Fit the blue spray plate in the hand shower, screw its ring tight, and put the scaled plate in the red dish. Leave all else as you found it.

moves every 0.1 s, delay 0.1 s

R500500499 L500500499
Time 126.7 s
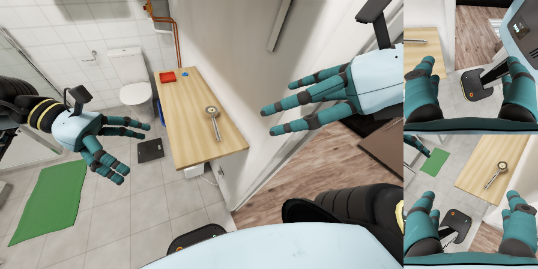C551 R541537299445572542568509573112t519434631i519566631m481566631r481434631e624547253 L462562290581558489501480402112t519566631i519434631m481434631r481566631e384572241 E482551

B500501498
B501505493
B503510486
R498499498 B504516479
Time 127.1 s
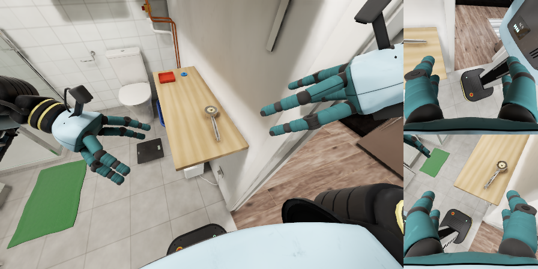C551 R541537299445572542568509572112t519434631i519566631m481566631r481434631e623547252 L462562290581558489501480402112t519566631i519434631m481434631r481566631e384572241 E482551

B506521472
B507525465
B509530459
B510534453
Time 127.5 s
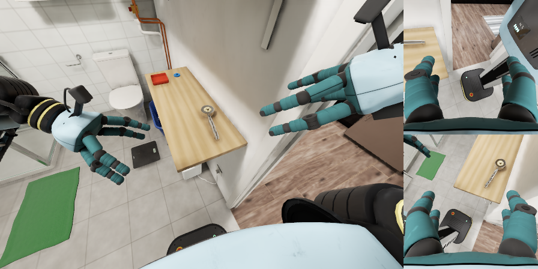C550 R540534300446572543569509572112t519434631i519566631m481566631r481434631e623544255 L461559292581558488500480402112t519566631i519434631m481434631r481566631e383569243 E482551

B511539447
B512542441
B514546436
B516549431
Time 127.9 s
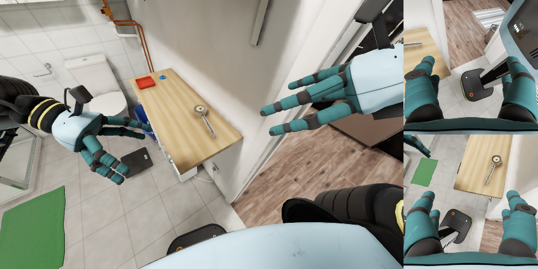C551 R539540300446572544570509571112t519434631i519566631m481566631r481434631e622550255 L460565293581558487499480402112t519566631i519434631m481434631r481566631e382575244 E482551

B517553427
B518555423
B518557420
B519559417
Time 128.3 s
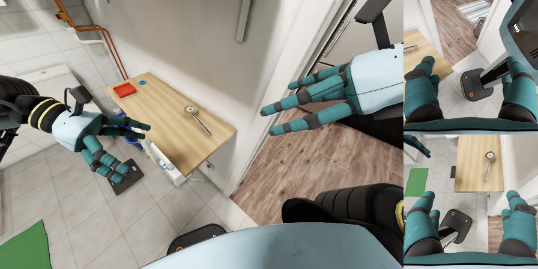C551 R543539299446572543570509571112t519434631i519566631m481566631r481434631e627549255 L464564292581558487499480402112t519566631i519434631m481434631r481566631e387573242 E482551

B520561415
B521562414
B521562413
B521562412
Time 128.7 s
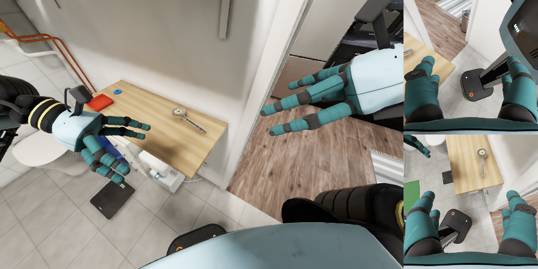C551 R539539295447572544571509570112t519434631i519566631m481566631r481434631e623549250 L460564289581558486497480402112t519566631i519434631m481434631r481566631e383574240 E482551

B520562412
B520562414
B520561415
B520560417
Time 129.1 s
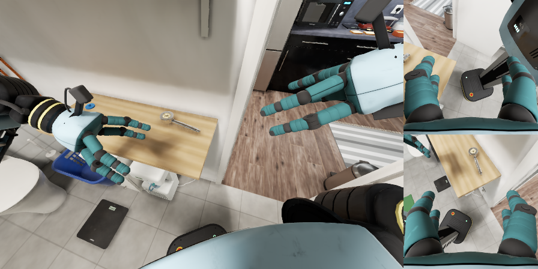C551 R538541302447572544571509570112t519434631i519566631m481566631r481434631e622552257 L459566296581558486498480402112t519566631i519434631m481434631r481566631e382576247 E482551

B519558419
B518556422
B517553426
L501499499 B516550430
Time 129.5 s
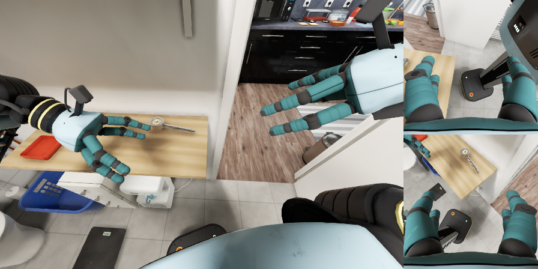C551 R539541299446572543569509571112t519434631i519566631m481566631r481434631e624551255 L460566292581557488499480402112t519566631i519434631m481434631r481566631e385575242 E482551

B514546434
B513543439
B512540445
B511536451
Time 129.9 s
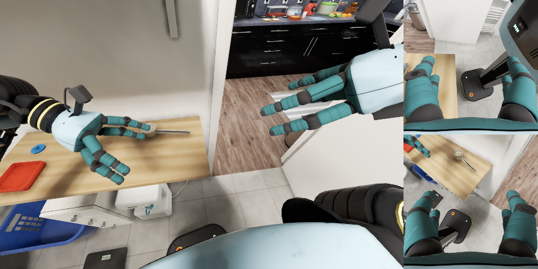C550 R542541304446572543569509572112t519434631i519566631m481566631r481434631e626551259 L463566296581557488500480402112t519566631i519434631m481434631r481566631e386576246 E482551

B509531457
B507526464
B506522470
B504517477
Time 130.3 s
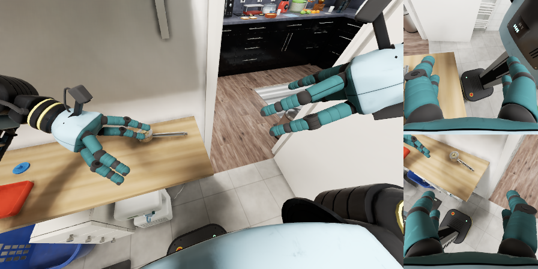C550 R540540299446572543569509572112t519434631i519566631m481566631r481434631e624550253 L461565291581557488500480402112t519566631i519434631m481434631r481566631e384574242 E482551

B503512484
B502506491
hold
hold
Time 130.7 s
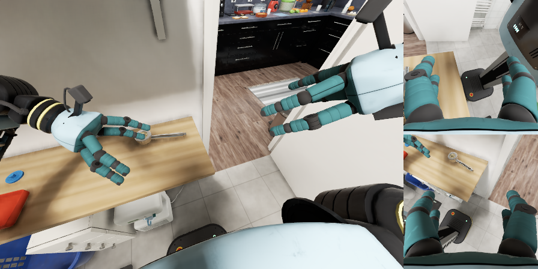C550 R539538300445572542568509573112t519434631i519566631m481566631r481434631e623549254 L460563291581557489501480402112t519566631i519434631m481434631r481566631e383573242 E482551

hold
hold
hold
hold
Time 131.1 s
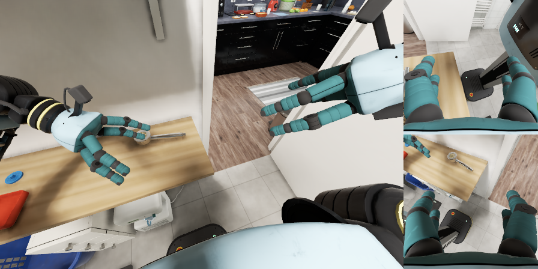C551 R539538300445572542568509573112t519434631i519566631m481566631r481434631e622549254 L460563291581558489501480402112t519566631i519434631m481434631r481566631e382573242 E482551

hold
hold
E501500
E516495
E545487
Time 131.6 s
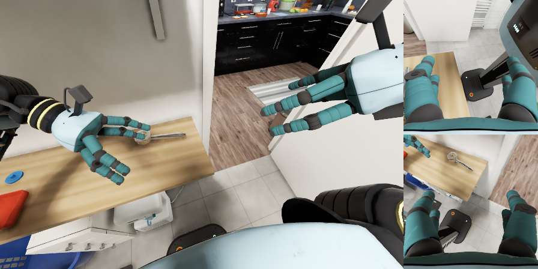C551 R539538300445572542568509573112t519434631i519566631m481566631r481434631e622549254 L460563291581558489501480402112t519566631i519434631m481434631r481566631e383573242 E482551

E578477
E604470
E611467
E598471
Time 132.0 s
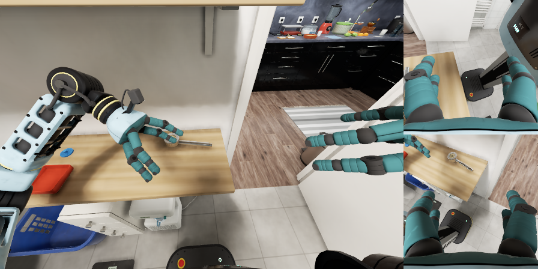C546 R558541287458572555584509553112t519434631i519566631m481566631r481434631e627551221 L479566298576558469476480405112t519566631i519434631m481434631r481566631e392576270 E500545

E567480
hold
hold
hold
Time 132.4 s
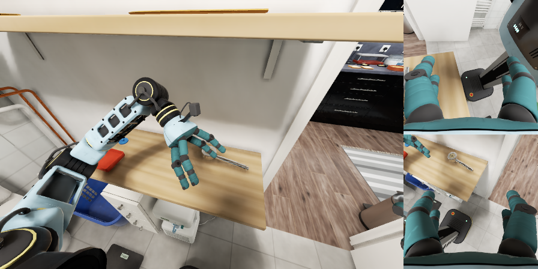C540 R568540261479572566597509521112t519434631i519566631m481566631r481434631e610551175 L498565299560558445445480419112t519566631i519434631m481434631r481566631e407575303 E516540

hold
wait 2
R502498504499502502500t500503500i500497500m500497500r500503500 L500501502501500501500t500497500i500504500m500504500r500496500
R505497510497505504500t500512500i500488500m500488500r500512500 L500503505502500502500t500488500i500512500m500512500r500488500
R508501522494510509500 L501506511504500503500t500488500i500512500m500512500r500488500
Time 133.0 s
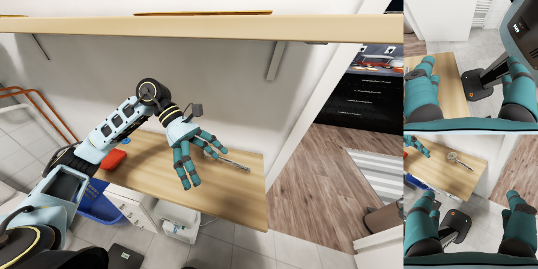C540 R573542264479572566598510520112t519435631i519565631m481565631r481435631e614552178 L503567302560558445445480419112t519565631i519435631m481435631r481565631e411577306 E517540

R509508533491514513500t500511500i500489500m500489500r500511500 L502509516505501505500t500489500i500511500m500511500r500489500
R508522544488519518500t500511499i500490499m500490499r500510499 L504512523507501507500t500490500i500511500m500511500r500489500
R505535550487523521500t500511500i500489500m500489500r500511500 L505515529509501509500t500491500i500513501m500513501r500487501
R499546551486526523500t500511500i500489500m500489500r500511500 L506518535511501510500t500497500i500503500m500503500r500497500
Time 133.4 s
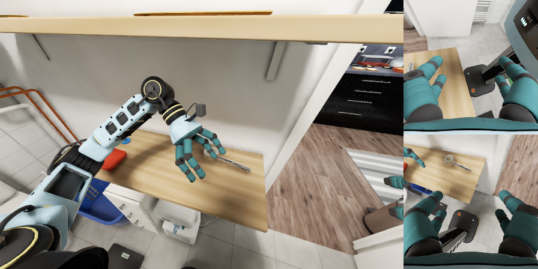C540 R576544272479575562597523506086t519449631i519552631m481552631r481448631e619548186 L504570306557563447445481419087t519551631i519448631m481448631r481552631e414576308 E517540

R492553549485527523500t500512500i500488500m500488500r500512500 L506520538513501511500t500495500i500508500m500508500r500492500
R484555545484527522500t500512500i500489500m500489500r500511500 L506521539513501511500t500481499i500527497m500527497r500473497
R477555541484528522500t500510500i500489500m500489500r500511500 L506522540514501512500t500494500i500508500m500508500r500492500
R472551539484529521500t500505500i500495500m500495500r500505500 L507522541514501512500t500505499i500493499m500493499r500507499
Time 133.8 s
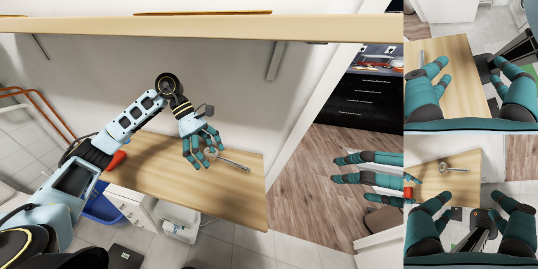C540 R574559288476580555586544475059t519464631i519539631m481539631r481461631e624549199 L506576318548575454446485417065t519541631i519461632m481461632r481539632e421573312 E517540

R469547538483530520500t500503500i500495500m500495500r500505500 L507522541514501512500t500511500
R470541542483530519500t500504499i500495499m500495499r500505499e499526572 L507522540513501512500e521480510
R472536548483530519500t500511498i500484497m500484497r500516497 L506522540513501512500e519478509
R474533552482530518500t500503499i500494499m500494499r500506499 L506522540514501512500t500501500i500498500m500498500r500502500
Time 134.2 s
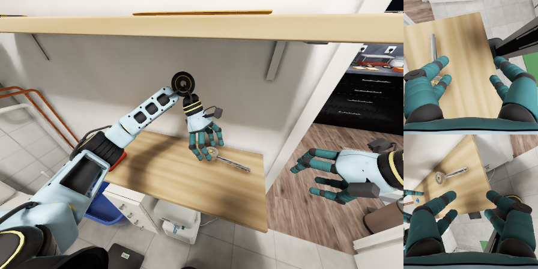C540 R566575301473584547562553442046t519470631i519532631m481532631r481468631e626557220 L508583331537586464446489417073t519545631i519456631m481456631r481544631e428569315 E517540

R476532554482531518500t500497500i500502500m500502500r500498500 L506522540514501512500
R476532555482531517500t500494501 L506522539514501512500
R477532555482531516500i500505501m500505501r500495501 L506521536513501512500
R477532553482531515500 L506521532513501512500
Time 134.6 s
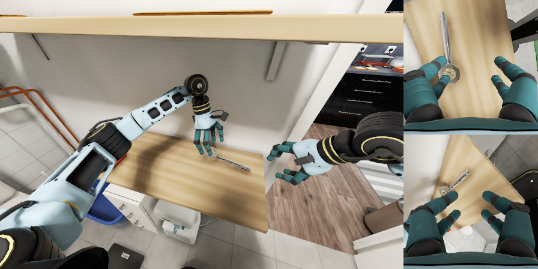C540 R559585317470587539528547416040t519472630i519528630m481528630r481472630e621564241 L510591344525594476446493416076t519546631i519454631m481454631r481546631e435564317 E517540

R478531550481532514500 L505521528513501512500
R480532542481532513500 L504520523513502512500
R483532533481532512500 L503519518512502511500
R486530522482530511500 L503516513511502510500
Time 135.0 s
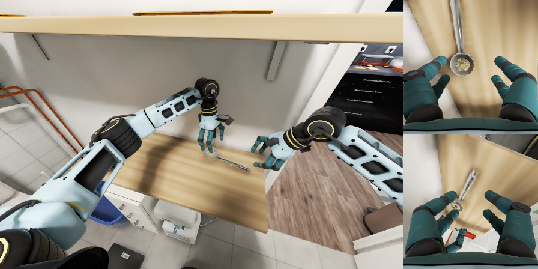C540 R552595333467590530492529405043t519470631i519530631m481530631r481470631e612568256 L511598354512599488445496416076t519546631i519454631m481454631r481546631e443561318 E517540

R490527514485527509500 L502513509509501508500
R493521508488521507500 L502509506507501506500
R495515504492515505500 L501506503
R497508501495509503500 L500504501503500502500
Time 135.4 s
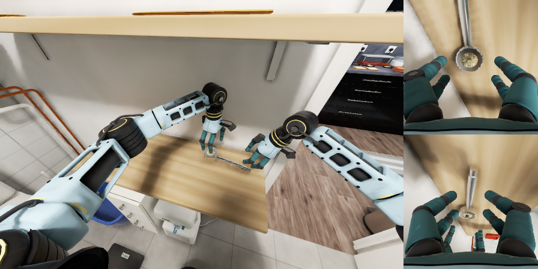C540 R548605339466591524461509408043t519470631i519530631m481530631r481470631e606572262 L512603358502600498444499417076t519546631i519454631m481454631r481546631e447561318 E517540

hold
hold
hold
hold
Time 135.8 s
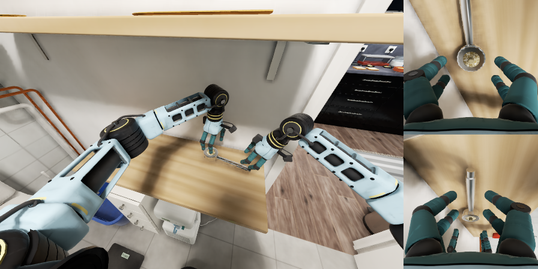C540 R548607339465591522454504411043t519470631i519530631m481530631r481470631e605573263 L512604359500600500444500417076t519546631i519454631m481454631r481546631e447561318 E517540

L500499499
hold
hold
R499499498
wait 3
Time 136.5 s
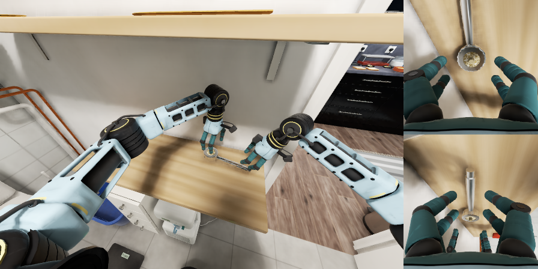C540 R547607339465591522454504411043t519470631i519530631m481530631r481470631e605573263 L512604359500600500444500417076t519546631i519454631m481454631r481546631e448561318 E517540

R499501500t500504500i500496500m500496500r500504500 L499501499500501500500t500499500i500501500m500501500r500499500
R498503500500500499500t500508498i500487497m500487497r500513497 L499503499500502500500t500494500i500509500m500509500r500491500
R496507501499500498500t500503500i500497500m500497500r500503500 L498507499500503500500t500499500i500501500m500501500r500499500
R495511502498500497500t500510498i500484496m500484496r500516496 L497511499500505500500t500492500i500512500m500512500r500488500
R493516503498500496500t500498501i500503501m500503501r500497501 L496516499500507500500t500502500i500498500m500498500r500502500
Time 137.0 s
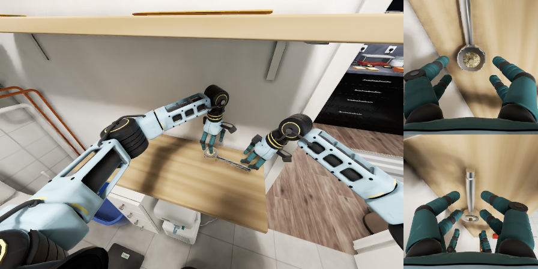C540 R547608339466591522454504411031t519476630i519523630m481523630r481477630e605573263 L512605359500600500443500418068t519542631i519458631m481458631r481542631e447561318 E517540

R491520504498501495500i500504501m500504501r500496501 L496520499500508500500t500502500
R491522504498501494500 L496522499500508500500
R490522503498501495500 L496521500500508500500
R492521503498500495500 L497519500500506500500
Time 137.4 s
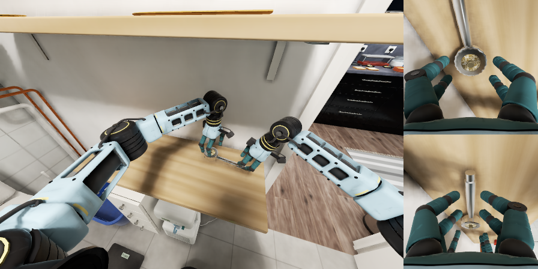C540 R545613341470593520454504411033t519475631i519524631m481524631r481476631e601574266 L511610359500600500437500423070t519544631i519457631m481457631r481543631e446563318 E517540

R493518502 L497517499500505500500
R495515502499500498500 L499514499
R496511501 L499511499
R497508501 L500507499
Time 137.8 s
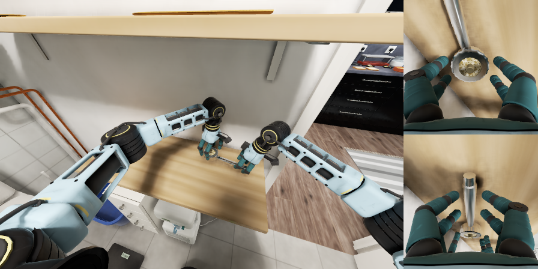C540 R543620342474595518454504411035t519474631i519526631m481526631r481474631e598575268 L510616359500600500432500427072t519544631i519456631m481456631r481544631e446566317 E517540

R498505500 L500504499
L500502498
R499501499
hold
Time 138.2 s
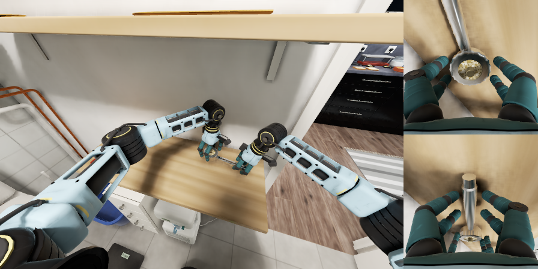C540 R542622342474595518454504411035t519474631i519526631m481526631r481474631e597576268 L510618359500600500432500427072t519544631i519456631m481456631r481544631e446567317 E517540

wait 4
L499499498
hold
hold
hold
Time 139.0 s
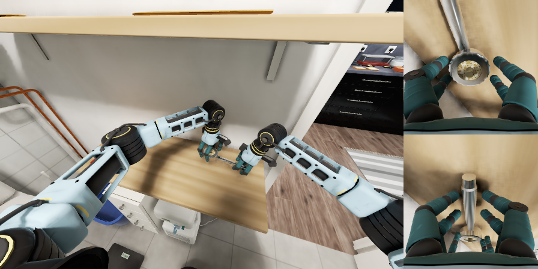C540 R542622342474595518454504411035t519474631i519526631m481526631r481474631e597576268 L510618359500600500432500427072t519544631i519456631m481456631r481544631e445567317 E517540

Rt500505500i500494500m500495500r500505500 Lt500494500i500506500m500506500r500494500
Rt500511500i500488500m500488500r500512500 Lt500488500i500512500m500512500r500488500
Rt500511500 Lt500488500i500512500m500512500r500488500
Rt500508500 Lt500500499i500501500m500501500r500499500
Rt500508497i500486495m500488495r500512495 Lt500493499i500514498m500514498r500486498
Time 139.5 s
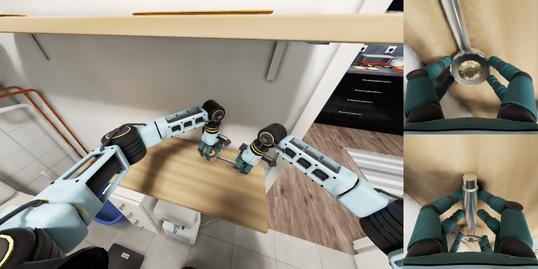C540 R542622342474595518454504411020t519482631i519518631m481517631r481483631e597576268 L510618359500600500432500427057t519536631i519463631m481463631r481537631e445567317 E517540

Rt500520490i500468482m500472484r500528484 Lt500478495i500535490m500535490r500465490
Rt500530481i500456466m500461470r500538470 Lt500466488i500551477m500551477r500449477
Rt500530481i500456465m500464473r500534474
hold
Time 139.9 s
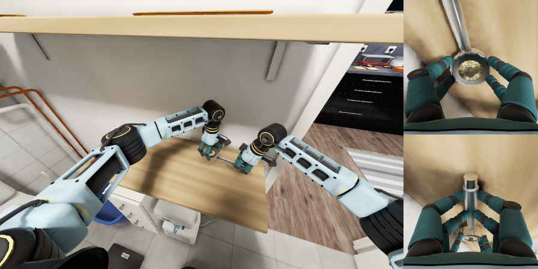C540 R542622342474595518454504411016t519484630i519517631m481511629r481490628e597576268 L510618359500600500432500427053t519534630i519465631m481465631r481535631e445567317 E517540

R499500497 L499499497t499469490r500451477
R498500494 L498499494
R497500489 L496499489
R496499485 L495499485
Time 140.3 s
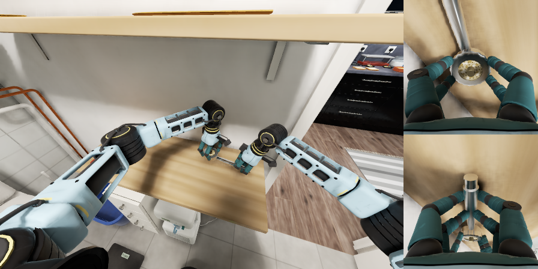C540 R542622342474595518454504411016t519485630i519516631m481511629r481490628e598576268 L510618358500600500432500427052t519533630i519465631m481465631r481534631e445567317 E517540

R496500485 L495499484
R497500487 L496499486
R498500491
R499500495
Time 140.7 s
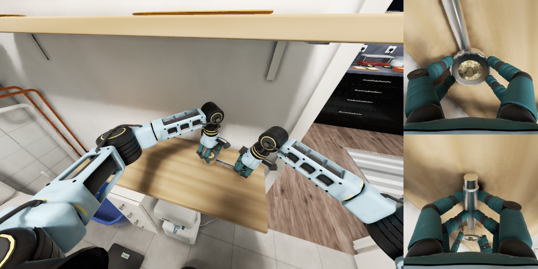C540 R541622338474595518454504411016t519485630i519516631m481511629r481490628e600577266 L509618354500600501432501427052t519533630i519465631m481465631r481534631e441568317 E517540

hold
hold
hold
L499499499500495500500
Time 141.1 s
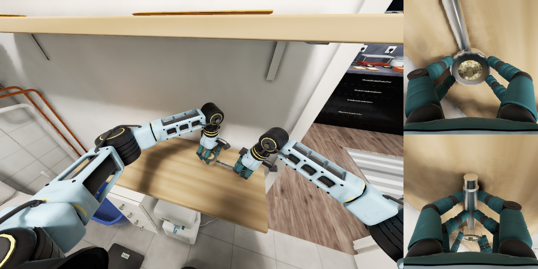C540 R541622337474595518454504411016t519485630i519516631m481511629r481490628e600577265 L509618353500600500432500427052t519533630i519465631m481465631r481534631e441568317 E517540

L499499499500489500500
L499499499500478500500
Ri500456465m500465474r500533476 L499500500500468500500
L499500500500454500500
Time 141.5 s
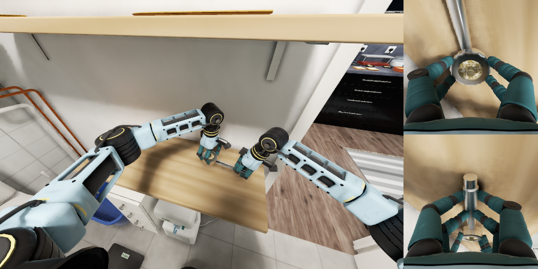C540 R541622337474595518454504411016t519484630i519516631m481511629r481490628e600577265 L509618353500600500439500421052t519533630i519465631m481465631r481534631e441568317 E517540

L499499500500443499500
L499499499500435499500
L499499500500431499500e502509498
L499500500500430500500
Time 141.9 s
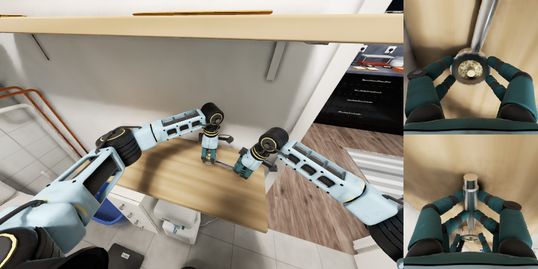C540 R540622337474595518454504411016t519485630i519516631m481511629r481490628e600577266 L509618353500600500488500401052t519533630i519465631m481465631r481534631e441569317 E517540

L499500499500429500500
L499500499500429500500
Ri500456464 L499500499500429499500
L499500499500429499500
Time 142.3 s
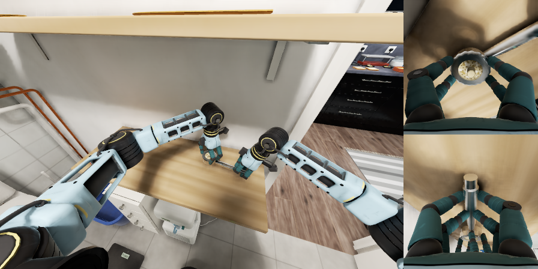C540 R540622337474595518454504411016t519485630i519516631m481511629r481490628e600577266 L509618353500600500560500420052t519533630i519465631m481465631r481534631e442571316 E517540

L499500499500429499500
L499500499500429500500
L499500499500429500500e505510497
L499500499500429500500
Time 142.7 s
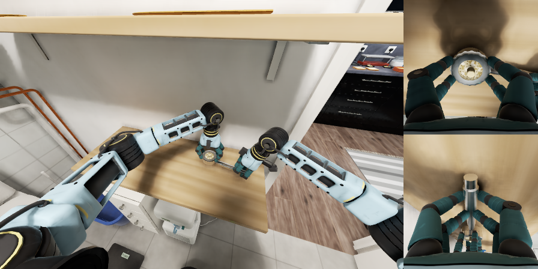C540 R540622337474595518454504411016t519485630i519516631m481511629r481490628e600577266 L509618353500600500599500484052t519533630i519465631m481465631r481534631e442573316 E517540

L499500499500429499500
L499500499500429499500
L499500499500429499500
L499500499500429500500
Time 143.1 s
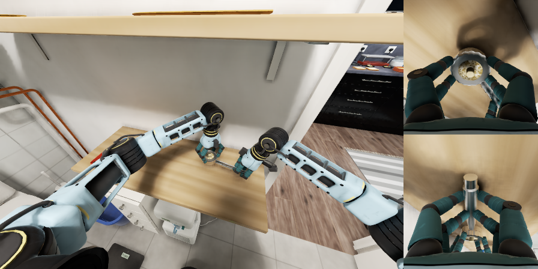C540 R540622337474595518454504411016t519485630i519516631m481511629r481490628e600577265 L509618353500600500582500557052t519533630i519465631m481465631r481534631e443576315 E517540

Ri500456463m500465475r500532477 L500500499500429500500e502503499
R500500499 L500500499500429500500
L499500499501431500500
L499500499501440500500
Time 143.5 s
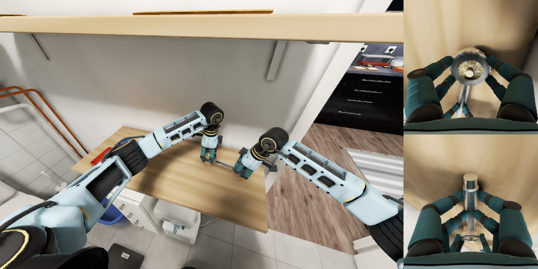C540 R537620334474595518453504412016t519484630i519516631m481511629r481490628e596576261 L506616350500600500520500598052t519533630i519465631m481465631r481534631e441576312 E517540

L500500499501452500500e499498500
L500500499500469500500t499470491i501550477m501549477r501452477
hold
hold
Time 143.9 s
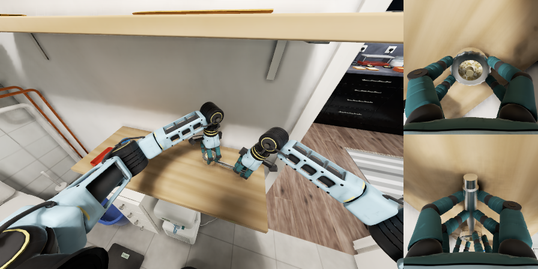C540 R537620334474595518453504412016t519484630i519516631m481511629r481490628e596575261 L506616350500600500464500593052t519533630i519465631m481465631r481534631e441576312 E517540

hold
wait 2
Ri500456462m500466475r500532478 Lt500484497i501528493m501527493r501473493
Lt500499500i500499500m500499500r500499500
L500500499501501500500t500502500i500498500m500498500r500502500
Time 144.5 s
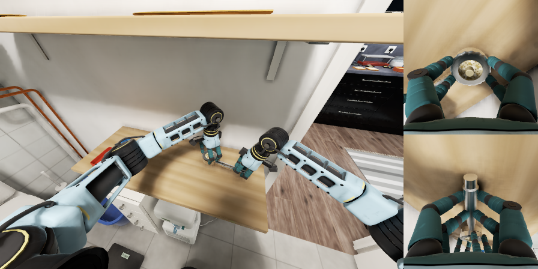C540 R541622337474595518454504411016t519484630i519516631m481511629r481490628e600577266 L509618353500600499458501591053t519534630i519465631m481465631r481534631e444577315 E517540

L500500499501503500500t500504500i500496500m500496500r500504500
L500500499501511500500t500507500i500494500m500494500r500507500
L499499499500522500500t499508500i500493500m500493500r500507500
L499499499500540500500t499505501i500496500m500496500r500504500
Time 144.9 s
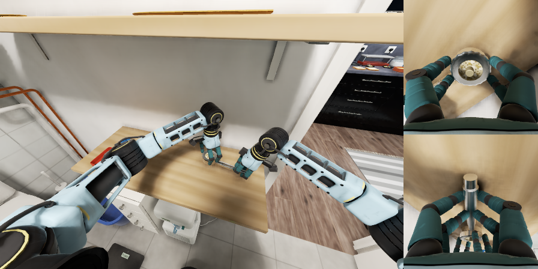C540 R541622337474595518454504411016t519484630i519516631m481511629r481490628e600577265 L509618353500600500461500592062t519538630i519460631m481461631r481539631e444577315 E517540

L499499499500555500500i500499500
L500500499500565500500
L500499499500570500500t500499500
L500499499501572500500
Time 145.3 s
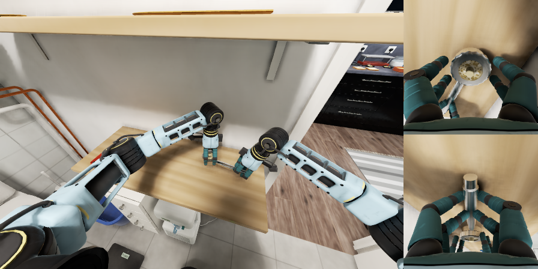C540 R541622337474595518454504411016t519484630i519516631m481511629r481490628e600577265 L509618353500600500510500599071t518543631i519457631m481457631r481543631e443575315 E517540

L499499499501573500500
L499499499501573500500
Rm500466476r500531479 L499500499500573500500
L500500499500573500500
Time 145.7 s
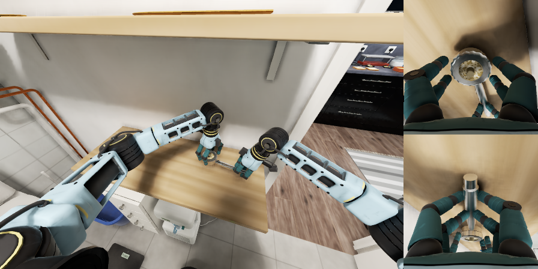C540 R541622337474595518454504411016t519484630i519516631m481511629r481490628e600577265 L509618353500600500577500563070t518542631i519457631m481457631r481543631e442572316 E517540

L500499499500573500500
L500499499500573500500
Ri500456461 L499499499500572500500
L499500499501572500500
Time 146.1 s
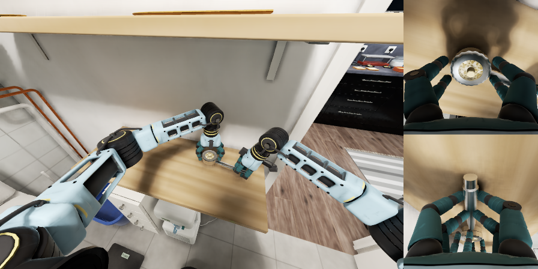C540 R541622337474595518454504411016t519484630i519516631m481511629r481490628e600577265 L509618353500600500599500490070t518542631i519457631m481457631r481543631e442570317 E517540

L499500499500572500500
L500499499500573500500
L500499499500573500500
L500499499500573500500
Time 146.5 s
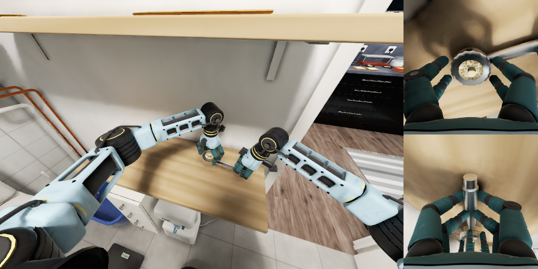C540 R541622337474595518454504411016t519484630i519516630m481511629r481490628e600577265 L509618353500600500563500422070t518542631i519457631m481457631r481543631e441568317 E517540

L499499499500573500500
L499499499500573500500
L499500499500571500500
L500500499500562500500
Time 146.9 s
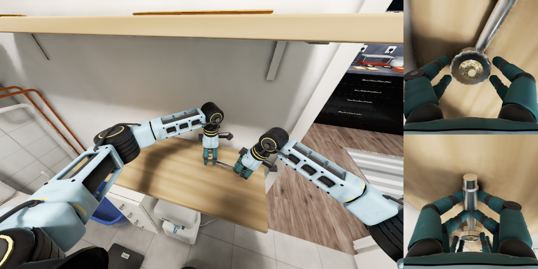C540 R541622337474595518454504411016t519484630i519516630m481511629r481490628e600577265 L509618353500600500489500401070t518542631i519457631m481457631r481543631e441566317 E517540

Rt500530481m500467477r500531480 L500499499500549500500
L500499499500531500500
hold
hold
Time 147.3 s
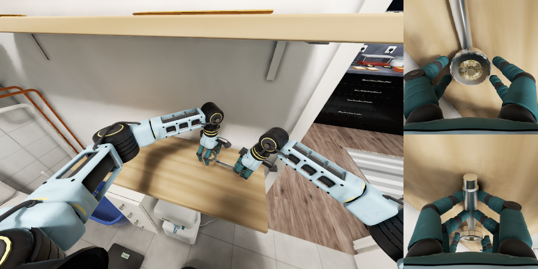C540 R541622337474595518454504411016t519484630i519516630m481511629r481490628e600577265 L509618353500600500436500423070t518542631i519457631m481457631r481543631e441565318 E517540

L500500499500502500500
hold
hold
Ri500456460r500531481 Lt500494500i500506500m500506500r500494500
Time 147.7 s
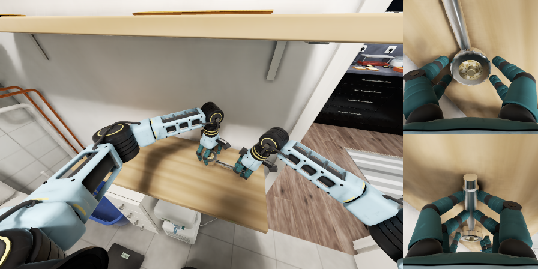C540 R541622337473595518454504411016t519484630i519516630m481511629r481490628e600577265 L509618353500600500432500427070t518542631i519457631m481457631r481543631e441565318 E517540

L499499499t500488500i500512500m500512500r500488500
L499499499500499500500t500488500i500512500m500512500r500488500
Lt500497500i500505500m500505500r500495500
Lt500485497i500525495m500524495r500477495
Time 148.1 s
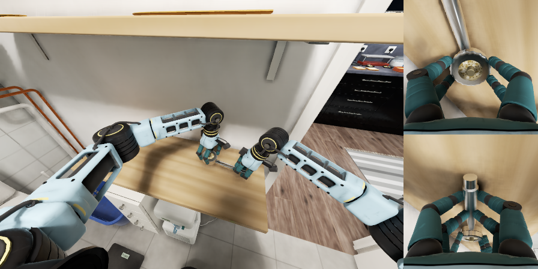C540 R541622337473595518454504411016t519484630i519516630m481511629r481490629e600577265 L509618353500600500432500427057t518535631i519463631m481463631r481536631e441565318 E517540

L500499499500497500500t500472491i500544484m500543484r500458484
L500499499500489500500t500465487i500552476m500551476r500450476
L500499499500478500500t500467488
L500500499500461500500r500452477e502505499
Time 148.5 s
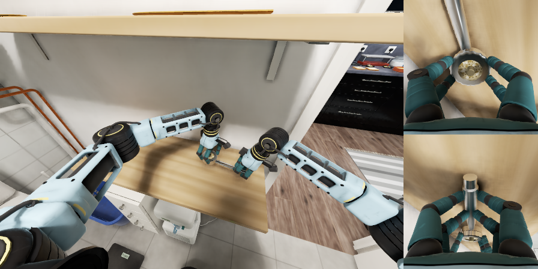C540 R541622337473595518454504411016t519484630i519516630m481511629r481490629e600577265 L509618353500600500436500423053t519533630i519464631m481465631r481534631e441565318 E517540

L500500499500445500500
L500500499500435500500
L499499499500430500500
Ri500456460m500467479r500531481 L499499499500428500500
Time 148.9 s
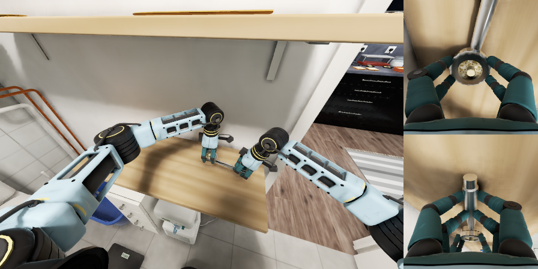C540 R541622337473595518454504411016t519484630i519516630m481511629r481490629e600577265 L509618353500600500488500401053t520533630i519464631m481465631r481534631e441566318 E517540

L499500499500427500500
L499500499500427500500
Ri500456459m500468478 L499499499500427500500e503509498
L499500499500427500500
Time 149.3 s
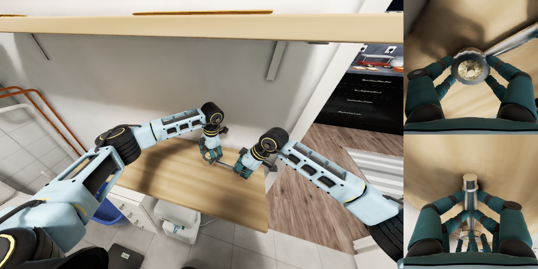C540 R540622337473595518454504411016t519484630i519516630m481510629r481490629e600577265 L509618353500600500562500421053t520533630i519464631m481465631r481534631e441567317 E517540

L499500499500427500500
L499500499500427500500
L499500499500427499500
L499500499500427499500
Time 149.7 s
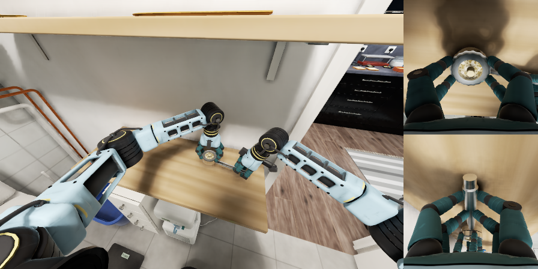C540 R540622337473595518454504411015t519484630i519516630m481510629r481490629e600577265 L509618353500600500599500488053t520533630i519464631m481465631r481534631e442570317 E517540

L499500499500427499500
L499500499500427500500
L499500499500427500500
L499500499500427500500
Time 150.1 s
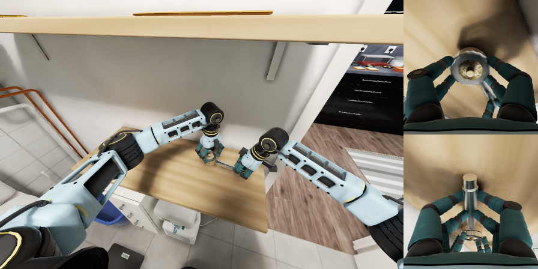C540 R540622337473595518454504411015t519484630i519516630m481510629r481490629e600577265 L509618353500600500578500562052t520533630i519464631m481465631r481534631e442572316 E517540

L499500499500427500500
L500500499501427500500
L500500499501429500500
L500500499501438500500e504510497
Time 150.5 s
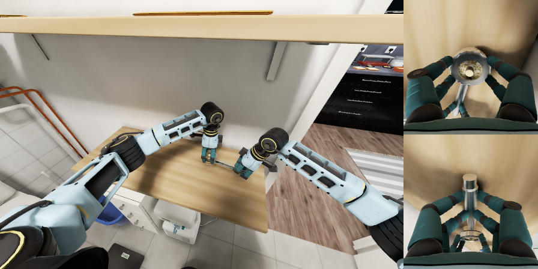C540 R540622337473595518454504411015t519484630i519516630m481510629r481490629e600577265 L509618353500600500511500599052t520533630i519464631m481465631r481534631e443574316 E517540

L500500499500451499500
L500500499500469500500
hold
L500500499501493500500i501551475m501550476r501452477
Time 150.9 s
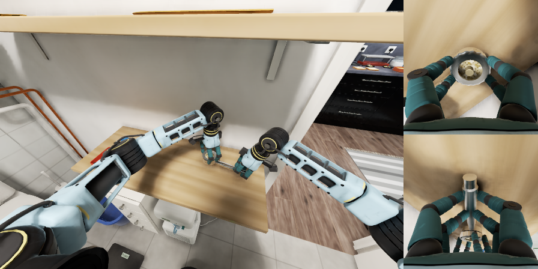C540 R538620334474595519453504412015t519484630i519515630m481510629r481490629e596575261 L506616350500600499462501592052t520533630i519464631m481465631r481534631e440575313 E517540

Rt500531480i500456458m500468479r500530482 L500500499501498500500i501551475m501550476r501452477
Li501551475m501549476r501452477
Li501551476m501549476r501452477
Lt499476493i501541485m501540486r501461486
Lt500491499i500515498m500514498r500486498
Lt500501500i500499500m500499500r500501500
L500500499501501500500t500503500i500497500m500497500r500503500
L500500499500503500500t500504500i500495500m500495500r500504500
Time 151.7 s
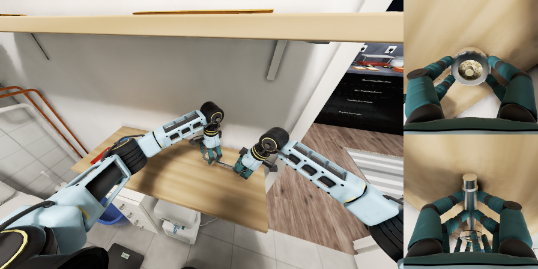C540 R538620334473595519453504412015t518484630i519515630m481510629r481490629e596575261 L506616350500600500459500591055t520534631i519463631m481464631r481536631e441575313 E517540

L500500499500511500500t499508500i500493500m500493500r500507500
L499499499500522500500t499508500r500507500
L499499499500540500500t499504500i500498500m500497500r500504500
L499499499501555500500r500501500
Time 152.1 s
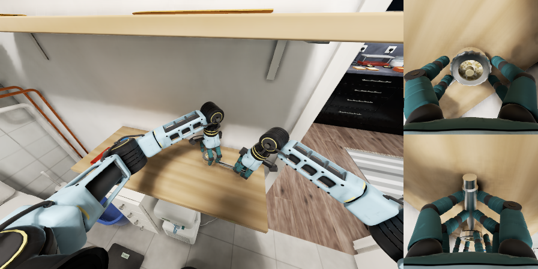C540 R537620334473595519453504412015t518484630i519515630m481510629r481490629e596575261 L506616350500600500468500595069t519542631i519457631m481458631r481542631e440575313 E517540

L500499499501565500500
L500499499500570500500t500499501
L500499499500572500500
L499499499500573500500
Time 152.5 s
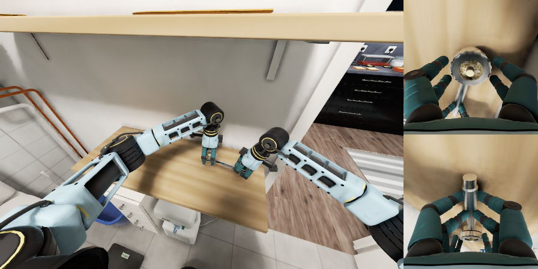C540 R537620334473595519453504412015t518484630i519515630m481510629r481490629e596575261 L506616350500600500530500595070t519543631i519457631m481457631r481543631e439572314 E517540

L499500499500573500500
L499499499500573500500
L499499499500573500500
L499499499501573500500
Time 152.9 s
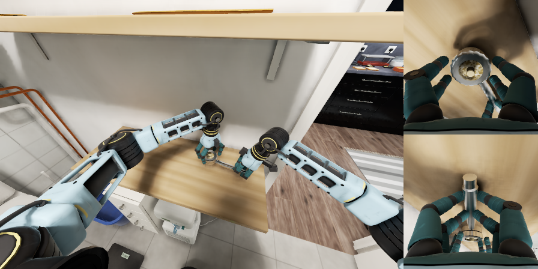C540 R537620334473595519453504412015t518484630i519515630m481510629r481490629e596575261 L506616350500600500589500546069t519542631i519457631m481457631r481543631e439569314 E517540

L500499499501572500500
L500499499500572500500
L500499499500572500500
L499499499500573500500
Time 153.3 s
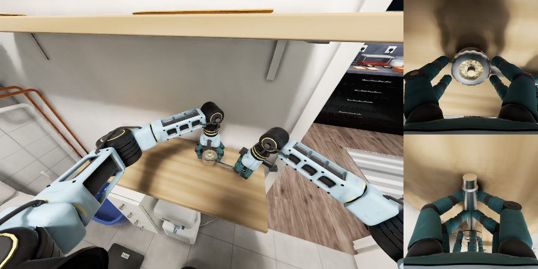C540 R537620334473595519453504412015t518484630i519515630m481510629r481490629e596575261 L506616350500600500595500469069t519542631i519457631m481457631r481543631e438567315 E517540

L499500499500573500500
L499499499500573500500
L500499499500573500500
L500499500500573500500
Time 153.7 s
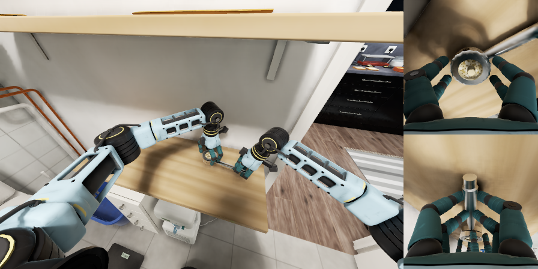C540 R537620334473595519453504412015t518484630i519515630m481510629r481490629e596575261 L506616350500600500545500411069t519542631i519457631m481457631r481543631e437565315 E517540

L500500499500573500500
L500499499500571500500
L499499499500562500500
L499499499500549500500
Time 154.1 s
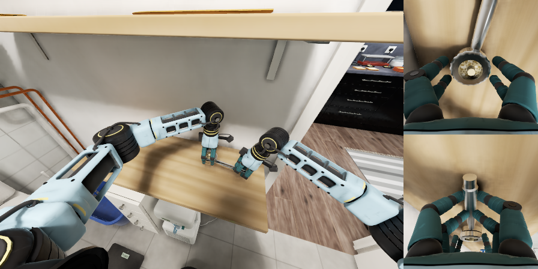C540 R537620334473595519453504412015t518484630i519515630m481510629r481490629e596575261 L506615350500600500469500405069t519542631i519457631m481457631r481543631e437563316 E517540

L499500499500531500500
Rm500469480r500529483
hold
L500499499500502500500
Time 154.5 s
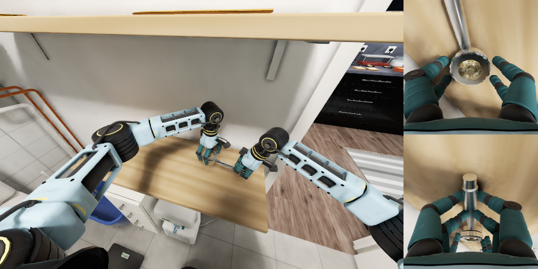C540 R537620334473595519453504412015t518484630i519515630m481510629r481490629e596575261 L506615350500600500432500427069t519542631i519457631m481457631r481543631e437563316 E517540

hold
hold
Lt500495500i500506500m500506500r500494500
L500500499500499500500t500489500i500512500m500512500r500488500
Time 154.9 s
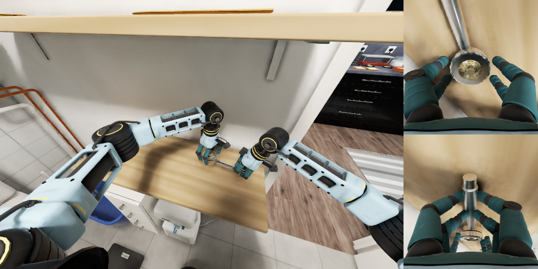C540 R537620334473595519453504412015t518484630i519515630m481510629r481490629e596575261 L506615350500600500431500428069t519542631i519457631m481457631r481543631e437563316 E517540

Lt500489500i500512500m500512500r500488500
Lt500497500i500505500m500505500r500495500
L499500499500499500500t500486497i500525495m500524495r500476495
L499500499500497500500t500472491i500543484m500543484r500457484
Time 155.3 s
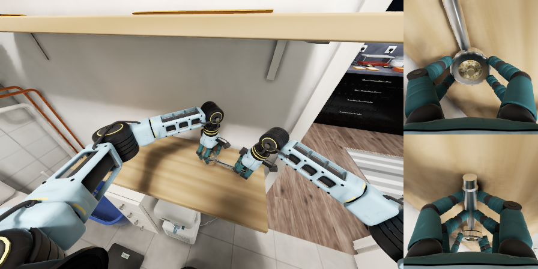C540 R537620334473595519453504412015t518484630i519515630m481510629r481490629e596575261 L506615350500600500431500427057t519536632i519463631m481463631r481536631e437563316 E517540

L499500499500489500500t500466487i500551476m500551476r500449476e502506499
L499500499500478500500
L500500499500461500500i500551476
L500500499500445500500t499469489
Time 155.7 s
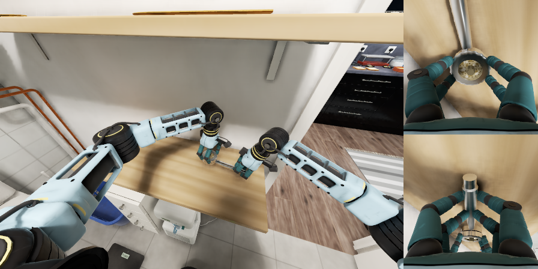C540 R537620334473595519453504412015t518484630i519515630m481510629r481490629e596576261 L506615350500600500442500419052t520532630i519464631m481465631r481534631e437564316 E517540

L500500499500434500500i500551475
L499500499500429500500
L499500499500428500500
L499499500500427500500
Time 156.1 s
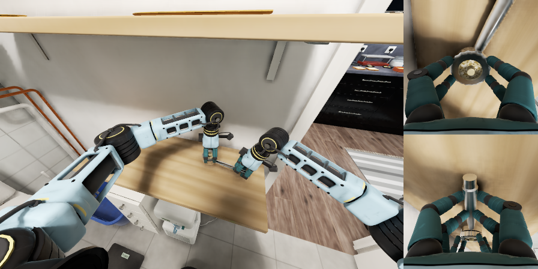C540 R541622337473595518454504411015t518484630i519515630m481510629r481490629e600577265 L509617353500600500508500400052t520533630i519465631m481465631r481534631e441567317 E517540

L499499500500427499500
L499500499500426499500
L499500499500426499500
L499500499500426500500
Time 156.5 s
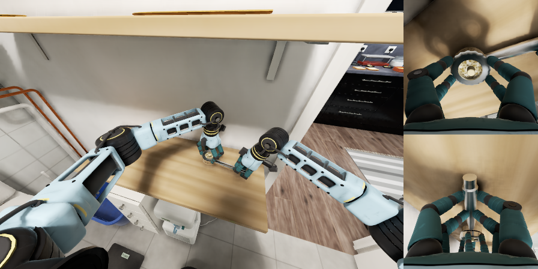C540 R540622337473595518454504411015t518484630i519515630m481510629r481490629e600577265 L509617353500600500577500436052t520533630i519465631m481465631r481534631e441568317 E517540

L499500499500427500500
L499500499500427500500
L499500499500427499500
L499500499500427499500
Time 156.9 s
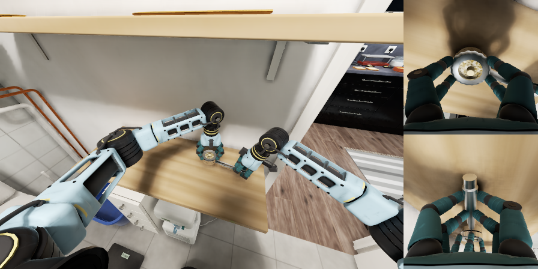C540 R540622337473595518454504411015t518484630i519515630m481510629r481490629e600577265 L509617353500600500600500510052t520533630i519465631m481465631r481534631e442570317 E517540

L499500499500427500500e503510497
Rt500531479r500528484 L499500499500427500500
L499500499500426500500
L500499499501426500500
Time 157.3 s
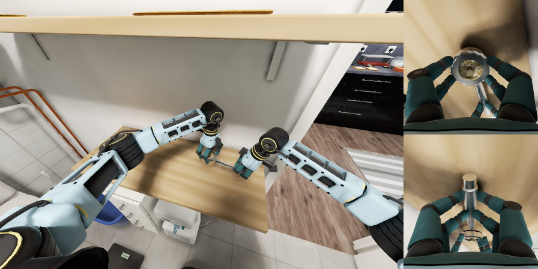C540 R540622337473595518454504411015t518484630i519515630m481510629r481490629e600577265 L509617353500600499563500578052t520533630i519465631m481465631r481534631e442572316 E517540

L500498499501427500500
L500497499500430500500
L500495499500440500500
L500493499500453500500
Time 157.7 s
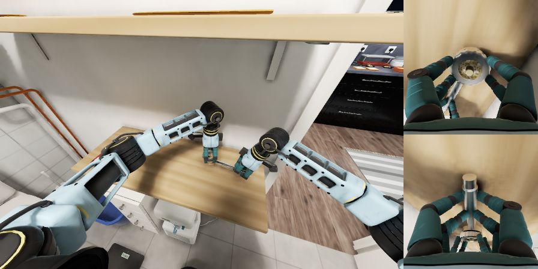C540 R541622337473594518454504411015t518484629i519515630m481510629r481490629e600577265 L509617353500600500490500600052t520533630i519465631m481465631r481534631e443575315 E517540

L499494498500470500500i501550476m501550476r501451477
hold
Li501551475m501550475r501451476
hold
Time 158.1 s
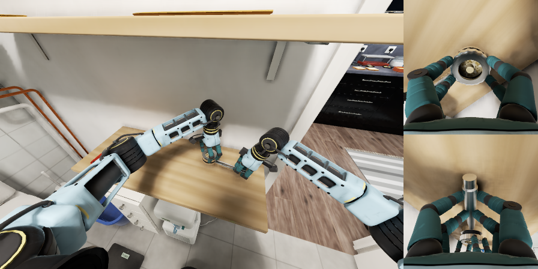C540 R541622337473594518454504411015t518484629i519515630m481510629r481490629e600577265 L509615353500600500458500591052t520533630i519465631m481465631r481534631e443575315 E517540

hold
Li501550476m501550476r501451476
hold
L500499499i501551475m501550475r501451476
L500497499i501551475m501550475r501451476
L500494499i501551475m501550475r501451476
L500491499i501550476m501550476r501451476
L499487498500501500500t498469490i501550476m501550476r501451476e500490503
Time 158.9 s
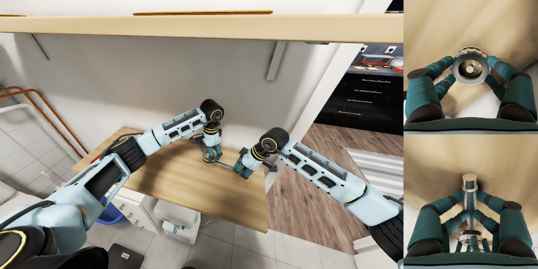C540 R541622337473594518454504411015t518484629i519515630m481510629r481490629e600577265 L509614353500600500458500591052t520533630i519465631m481465631r481534631e443575315 E517540

Rm500470481 L498484497500502500500i501551475m501550475r501451476e498487504
L496483495500506500500i501551475m501550475r501451476e493484504
L494484492500509500500i501551475m501550475r501451476e490483504
L492488487500514500500i501551475m501550475r501451476e485483503
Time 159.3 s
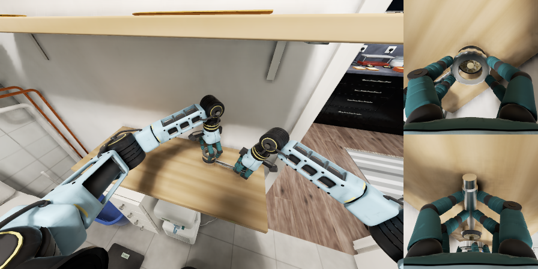C540 R541622337473594518454504411015t518484629i519515630m481510629r481490629e600577265 L508610353500600500459500591052t519533630i519465631m481465631r481534631e443572316 E517540

L490491483500518500500i501551475m501550475r502451476e482484502
L487494481500521500500i501551475m502550475r502451476
L486497479500523500500i502551475m502550475r502451476
L485500478499524501500i502551475m502550475r502451476
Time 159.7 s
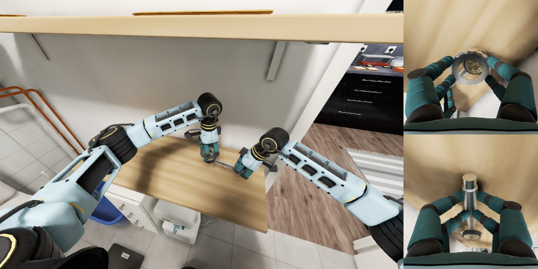C540 R541622337473594518454504411015t518484629i519515630m481510629r481490629e600577265 L506607349500600501476499597052t519533630i519465631m481465631r481534631e437567317 E517540

L485501477499524501500i502551475m502550475r502451476
L485502477499524501500i502551475m502550475r502451476
L485503477500525500500i502551475m502550475r502451476
L486505479500525500500i502551475m502550475r502451476
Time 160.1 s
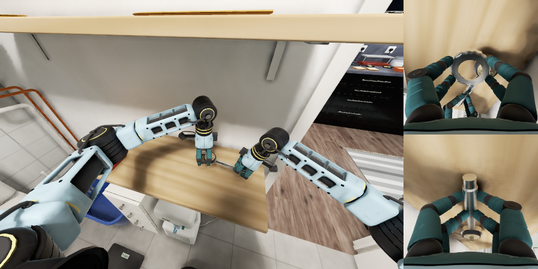C540 R541622337473594518454504411015t518484629i519515630m481510629r481490629e600577265 L501607342500600500502500600052t519533630i519465631m481465631r481534631e430567316 E517540

L487506480500525500500i502551475m502550476r502451476
L488509482499525500500i502551475m502550476r502451476
L490511484499524500500i502551475m502550475r502451476
L491512485500524500500i502551475m502550475r502451476
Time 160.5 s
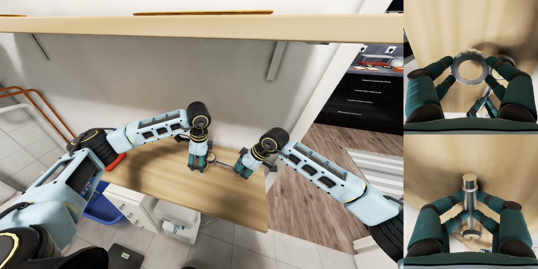C540 R541622337473594518454504411015t518484629i519515630m481510629r481490629e600577265 L497609336500600501529499596052t519533630i519465631m481465631r481534631e425568314 E517540

L492514487500523500500i502551475m502550475r502451476
L493516489500520501500i502551475m502550475r502451476
L494519491500516500500i502551475m502550475r502451476
L496521494500511500500i502551475m502550475r502451476
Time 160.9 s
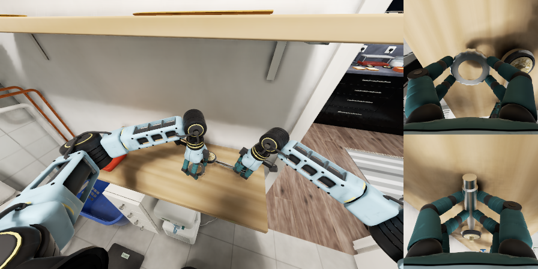C540 R541622337473594518454504411015t518484629i519515630m481510629r481490629e600577265 L494613332500600500552500586052t519533630i519465631m481465631r481534631e421569313 E517540

L497522496i502551475m502550475r502451476
L499519497i502551475m502550475r502451476
L499515498500501500500i502551475m502550475r502451476
L500511499i502551475m502550475r502451476
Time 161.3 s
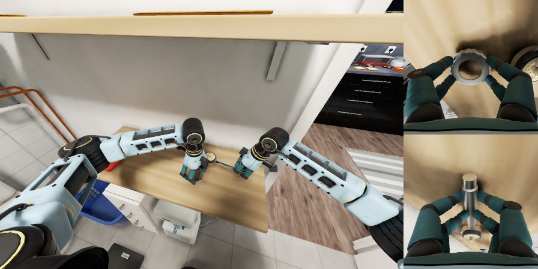C540 R541622337473594518454504411015t518484629i519515630m481510629r481490629e600577265 L493620330500600500560500580052t519533630i519465631m481465631r481534631e419572311 E517540

L500507499t499469490i502551475m502550475r502451476
Li502551475m502550475r502451476
Li502551475m502550475r502451476
Li502551475m502550475r502451476
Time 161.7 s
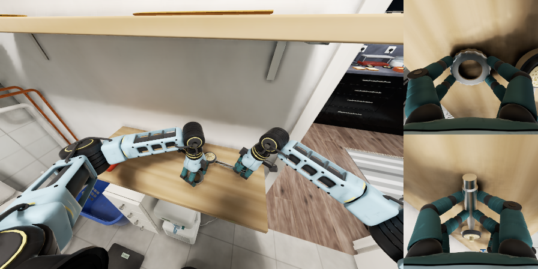C540 R541622337473594518454504411015t518484629i519515630m481510629r481490629e600577265 L493623330500600500560500580052t519533630i519465631m481465631r481534631e419573311 E517540

Li502551475m502550475r502451476
Li502551475m502550475r502451476
Li502551475m502550475r502451476
Lt499476494i501541485m501540485r501461485
Lt500492499i501515498m501515498r501486498
L500500499500501500500t500501500i500499500m500499500r500501500
Lt500503500i500497500m500497500r500503500
Lt500504500i500495500m500495500r500504500
L500498499t500507500i500494500m500494500r500506500
L500497499t499506500
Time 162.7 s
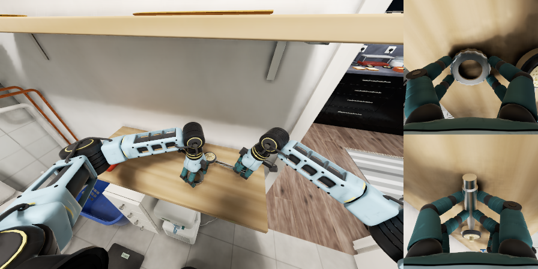C540 R541622337473594518454504411015t518484629i519515630m481510629r481490629e600577265 L493623330500600500561500580059t519537631i519461631m481462631r481537631e419573311 E517540

L500493499500499500500t499503500i500498500m500498500r500503500
L500490499
L500484500501501500500i500501500m500501500
L501479501502504500500
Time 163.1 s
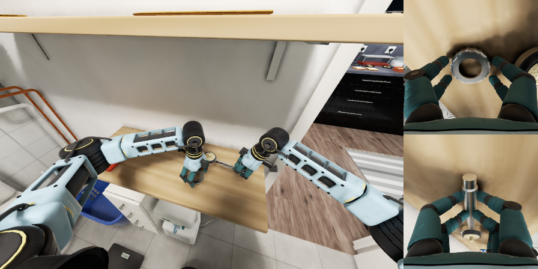C540 R541622337473594518454504411015t518484629i519515630m481510629r481490629e600577265 L493622330500600500560500580068t518542631i519457631m481458631r481542631e419572311 E517540

L503473504504512499500
L506468508507521498500
L510465514511534497500
L514465521515545497500
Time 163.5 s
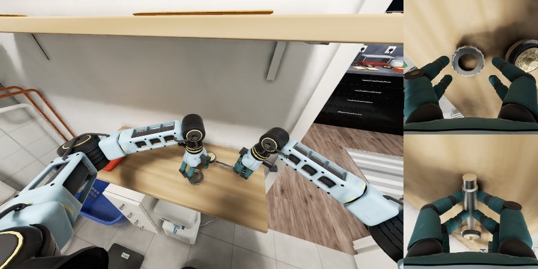C540 R541622337473594518454504411015t518484629i519515630m481510629r481490629e600577265 L494614331501600503568497573068t518542631i519458631m481458631r481542631e420569312 E517540

L519469528519553498500
L523474534522557500500
L525481537524558502500
L526489539525557505500
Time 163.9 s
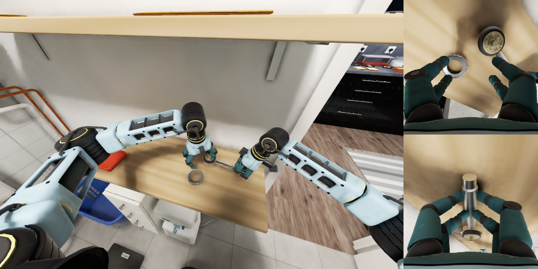C540 R541622337473594518454504411015t518484629i519515630m481510629r481490629e600577265 L500604340510598518595485528068t518542631i519458631m481458631r481542631e421565314 E517540

L524495536525552506500
L521499531523546506500
L515502523519535505500
Rm499470482r499529484 L510502515514525504500
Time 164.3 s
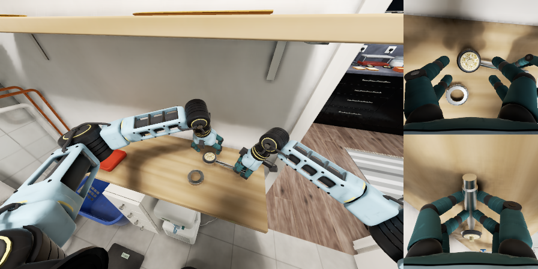C540 R541622337473594518454504411015t518484629i519515630m481510629r481490629e600577265 L508602352520592534594492468068t518542631i519458631m481458631r481542631e423563315 E517540

L505502508
L502501503504507501500
hold
hold
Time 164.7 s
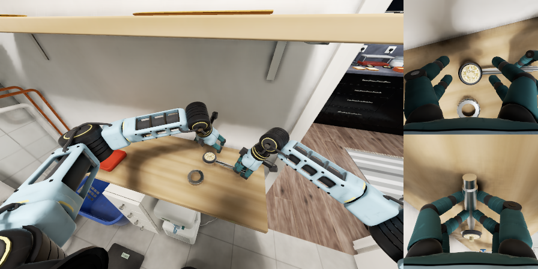C540 R541622337473594518454504411015t518484629i519515630m481510629r481490629e600577265 L510602356525588540585500448068t518542631i519458631m481458631r481542631e423563315 E517540

hold
hold
L500501499t500487500i500512500m500512500r500488500
L500502499
L500503499t500488500i500512500m500512500r500488500
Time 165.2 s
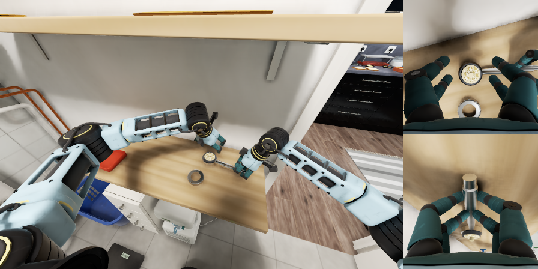C540 R541622337473594519454504411015t518484629i519515630m481510629r481490629e600577265 L510602356525588540585500447064t518539631i519460631m481460631r481540631e423563315 E517540

L500505499t500488500i500512500m500512500r500488500
L500506499t500489500i500512500m500512500r500488500
L500507499t500496499i500508498m500507498r500493498
L500507499t500486495i500524491m500524491r500476491
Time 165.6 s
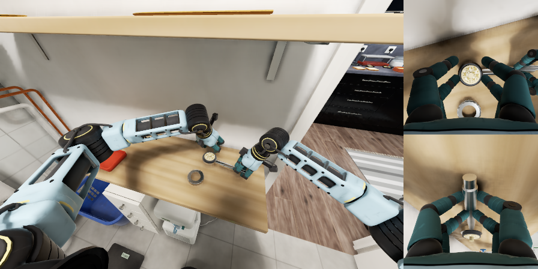C540 R541622337473594519454504411015t518484629i519515630m481510629r481490629e600577265 L510604356525588540585500447032t518523631i519475631m481475631r481525631e423564315 E517540

L500508499t500496499i500508498m500508498r500492498
L500508500t500485495i500521491m500522491r500479491
L500508500t500501502i500500502m500500502r500500502
L500507499t500506503i500490504m500490504r500510504
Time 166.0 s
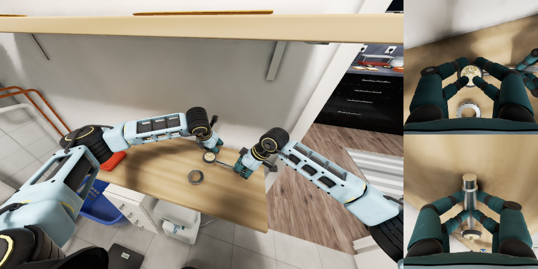C540 R541622337473594519454504411015t518484629i519515630m481510629r481490629e600577265 L511606356525588540585500447007t518513628i519490627m481491627r481509627e423565314 E517540

L500507499i500486506
L500507499
L500508499
L501508499
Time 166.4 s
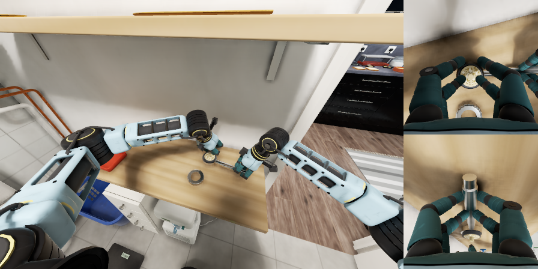C540 R541622337473594519454504411015t518484629i519515630m481510629r481490629e600577265 L511609356525588540585500447020t518518631i519483631m481483630r481518630e423566314 E517540

L501509499
L500510499
L500510499
L499508499
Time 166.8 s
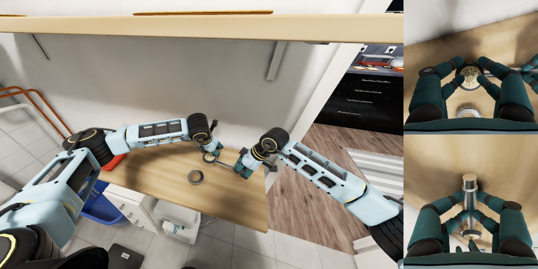C540 R541622337473594519454504411015t518484629i519515630m481510629r481490629e600577265 L511612356525588540585500447022t518519631i519481631m481481631r481519631e423567314 E517540

L500505499
L500503499
hold
hold
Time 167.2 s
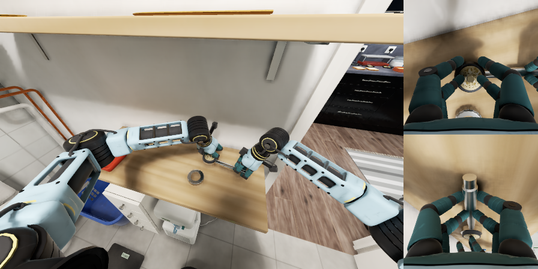C540 R541622337473594519454504411015t518484629i519515630m481510629r481490629e600577265 L511614356525588540585500447022t518519631i519481631m481481631r481519631e423568314 E517540

Lt500495500i500505500m500504500r500496500
hold
Lt500495500i500505500
Lt500495500i500505500m500504500r500496500
Lt500495500i500505500m500504500r500496500
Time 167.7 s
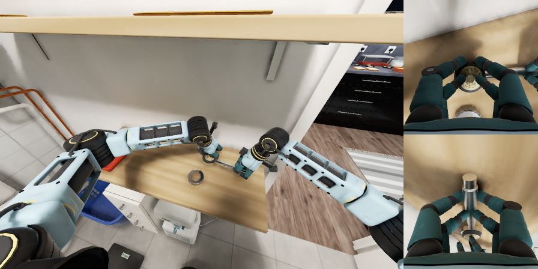C540 R541622337473594519454504411015t518484629i519515630m481510629r481490629e600577265 L511614356525588540585500447013t518514631i519485631m481484631r481516631e423568314 E517540

Lt500495500i500505500m500504500
Lt500495500i500505500m500504500r500496500
Lt500495500i500505500m500499500r500501500
Lt500496500i500505500
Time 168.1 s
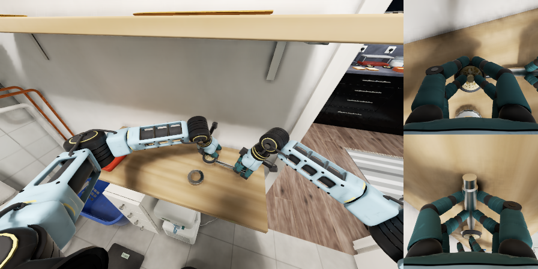C540 R541622337473594519454504411015t518484629i519515630m481510629r481490629e600577265 L511614356525588540585500447002t518508631i519491631m481486631r481514631e423568314 E517540

Lt500498498i500504498m500505498r500495498
Lt500497498i500506497m500508498r500493498
L500499499i500505497m500507498
L500497499
L500493500
L500489499
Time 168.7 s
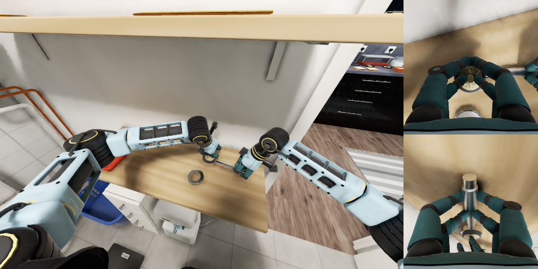C540 R541622337473594518454504411015t518484629i519515630m481510629r481490629e600577265 L511614356525588540585500447000t518506631i519493631m481487631r481513631e423568314 E517540

Rm499471482r499529484 L500486499
L499485499
L499487499
L499489499i500504498
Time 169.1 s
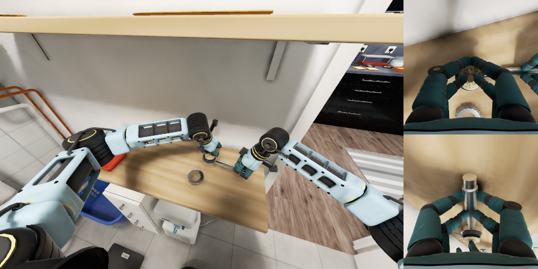C540 R541622337473594519454504411015t518484629i519515630m481510629r481490629e600577265 L511610356525588540585500447000t518506631i519493631m481487631r481513631e423566314 E517540

L500493499
Lt500498499
hold
hold
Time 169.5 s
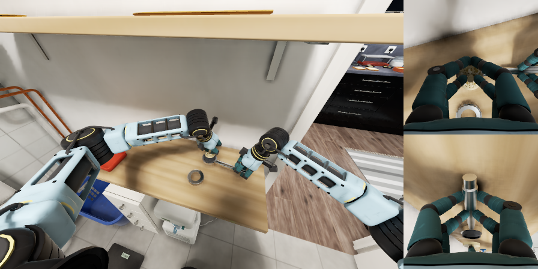C540 R541622337473594519454504411015t518484629i519515630m481510629r481490629e600577265 L511608356525588540585500447000t518506631i519493631m481487631r481513631e423565314 E517540

hold
L496498500501499500500
L491498501501498500500
L481497503500496500500i500503498
L471497505500494500500
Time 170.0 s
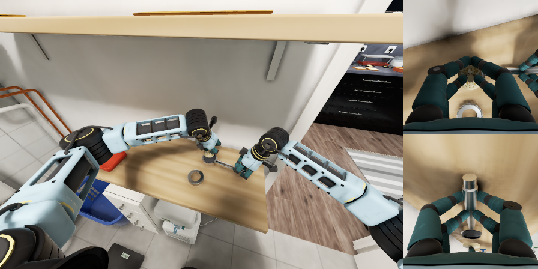C540 R541622337473594519454504411015t518484629i519515630m481510629r481490629e600577265 L509607356525588541586500448000t518506631i519493630m481487631r481513631e422565314 E517540

L460499507500491500500
L452503509500489500500e468495486
Rm499471482r499529483 L452509509500489500500i500504499
Rm499471482r499529483 L456514509500490500500
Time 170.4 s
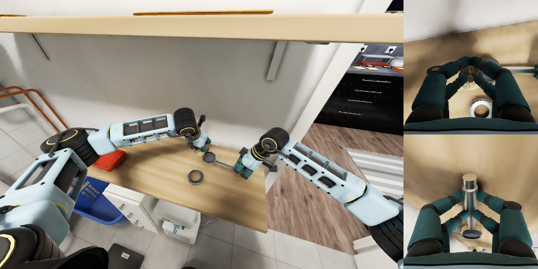C540 R541622337473594519454504411015t518484629i519515630m481510629r481490629e600577265 L497607359521588543590500456000t518506630i519493630m481487631r481513631e415564311 E517540

Rm499471482r499529483 L466519507500492500500
Rm499471482r499529483 L476523504500493501500
Rm499471482r499529483 L486524502
Rm499471482r499529483 L493522500
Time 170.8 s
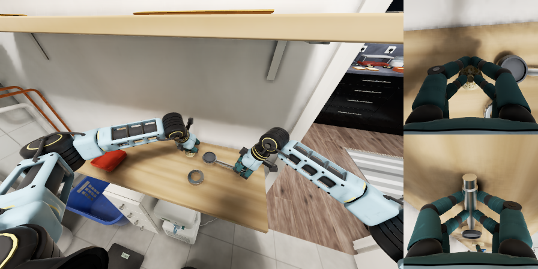C540 R538620334473594519453504412015t518484629i519515630m481510629r481490629e597576261 L484612359518588544593500463000t518506630i519493631m481487631r481513631e404563305 E517540

Rm499471482r499529483 L497518499500499500500
Rm499471482r499529483 L499513499
Rm499471482r499529483 L500509499
Rm499471482r499529483 L500506499
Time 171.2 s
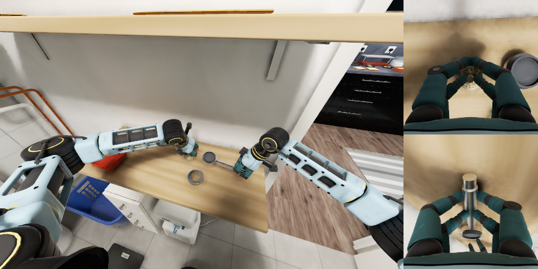C540 R538620334473594519453504412015t518484629i519515630m481510629r481490629e597576261 L483617359517588545594500465000t518506630i519493631m481487631r481513631e403565304 E517540

Ri499456458m499471483r499529484
Ri499456458m499471483r499529484
Rm499471482r499529483
Rm499471482r499529483
Rm499471482r499529483 Li500503498
Rm499471482r499529483
Rm499471482r499529483 Lt500499499
Rm499471482r499529483 Lt500504500i500498500m500502499r500499499
Rm499471482r499529483 Lt500513501i500488501m500494500r500506500
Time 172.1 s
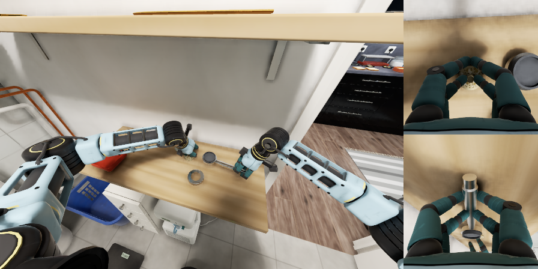C540 R538620334473594519453504412015t518484629i519515630m481510629r481490629e597576261 L483619359517588545594500465000t518506630i519493630m481487631r481513631e403566304 E517540

Rm499471482r499529483 L500499499t500518501i500482501m500489500r500511500
Rm499471482r499529483 L500497499t500516500m500488500r500512500
Rm499471482r499529483 L500493499t500509500i500490500m500490500r500508500
Rm499471482r499529483 L500487499m500496500
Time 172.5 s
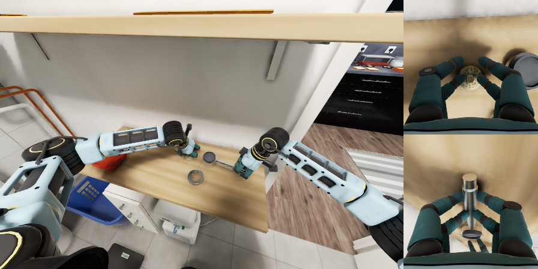C540 R538620334473594519453504412015t518484629i519515630m481510629r481490629e597576261 L483619359517588545594500465028t518522631i519479631m481478631r481521631e403565304 E517540

Rm499471482r499529483 L499481500t501500500i500499500
Rm499471482r499529483 L497475500t500499500m500501500
Rm499471482r499529483 L490471502500498500500
Rm499471482r499529483 L482470505500496500500
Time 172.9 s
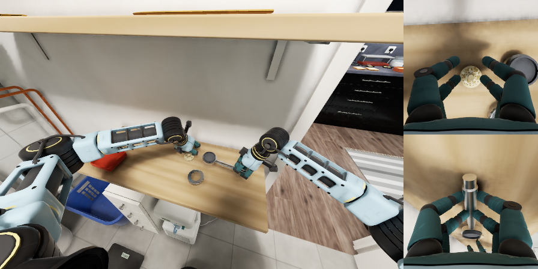C540 R538620334473594519453504412015t518484629i519515630m481510629r481490629e597576261 L482614359517588545594500465034t519525631i519475631m481474631r481525631e403564304 E517540

Rm499471482r499529483 L469473509500494500500
Rm499471482r499529483 L458477512500492500500
Rm499471482r499529483 L447483515500491501500
Rm499471482r499529483 L441488517500490501500
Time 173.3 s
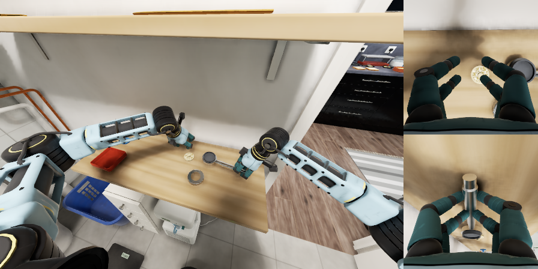C540 R538620334473594519453504412015t518484629i519515630m481510629r481490629e597576261 L474605362515588545595500470034t518525631i519475631m481475631r481525631e398561301 E517540

Rm499471482r499529483 L436494518500489501500
Rm499471482r499529483 L434497519501489500500
Rm499471482r499529483 L433498519501489500500
Rm499471482r499529483 L432499519501489500500
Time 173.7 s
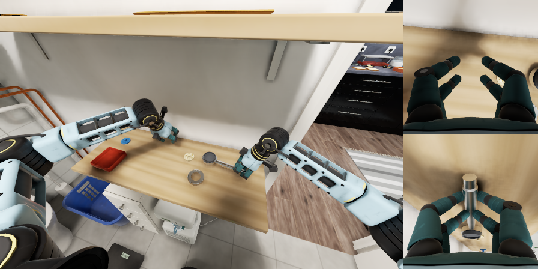C540 R538620334473594519453504412015t518484629i519515630m481510629r481490629e597576261 L455602368509588547598500480034t518525631i519475631m481475631r481525631e390558294 E517540

Rm498471482r499529483 L433499519501489500500
Rm498471482r499529483 L433499519501489501500
Rm498471482r499529483 L433499519501489501500
Rm498471482r499529483 L433499519501489501500
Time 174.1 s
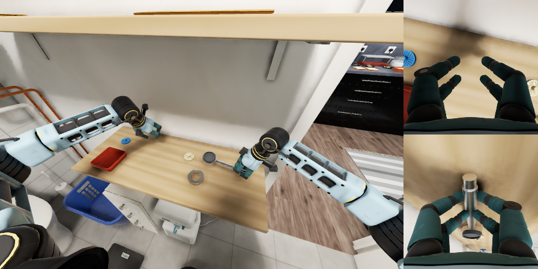C540 R538620334473594519453504412015t518484629i519515630m481510629r481490629e597576261 L434602374504588548600500492034t518525631i519475631m481475631r481525631e385557287 E517540

Rm498471482r499529483 L434500519501489500500
Rm498471482r499529483 L435501519501488500500
Rm498471482r499529483 L438503518502488500500
Rm498471482r499529483 L442506516502489501500
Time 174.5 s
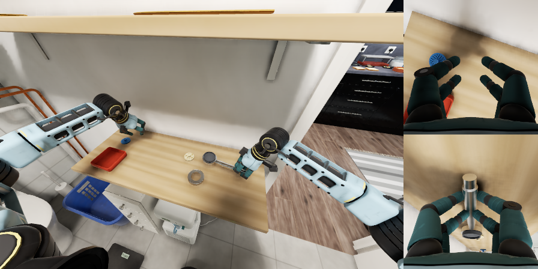C540 R538620334473594519453504412015t518484629i519515630m481510629r481490629e597576261 L413603381499587549600500504034t518525631i519475631m481475631r481525631e383556284 E517540

Rm498471482r499529483 L450509514502490501500
Rm498471482r499529483 L460510511502491501500
Rm498471482r499529483 L471509508
Rm498471482r499529483 L481506505501495501500
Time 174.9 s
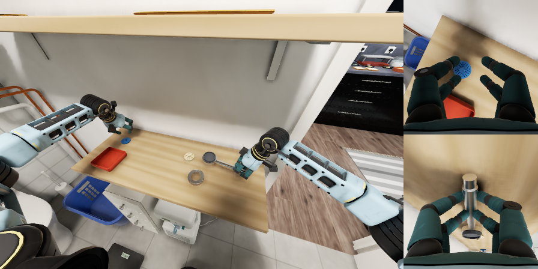C540 R538620334473594519453504412015t518484629i519515630m481510629r481490629e597576261 L396605386493587549599499515034t518525631i519475631m481475631r481525631e383556284 E517540

Rm498471482r499529483 L489503502
Rm498471482r499529483
Rm498471482r499529483
Rm498471482r499529483
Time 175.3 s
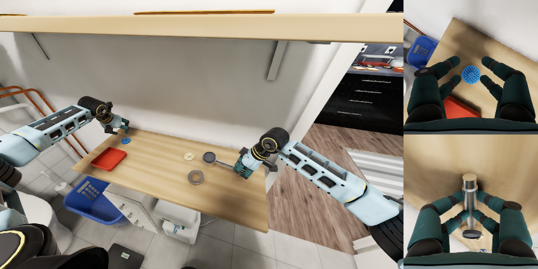C540 R538620334473594519453504412015t518484629i519515630m481510629r481490629e597576261 L391607388490586550598500519034t518525631i519475631m481475631r481525631e383557285 E517540

Rm498471482r499529483
Rm498471482r499529483 L501499499
Rm498471482r499529483
Rm498471482r499529483
Rm498471482r499529483 L502499499
Ri499456458m498471483r499529483
Ri499456458m498471483r499529483
Ri499456458m498471483r499529483
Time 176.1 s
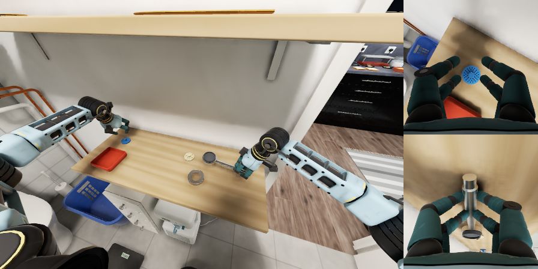C540 R538620334473594519453504412015t518484629i519515630m481510629r481490629e597576261 L391607388490586550598500520034t518525631i519475631m481475631r481525631e383557285 E517540

Rm498471482r499529483
Rm498471482r498529483
Ri499456458m498471483r498529483 L501498499
Ri499456458m498471483r498529483
Ri499456458m498471483r498529483 L501500499t500495500i500505500m500504500r500496500
Ri499456458m498471483r498529483 L501503499e501499503
Ri499456458m498471483r498529483 L501509500t500495500i500505500m500504500r500496500e501498501
Ri499456458m498471483r498529483 L501515500t500499500i500502500m500502500r500498500
Ri499456458m498471483r498529483 L502520500t500496498i500507498m500507498r500493498
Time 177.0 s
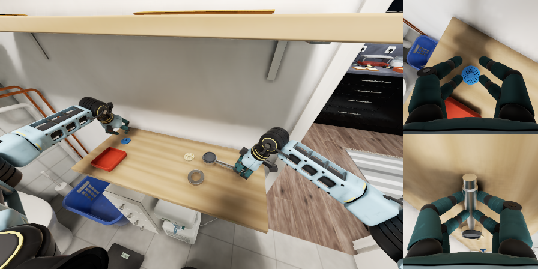C540 R538620334473594519453504412015t518484629i519515630m481510629r481490629e597576261 L391608388490586550598500519025t518520631i519479631m481478631r481522631e383557285 E517540

Ri499456458m498471483r498529483 L502522500t500498500i500502500m500502500r500498500
Ri499456458m498471483r498529483 L502520500t500496499i500506498m500505499r500495499
Ri499456458m498471483r498529483 L501517499t500502501i500498501m500498501r500502501
Rt501532479i499456458m498471483r498529483 L501512499t500502501m500499501r500501501
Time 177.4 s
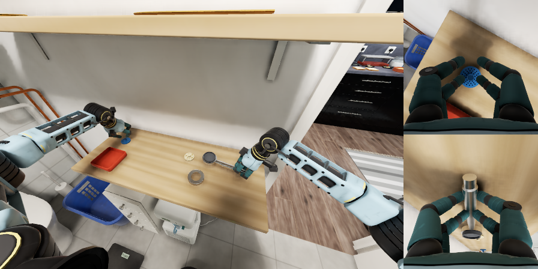C540 R538620334473594519453504412015t518484629i519515630m481510629r481490629e597576261 L391615389490586550598500520018t518517630i519483630m481482630r481518630e384557286 E517540

Ri499456458m498471483r498529483 L501508499
Ri499456458m498471483r498529483 L501504499
Ri499456458m498471483r498529483
Ri499456458m498471483r499529483
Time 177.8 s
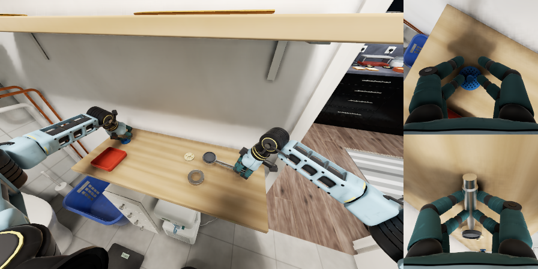C540 R538620334473595519453504412015t519484629i519515630m481510629r481490629e597576261 L392618389490586550598500520021t518519631i519482631m481481631r481519631e384558286 E517540

Ri499456458m498471483r499529483
Ri499456458m498471483r499529483
Ri499456458m498471483r499529483
Ri499456458m498471483r499529483
Rm498471483r499529483 Lt500494500i500505500m500505500r500495500
Rm499471483r499529483
Rt499531479m499471483r499529483 Lt500494500i500505500m500505500r500495500
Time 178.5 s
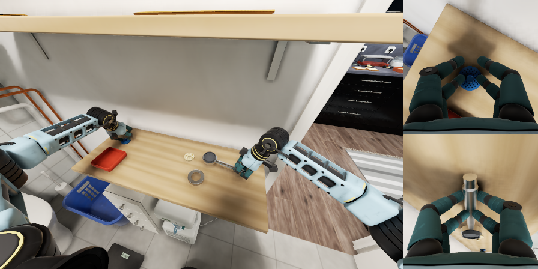C540 R538620334473595519453504412015t520484629i519515630m481510629r481490629e597576261 L392618389490586550598500520017t518516631i519483631m481483631r481517631e384558286 E517540

Rm499471483r499529483 Lt500494500i500505500m500505500r500495500
Rm499471483r499529483 Lt500494500i500505500m500505500r500495500
Rm499471483r499529483 Lt500494500i500505500m500501500r500499500
Rm499471483r499529483 Lt500494500i500505500
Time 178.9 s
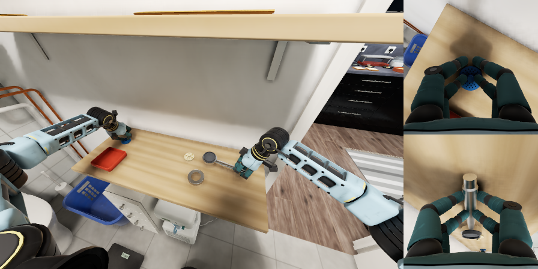C540 R538620334473595519453504412015t519484629i519515630m481510629r481490629e597576261 L392618389490586550598500520004t518509631i519489631m481486632r481514632e384558286 E517540

Rm499471483r499529483 Li500505500m500500499r500500499
Rm499471483r499529483 Lt500499499i500502499m500504499r500496499
Rm499471483r499529483 L500497499t500496498i500506497m500509497r500491497
Rm499471483r499529483 L500493499t500497498i500504498m500507498r500493498
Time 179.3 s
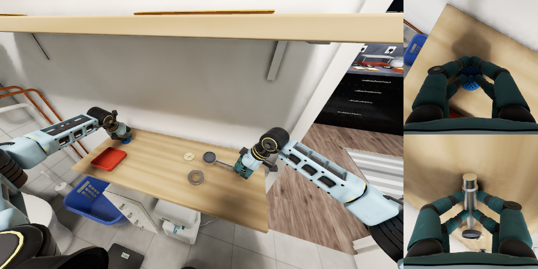C540 R538620334473594519453504412015t519484629i519515630m481510629r481490629e597576261 L392618389490586550598500520000t518506631i519492631m481486631r481514631e384558286 E517540

Rm499471483r499529483 L500488499i500504498m500507498
Rm499471483r499529483 L501483499
Rm499471483r499529483 L501478499
Rm499471483r499529483 L501476499
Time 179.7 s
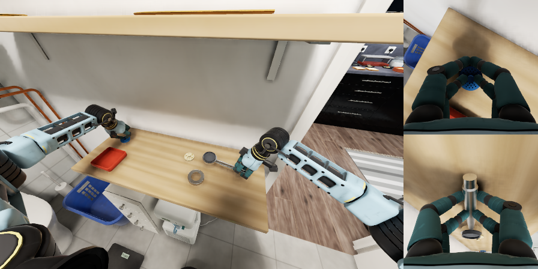C540 R538620334473595519453504412015t519484629i519515630m481510629r481490629e597576261 L391615389490586550598500519000t518505631i519492631m481487632r481513631e384558286 E517540

Rm499471483r499529483 L501478499
Rm499471483r499529483 L501485498
Rm499471483r499529483 L501491499
Rm499471483r499529483
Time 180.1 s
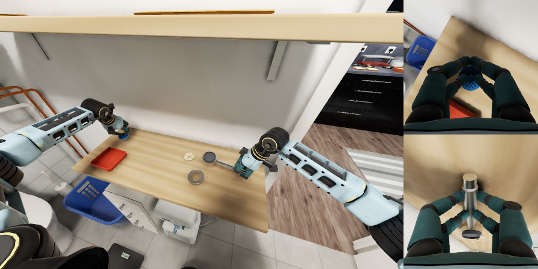C540 R538620334473594519453504412015t519484629i519515630m481510629r481490629e597576261 L391609389490586550598500520000t518505631i519492631m481487632r481513631e384557286 E517540

Rm499471483r499529483
Rt500531480m499471483r499529483
Rm499471483r499529483
Rm499471483r499529483 Lt500498499
Rm499471483r499529483 L503497498
Rm499471483r499529483 L507495497500501500500
L514490495500503500500
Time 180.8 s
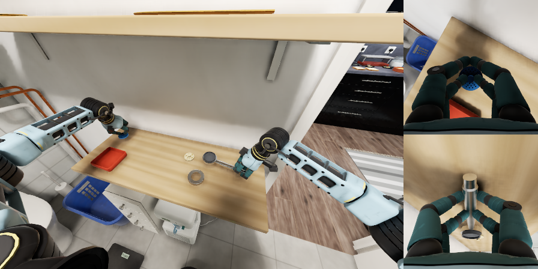C540 R538620334473595519453504412015t519484629i519515630m481510629r481490629e597576261 L392608389490586550598500519000t518505631i519492631m481487632r481513631e384556286 E517540

L524485492500505500500
L535482488499508500500i500503499
L546480485499510500500
L555483483499511500500
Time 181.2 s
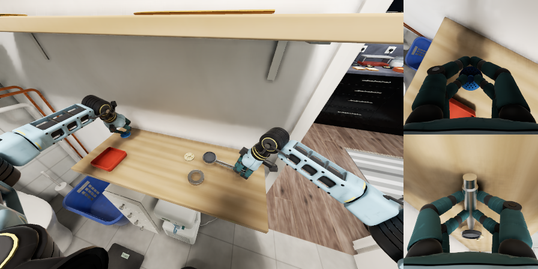C540 R538620334473595519453504412015t519484629i519515630m481510629r481490629e597576261 L398605387492586550599500515000t518505631i519492631m481487632r481513631e383556285 E517540

L562487481499512500500
L566492480499512500500i500503498
L569495479499512499500t500498499
L570497479500513499500
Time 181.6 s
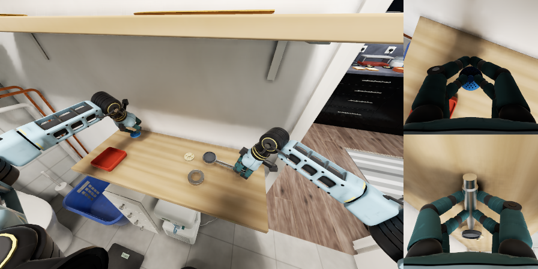C540 R538620334473595519453504412015t519484629i519515630m481510629r481490629e597576261 L416601381498587550600501503000t518505631i519492631m481487632r481513631e383555285 E517540

L570498478500513499500
L570499478500513500500
L570499478500512500500e516503521
L570499479500512500500
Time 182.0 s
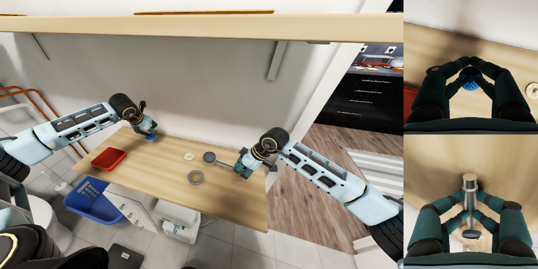C540 R538620334473595519453504412015t519484629i519515630m481510629r481490629e597576261 L437600375505587550599500489000t518505631i519492630m481487632r481513631e386556289 E517540

L571498479500512499500
L570498478499513499500
L570498478499513499500
L570498478499513500500
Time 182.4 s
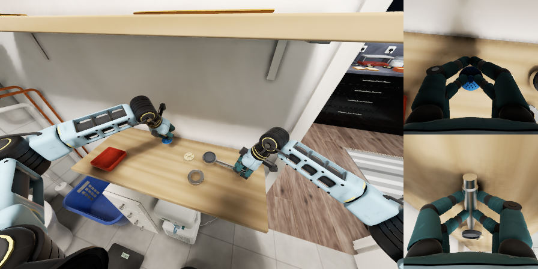C540 R538620334473595519453504412015t519484629i519515630m481510629r481490629e597576261 L459600369511587549597500477000t518505631i519492630m481487632r481513631e392557296 E517540

L570499479500512500500
L569499479500512500500
L567501479501512499500
L563504480501513499500e537503521
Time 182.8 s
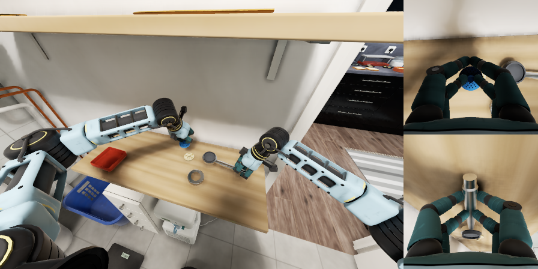C540 R538620334473595519453504412015t519484629i519515630m481510629r481490629e597575261 L481599362517587546593500464000t518505631i519492630m481487632r481513631e402560304 E517540

L558508482501512499500
L550512484501511499500
L541515487501510499500
L530517490
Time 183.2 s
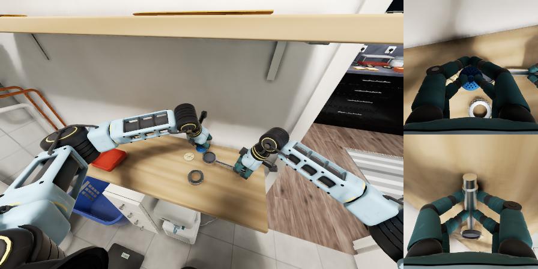C540 R541622337473594518454504411015t519484629i519515630m481510629r481490629e600577265 L503603359523587544588500453000t518505631i519492630m481487632r481513631e417563312 E517540

L519517493501505499500
L510515495
L504512497
L502507499500501500500
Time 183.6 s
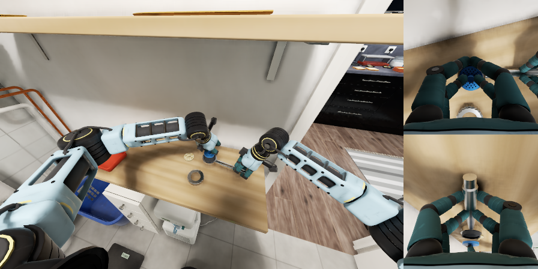C540 R540622337473594518454504411015t519484629i519515630m481510629r481490629e600577265 L510609357526586543585500448000t518505631i519492630m481487632r481513631e422565314 E517540

hold
L500501499
hold
hold
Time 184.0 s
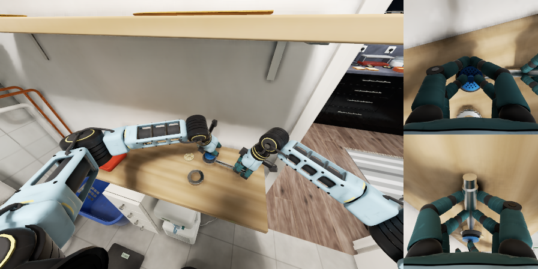C540 R541622337473594518454504411015t519484629i519515630m481510629r481490629e600577265 L511611357527586543585500447000t518505631i519492630m481487632r481513631e422566314 E517540

hold
hold
hold
L499500499
hold
hold
L499500499
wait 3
L500501500
L500503500
L500504499
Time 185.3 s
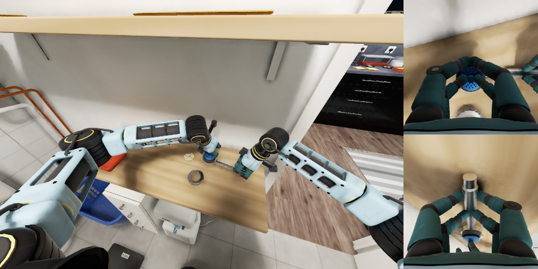C540 R541622337473594518454504411015t519484629i519515630m481510629r481490629e600577265 L511611357527586543585500447000t518505631i519492630m481487632r481513631e422566314 E517540

L500505499
L500505499
L500505499
L500504499
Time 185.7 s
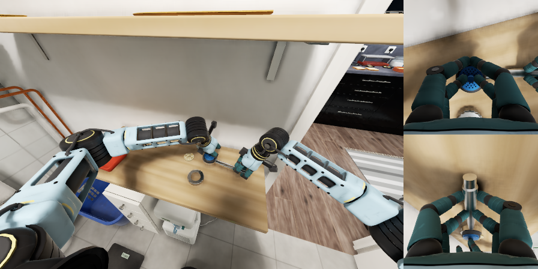C540 R541622337473594518454504411015t519484629i519515630m481510629r481490629e600577265 L511613357527586543585500447000t518505631i519492630m481487632r481513631e422567313 E517540

hold
hold
hold
Lt500502500i500499500m500503499r500497499
L499500499500499500500t500518502i500485502m500489501r500511501
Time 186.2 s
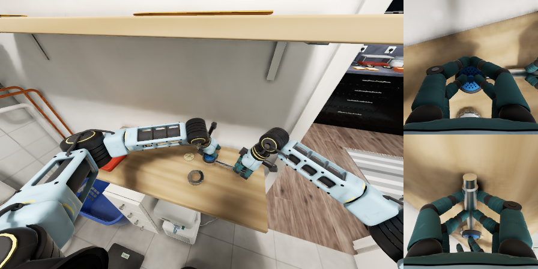C540 R541622337473594518454504411015t519484629i519515630m481510629r481490629e600577265 L511614357527586543585500447000t518505631i519492630m481487632r481513631e422567313 E517540

Lt500531502i500469502m500473501r500526501
L500498499500500500500t500535500i500465500m500469499r500531499
L500495500m500470498r500529498
L500490499t500513498i500486498m500485498r500515498
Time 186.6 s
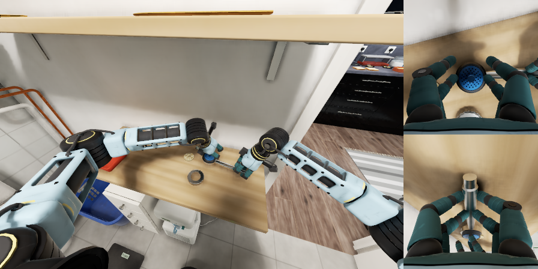C540 R541622337473594518454504411015t519484629i519515630m481510629r481490629e600577265 L510614357527586543585500447057t518537632i519464632m481464632r481536632e422567313 E517540

L499486498499498499500m500495499r500505499
L497483495497495499500i500498500
L494483489492487497500
L490483483487478496500
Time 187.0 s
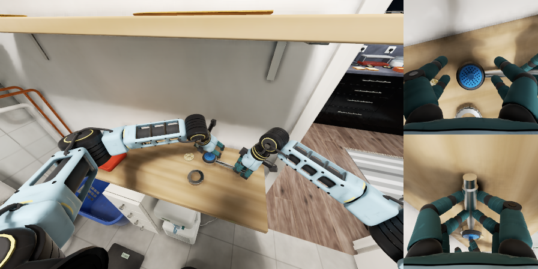C540 R541622337473594518454504411015t519484629i519515630m481510629r481490629e600577265 L510610356526587542586499450074t518545631i519455631m481454631r481546631e421566314 E517540

L484487474481467494500
L480491467477457493500
L477497463475450494500
L475501461474447496500
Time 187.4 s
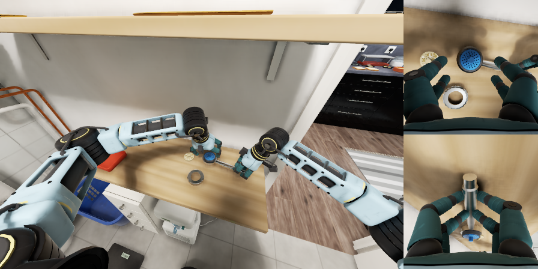C540 R541622337473594518454504411015t519484629i519515630m481510629r481490629e600577265 L505606348519593533598485484075t518545631i519455631m481454631r481546631e421565313 E517540

L476507462475444498500
L477511464476444500500
L481514469479447503500
L484515474482452504500
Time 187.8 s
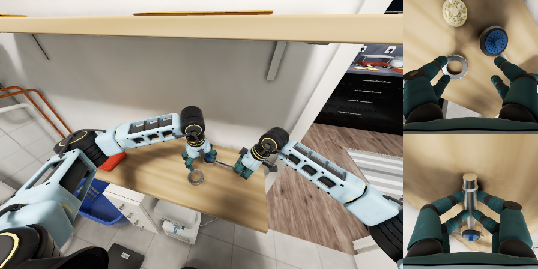C540 R541622337473594518454504411015t519484629i519515630m481510629r481490629e600577265 L498608336508599515588486545075t518545631i519455631m481454631r481546631e420567313 E517540

L489513481486463504500
L492510487490473503500
L495506493494484502500
L498503496
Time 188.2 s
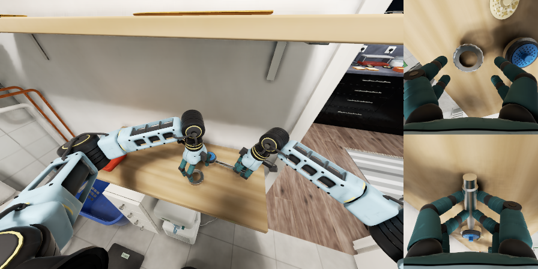C540 R541622337473594518454504411015t519484629i519515630m481510629r481490629e600577265 L494612330501600502563498577075t518545631i519455631m481454631r481546631e420570312 E517540

hold
hold
hold
L500502499t500499500i500501500m500502500r500498500
L499506499
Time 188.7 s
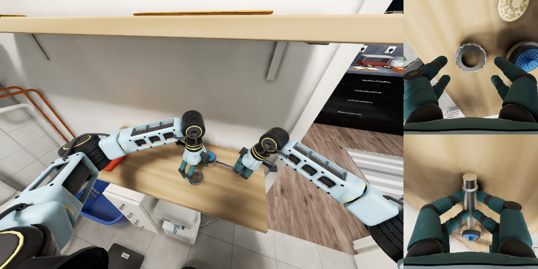C540 R541622337473594518454504411015t519484629i519515630m481510629r481490629e600577265 L493613330500600500560500580075t518545631i519455631m481454631r481546631e420570312 E517540

L499513499
L499518499
L500521499
L500521499
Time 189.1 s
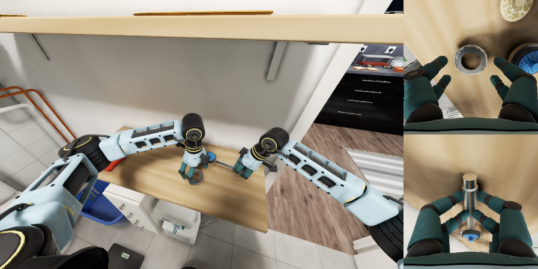C540 R541622337473594518454504411015t519484629i519515630m481510629r481490629e600577265 L493616330500600500560500580073t518545631i519455631m481456631r481544631e420572312 E517540

L500519500
L500515499
L500511499
L500507499
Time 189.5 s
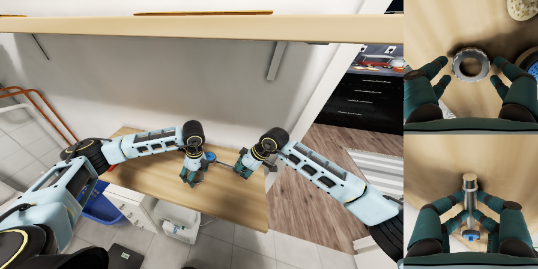C540 R541622337473594518454504411015t519484629i519515630m481510629r481490629e600577265 L493622330500600500560500580073t518545631i519455631m481456631r481544631e419574311 E517540

hold
hold
hold
hold
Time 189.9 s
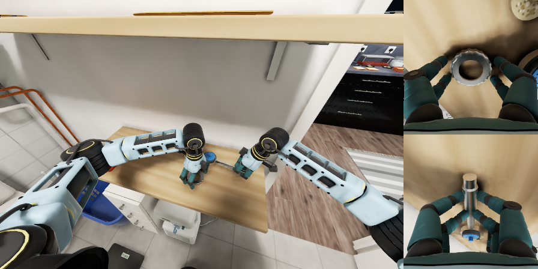C540 R541622337473594518454504411015t519484629i519515630m481510629r481490629e600577265 L493624330500600500560500580073t518545631i519455631m481456631r481544631e419574311 E517540

Lt500488500i500512500m500512500r500487500
hold
L500500499500499500500t500488500i500512500m500512500r500488500
Lt500495499i500508499m500508499r500492499
Lt500482496i500529493m500529493r500471493
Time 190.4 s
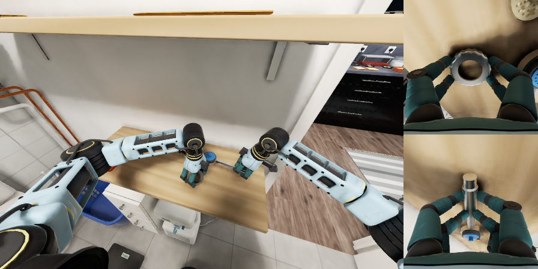C540 R541622337473594518454504411015t519484629i519515630m481510629r481490629e600577265 L493624330500600500560500580057t518536631i519462631m481463631r481536631e419574311 E517540

L500500499500499500500t500469490i500547481m500547481r500454481
Lt500466488i500552476m500551476r500450476
Lm500551476
L500498499
L500497499500502500500
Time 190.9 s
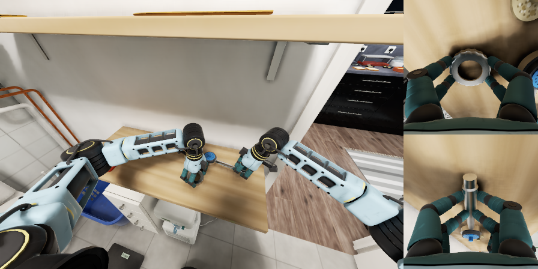C540 R541622337473594518454504411015t519484629i519515630m481510629r481490629e600577265 L493624330500600500559500581053t519533630i519464631m481465631r481534631e419575311 E517540

L500492499
L500487500
L500480501500499500500e502489504
L501474502500495500500
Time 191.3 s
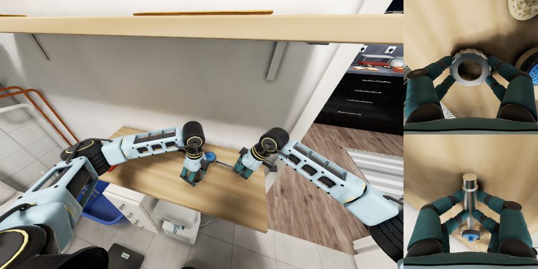C540 R541622337473594518454504411015t519484629i519515630m481510629r481490629e600577265 L493622330500600500560500580053t519533630i519464631m481465631r481534631e419574311 E517540

L505470507500487500500
L510469514500477500500
L517472524500463500500
L523477533500452500500
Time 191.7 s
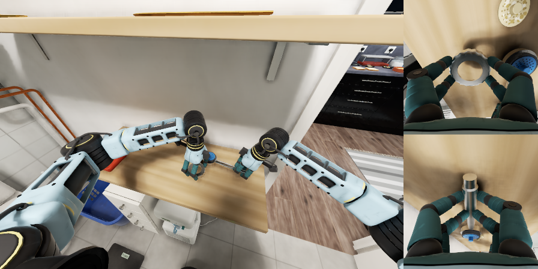C540 R541622337473594518454504411015t519484629i519515630m481510629r481490629e600577265 L495613333500600500547500588053t519533630i519464631m481465631r481534631e421570313 E517540

L526484539500444500500
L528491541500441500500
L526499538501444500500
L522505533501450500500
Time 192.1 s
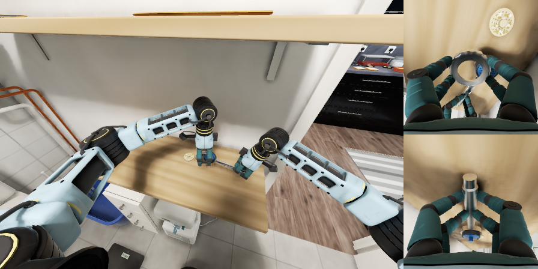C540 R541622337473594518454504411015t519484629i519515630m481510629r481490629e600577265 L503608345500600499490501599053t519533630i519464631m481465631r481534631e432568316 E517540

L516510524501461500500
L510514516501473500500
L506516509501484500500
L503515504
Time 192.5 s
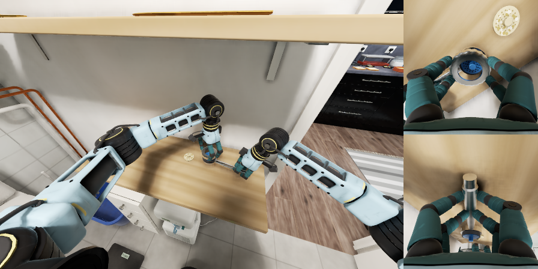C540 R540622337473594518454504411015t519484629i519515630m481510629r481490629e600577265 L508611353500600499451501587053t519533630i519464631m481465631r481534631e441568317 E517540

L501512501
L500508499
L500505499
hold
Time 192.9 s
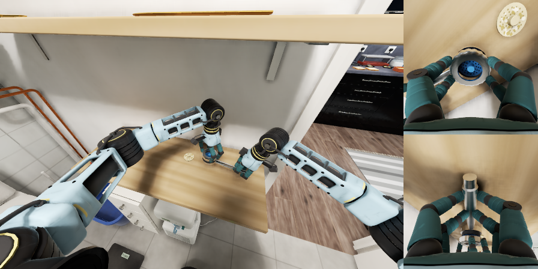C540 R540622337473594518454504411015t519484629i519515630m481510629r481490629e600577265 L509615353500600500447500585053t519533630i519464631m481465631r481534631e442570317 E517540

Rt500531481m500471482r500530482
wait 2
L499500499
L499501499
L498504500
L499506500
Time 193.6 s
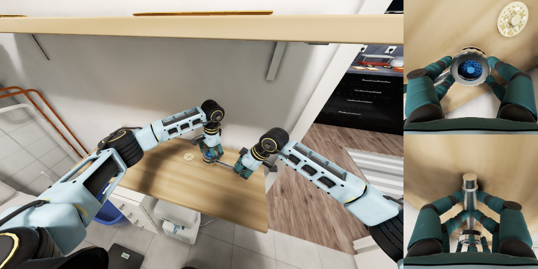C540 R540622337473594518454504411015t519484629i519515630m481510629r481490629e600577265 L509615353500600500447500585053t519533630i519464631m481465631r481534631e442570317 E517540

L499506499500503500500
L499506499500508500500
L499504499501516500500
L500502499501525500500
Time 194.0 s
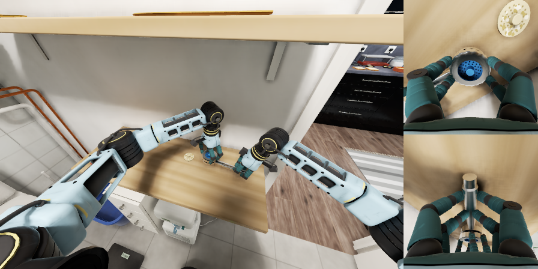C540 R540622337473594518454504411015t519484629i519515630m481510629r481490629e600577265 L509617354500600500449500586053t519533630i519464631m481465631r481534631e442571317 E517540

L499501499500537500500
L499501499500548500500
L499501499500558500500
L499501499501565501500
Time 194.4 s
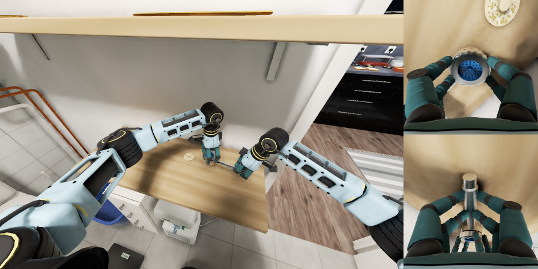C540 R540622337473594518454504411015t519484629i519515630m481510629r481490629e600577265 L509618354500600500481500598053t519533630i519464631m481465631r481534631e442570317 E517540

L499501499501570501500
L499501499501572501500
L499501500501573500500
L498501500500573500500t499468489i501551476m501551475r501451476
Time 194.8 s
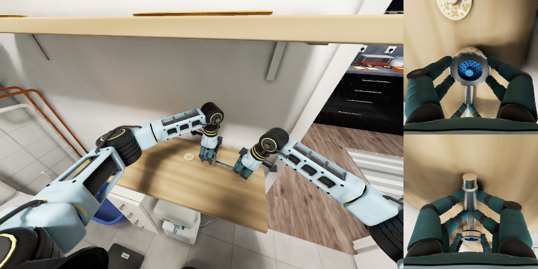C540 R540622337473594518454504411015t519484629i519515630m481510629r481490629e600577265 L509618354500600500550500587053t519533630i519464631m481465631r481534631e441568317 E517540

L498501500500573500500
L498500500501572500500
L498500500501572500500
L498500500501572500500
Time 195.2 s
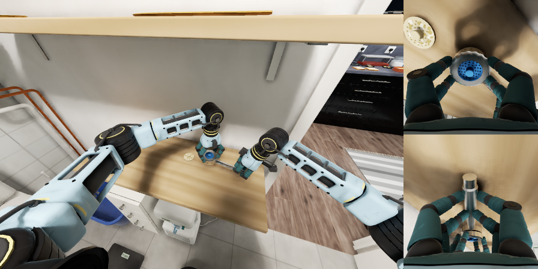C540 R540622337473594518454504411015t519484629i519515630m481510629r481490629e600577266 L509618354500600500597500526053t519533630i519464631m481465631r481534631e441566318 E517540

L499500500501573500500i501551476m501550475r501451475
L499500500501573500500i501551476m501550475r501451475
L499500501501573500500i501551476m501550475r501451475
L499500501500573500500i501551476m501550475r501451476
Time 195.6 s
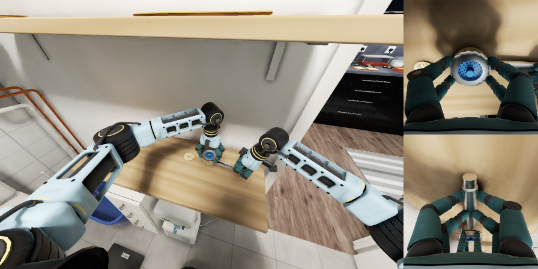C540 R540622337473594518454504411015t519484629i519515630m481510629r481490629e600577266 L509618353500600500587500451053t519533630i519464631m481465631r481534631e441565318 E517540

L499500500500573500500i501551476m501550475r501451475
L499500500500573500500i501551476m501550475r501451475
L499500500501572500500i501551476m501550475r501451475
L499500500501572500500i501551476m501550475r501451475
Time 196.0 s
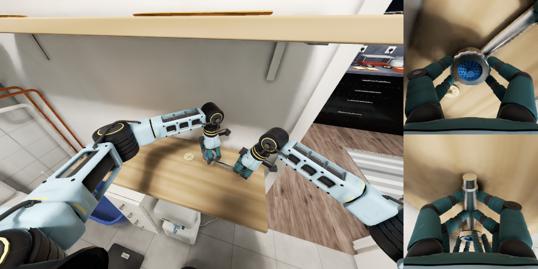C540 R540622337473595518454504411015t519484629i519515630m481510629r481490629e600577266 L509618354500600500527500404053t519533630i519464631m481465631r481534631e441564318 E517540

L499500500500572500500i501551476m501550475r501451475
L499500500500571500500i501551476m501550476r501451476
L500500500500561500500i501551476m501550476r501451476
L500500500500549500500i501551476m501550476r501451476
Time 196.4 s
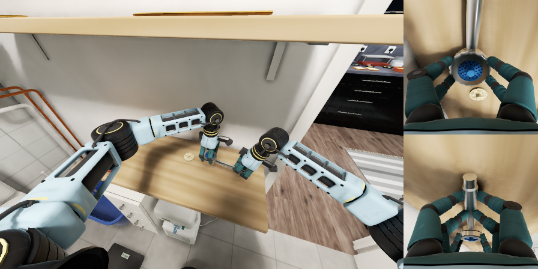C540 R540622337473595518454504411015t519484629i519515630m481510629r481490629e600577265 L509618354500600500451500413053t519533630i519464631m481465631r481534631e440563318 E517540

L500500500500531500500i501551476m501550475r501451476
R500501499499500498500 Li501551476m501550475r501451476
Li501551476m501550475r501451475
L500500499500502500500i502551476m501550475r501451475
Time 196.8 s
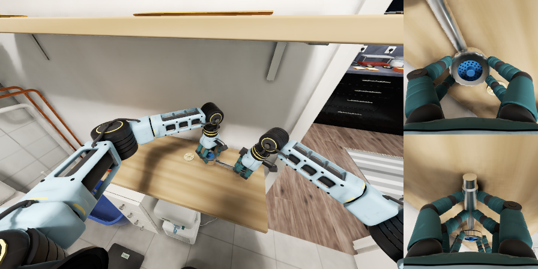C540 R541622337473595518454504412015t519484629i519515630m481510629r481490629e600577265 L509618354500600500419500441053t519533630i519464631m481465631r481534631e441562318 E517540

Li502551476m502550475r502451475
Lt499468490i502551476m502550475r502451476
Lt500475494i501541486m501541485r501461485
Lt500491499i501515498m501515498r501486498
Lt500501500i500499500m500499500r500501500
L500500499500499500500t500503500i500497500m500497500r500503500
L500500499500497500500t500504500i500495500m500495500r500504500
L500500499500488500500t500507500i500493500m500493500r500507500
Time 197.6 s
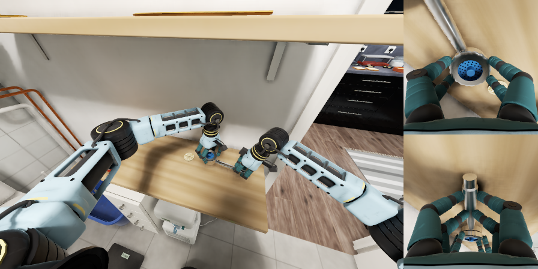C540 R541622337473595518454504412015t519484629i519515630m481510629r481490629e600577265 L509618354500600500418500442058t519536630i519462631m481462631r481536631e441562318 E517540

L500499499500477500500t499507500r500507500
L499499499500459500500t499504500i500498500m500497500r500504500
L499499499500443500500t500501501
L499499499500432499500m500501500
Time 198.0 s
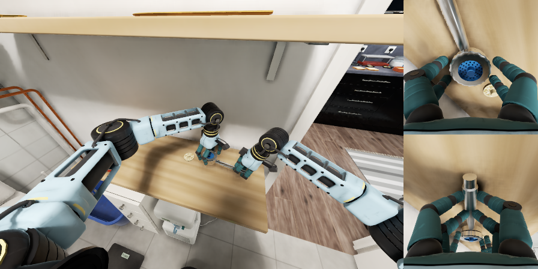C540 R540622337473595518454504411015t519484629i519515630m481510629r481490629e600577265 L509618354500600500432500427071t518543630i519456631m481457631r481543631e441562318 E517540

L500499499500427499500i500501500
L500499499500426499500
L500500499500425500500
Rt499530481i501456458m501471482r501530482 L500500499500425500500
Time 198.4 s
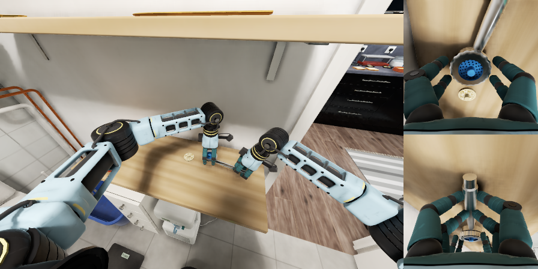C540 R540622337473595518454504411015t519484629i519515630m481510629r481490629e600577265 L509618354500600500501500400070t519543631i519457631m481457631r481543631e440563318 E517540

Ri501456458m501471482r501530482 L500499499500425500500
Ri501456458m501471482r501530482 L500499499500425500500
L499499499500425500500
L499499499500425500500
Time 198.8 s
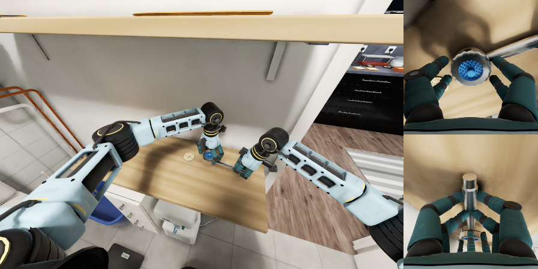C540 R540622337473595518454504412015t518484629i519515630m481510629r481490629e600577265 L509618354500600500573500432070t519543631i519457631m481457631r481543631e441564318 E517540

L499499499500425500500
L500499499500425500500
L500499499500425500500
L500499499500425500500e503507499
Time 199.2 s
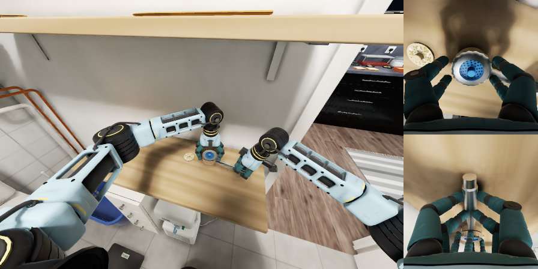C540 R541622337473595518453504412015t518484629i519515630m481510629r481490629e600577265 L508618354500600500600500506070t519543631i519457631m481457631r481543631e441565318 E517540

L500499499500425500500
L500500499500425500500
L500500499500425500500
L500499499500425500500
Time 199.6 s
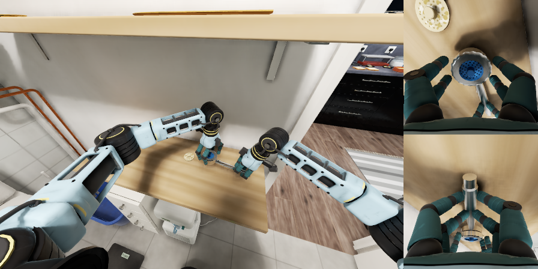C540 R541622337473595518453504412015t518484629i519515630m481510629r481490629e600577265 L509618354500600500564500577070t519543631i519457631m481457631r481543631e441567317 E517540

L499499499500425500500
L499499499500425500500
L499499499500427500500
L500499499500436500500
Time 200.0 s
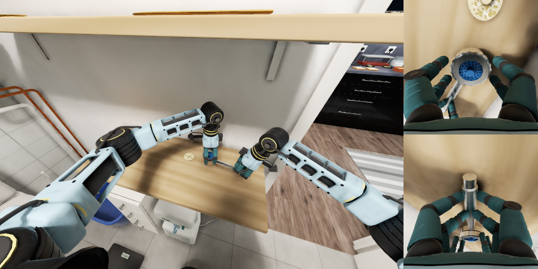C540 R541622337473595518453504412015t518484629i519515630m481510629r481490629e600577265 L509617354500600500489500599070t519543631i519457631m481457631r481543631e441569317 E517540

L500499499500449500500
L500500499500467500500
hold
hold
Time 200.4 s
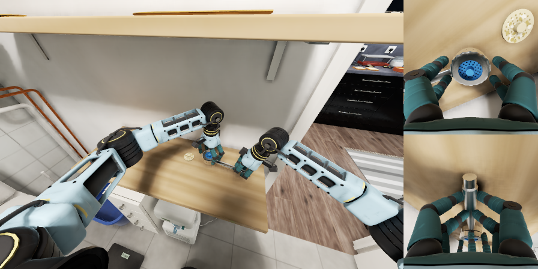C540 R541622337473595518453504412015t518484629i519515630m481510629r481490629e600577265 L509617354500600500434500575070t519543631i519457631m481457631r481543631e442570317 E517540

hold
hold
hold
Lt500495500i500506500m500506500r500494500
Lt500489500i500512500m500512500r500488500
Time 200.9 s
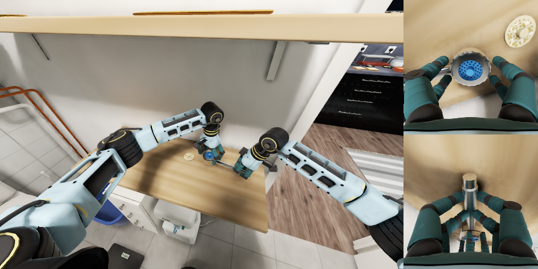C540 R541622337473595518453504412015t518484629i519515630m481510629r481490629e600577265 L509617354500600500430500571070t519543631i519457631m481457631r481543631e442570317 E517540

Lt500489500i500512500m500512500r500488500
L499499499500501500500t500498500i500504500m500505500r500496500
Lt500486497i500523495m500525495r500477495
L499500499500503500500t500473492i500542485m500544484r500458485
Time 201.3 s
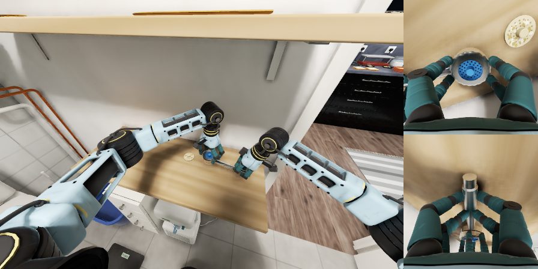C540 R541622337473595518453504412015t518484629i519515630m481510629r481490629e600577265 L509617354500600500430500571057t519536632i519463631m481463631r481536631e442570317 E517540

L499500499500511500500t500466487i500550476m500552475r500449476
L500500499500523500500t499468488i500549477
L500500500500540500500t498469489
L500500499500556500500t498470490
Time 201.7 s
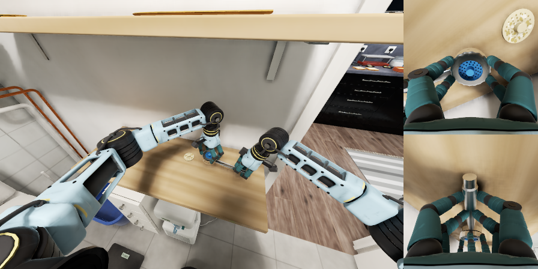C540 R540622337473595518453504412015t518484629i519515630m481510629r481490629e600577265 L509617354500600500441500580050t520532630i519466631m481465631r481534631e442570317 E517540

L500500499501566500500
L500500499501571501500
L500500499501573501500
L500500499501574501500
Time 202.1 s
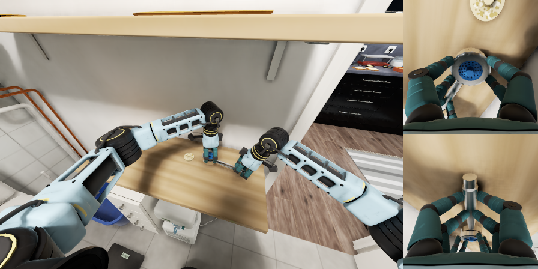C540 R541622337473595518453504412015t518484629i519515630m481510629r481490629e600577265 L509617354500600500506500600050t520532630i519466631m481464631r481534631e441569317 E517540

L500500499500574500500
L500500499500574500500
L499500499500574500500
L499500498501574500500
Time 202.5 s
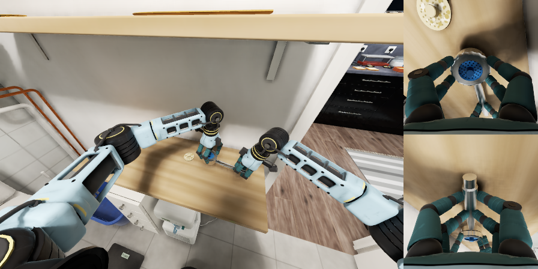C540 R541622337473595518454504412015t518484629i519515630m481510629r481490629e600577265 L509617354500600500576500565050t520532630i519466631m481464631r481534631e441567317 E517540

L499500498501574500500
L499500499501574500500
L499500499501574500500
L499500499501574500500
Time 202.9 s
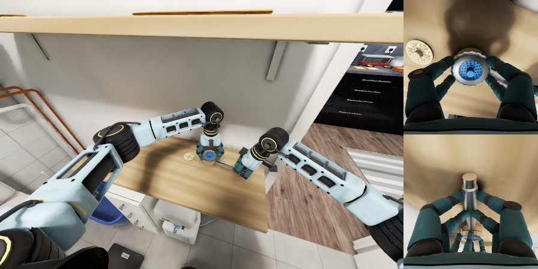C540 R540622337473595518454504411015t518484629i519515630m481510629r481490629e600577265 L509617354500600500600500491050t520533630i519466631m481465631r481534631e441565318 E517540

L499500499500574500500
L499500499500574500500
L498500499500574500500
L498500499501574500500
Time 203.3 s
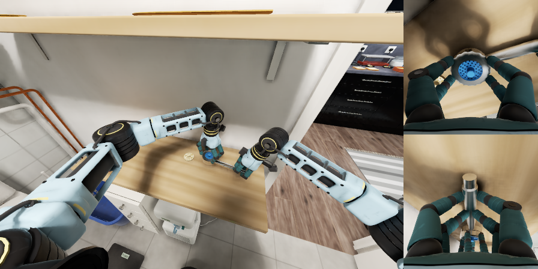C540 R540622337473595518454504411015t518484629i519515630m481510629r481490629e600577265 L509618354500600500563500422050t520533630i519466631m481465631r481534631e441564318 E517540

L498500500500574500500
L498500500500574500500
L498500500500574500500
L498500500500572500500
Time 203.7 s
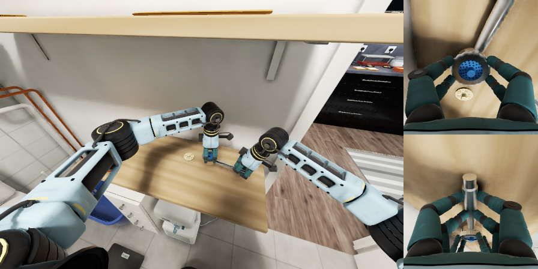C540 R540622337473595518454504411015t518484629i519515630m481510629r481490629e600577266 L509618354500600500488500401050t520533630i519466631m481465631r481534631e441563318 E517540

L499500500500563500500
L499500500500550500500
L499500500500532500500
L499500500500517500500i501548477m501551475r501450476
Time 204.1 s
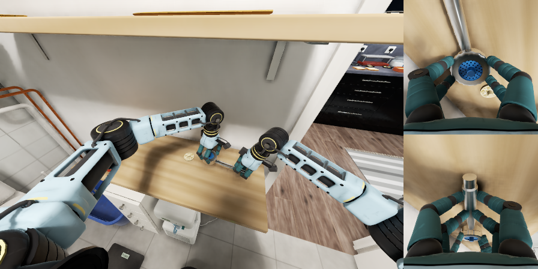C540 R540622337473595518454504412015t518484629i519515630m481510629r481490629e600577266 L509618354500600500430500429050t520532630i519466631m481465631r481534631e441562318 E517540

Li501548476m501551475r501450475
Li501548476m501551475r501451475
Li501548476m501551475r501451475
Li501548477m501551476r501451476
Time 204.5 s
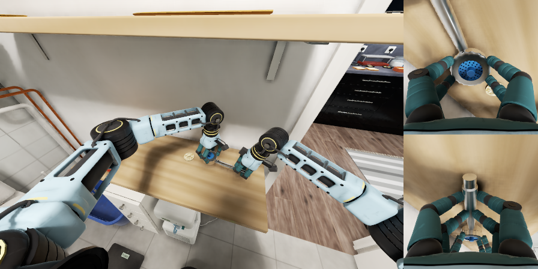C540 R540622337473595518454504412015t518484629i519515630m481510629r481490629e600577266 L509618354500600500423500437050t520532630i519466631m481465631r481534631e440562318 E517540

Lt499477494i501539486m501541485r501460485
Lt499492499i500514498m500515498r500486498
Lt500501500i500499500m500499500r500501500
L499500500500499500500t500503500i500497500m500497500r500503500
L499500500500497500500t500504500i500496500m500495500r500504500
L499500500500489500500t499508500i500493500m500492500r500507500
L499499500500479500500t499508501i500493500r500507500
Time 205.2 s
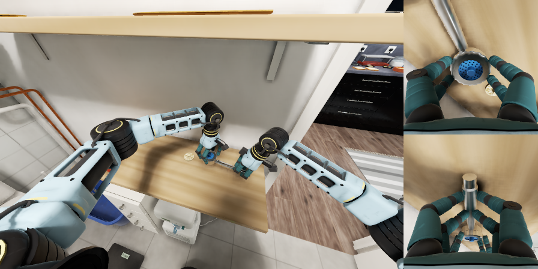C540 R540622337473595518454504412015t518484629i519515630m481510629r481490629e600577266 L509618354500600500424500435060t520537630i519462631m481460631r481538631e440562318 E517540

L500499499500462500500t499505501i500496500m500498500r500504500
L500499499500448499500t499501500r500501500
L500499499500437499500
L500499499500432499500
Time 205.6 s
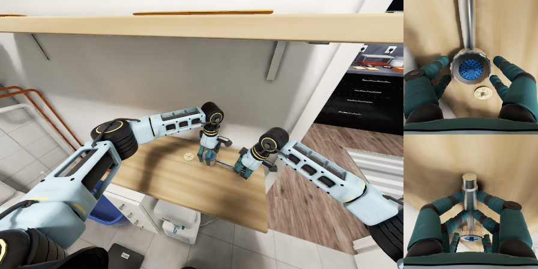C540 R540622337473595518454504411015t518484629i519515630m481510629r481490629e600577265 L509618354500600500456500410070t519543631i519457631m481456631r481543631e441562318 E517540

L500499499500431500500
L500500499500430500500
L500500499500430500500
L500500499500430500500
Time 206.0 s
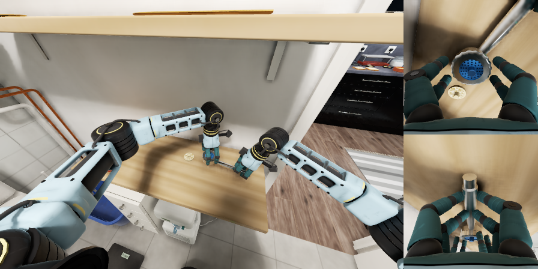C540 R540622337473595518454504412015t518484629i519515630m481510629r481490629e600577265 L509618354500600500529500404070t519543631i519457631m481457631r481543631e441563318 E517540

L500500499500430500500
L500499499500430500500
Rt501530482 L500499499500430500500
L499499499500430500500e500508498
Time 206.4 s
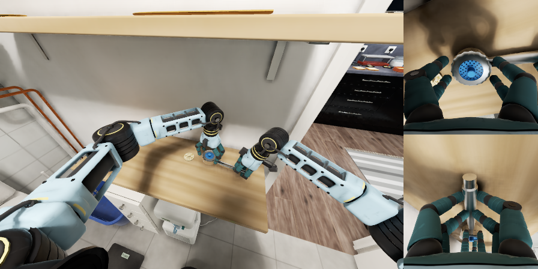C540 R540622337473595518454504411015t518484629i519515630m481510629r481490629e600577265 L509618354500600500587500450070t519543631i519457631m481457631r481543631e441564318 E517540

L499500499500430500500
L500500498500430500500
L500500499500430500500
L500500499500430500500
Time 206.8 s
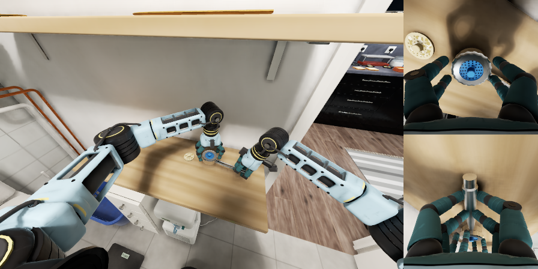C540 R540622337473595518454504411015t519484629i519515630m481510629r481490629e600577265 L509618354500600500597500524070t519543631i519457631m481457631r481543631e441566317 E517540

L500500499500430500500
L500499499500429500500
L500499499500429500500
L500499499500430500500
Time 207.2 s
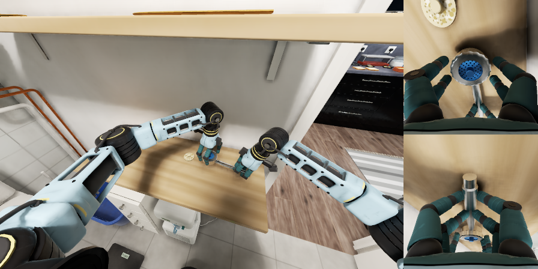C540 R540622337473595518454504411015t519484629i519515630m481510629r481490629e600577265 L509618354500600500554500584070t519543631i519457631m481457631r481543631e441568317 E517540

L500500499500430500500
L500500499500430500500
L500500499500430500500
L500499499500430500500
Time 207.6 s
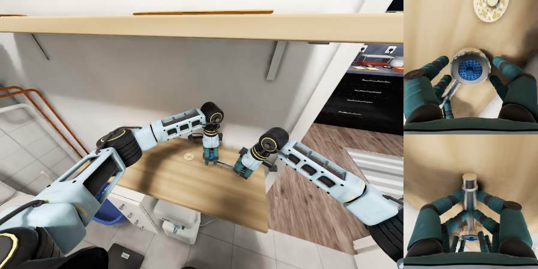C540 R540622337473595518454504411015t519484629i519515630m481510629r481490629e600577265 L509618354500600500481500598070t519543631i519457631m481457631r481543631e442569317 E517540

L499499499500430500500
L499500499500432500500
L500500499500441500500
L500500499500453500500
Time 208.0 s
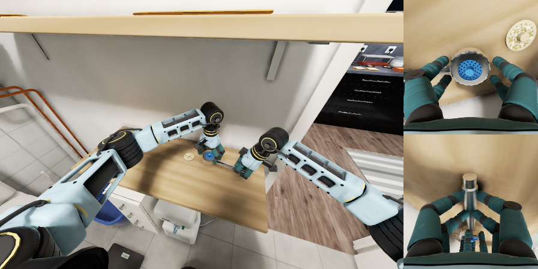C540 R540622337473595518454504411015t519484629i519515630m481510629r481490629e600577265 L509618354500600500419500559070t519543631i519457631m481457631r481543631e442571317 E517540

L500500499500470500500
hold
hold
hold
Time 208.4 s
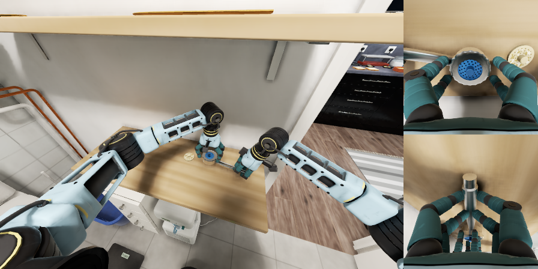C540 R540622337473595518454504411015t519484629i519515630m481510629r481490629e600577265 L509618354500600500404500529070t519543631i519457631m481457631r481543631e442572316 E517540

hold
hold
Lt500487500i500512500m500512500r500488500
hold
L500499499500501500500t500489500i500512500m500512500r500488500
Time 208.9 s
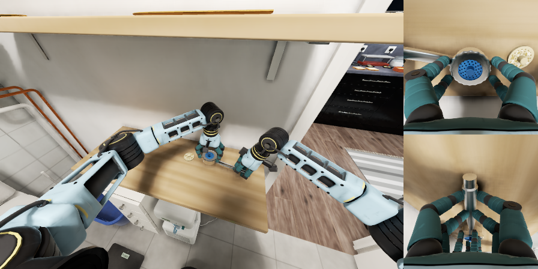C540 R540622337473595518454504411015t519484629i519515630m481510629r481490629e600577265 L509618354500600500404500529060t519537631i519461631m481461631r481538631e442572316 E517540

Lt500495499i500510499m500509499r500492499
Lt500481496i500531492m500530493r500472493
L500499499500503500500t500469490i500548480m500547481r500454481
L500499499500510500500t500466488i500552476m500550477r500451477
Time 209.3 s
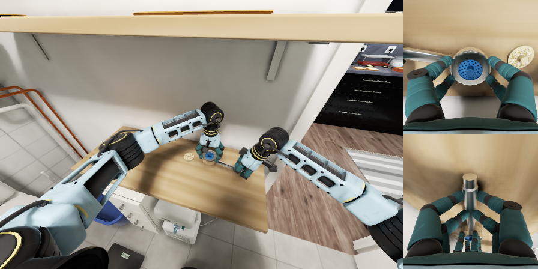C540 R540622337473595518454504411015t519484629i519515630m481510629r481490629e600577265 L509618354500600500404500529055t519534631i519464631m481465631r481535631e442572316 E517540

L499500499500520500500
L499500499500537500500
L499500499500552500500
L499500499500562500500
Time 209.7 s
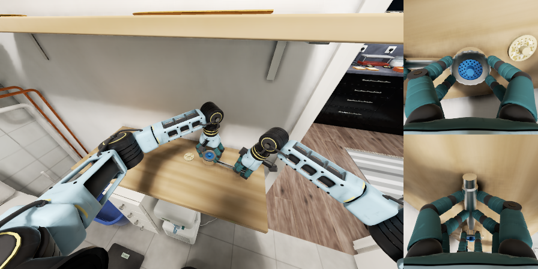C540 R540622337473595518454504411015t519484629i519515630m481510629r481490629e600577265 L509618354500600500415500552053t520533630i519464631m481466631r481534631e442571316 E517540

L499500499501567501500
L499500499501569501500
L499500499501570501500
L499500499500570501500
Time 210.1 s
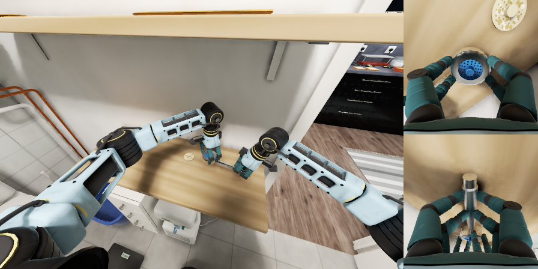C540 R540622337473595518454504411015t519484629i519515630m481510629r481490629e600577265 L509618354500600500470500595053t520533630i519464631m481466631r481534631e441570317 E517540

L499500499500570500500
L499500499501570500500
L499500499501570500500
L499500499501570500500
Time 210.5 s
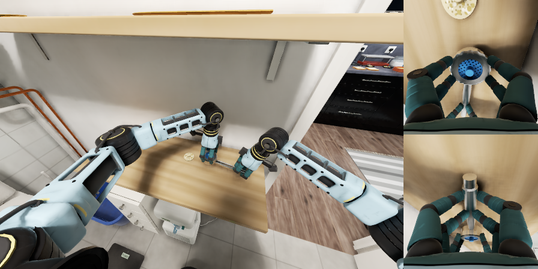C540 R540622337473595518454504411015t519484629i519515630m481510629r481490629e600577266 L509618354500600500544500590053t520533630i519464631m481466631r481534631e441568317 E517540

L499500500501570500500
L499500500501570500500
L499500500501570500500
L499500500501570500500
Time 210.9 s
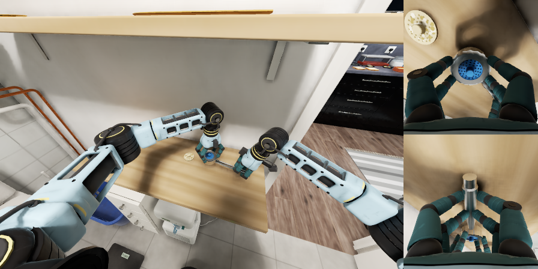C540 R540622337473595518454504411015t519484629i519515630m481510629r481490629e600577266 L509618353500600500594500535053t520533630i519464631m481466631r481534631e441566318 E517540

L499500500501570500500
L499500500501570500500
L499500500501570500500
L499500500500570500500i501551476m501548476r501452477
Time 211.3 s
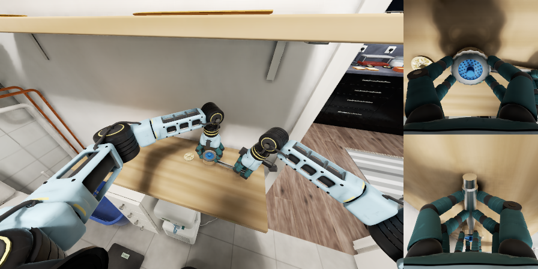C540 R540622337473595518454504411015t519484629i519515630m481510629r481490629e600577266 L509618354500600500592500461053t520533630i519464631m481466631r481534631e441565318 E517540

L499500500500570500500i501551476m501548476r501452477
L499500500500568500500i501551476m501548477r501452477
L500499500500566499500t498468489i501551476m501548477r501452477
L500499500500558500500i501551476m501548477r501452477
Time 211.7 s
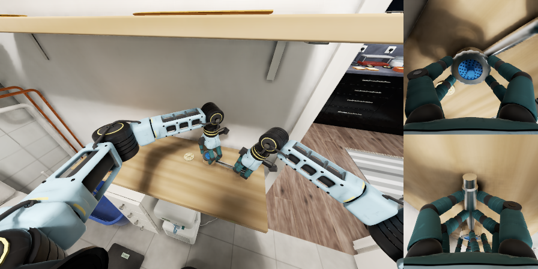C540 R540622337473595518454504411015t519484629i519515630m481510629r481490629e600577266 L509618354499600500541500409053t520533630i519464631m481466631r481534631e441564318 E517540

L500499500500550500500i502551476m502548477r502452477
Rt499530482m501470481r501530481 L500499500500542500500i502551476m502548477r502452477
L500499500500537500500i502551476m502548477r502452477
L500499499500530500500i502551476m502548477r502453477
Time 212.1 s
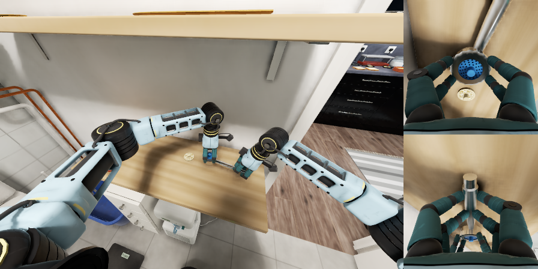C540 R540622337473595518454504412015t519484629i519516630m481510629r481490629e600577266 L509618354500600500488500401053t520533630i519464631m481466631r481533631e441563318 E517540

L500500498500525500500i502551476m502548477r502454478
L499500497500518500500i502551477m502548477r502455479
Rt500527484m501470481r501530481 L499500496499513500500i502552476m502548476r502456479
Li502554476m502547477r502459481
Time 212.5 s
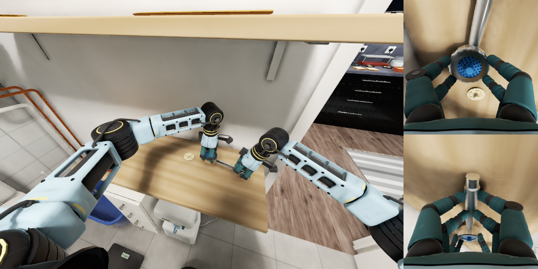C540 R541622337473595518453504412015t518486628i519517630m481510629r481490629e600577265 L508618355500600501468501405056t521533630i519460631m481467631r481528630e441562318 E517540

Li502554476m502546477r502462482
L502500496i502555476m502546477r502463482
Li502555476m502546477r503463482
Rt500521489i500461472m501476487r501524487 Lt498475493i502544486m502537486r502471489
Rt500508497i500484493m500491496r500509496 Lt499491499i501516499m501513498r501490498
Rt500499500i500501500m500501500r500499500 L502500496500503500500t500501500i500499500m500499500r500501500
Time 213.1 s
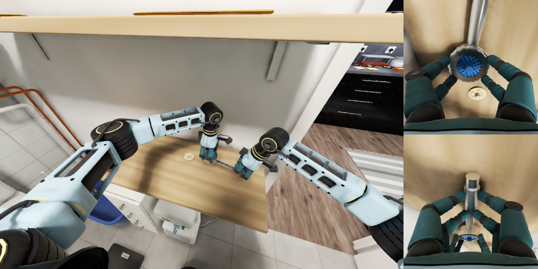C540 R541622337473595518453504412016t519486629i519517630m481510629r481490629e601577265 L508618354500600500465500406057t521533630i519460631m481468631r481527630e441562318 E517540

R500501501500500499500t500497500i500503500m500503500r500496500 Lt500503500i500497500m500497500r500503500
R499501501500501499500t500495500i500504500m500505500r500494500 Lt500505500i500497500m500496500r500506500
R499500500500500499500t500480501i500517500m500524501r500475502 L502499497t499508501i500495500m500493500r500515501
Rt500479502i500521500m500532500r500471501 L501497498t498507501i500495500m500493500r500513501
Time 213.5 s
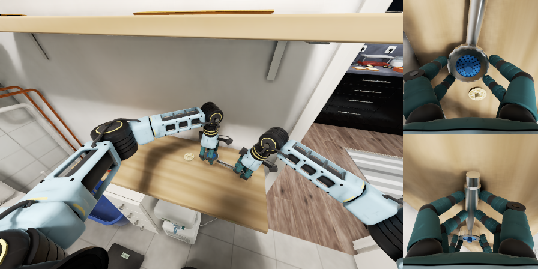C540 R538620334475595518452504412025t519481629i519522630m481514629r481486629e596575261 L506616351500600500462500407066t521537630i519455631m481463631r481531630e437561316 E517540

R500498499t500484501i500514500m500526500r500478501 L500493498500501500500t498504501i500498500m500493500r500509501
R500496498t500494501i500507500m500511500r500490501 L499489499t498501500i500503500m500498500r500503500
R500491498m500501501 L498485499501498499500i500507500m500501500
R500486497t500499501m500497501 L496482500502493499500
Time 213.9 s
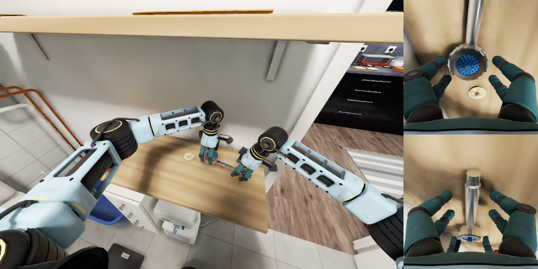C540 R537620334475595518452504412059t519463631i519538631m481541630r481462631e596575262 L506614351500600500461500408073t519542631i519453631m481457631r481541631e437560316 E517540

R501479495501500500500 L491481501504483497500
R503473492 L486481503506472495500
R508468486504500500500 L478484505509459492500
R514467479506499501500 L472486507511449489500
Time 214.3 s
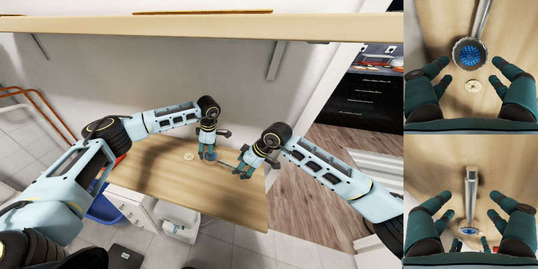C540 R538614332475595519452505412060t519462631i519538631m481538631r481462631e597573261 L503609351503600505480506402068t519542631i519458631m481458631r481541631e433558316 E517540

R521467470509500501500 L468491507512443485500
R527469464512500502500 L466494508512441482500
R531470459513500502500 L466498508511440479500
R532472458514499502500 L467500508510441477500
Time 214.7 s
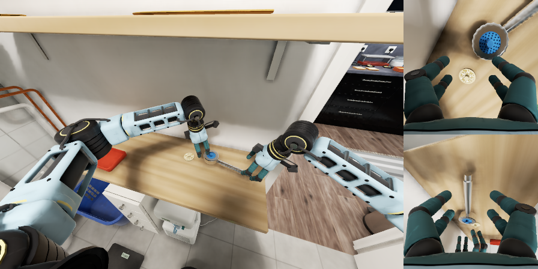C540 R545603324474592529452514413060t519462631i519538631m481538631r481462631e606570253 L494606355511597522541516410068t519542631i519458631m481458631r481541631e419559313 E517540

R530474460513499502500 L471502507508446477500
R527478464511499502500 L476503505507453479500
R521483472508500501500 L482503504505464483500
R515489480506500501500 L487503502504475487500
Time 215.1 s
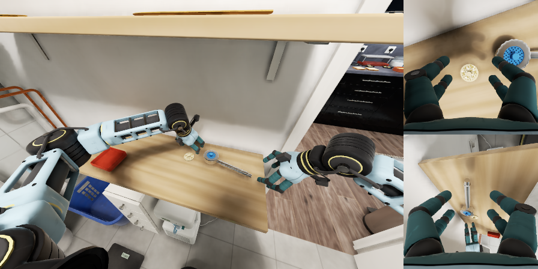C540 R557597316471587541453525415060t519462631i519538631m481538631r481462631e621569240 L488608361515591539586507450068t519542631i519458631m481458631r481541631e410563309 E517540

R508493488 L493501501502485492500
R504497494
hold
hold
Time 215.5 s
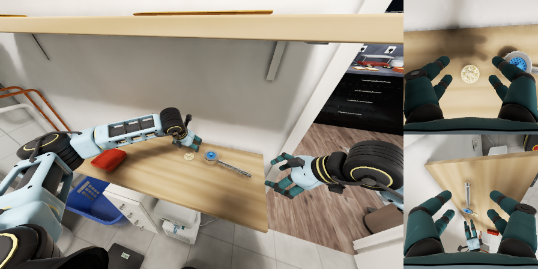C540 R560595312471585545453528416060t519462631i519538631m481538631r481462631e624566231 L485609362516588544594500466068t519542631i519458631m481458631r481541631e406564306 E517540

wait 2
L499500499t500488500i500512500m500512500r500488500
L499501499
L499503500t500488500i500512500m500512500r500488500
L500505499t500488500i500512500m500512500r500488500
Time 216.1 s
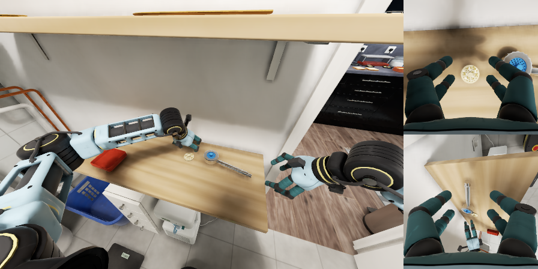C540 R560595312471585544453528416060t519462631i519538631m481538631r481462631e624566231 L485609361516588544594500466052t519533631i519465631m481465631r481534631e406564306 E517540

L500506499t500489500i500512500m500512500r500488500
L500507499t500492498i500513497m500513497r500487497
L500508499t500496500i500504500m500504500r500496500
L499508499t500491497i500513496m500513496r500488496
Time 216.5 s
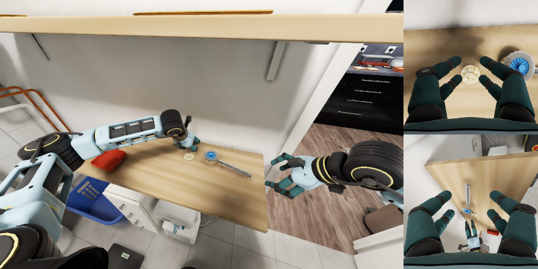C540 R560595312471585544453528416060t519462631i519538631m481538631r481462631e624566231 L485610362516589544594500466026t519521631i519479631m481479631r481521631e406565306 E517540

L499508499t500481493i500526488m500526488r500474488
L499507499t500497500i500506499m500506499r500494499
L500507499t500507503i500491503m500491503r500509503
L500508499m500487505r500513505
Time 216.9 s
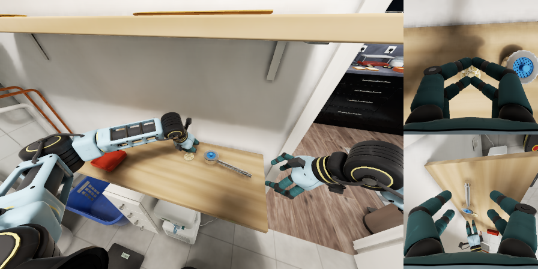C540 R560595312471585544453528416060t519462631i519538631m481538631r481462631e624566231 L485613362516589544594500466000t519508627i519495625m481494626r481506626e406566306 E517540

L500508499
L499508500
L499508500
L499509500
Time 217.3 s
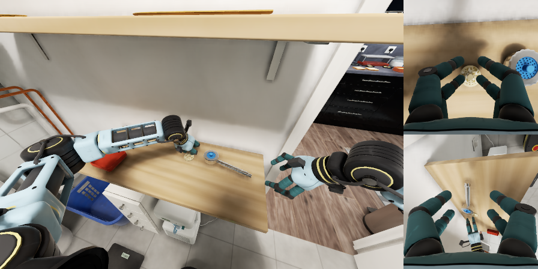C540 R560595312471585544453528416060t519462631i519538631m481538631r481462631e624566231 L485616362516589544594500466021t519519631i519482630m481482631r481518631e406567306 E517540

L500509499
L500509499
L500508499
L500506499
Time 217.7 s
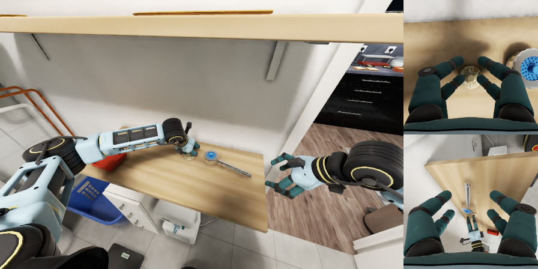C540 R560595312471585544453528416060t519462631i519538631m481538631r481462631e624566231 L485619362516589544594500466022t519519631i519481631m481481631r481519631e407568306 E517540

hold
hold
L499500499
hold
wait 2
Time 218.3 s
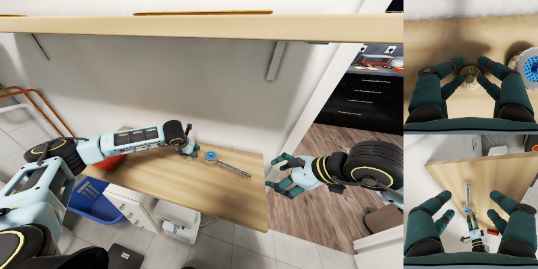C540 R560595312471585544453528416060t519462631i519538631m481538631r481462631e624566231 L485620362516589544594500466022t519519631i519481631m481481631r481519631e407568306 E517540

Lt500495500i500504500m500504500r500496500
hold
Lt500495500m500505500r500496500
Lt500495500i500504500m500505500r500496500
Lt500495500i500504500m500505500r500501500
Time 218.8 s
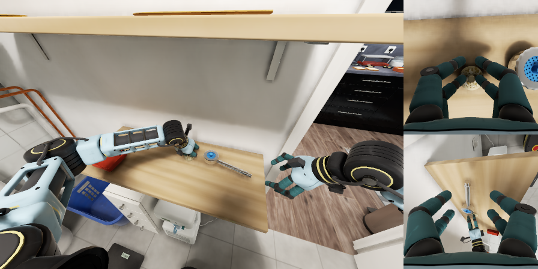C540 R560595312471585544453528416060t519462631i519538631m481538631r481462631e624566231 L485620362516589544594500466013t519514631i519485631m481485631r481516631e407568306 E517540

Lt500495500m500505500r500501500
Lt500495500i500504500m500499500
Lt500495500i500504501
Lt500496500m500498500
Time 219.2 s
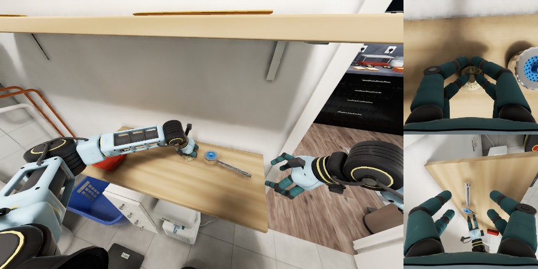C540 R560595312471585544453528416060t519462631i519538631m481538631r481462631e624566231 L485620362516589544594500466003t519508631i519489631m481488631r481517631e407568306 E517540

Li500504500
Li500505500
L500498499t500497499i500505498m500504499r500495499
L500496499t500495498i500507497m500507498r500493498
L500491499t500496498i500505497m500505498r500494498
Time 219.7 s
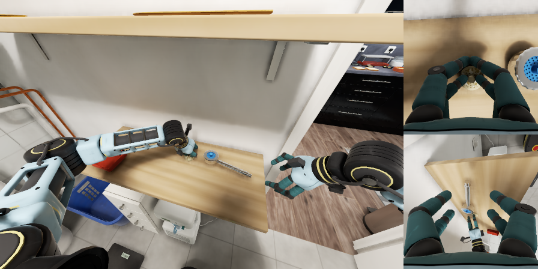C540 R560595312471585544453528416060t519462631i519538631m481538631r481462631e624566231 L485620362516589544594500466000t519505631i519492632m481487631r481516631e407568306 E517540

L500486499
L499479499
L500475499r500496499
L500476499
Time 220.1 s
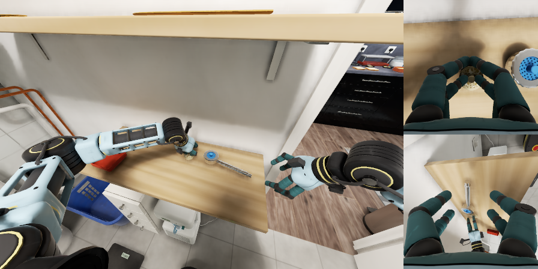C540 R560595312471585544453528416060t519462631i519538631m481538631r481462631e624566231 L485617362516588544594500466000t519504631i519492631m481488630r481515631e406567306 E517540

L500481499
L500488499i500504498
hold
hold
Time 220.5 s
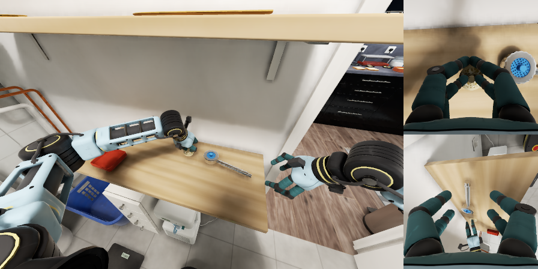C540 R560595312471585544453528416060t519462631i519538631m481538631r481462631e624566231 L485611362516588544594500466000t519504631i519492631m481488630r481515631e406565306 E517540

Lt500498499
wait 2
L495497498
L488495498500498500500
L476492498500496500500
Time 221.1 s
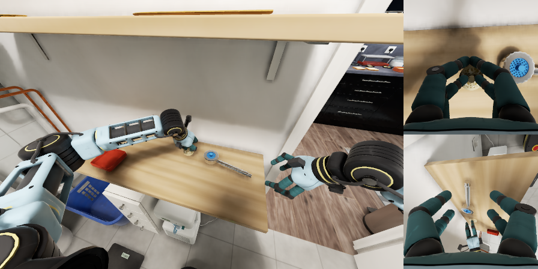C540 R560595312471585544453528416060t519462631i519538631m481538631r481462631e624566231 L485610362516589544594500466000t519504631i519492631m481488630r481515631e406565306 E517540

L465489498500494500500
L452488497500492500500
L441489497499490500500
L433492496499489500500
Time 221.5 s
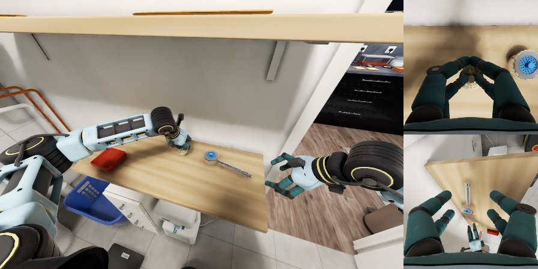C540 R560595312471585544453528416060t519462631i519538631m481538631r481462631e624566231 L476607361514588545596500471000t519505631i519492631m481488630r481515631e400563302 E517540

L429495496499489501500
L427498496500489501500
L427499496500489501500
L426499496500488500500t500498499
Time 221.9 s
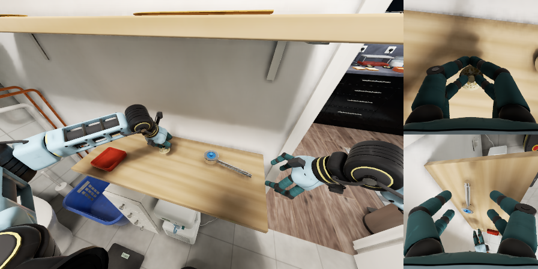C540 R560595312471585544453528416060t519462631i519538631m481538631r481462631e624566231 L454605360509589545598500482000t519505631i519492631m481488630r481515631e389559289 E517540

L426499496500488500500
L426499496500488501500i500503499
L426499496500488501500
L427500496500488501500
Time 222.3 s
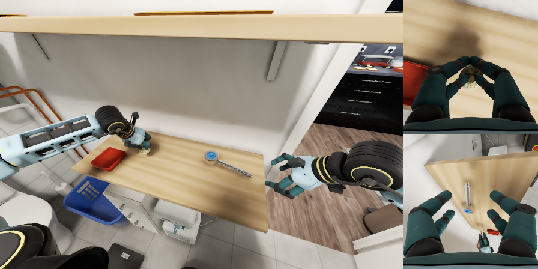C540 R560595312471585544453528416060t519462631i519538631m481538631r481462631e624566231 L431605360503589546600499495000t519505631i519492631m481488630r481515631e381554275 E517540

L428501495500488501500i500504498
L430503496500489500500e494492473
L434505496500489500500e496494478
L443508496501490500500e497497482
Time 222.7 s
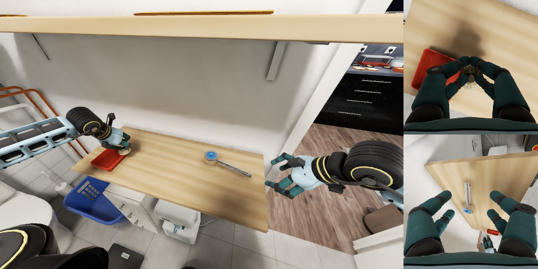C540 R560595312471585544453528416060t519462631i519538631m481538631r481462631e624566231 L408606359497589546600500507000t519505631i519492631m481488630r481515631e378549264 E517540

L452511496501490501500
L465509497501492501500
L476507498i500503499
L487504498500497501500
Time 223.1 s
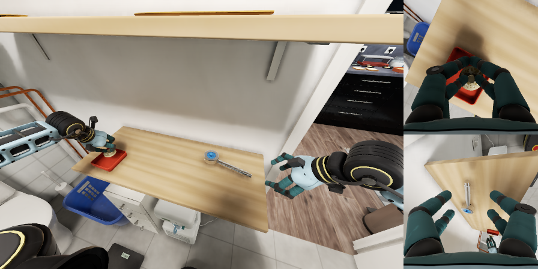C540 R560595313471585544453528416060t519462631i519538631m481538631r481462631e624566231 L392609358492589546598499518000t519505631i519492631m481488630r481515631e377549259 E517540

Lt500499499
hold
hold
Lt500498499i500503498
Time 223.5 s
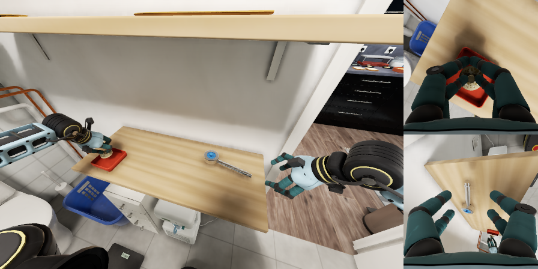C540 R560595313471585544453528416060t519462631i519538631m481538631r481462631e624566231 L388610358490588546598500520000t519505630i519492631m481488630r481515631e377548259 E517540

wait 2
L500499499
L500501499
L500504499
L501510499
L501516499
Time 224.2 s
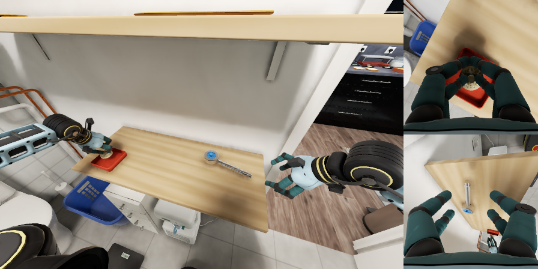C540 R560595313471585544453528416060t519462631i519538631m481538631r481462631e624566231 L388611358490588546598500520000t519505630i519492630m481488630r481515631e377548259 E517540

L501519499i500504499
L500519498
L500516498
L500511498
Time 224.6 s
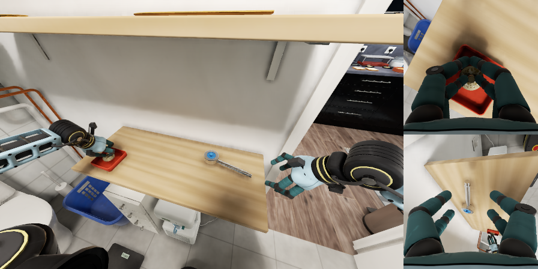C540 R560595313471585544453528416060t519462631i519538631m481538631r481462631e624566231 L388617358490588546598500520000t519505630i519492630m481488630r481515631e377549260 E517540

L501506499
hold
hold
hold
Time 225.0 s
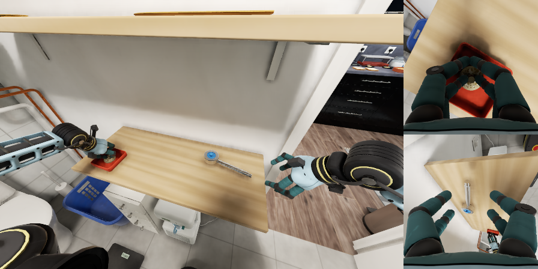C540 R560595313471585544453528416060t519462631i519538631m481538631r481462631e624566231 L388619358490588546598500520000t519505630i519492630m481488630r481515631e377549261 E517540

hold
hold
hold
L501499498
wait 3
Li500503499m500504499
L500498499500499499500t500505501i500497500m500499500r500500499
Lt500518501i500485501m500489501r500509500
L500496499500500500500t500526501i500477501m500482501r500515501
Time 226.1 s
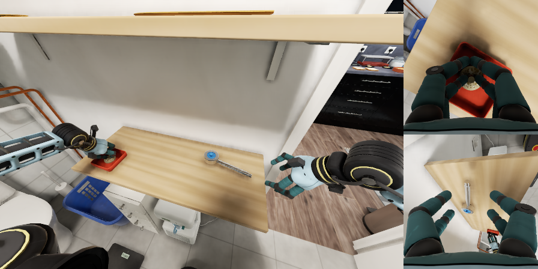C540 R560595313471585544453528416060t519462631i519538631m481538631r481462631e624566231 L388619358490589545598500521001t519507631i519491630m481487631r481516631e377549261 E517540

L501492499r500514500
L501488498m500489500r500509500
L502481496
L503476494r500502500
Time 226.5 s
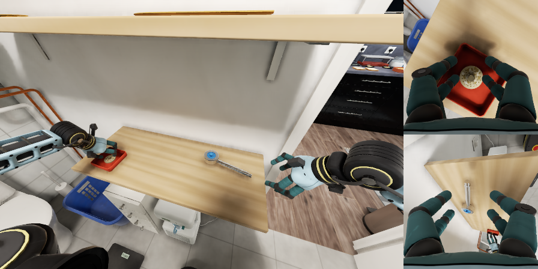C540 R560595313471585544453528416060t519462631i519538631m481538631r481462631e624566231 L389617358490589545598500521045t519531632i519470632m481471632r481529631e377549260 E517540

L505470489
L509467483t500499500i500501500
L513466476e498495475
L516467469
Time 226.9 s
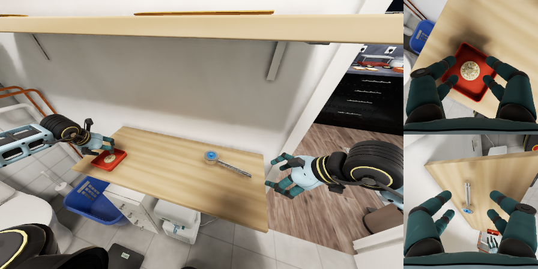C540 R560595312471585544453528416060t519462631i519538631m481538631r481462631e624566231 L390608354490589546598500521047t519531632i519469632m481469631r481530631e377547257 E517540

L518467464
L520469461
L519472463
L517476467
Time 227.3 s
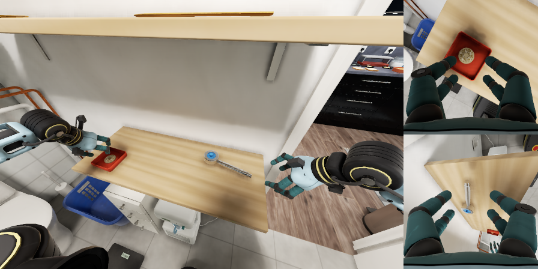C540 R560595313471585544453528416060t519462631i519538631m481538631r481462631e624566231 L396598344490588546598500521045t519531632i519469632m481469631r481530631e377545247 E517540

L513482475
L509487482
R500499499 L505492489
hold
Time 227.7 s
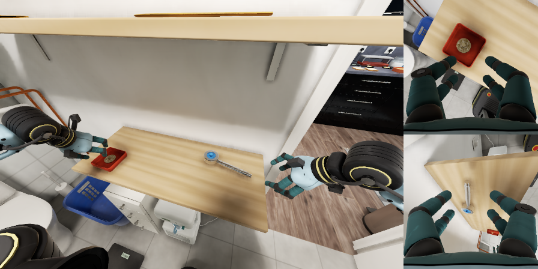C540 R560595313471585544453528416060t519462631i519538631m481538631r481462631e624566231 L400593336490588546598500521045t519531632i519469632m481469631r481530631e378544240 E517540

hold
hold
hold
hold
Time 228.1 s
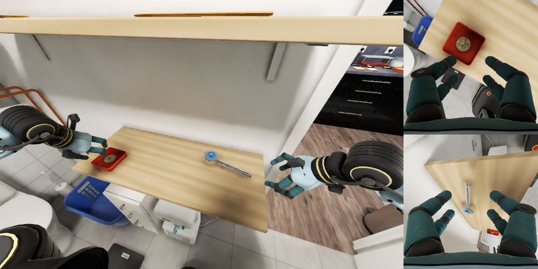C540 R560595313471585544453528416060t519462631i519538631m481538631r481462631e624566231 L400592336490589545598500520045t519531632i519469632m481469631r481530631e378543239 E517540

hold
hold
hold
hold
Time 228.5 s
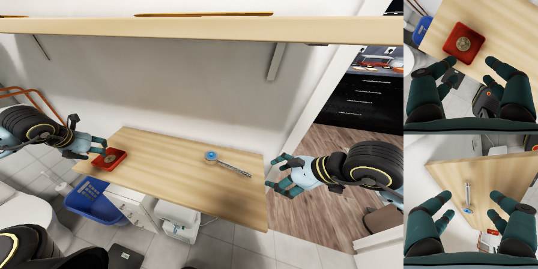C540 R560595313471585544453528416060t519462631i519538631m481538631r481462631e624566231 L400592336490589545598500520045t519531632i519469632m481469631r481530631e378543239 E517540

hold
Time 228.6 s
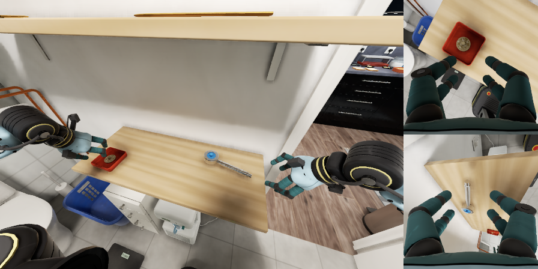C540 R560595313471585544453528416060t519462631i519538631m481538631r481462631e624566231 L400592336490589545598500520045t519531632i519469632m481469631r481530631e378543239 E517540

hold
hold
hold
hold
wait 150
done
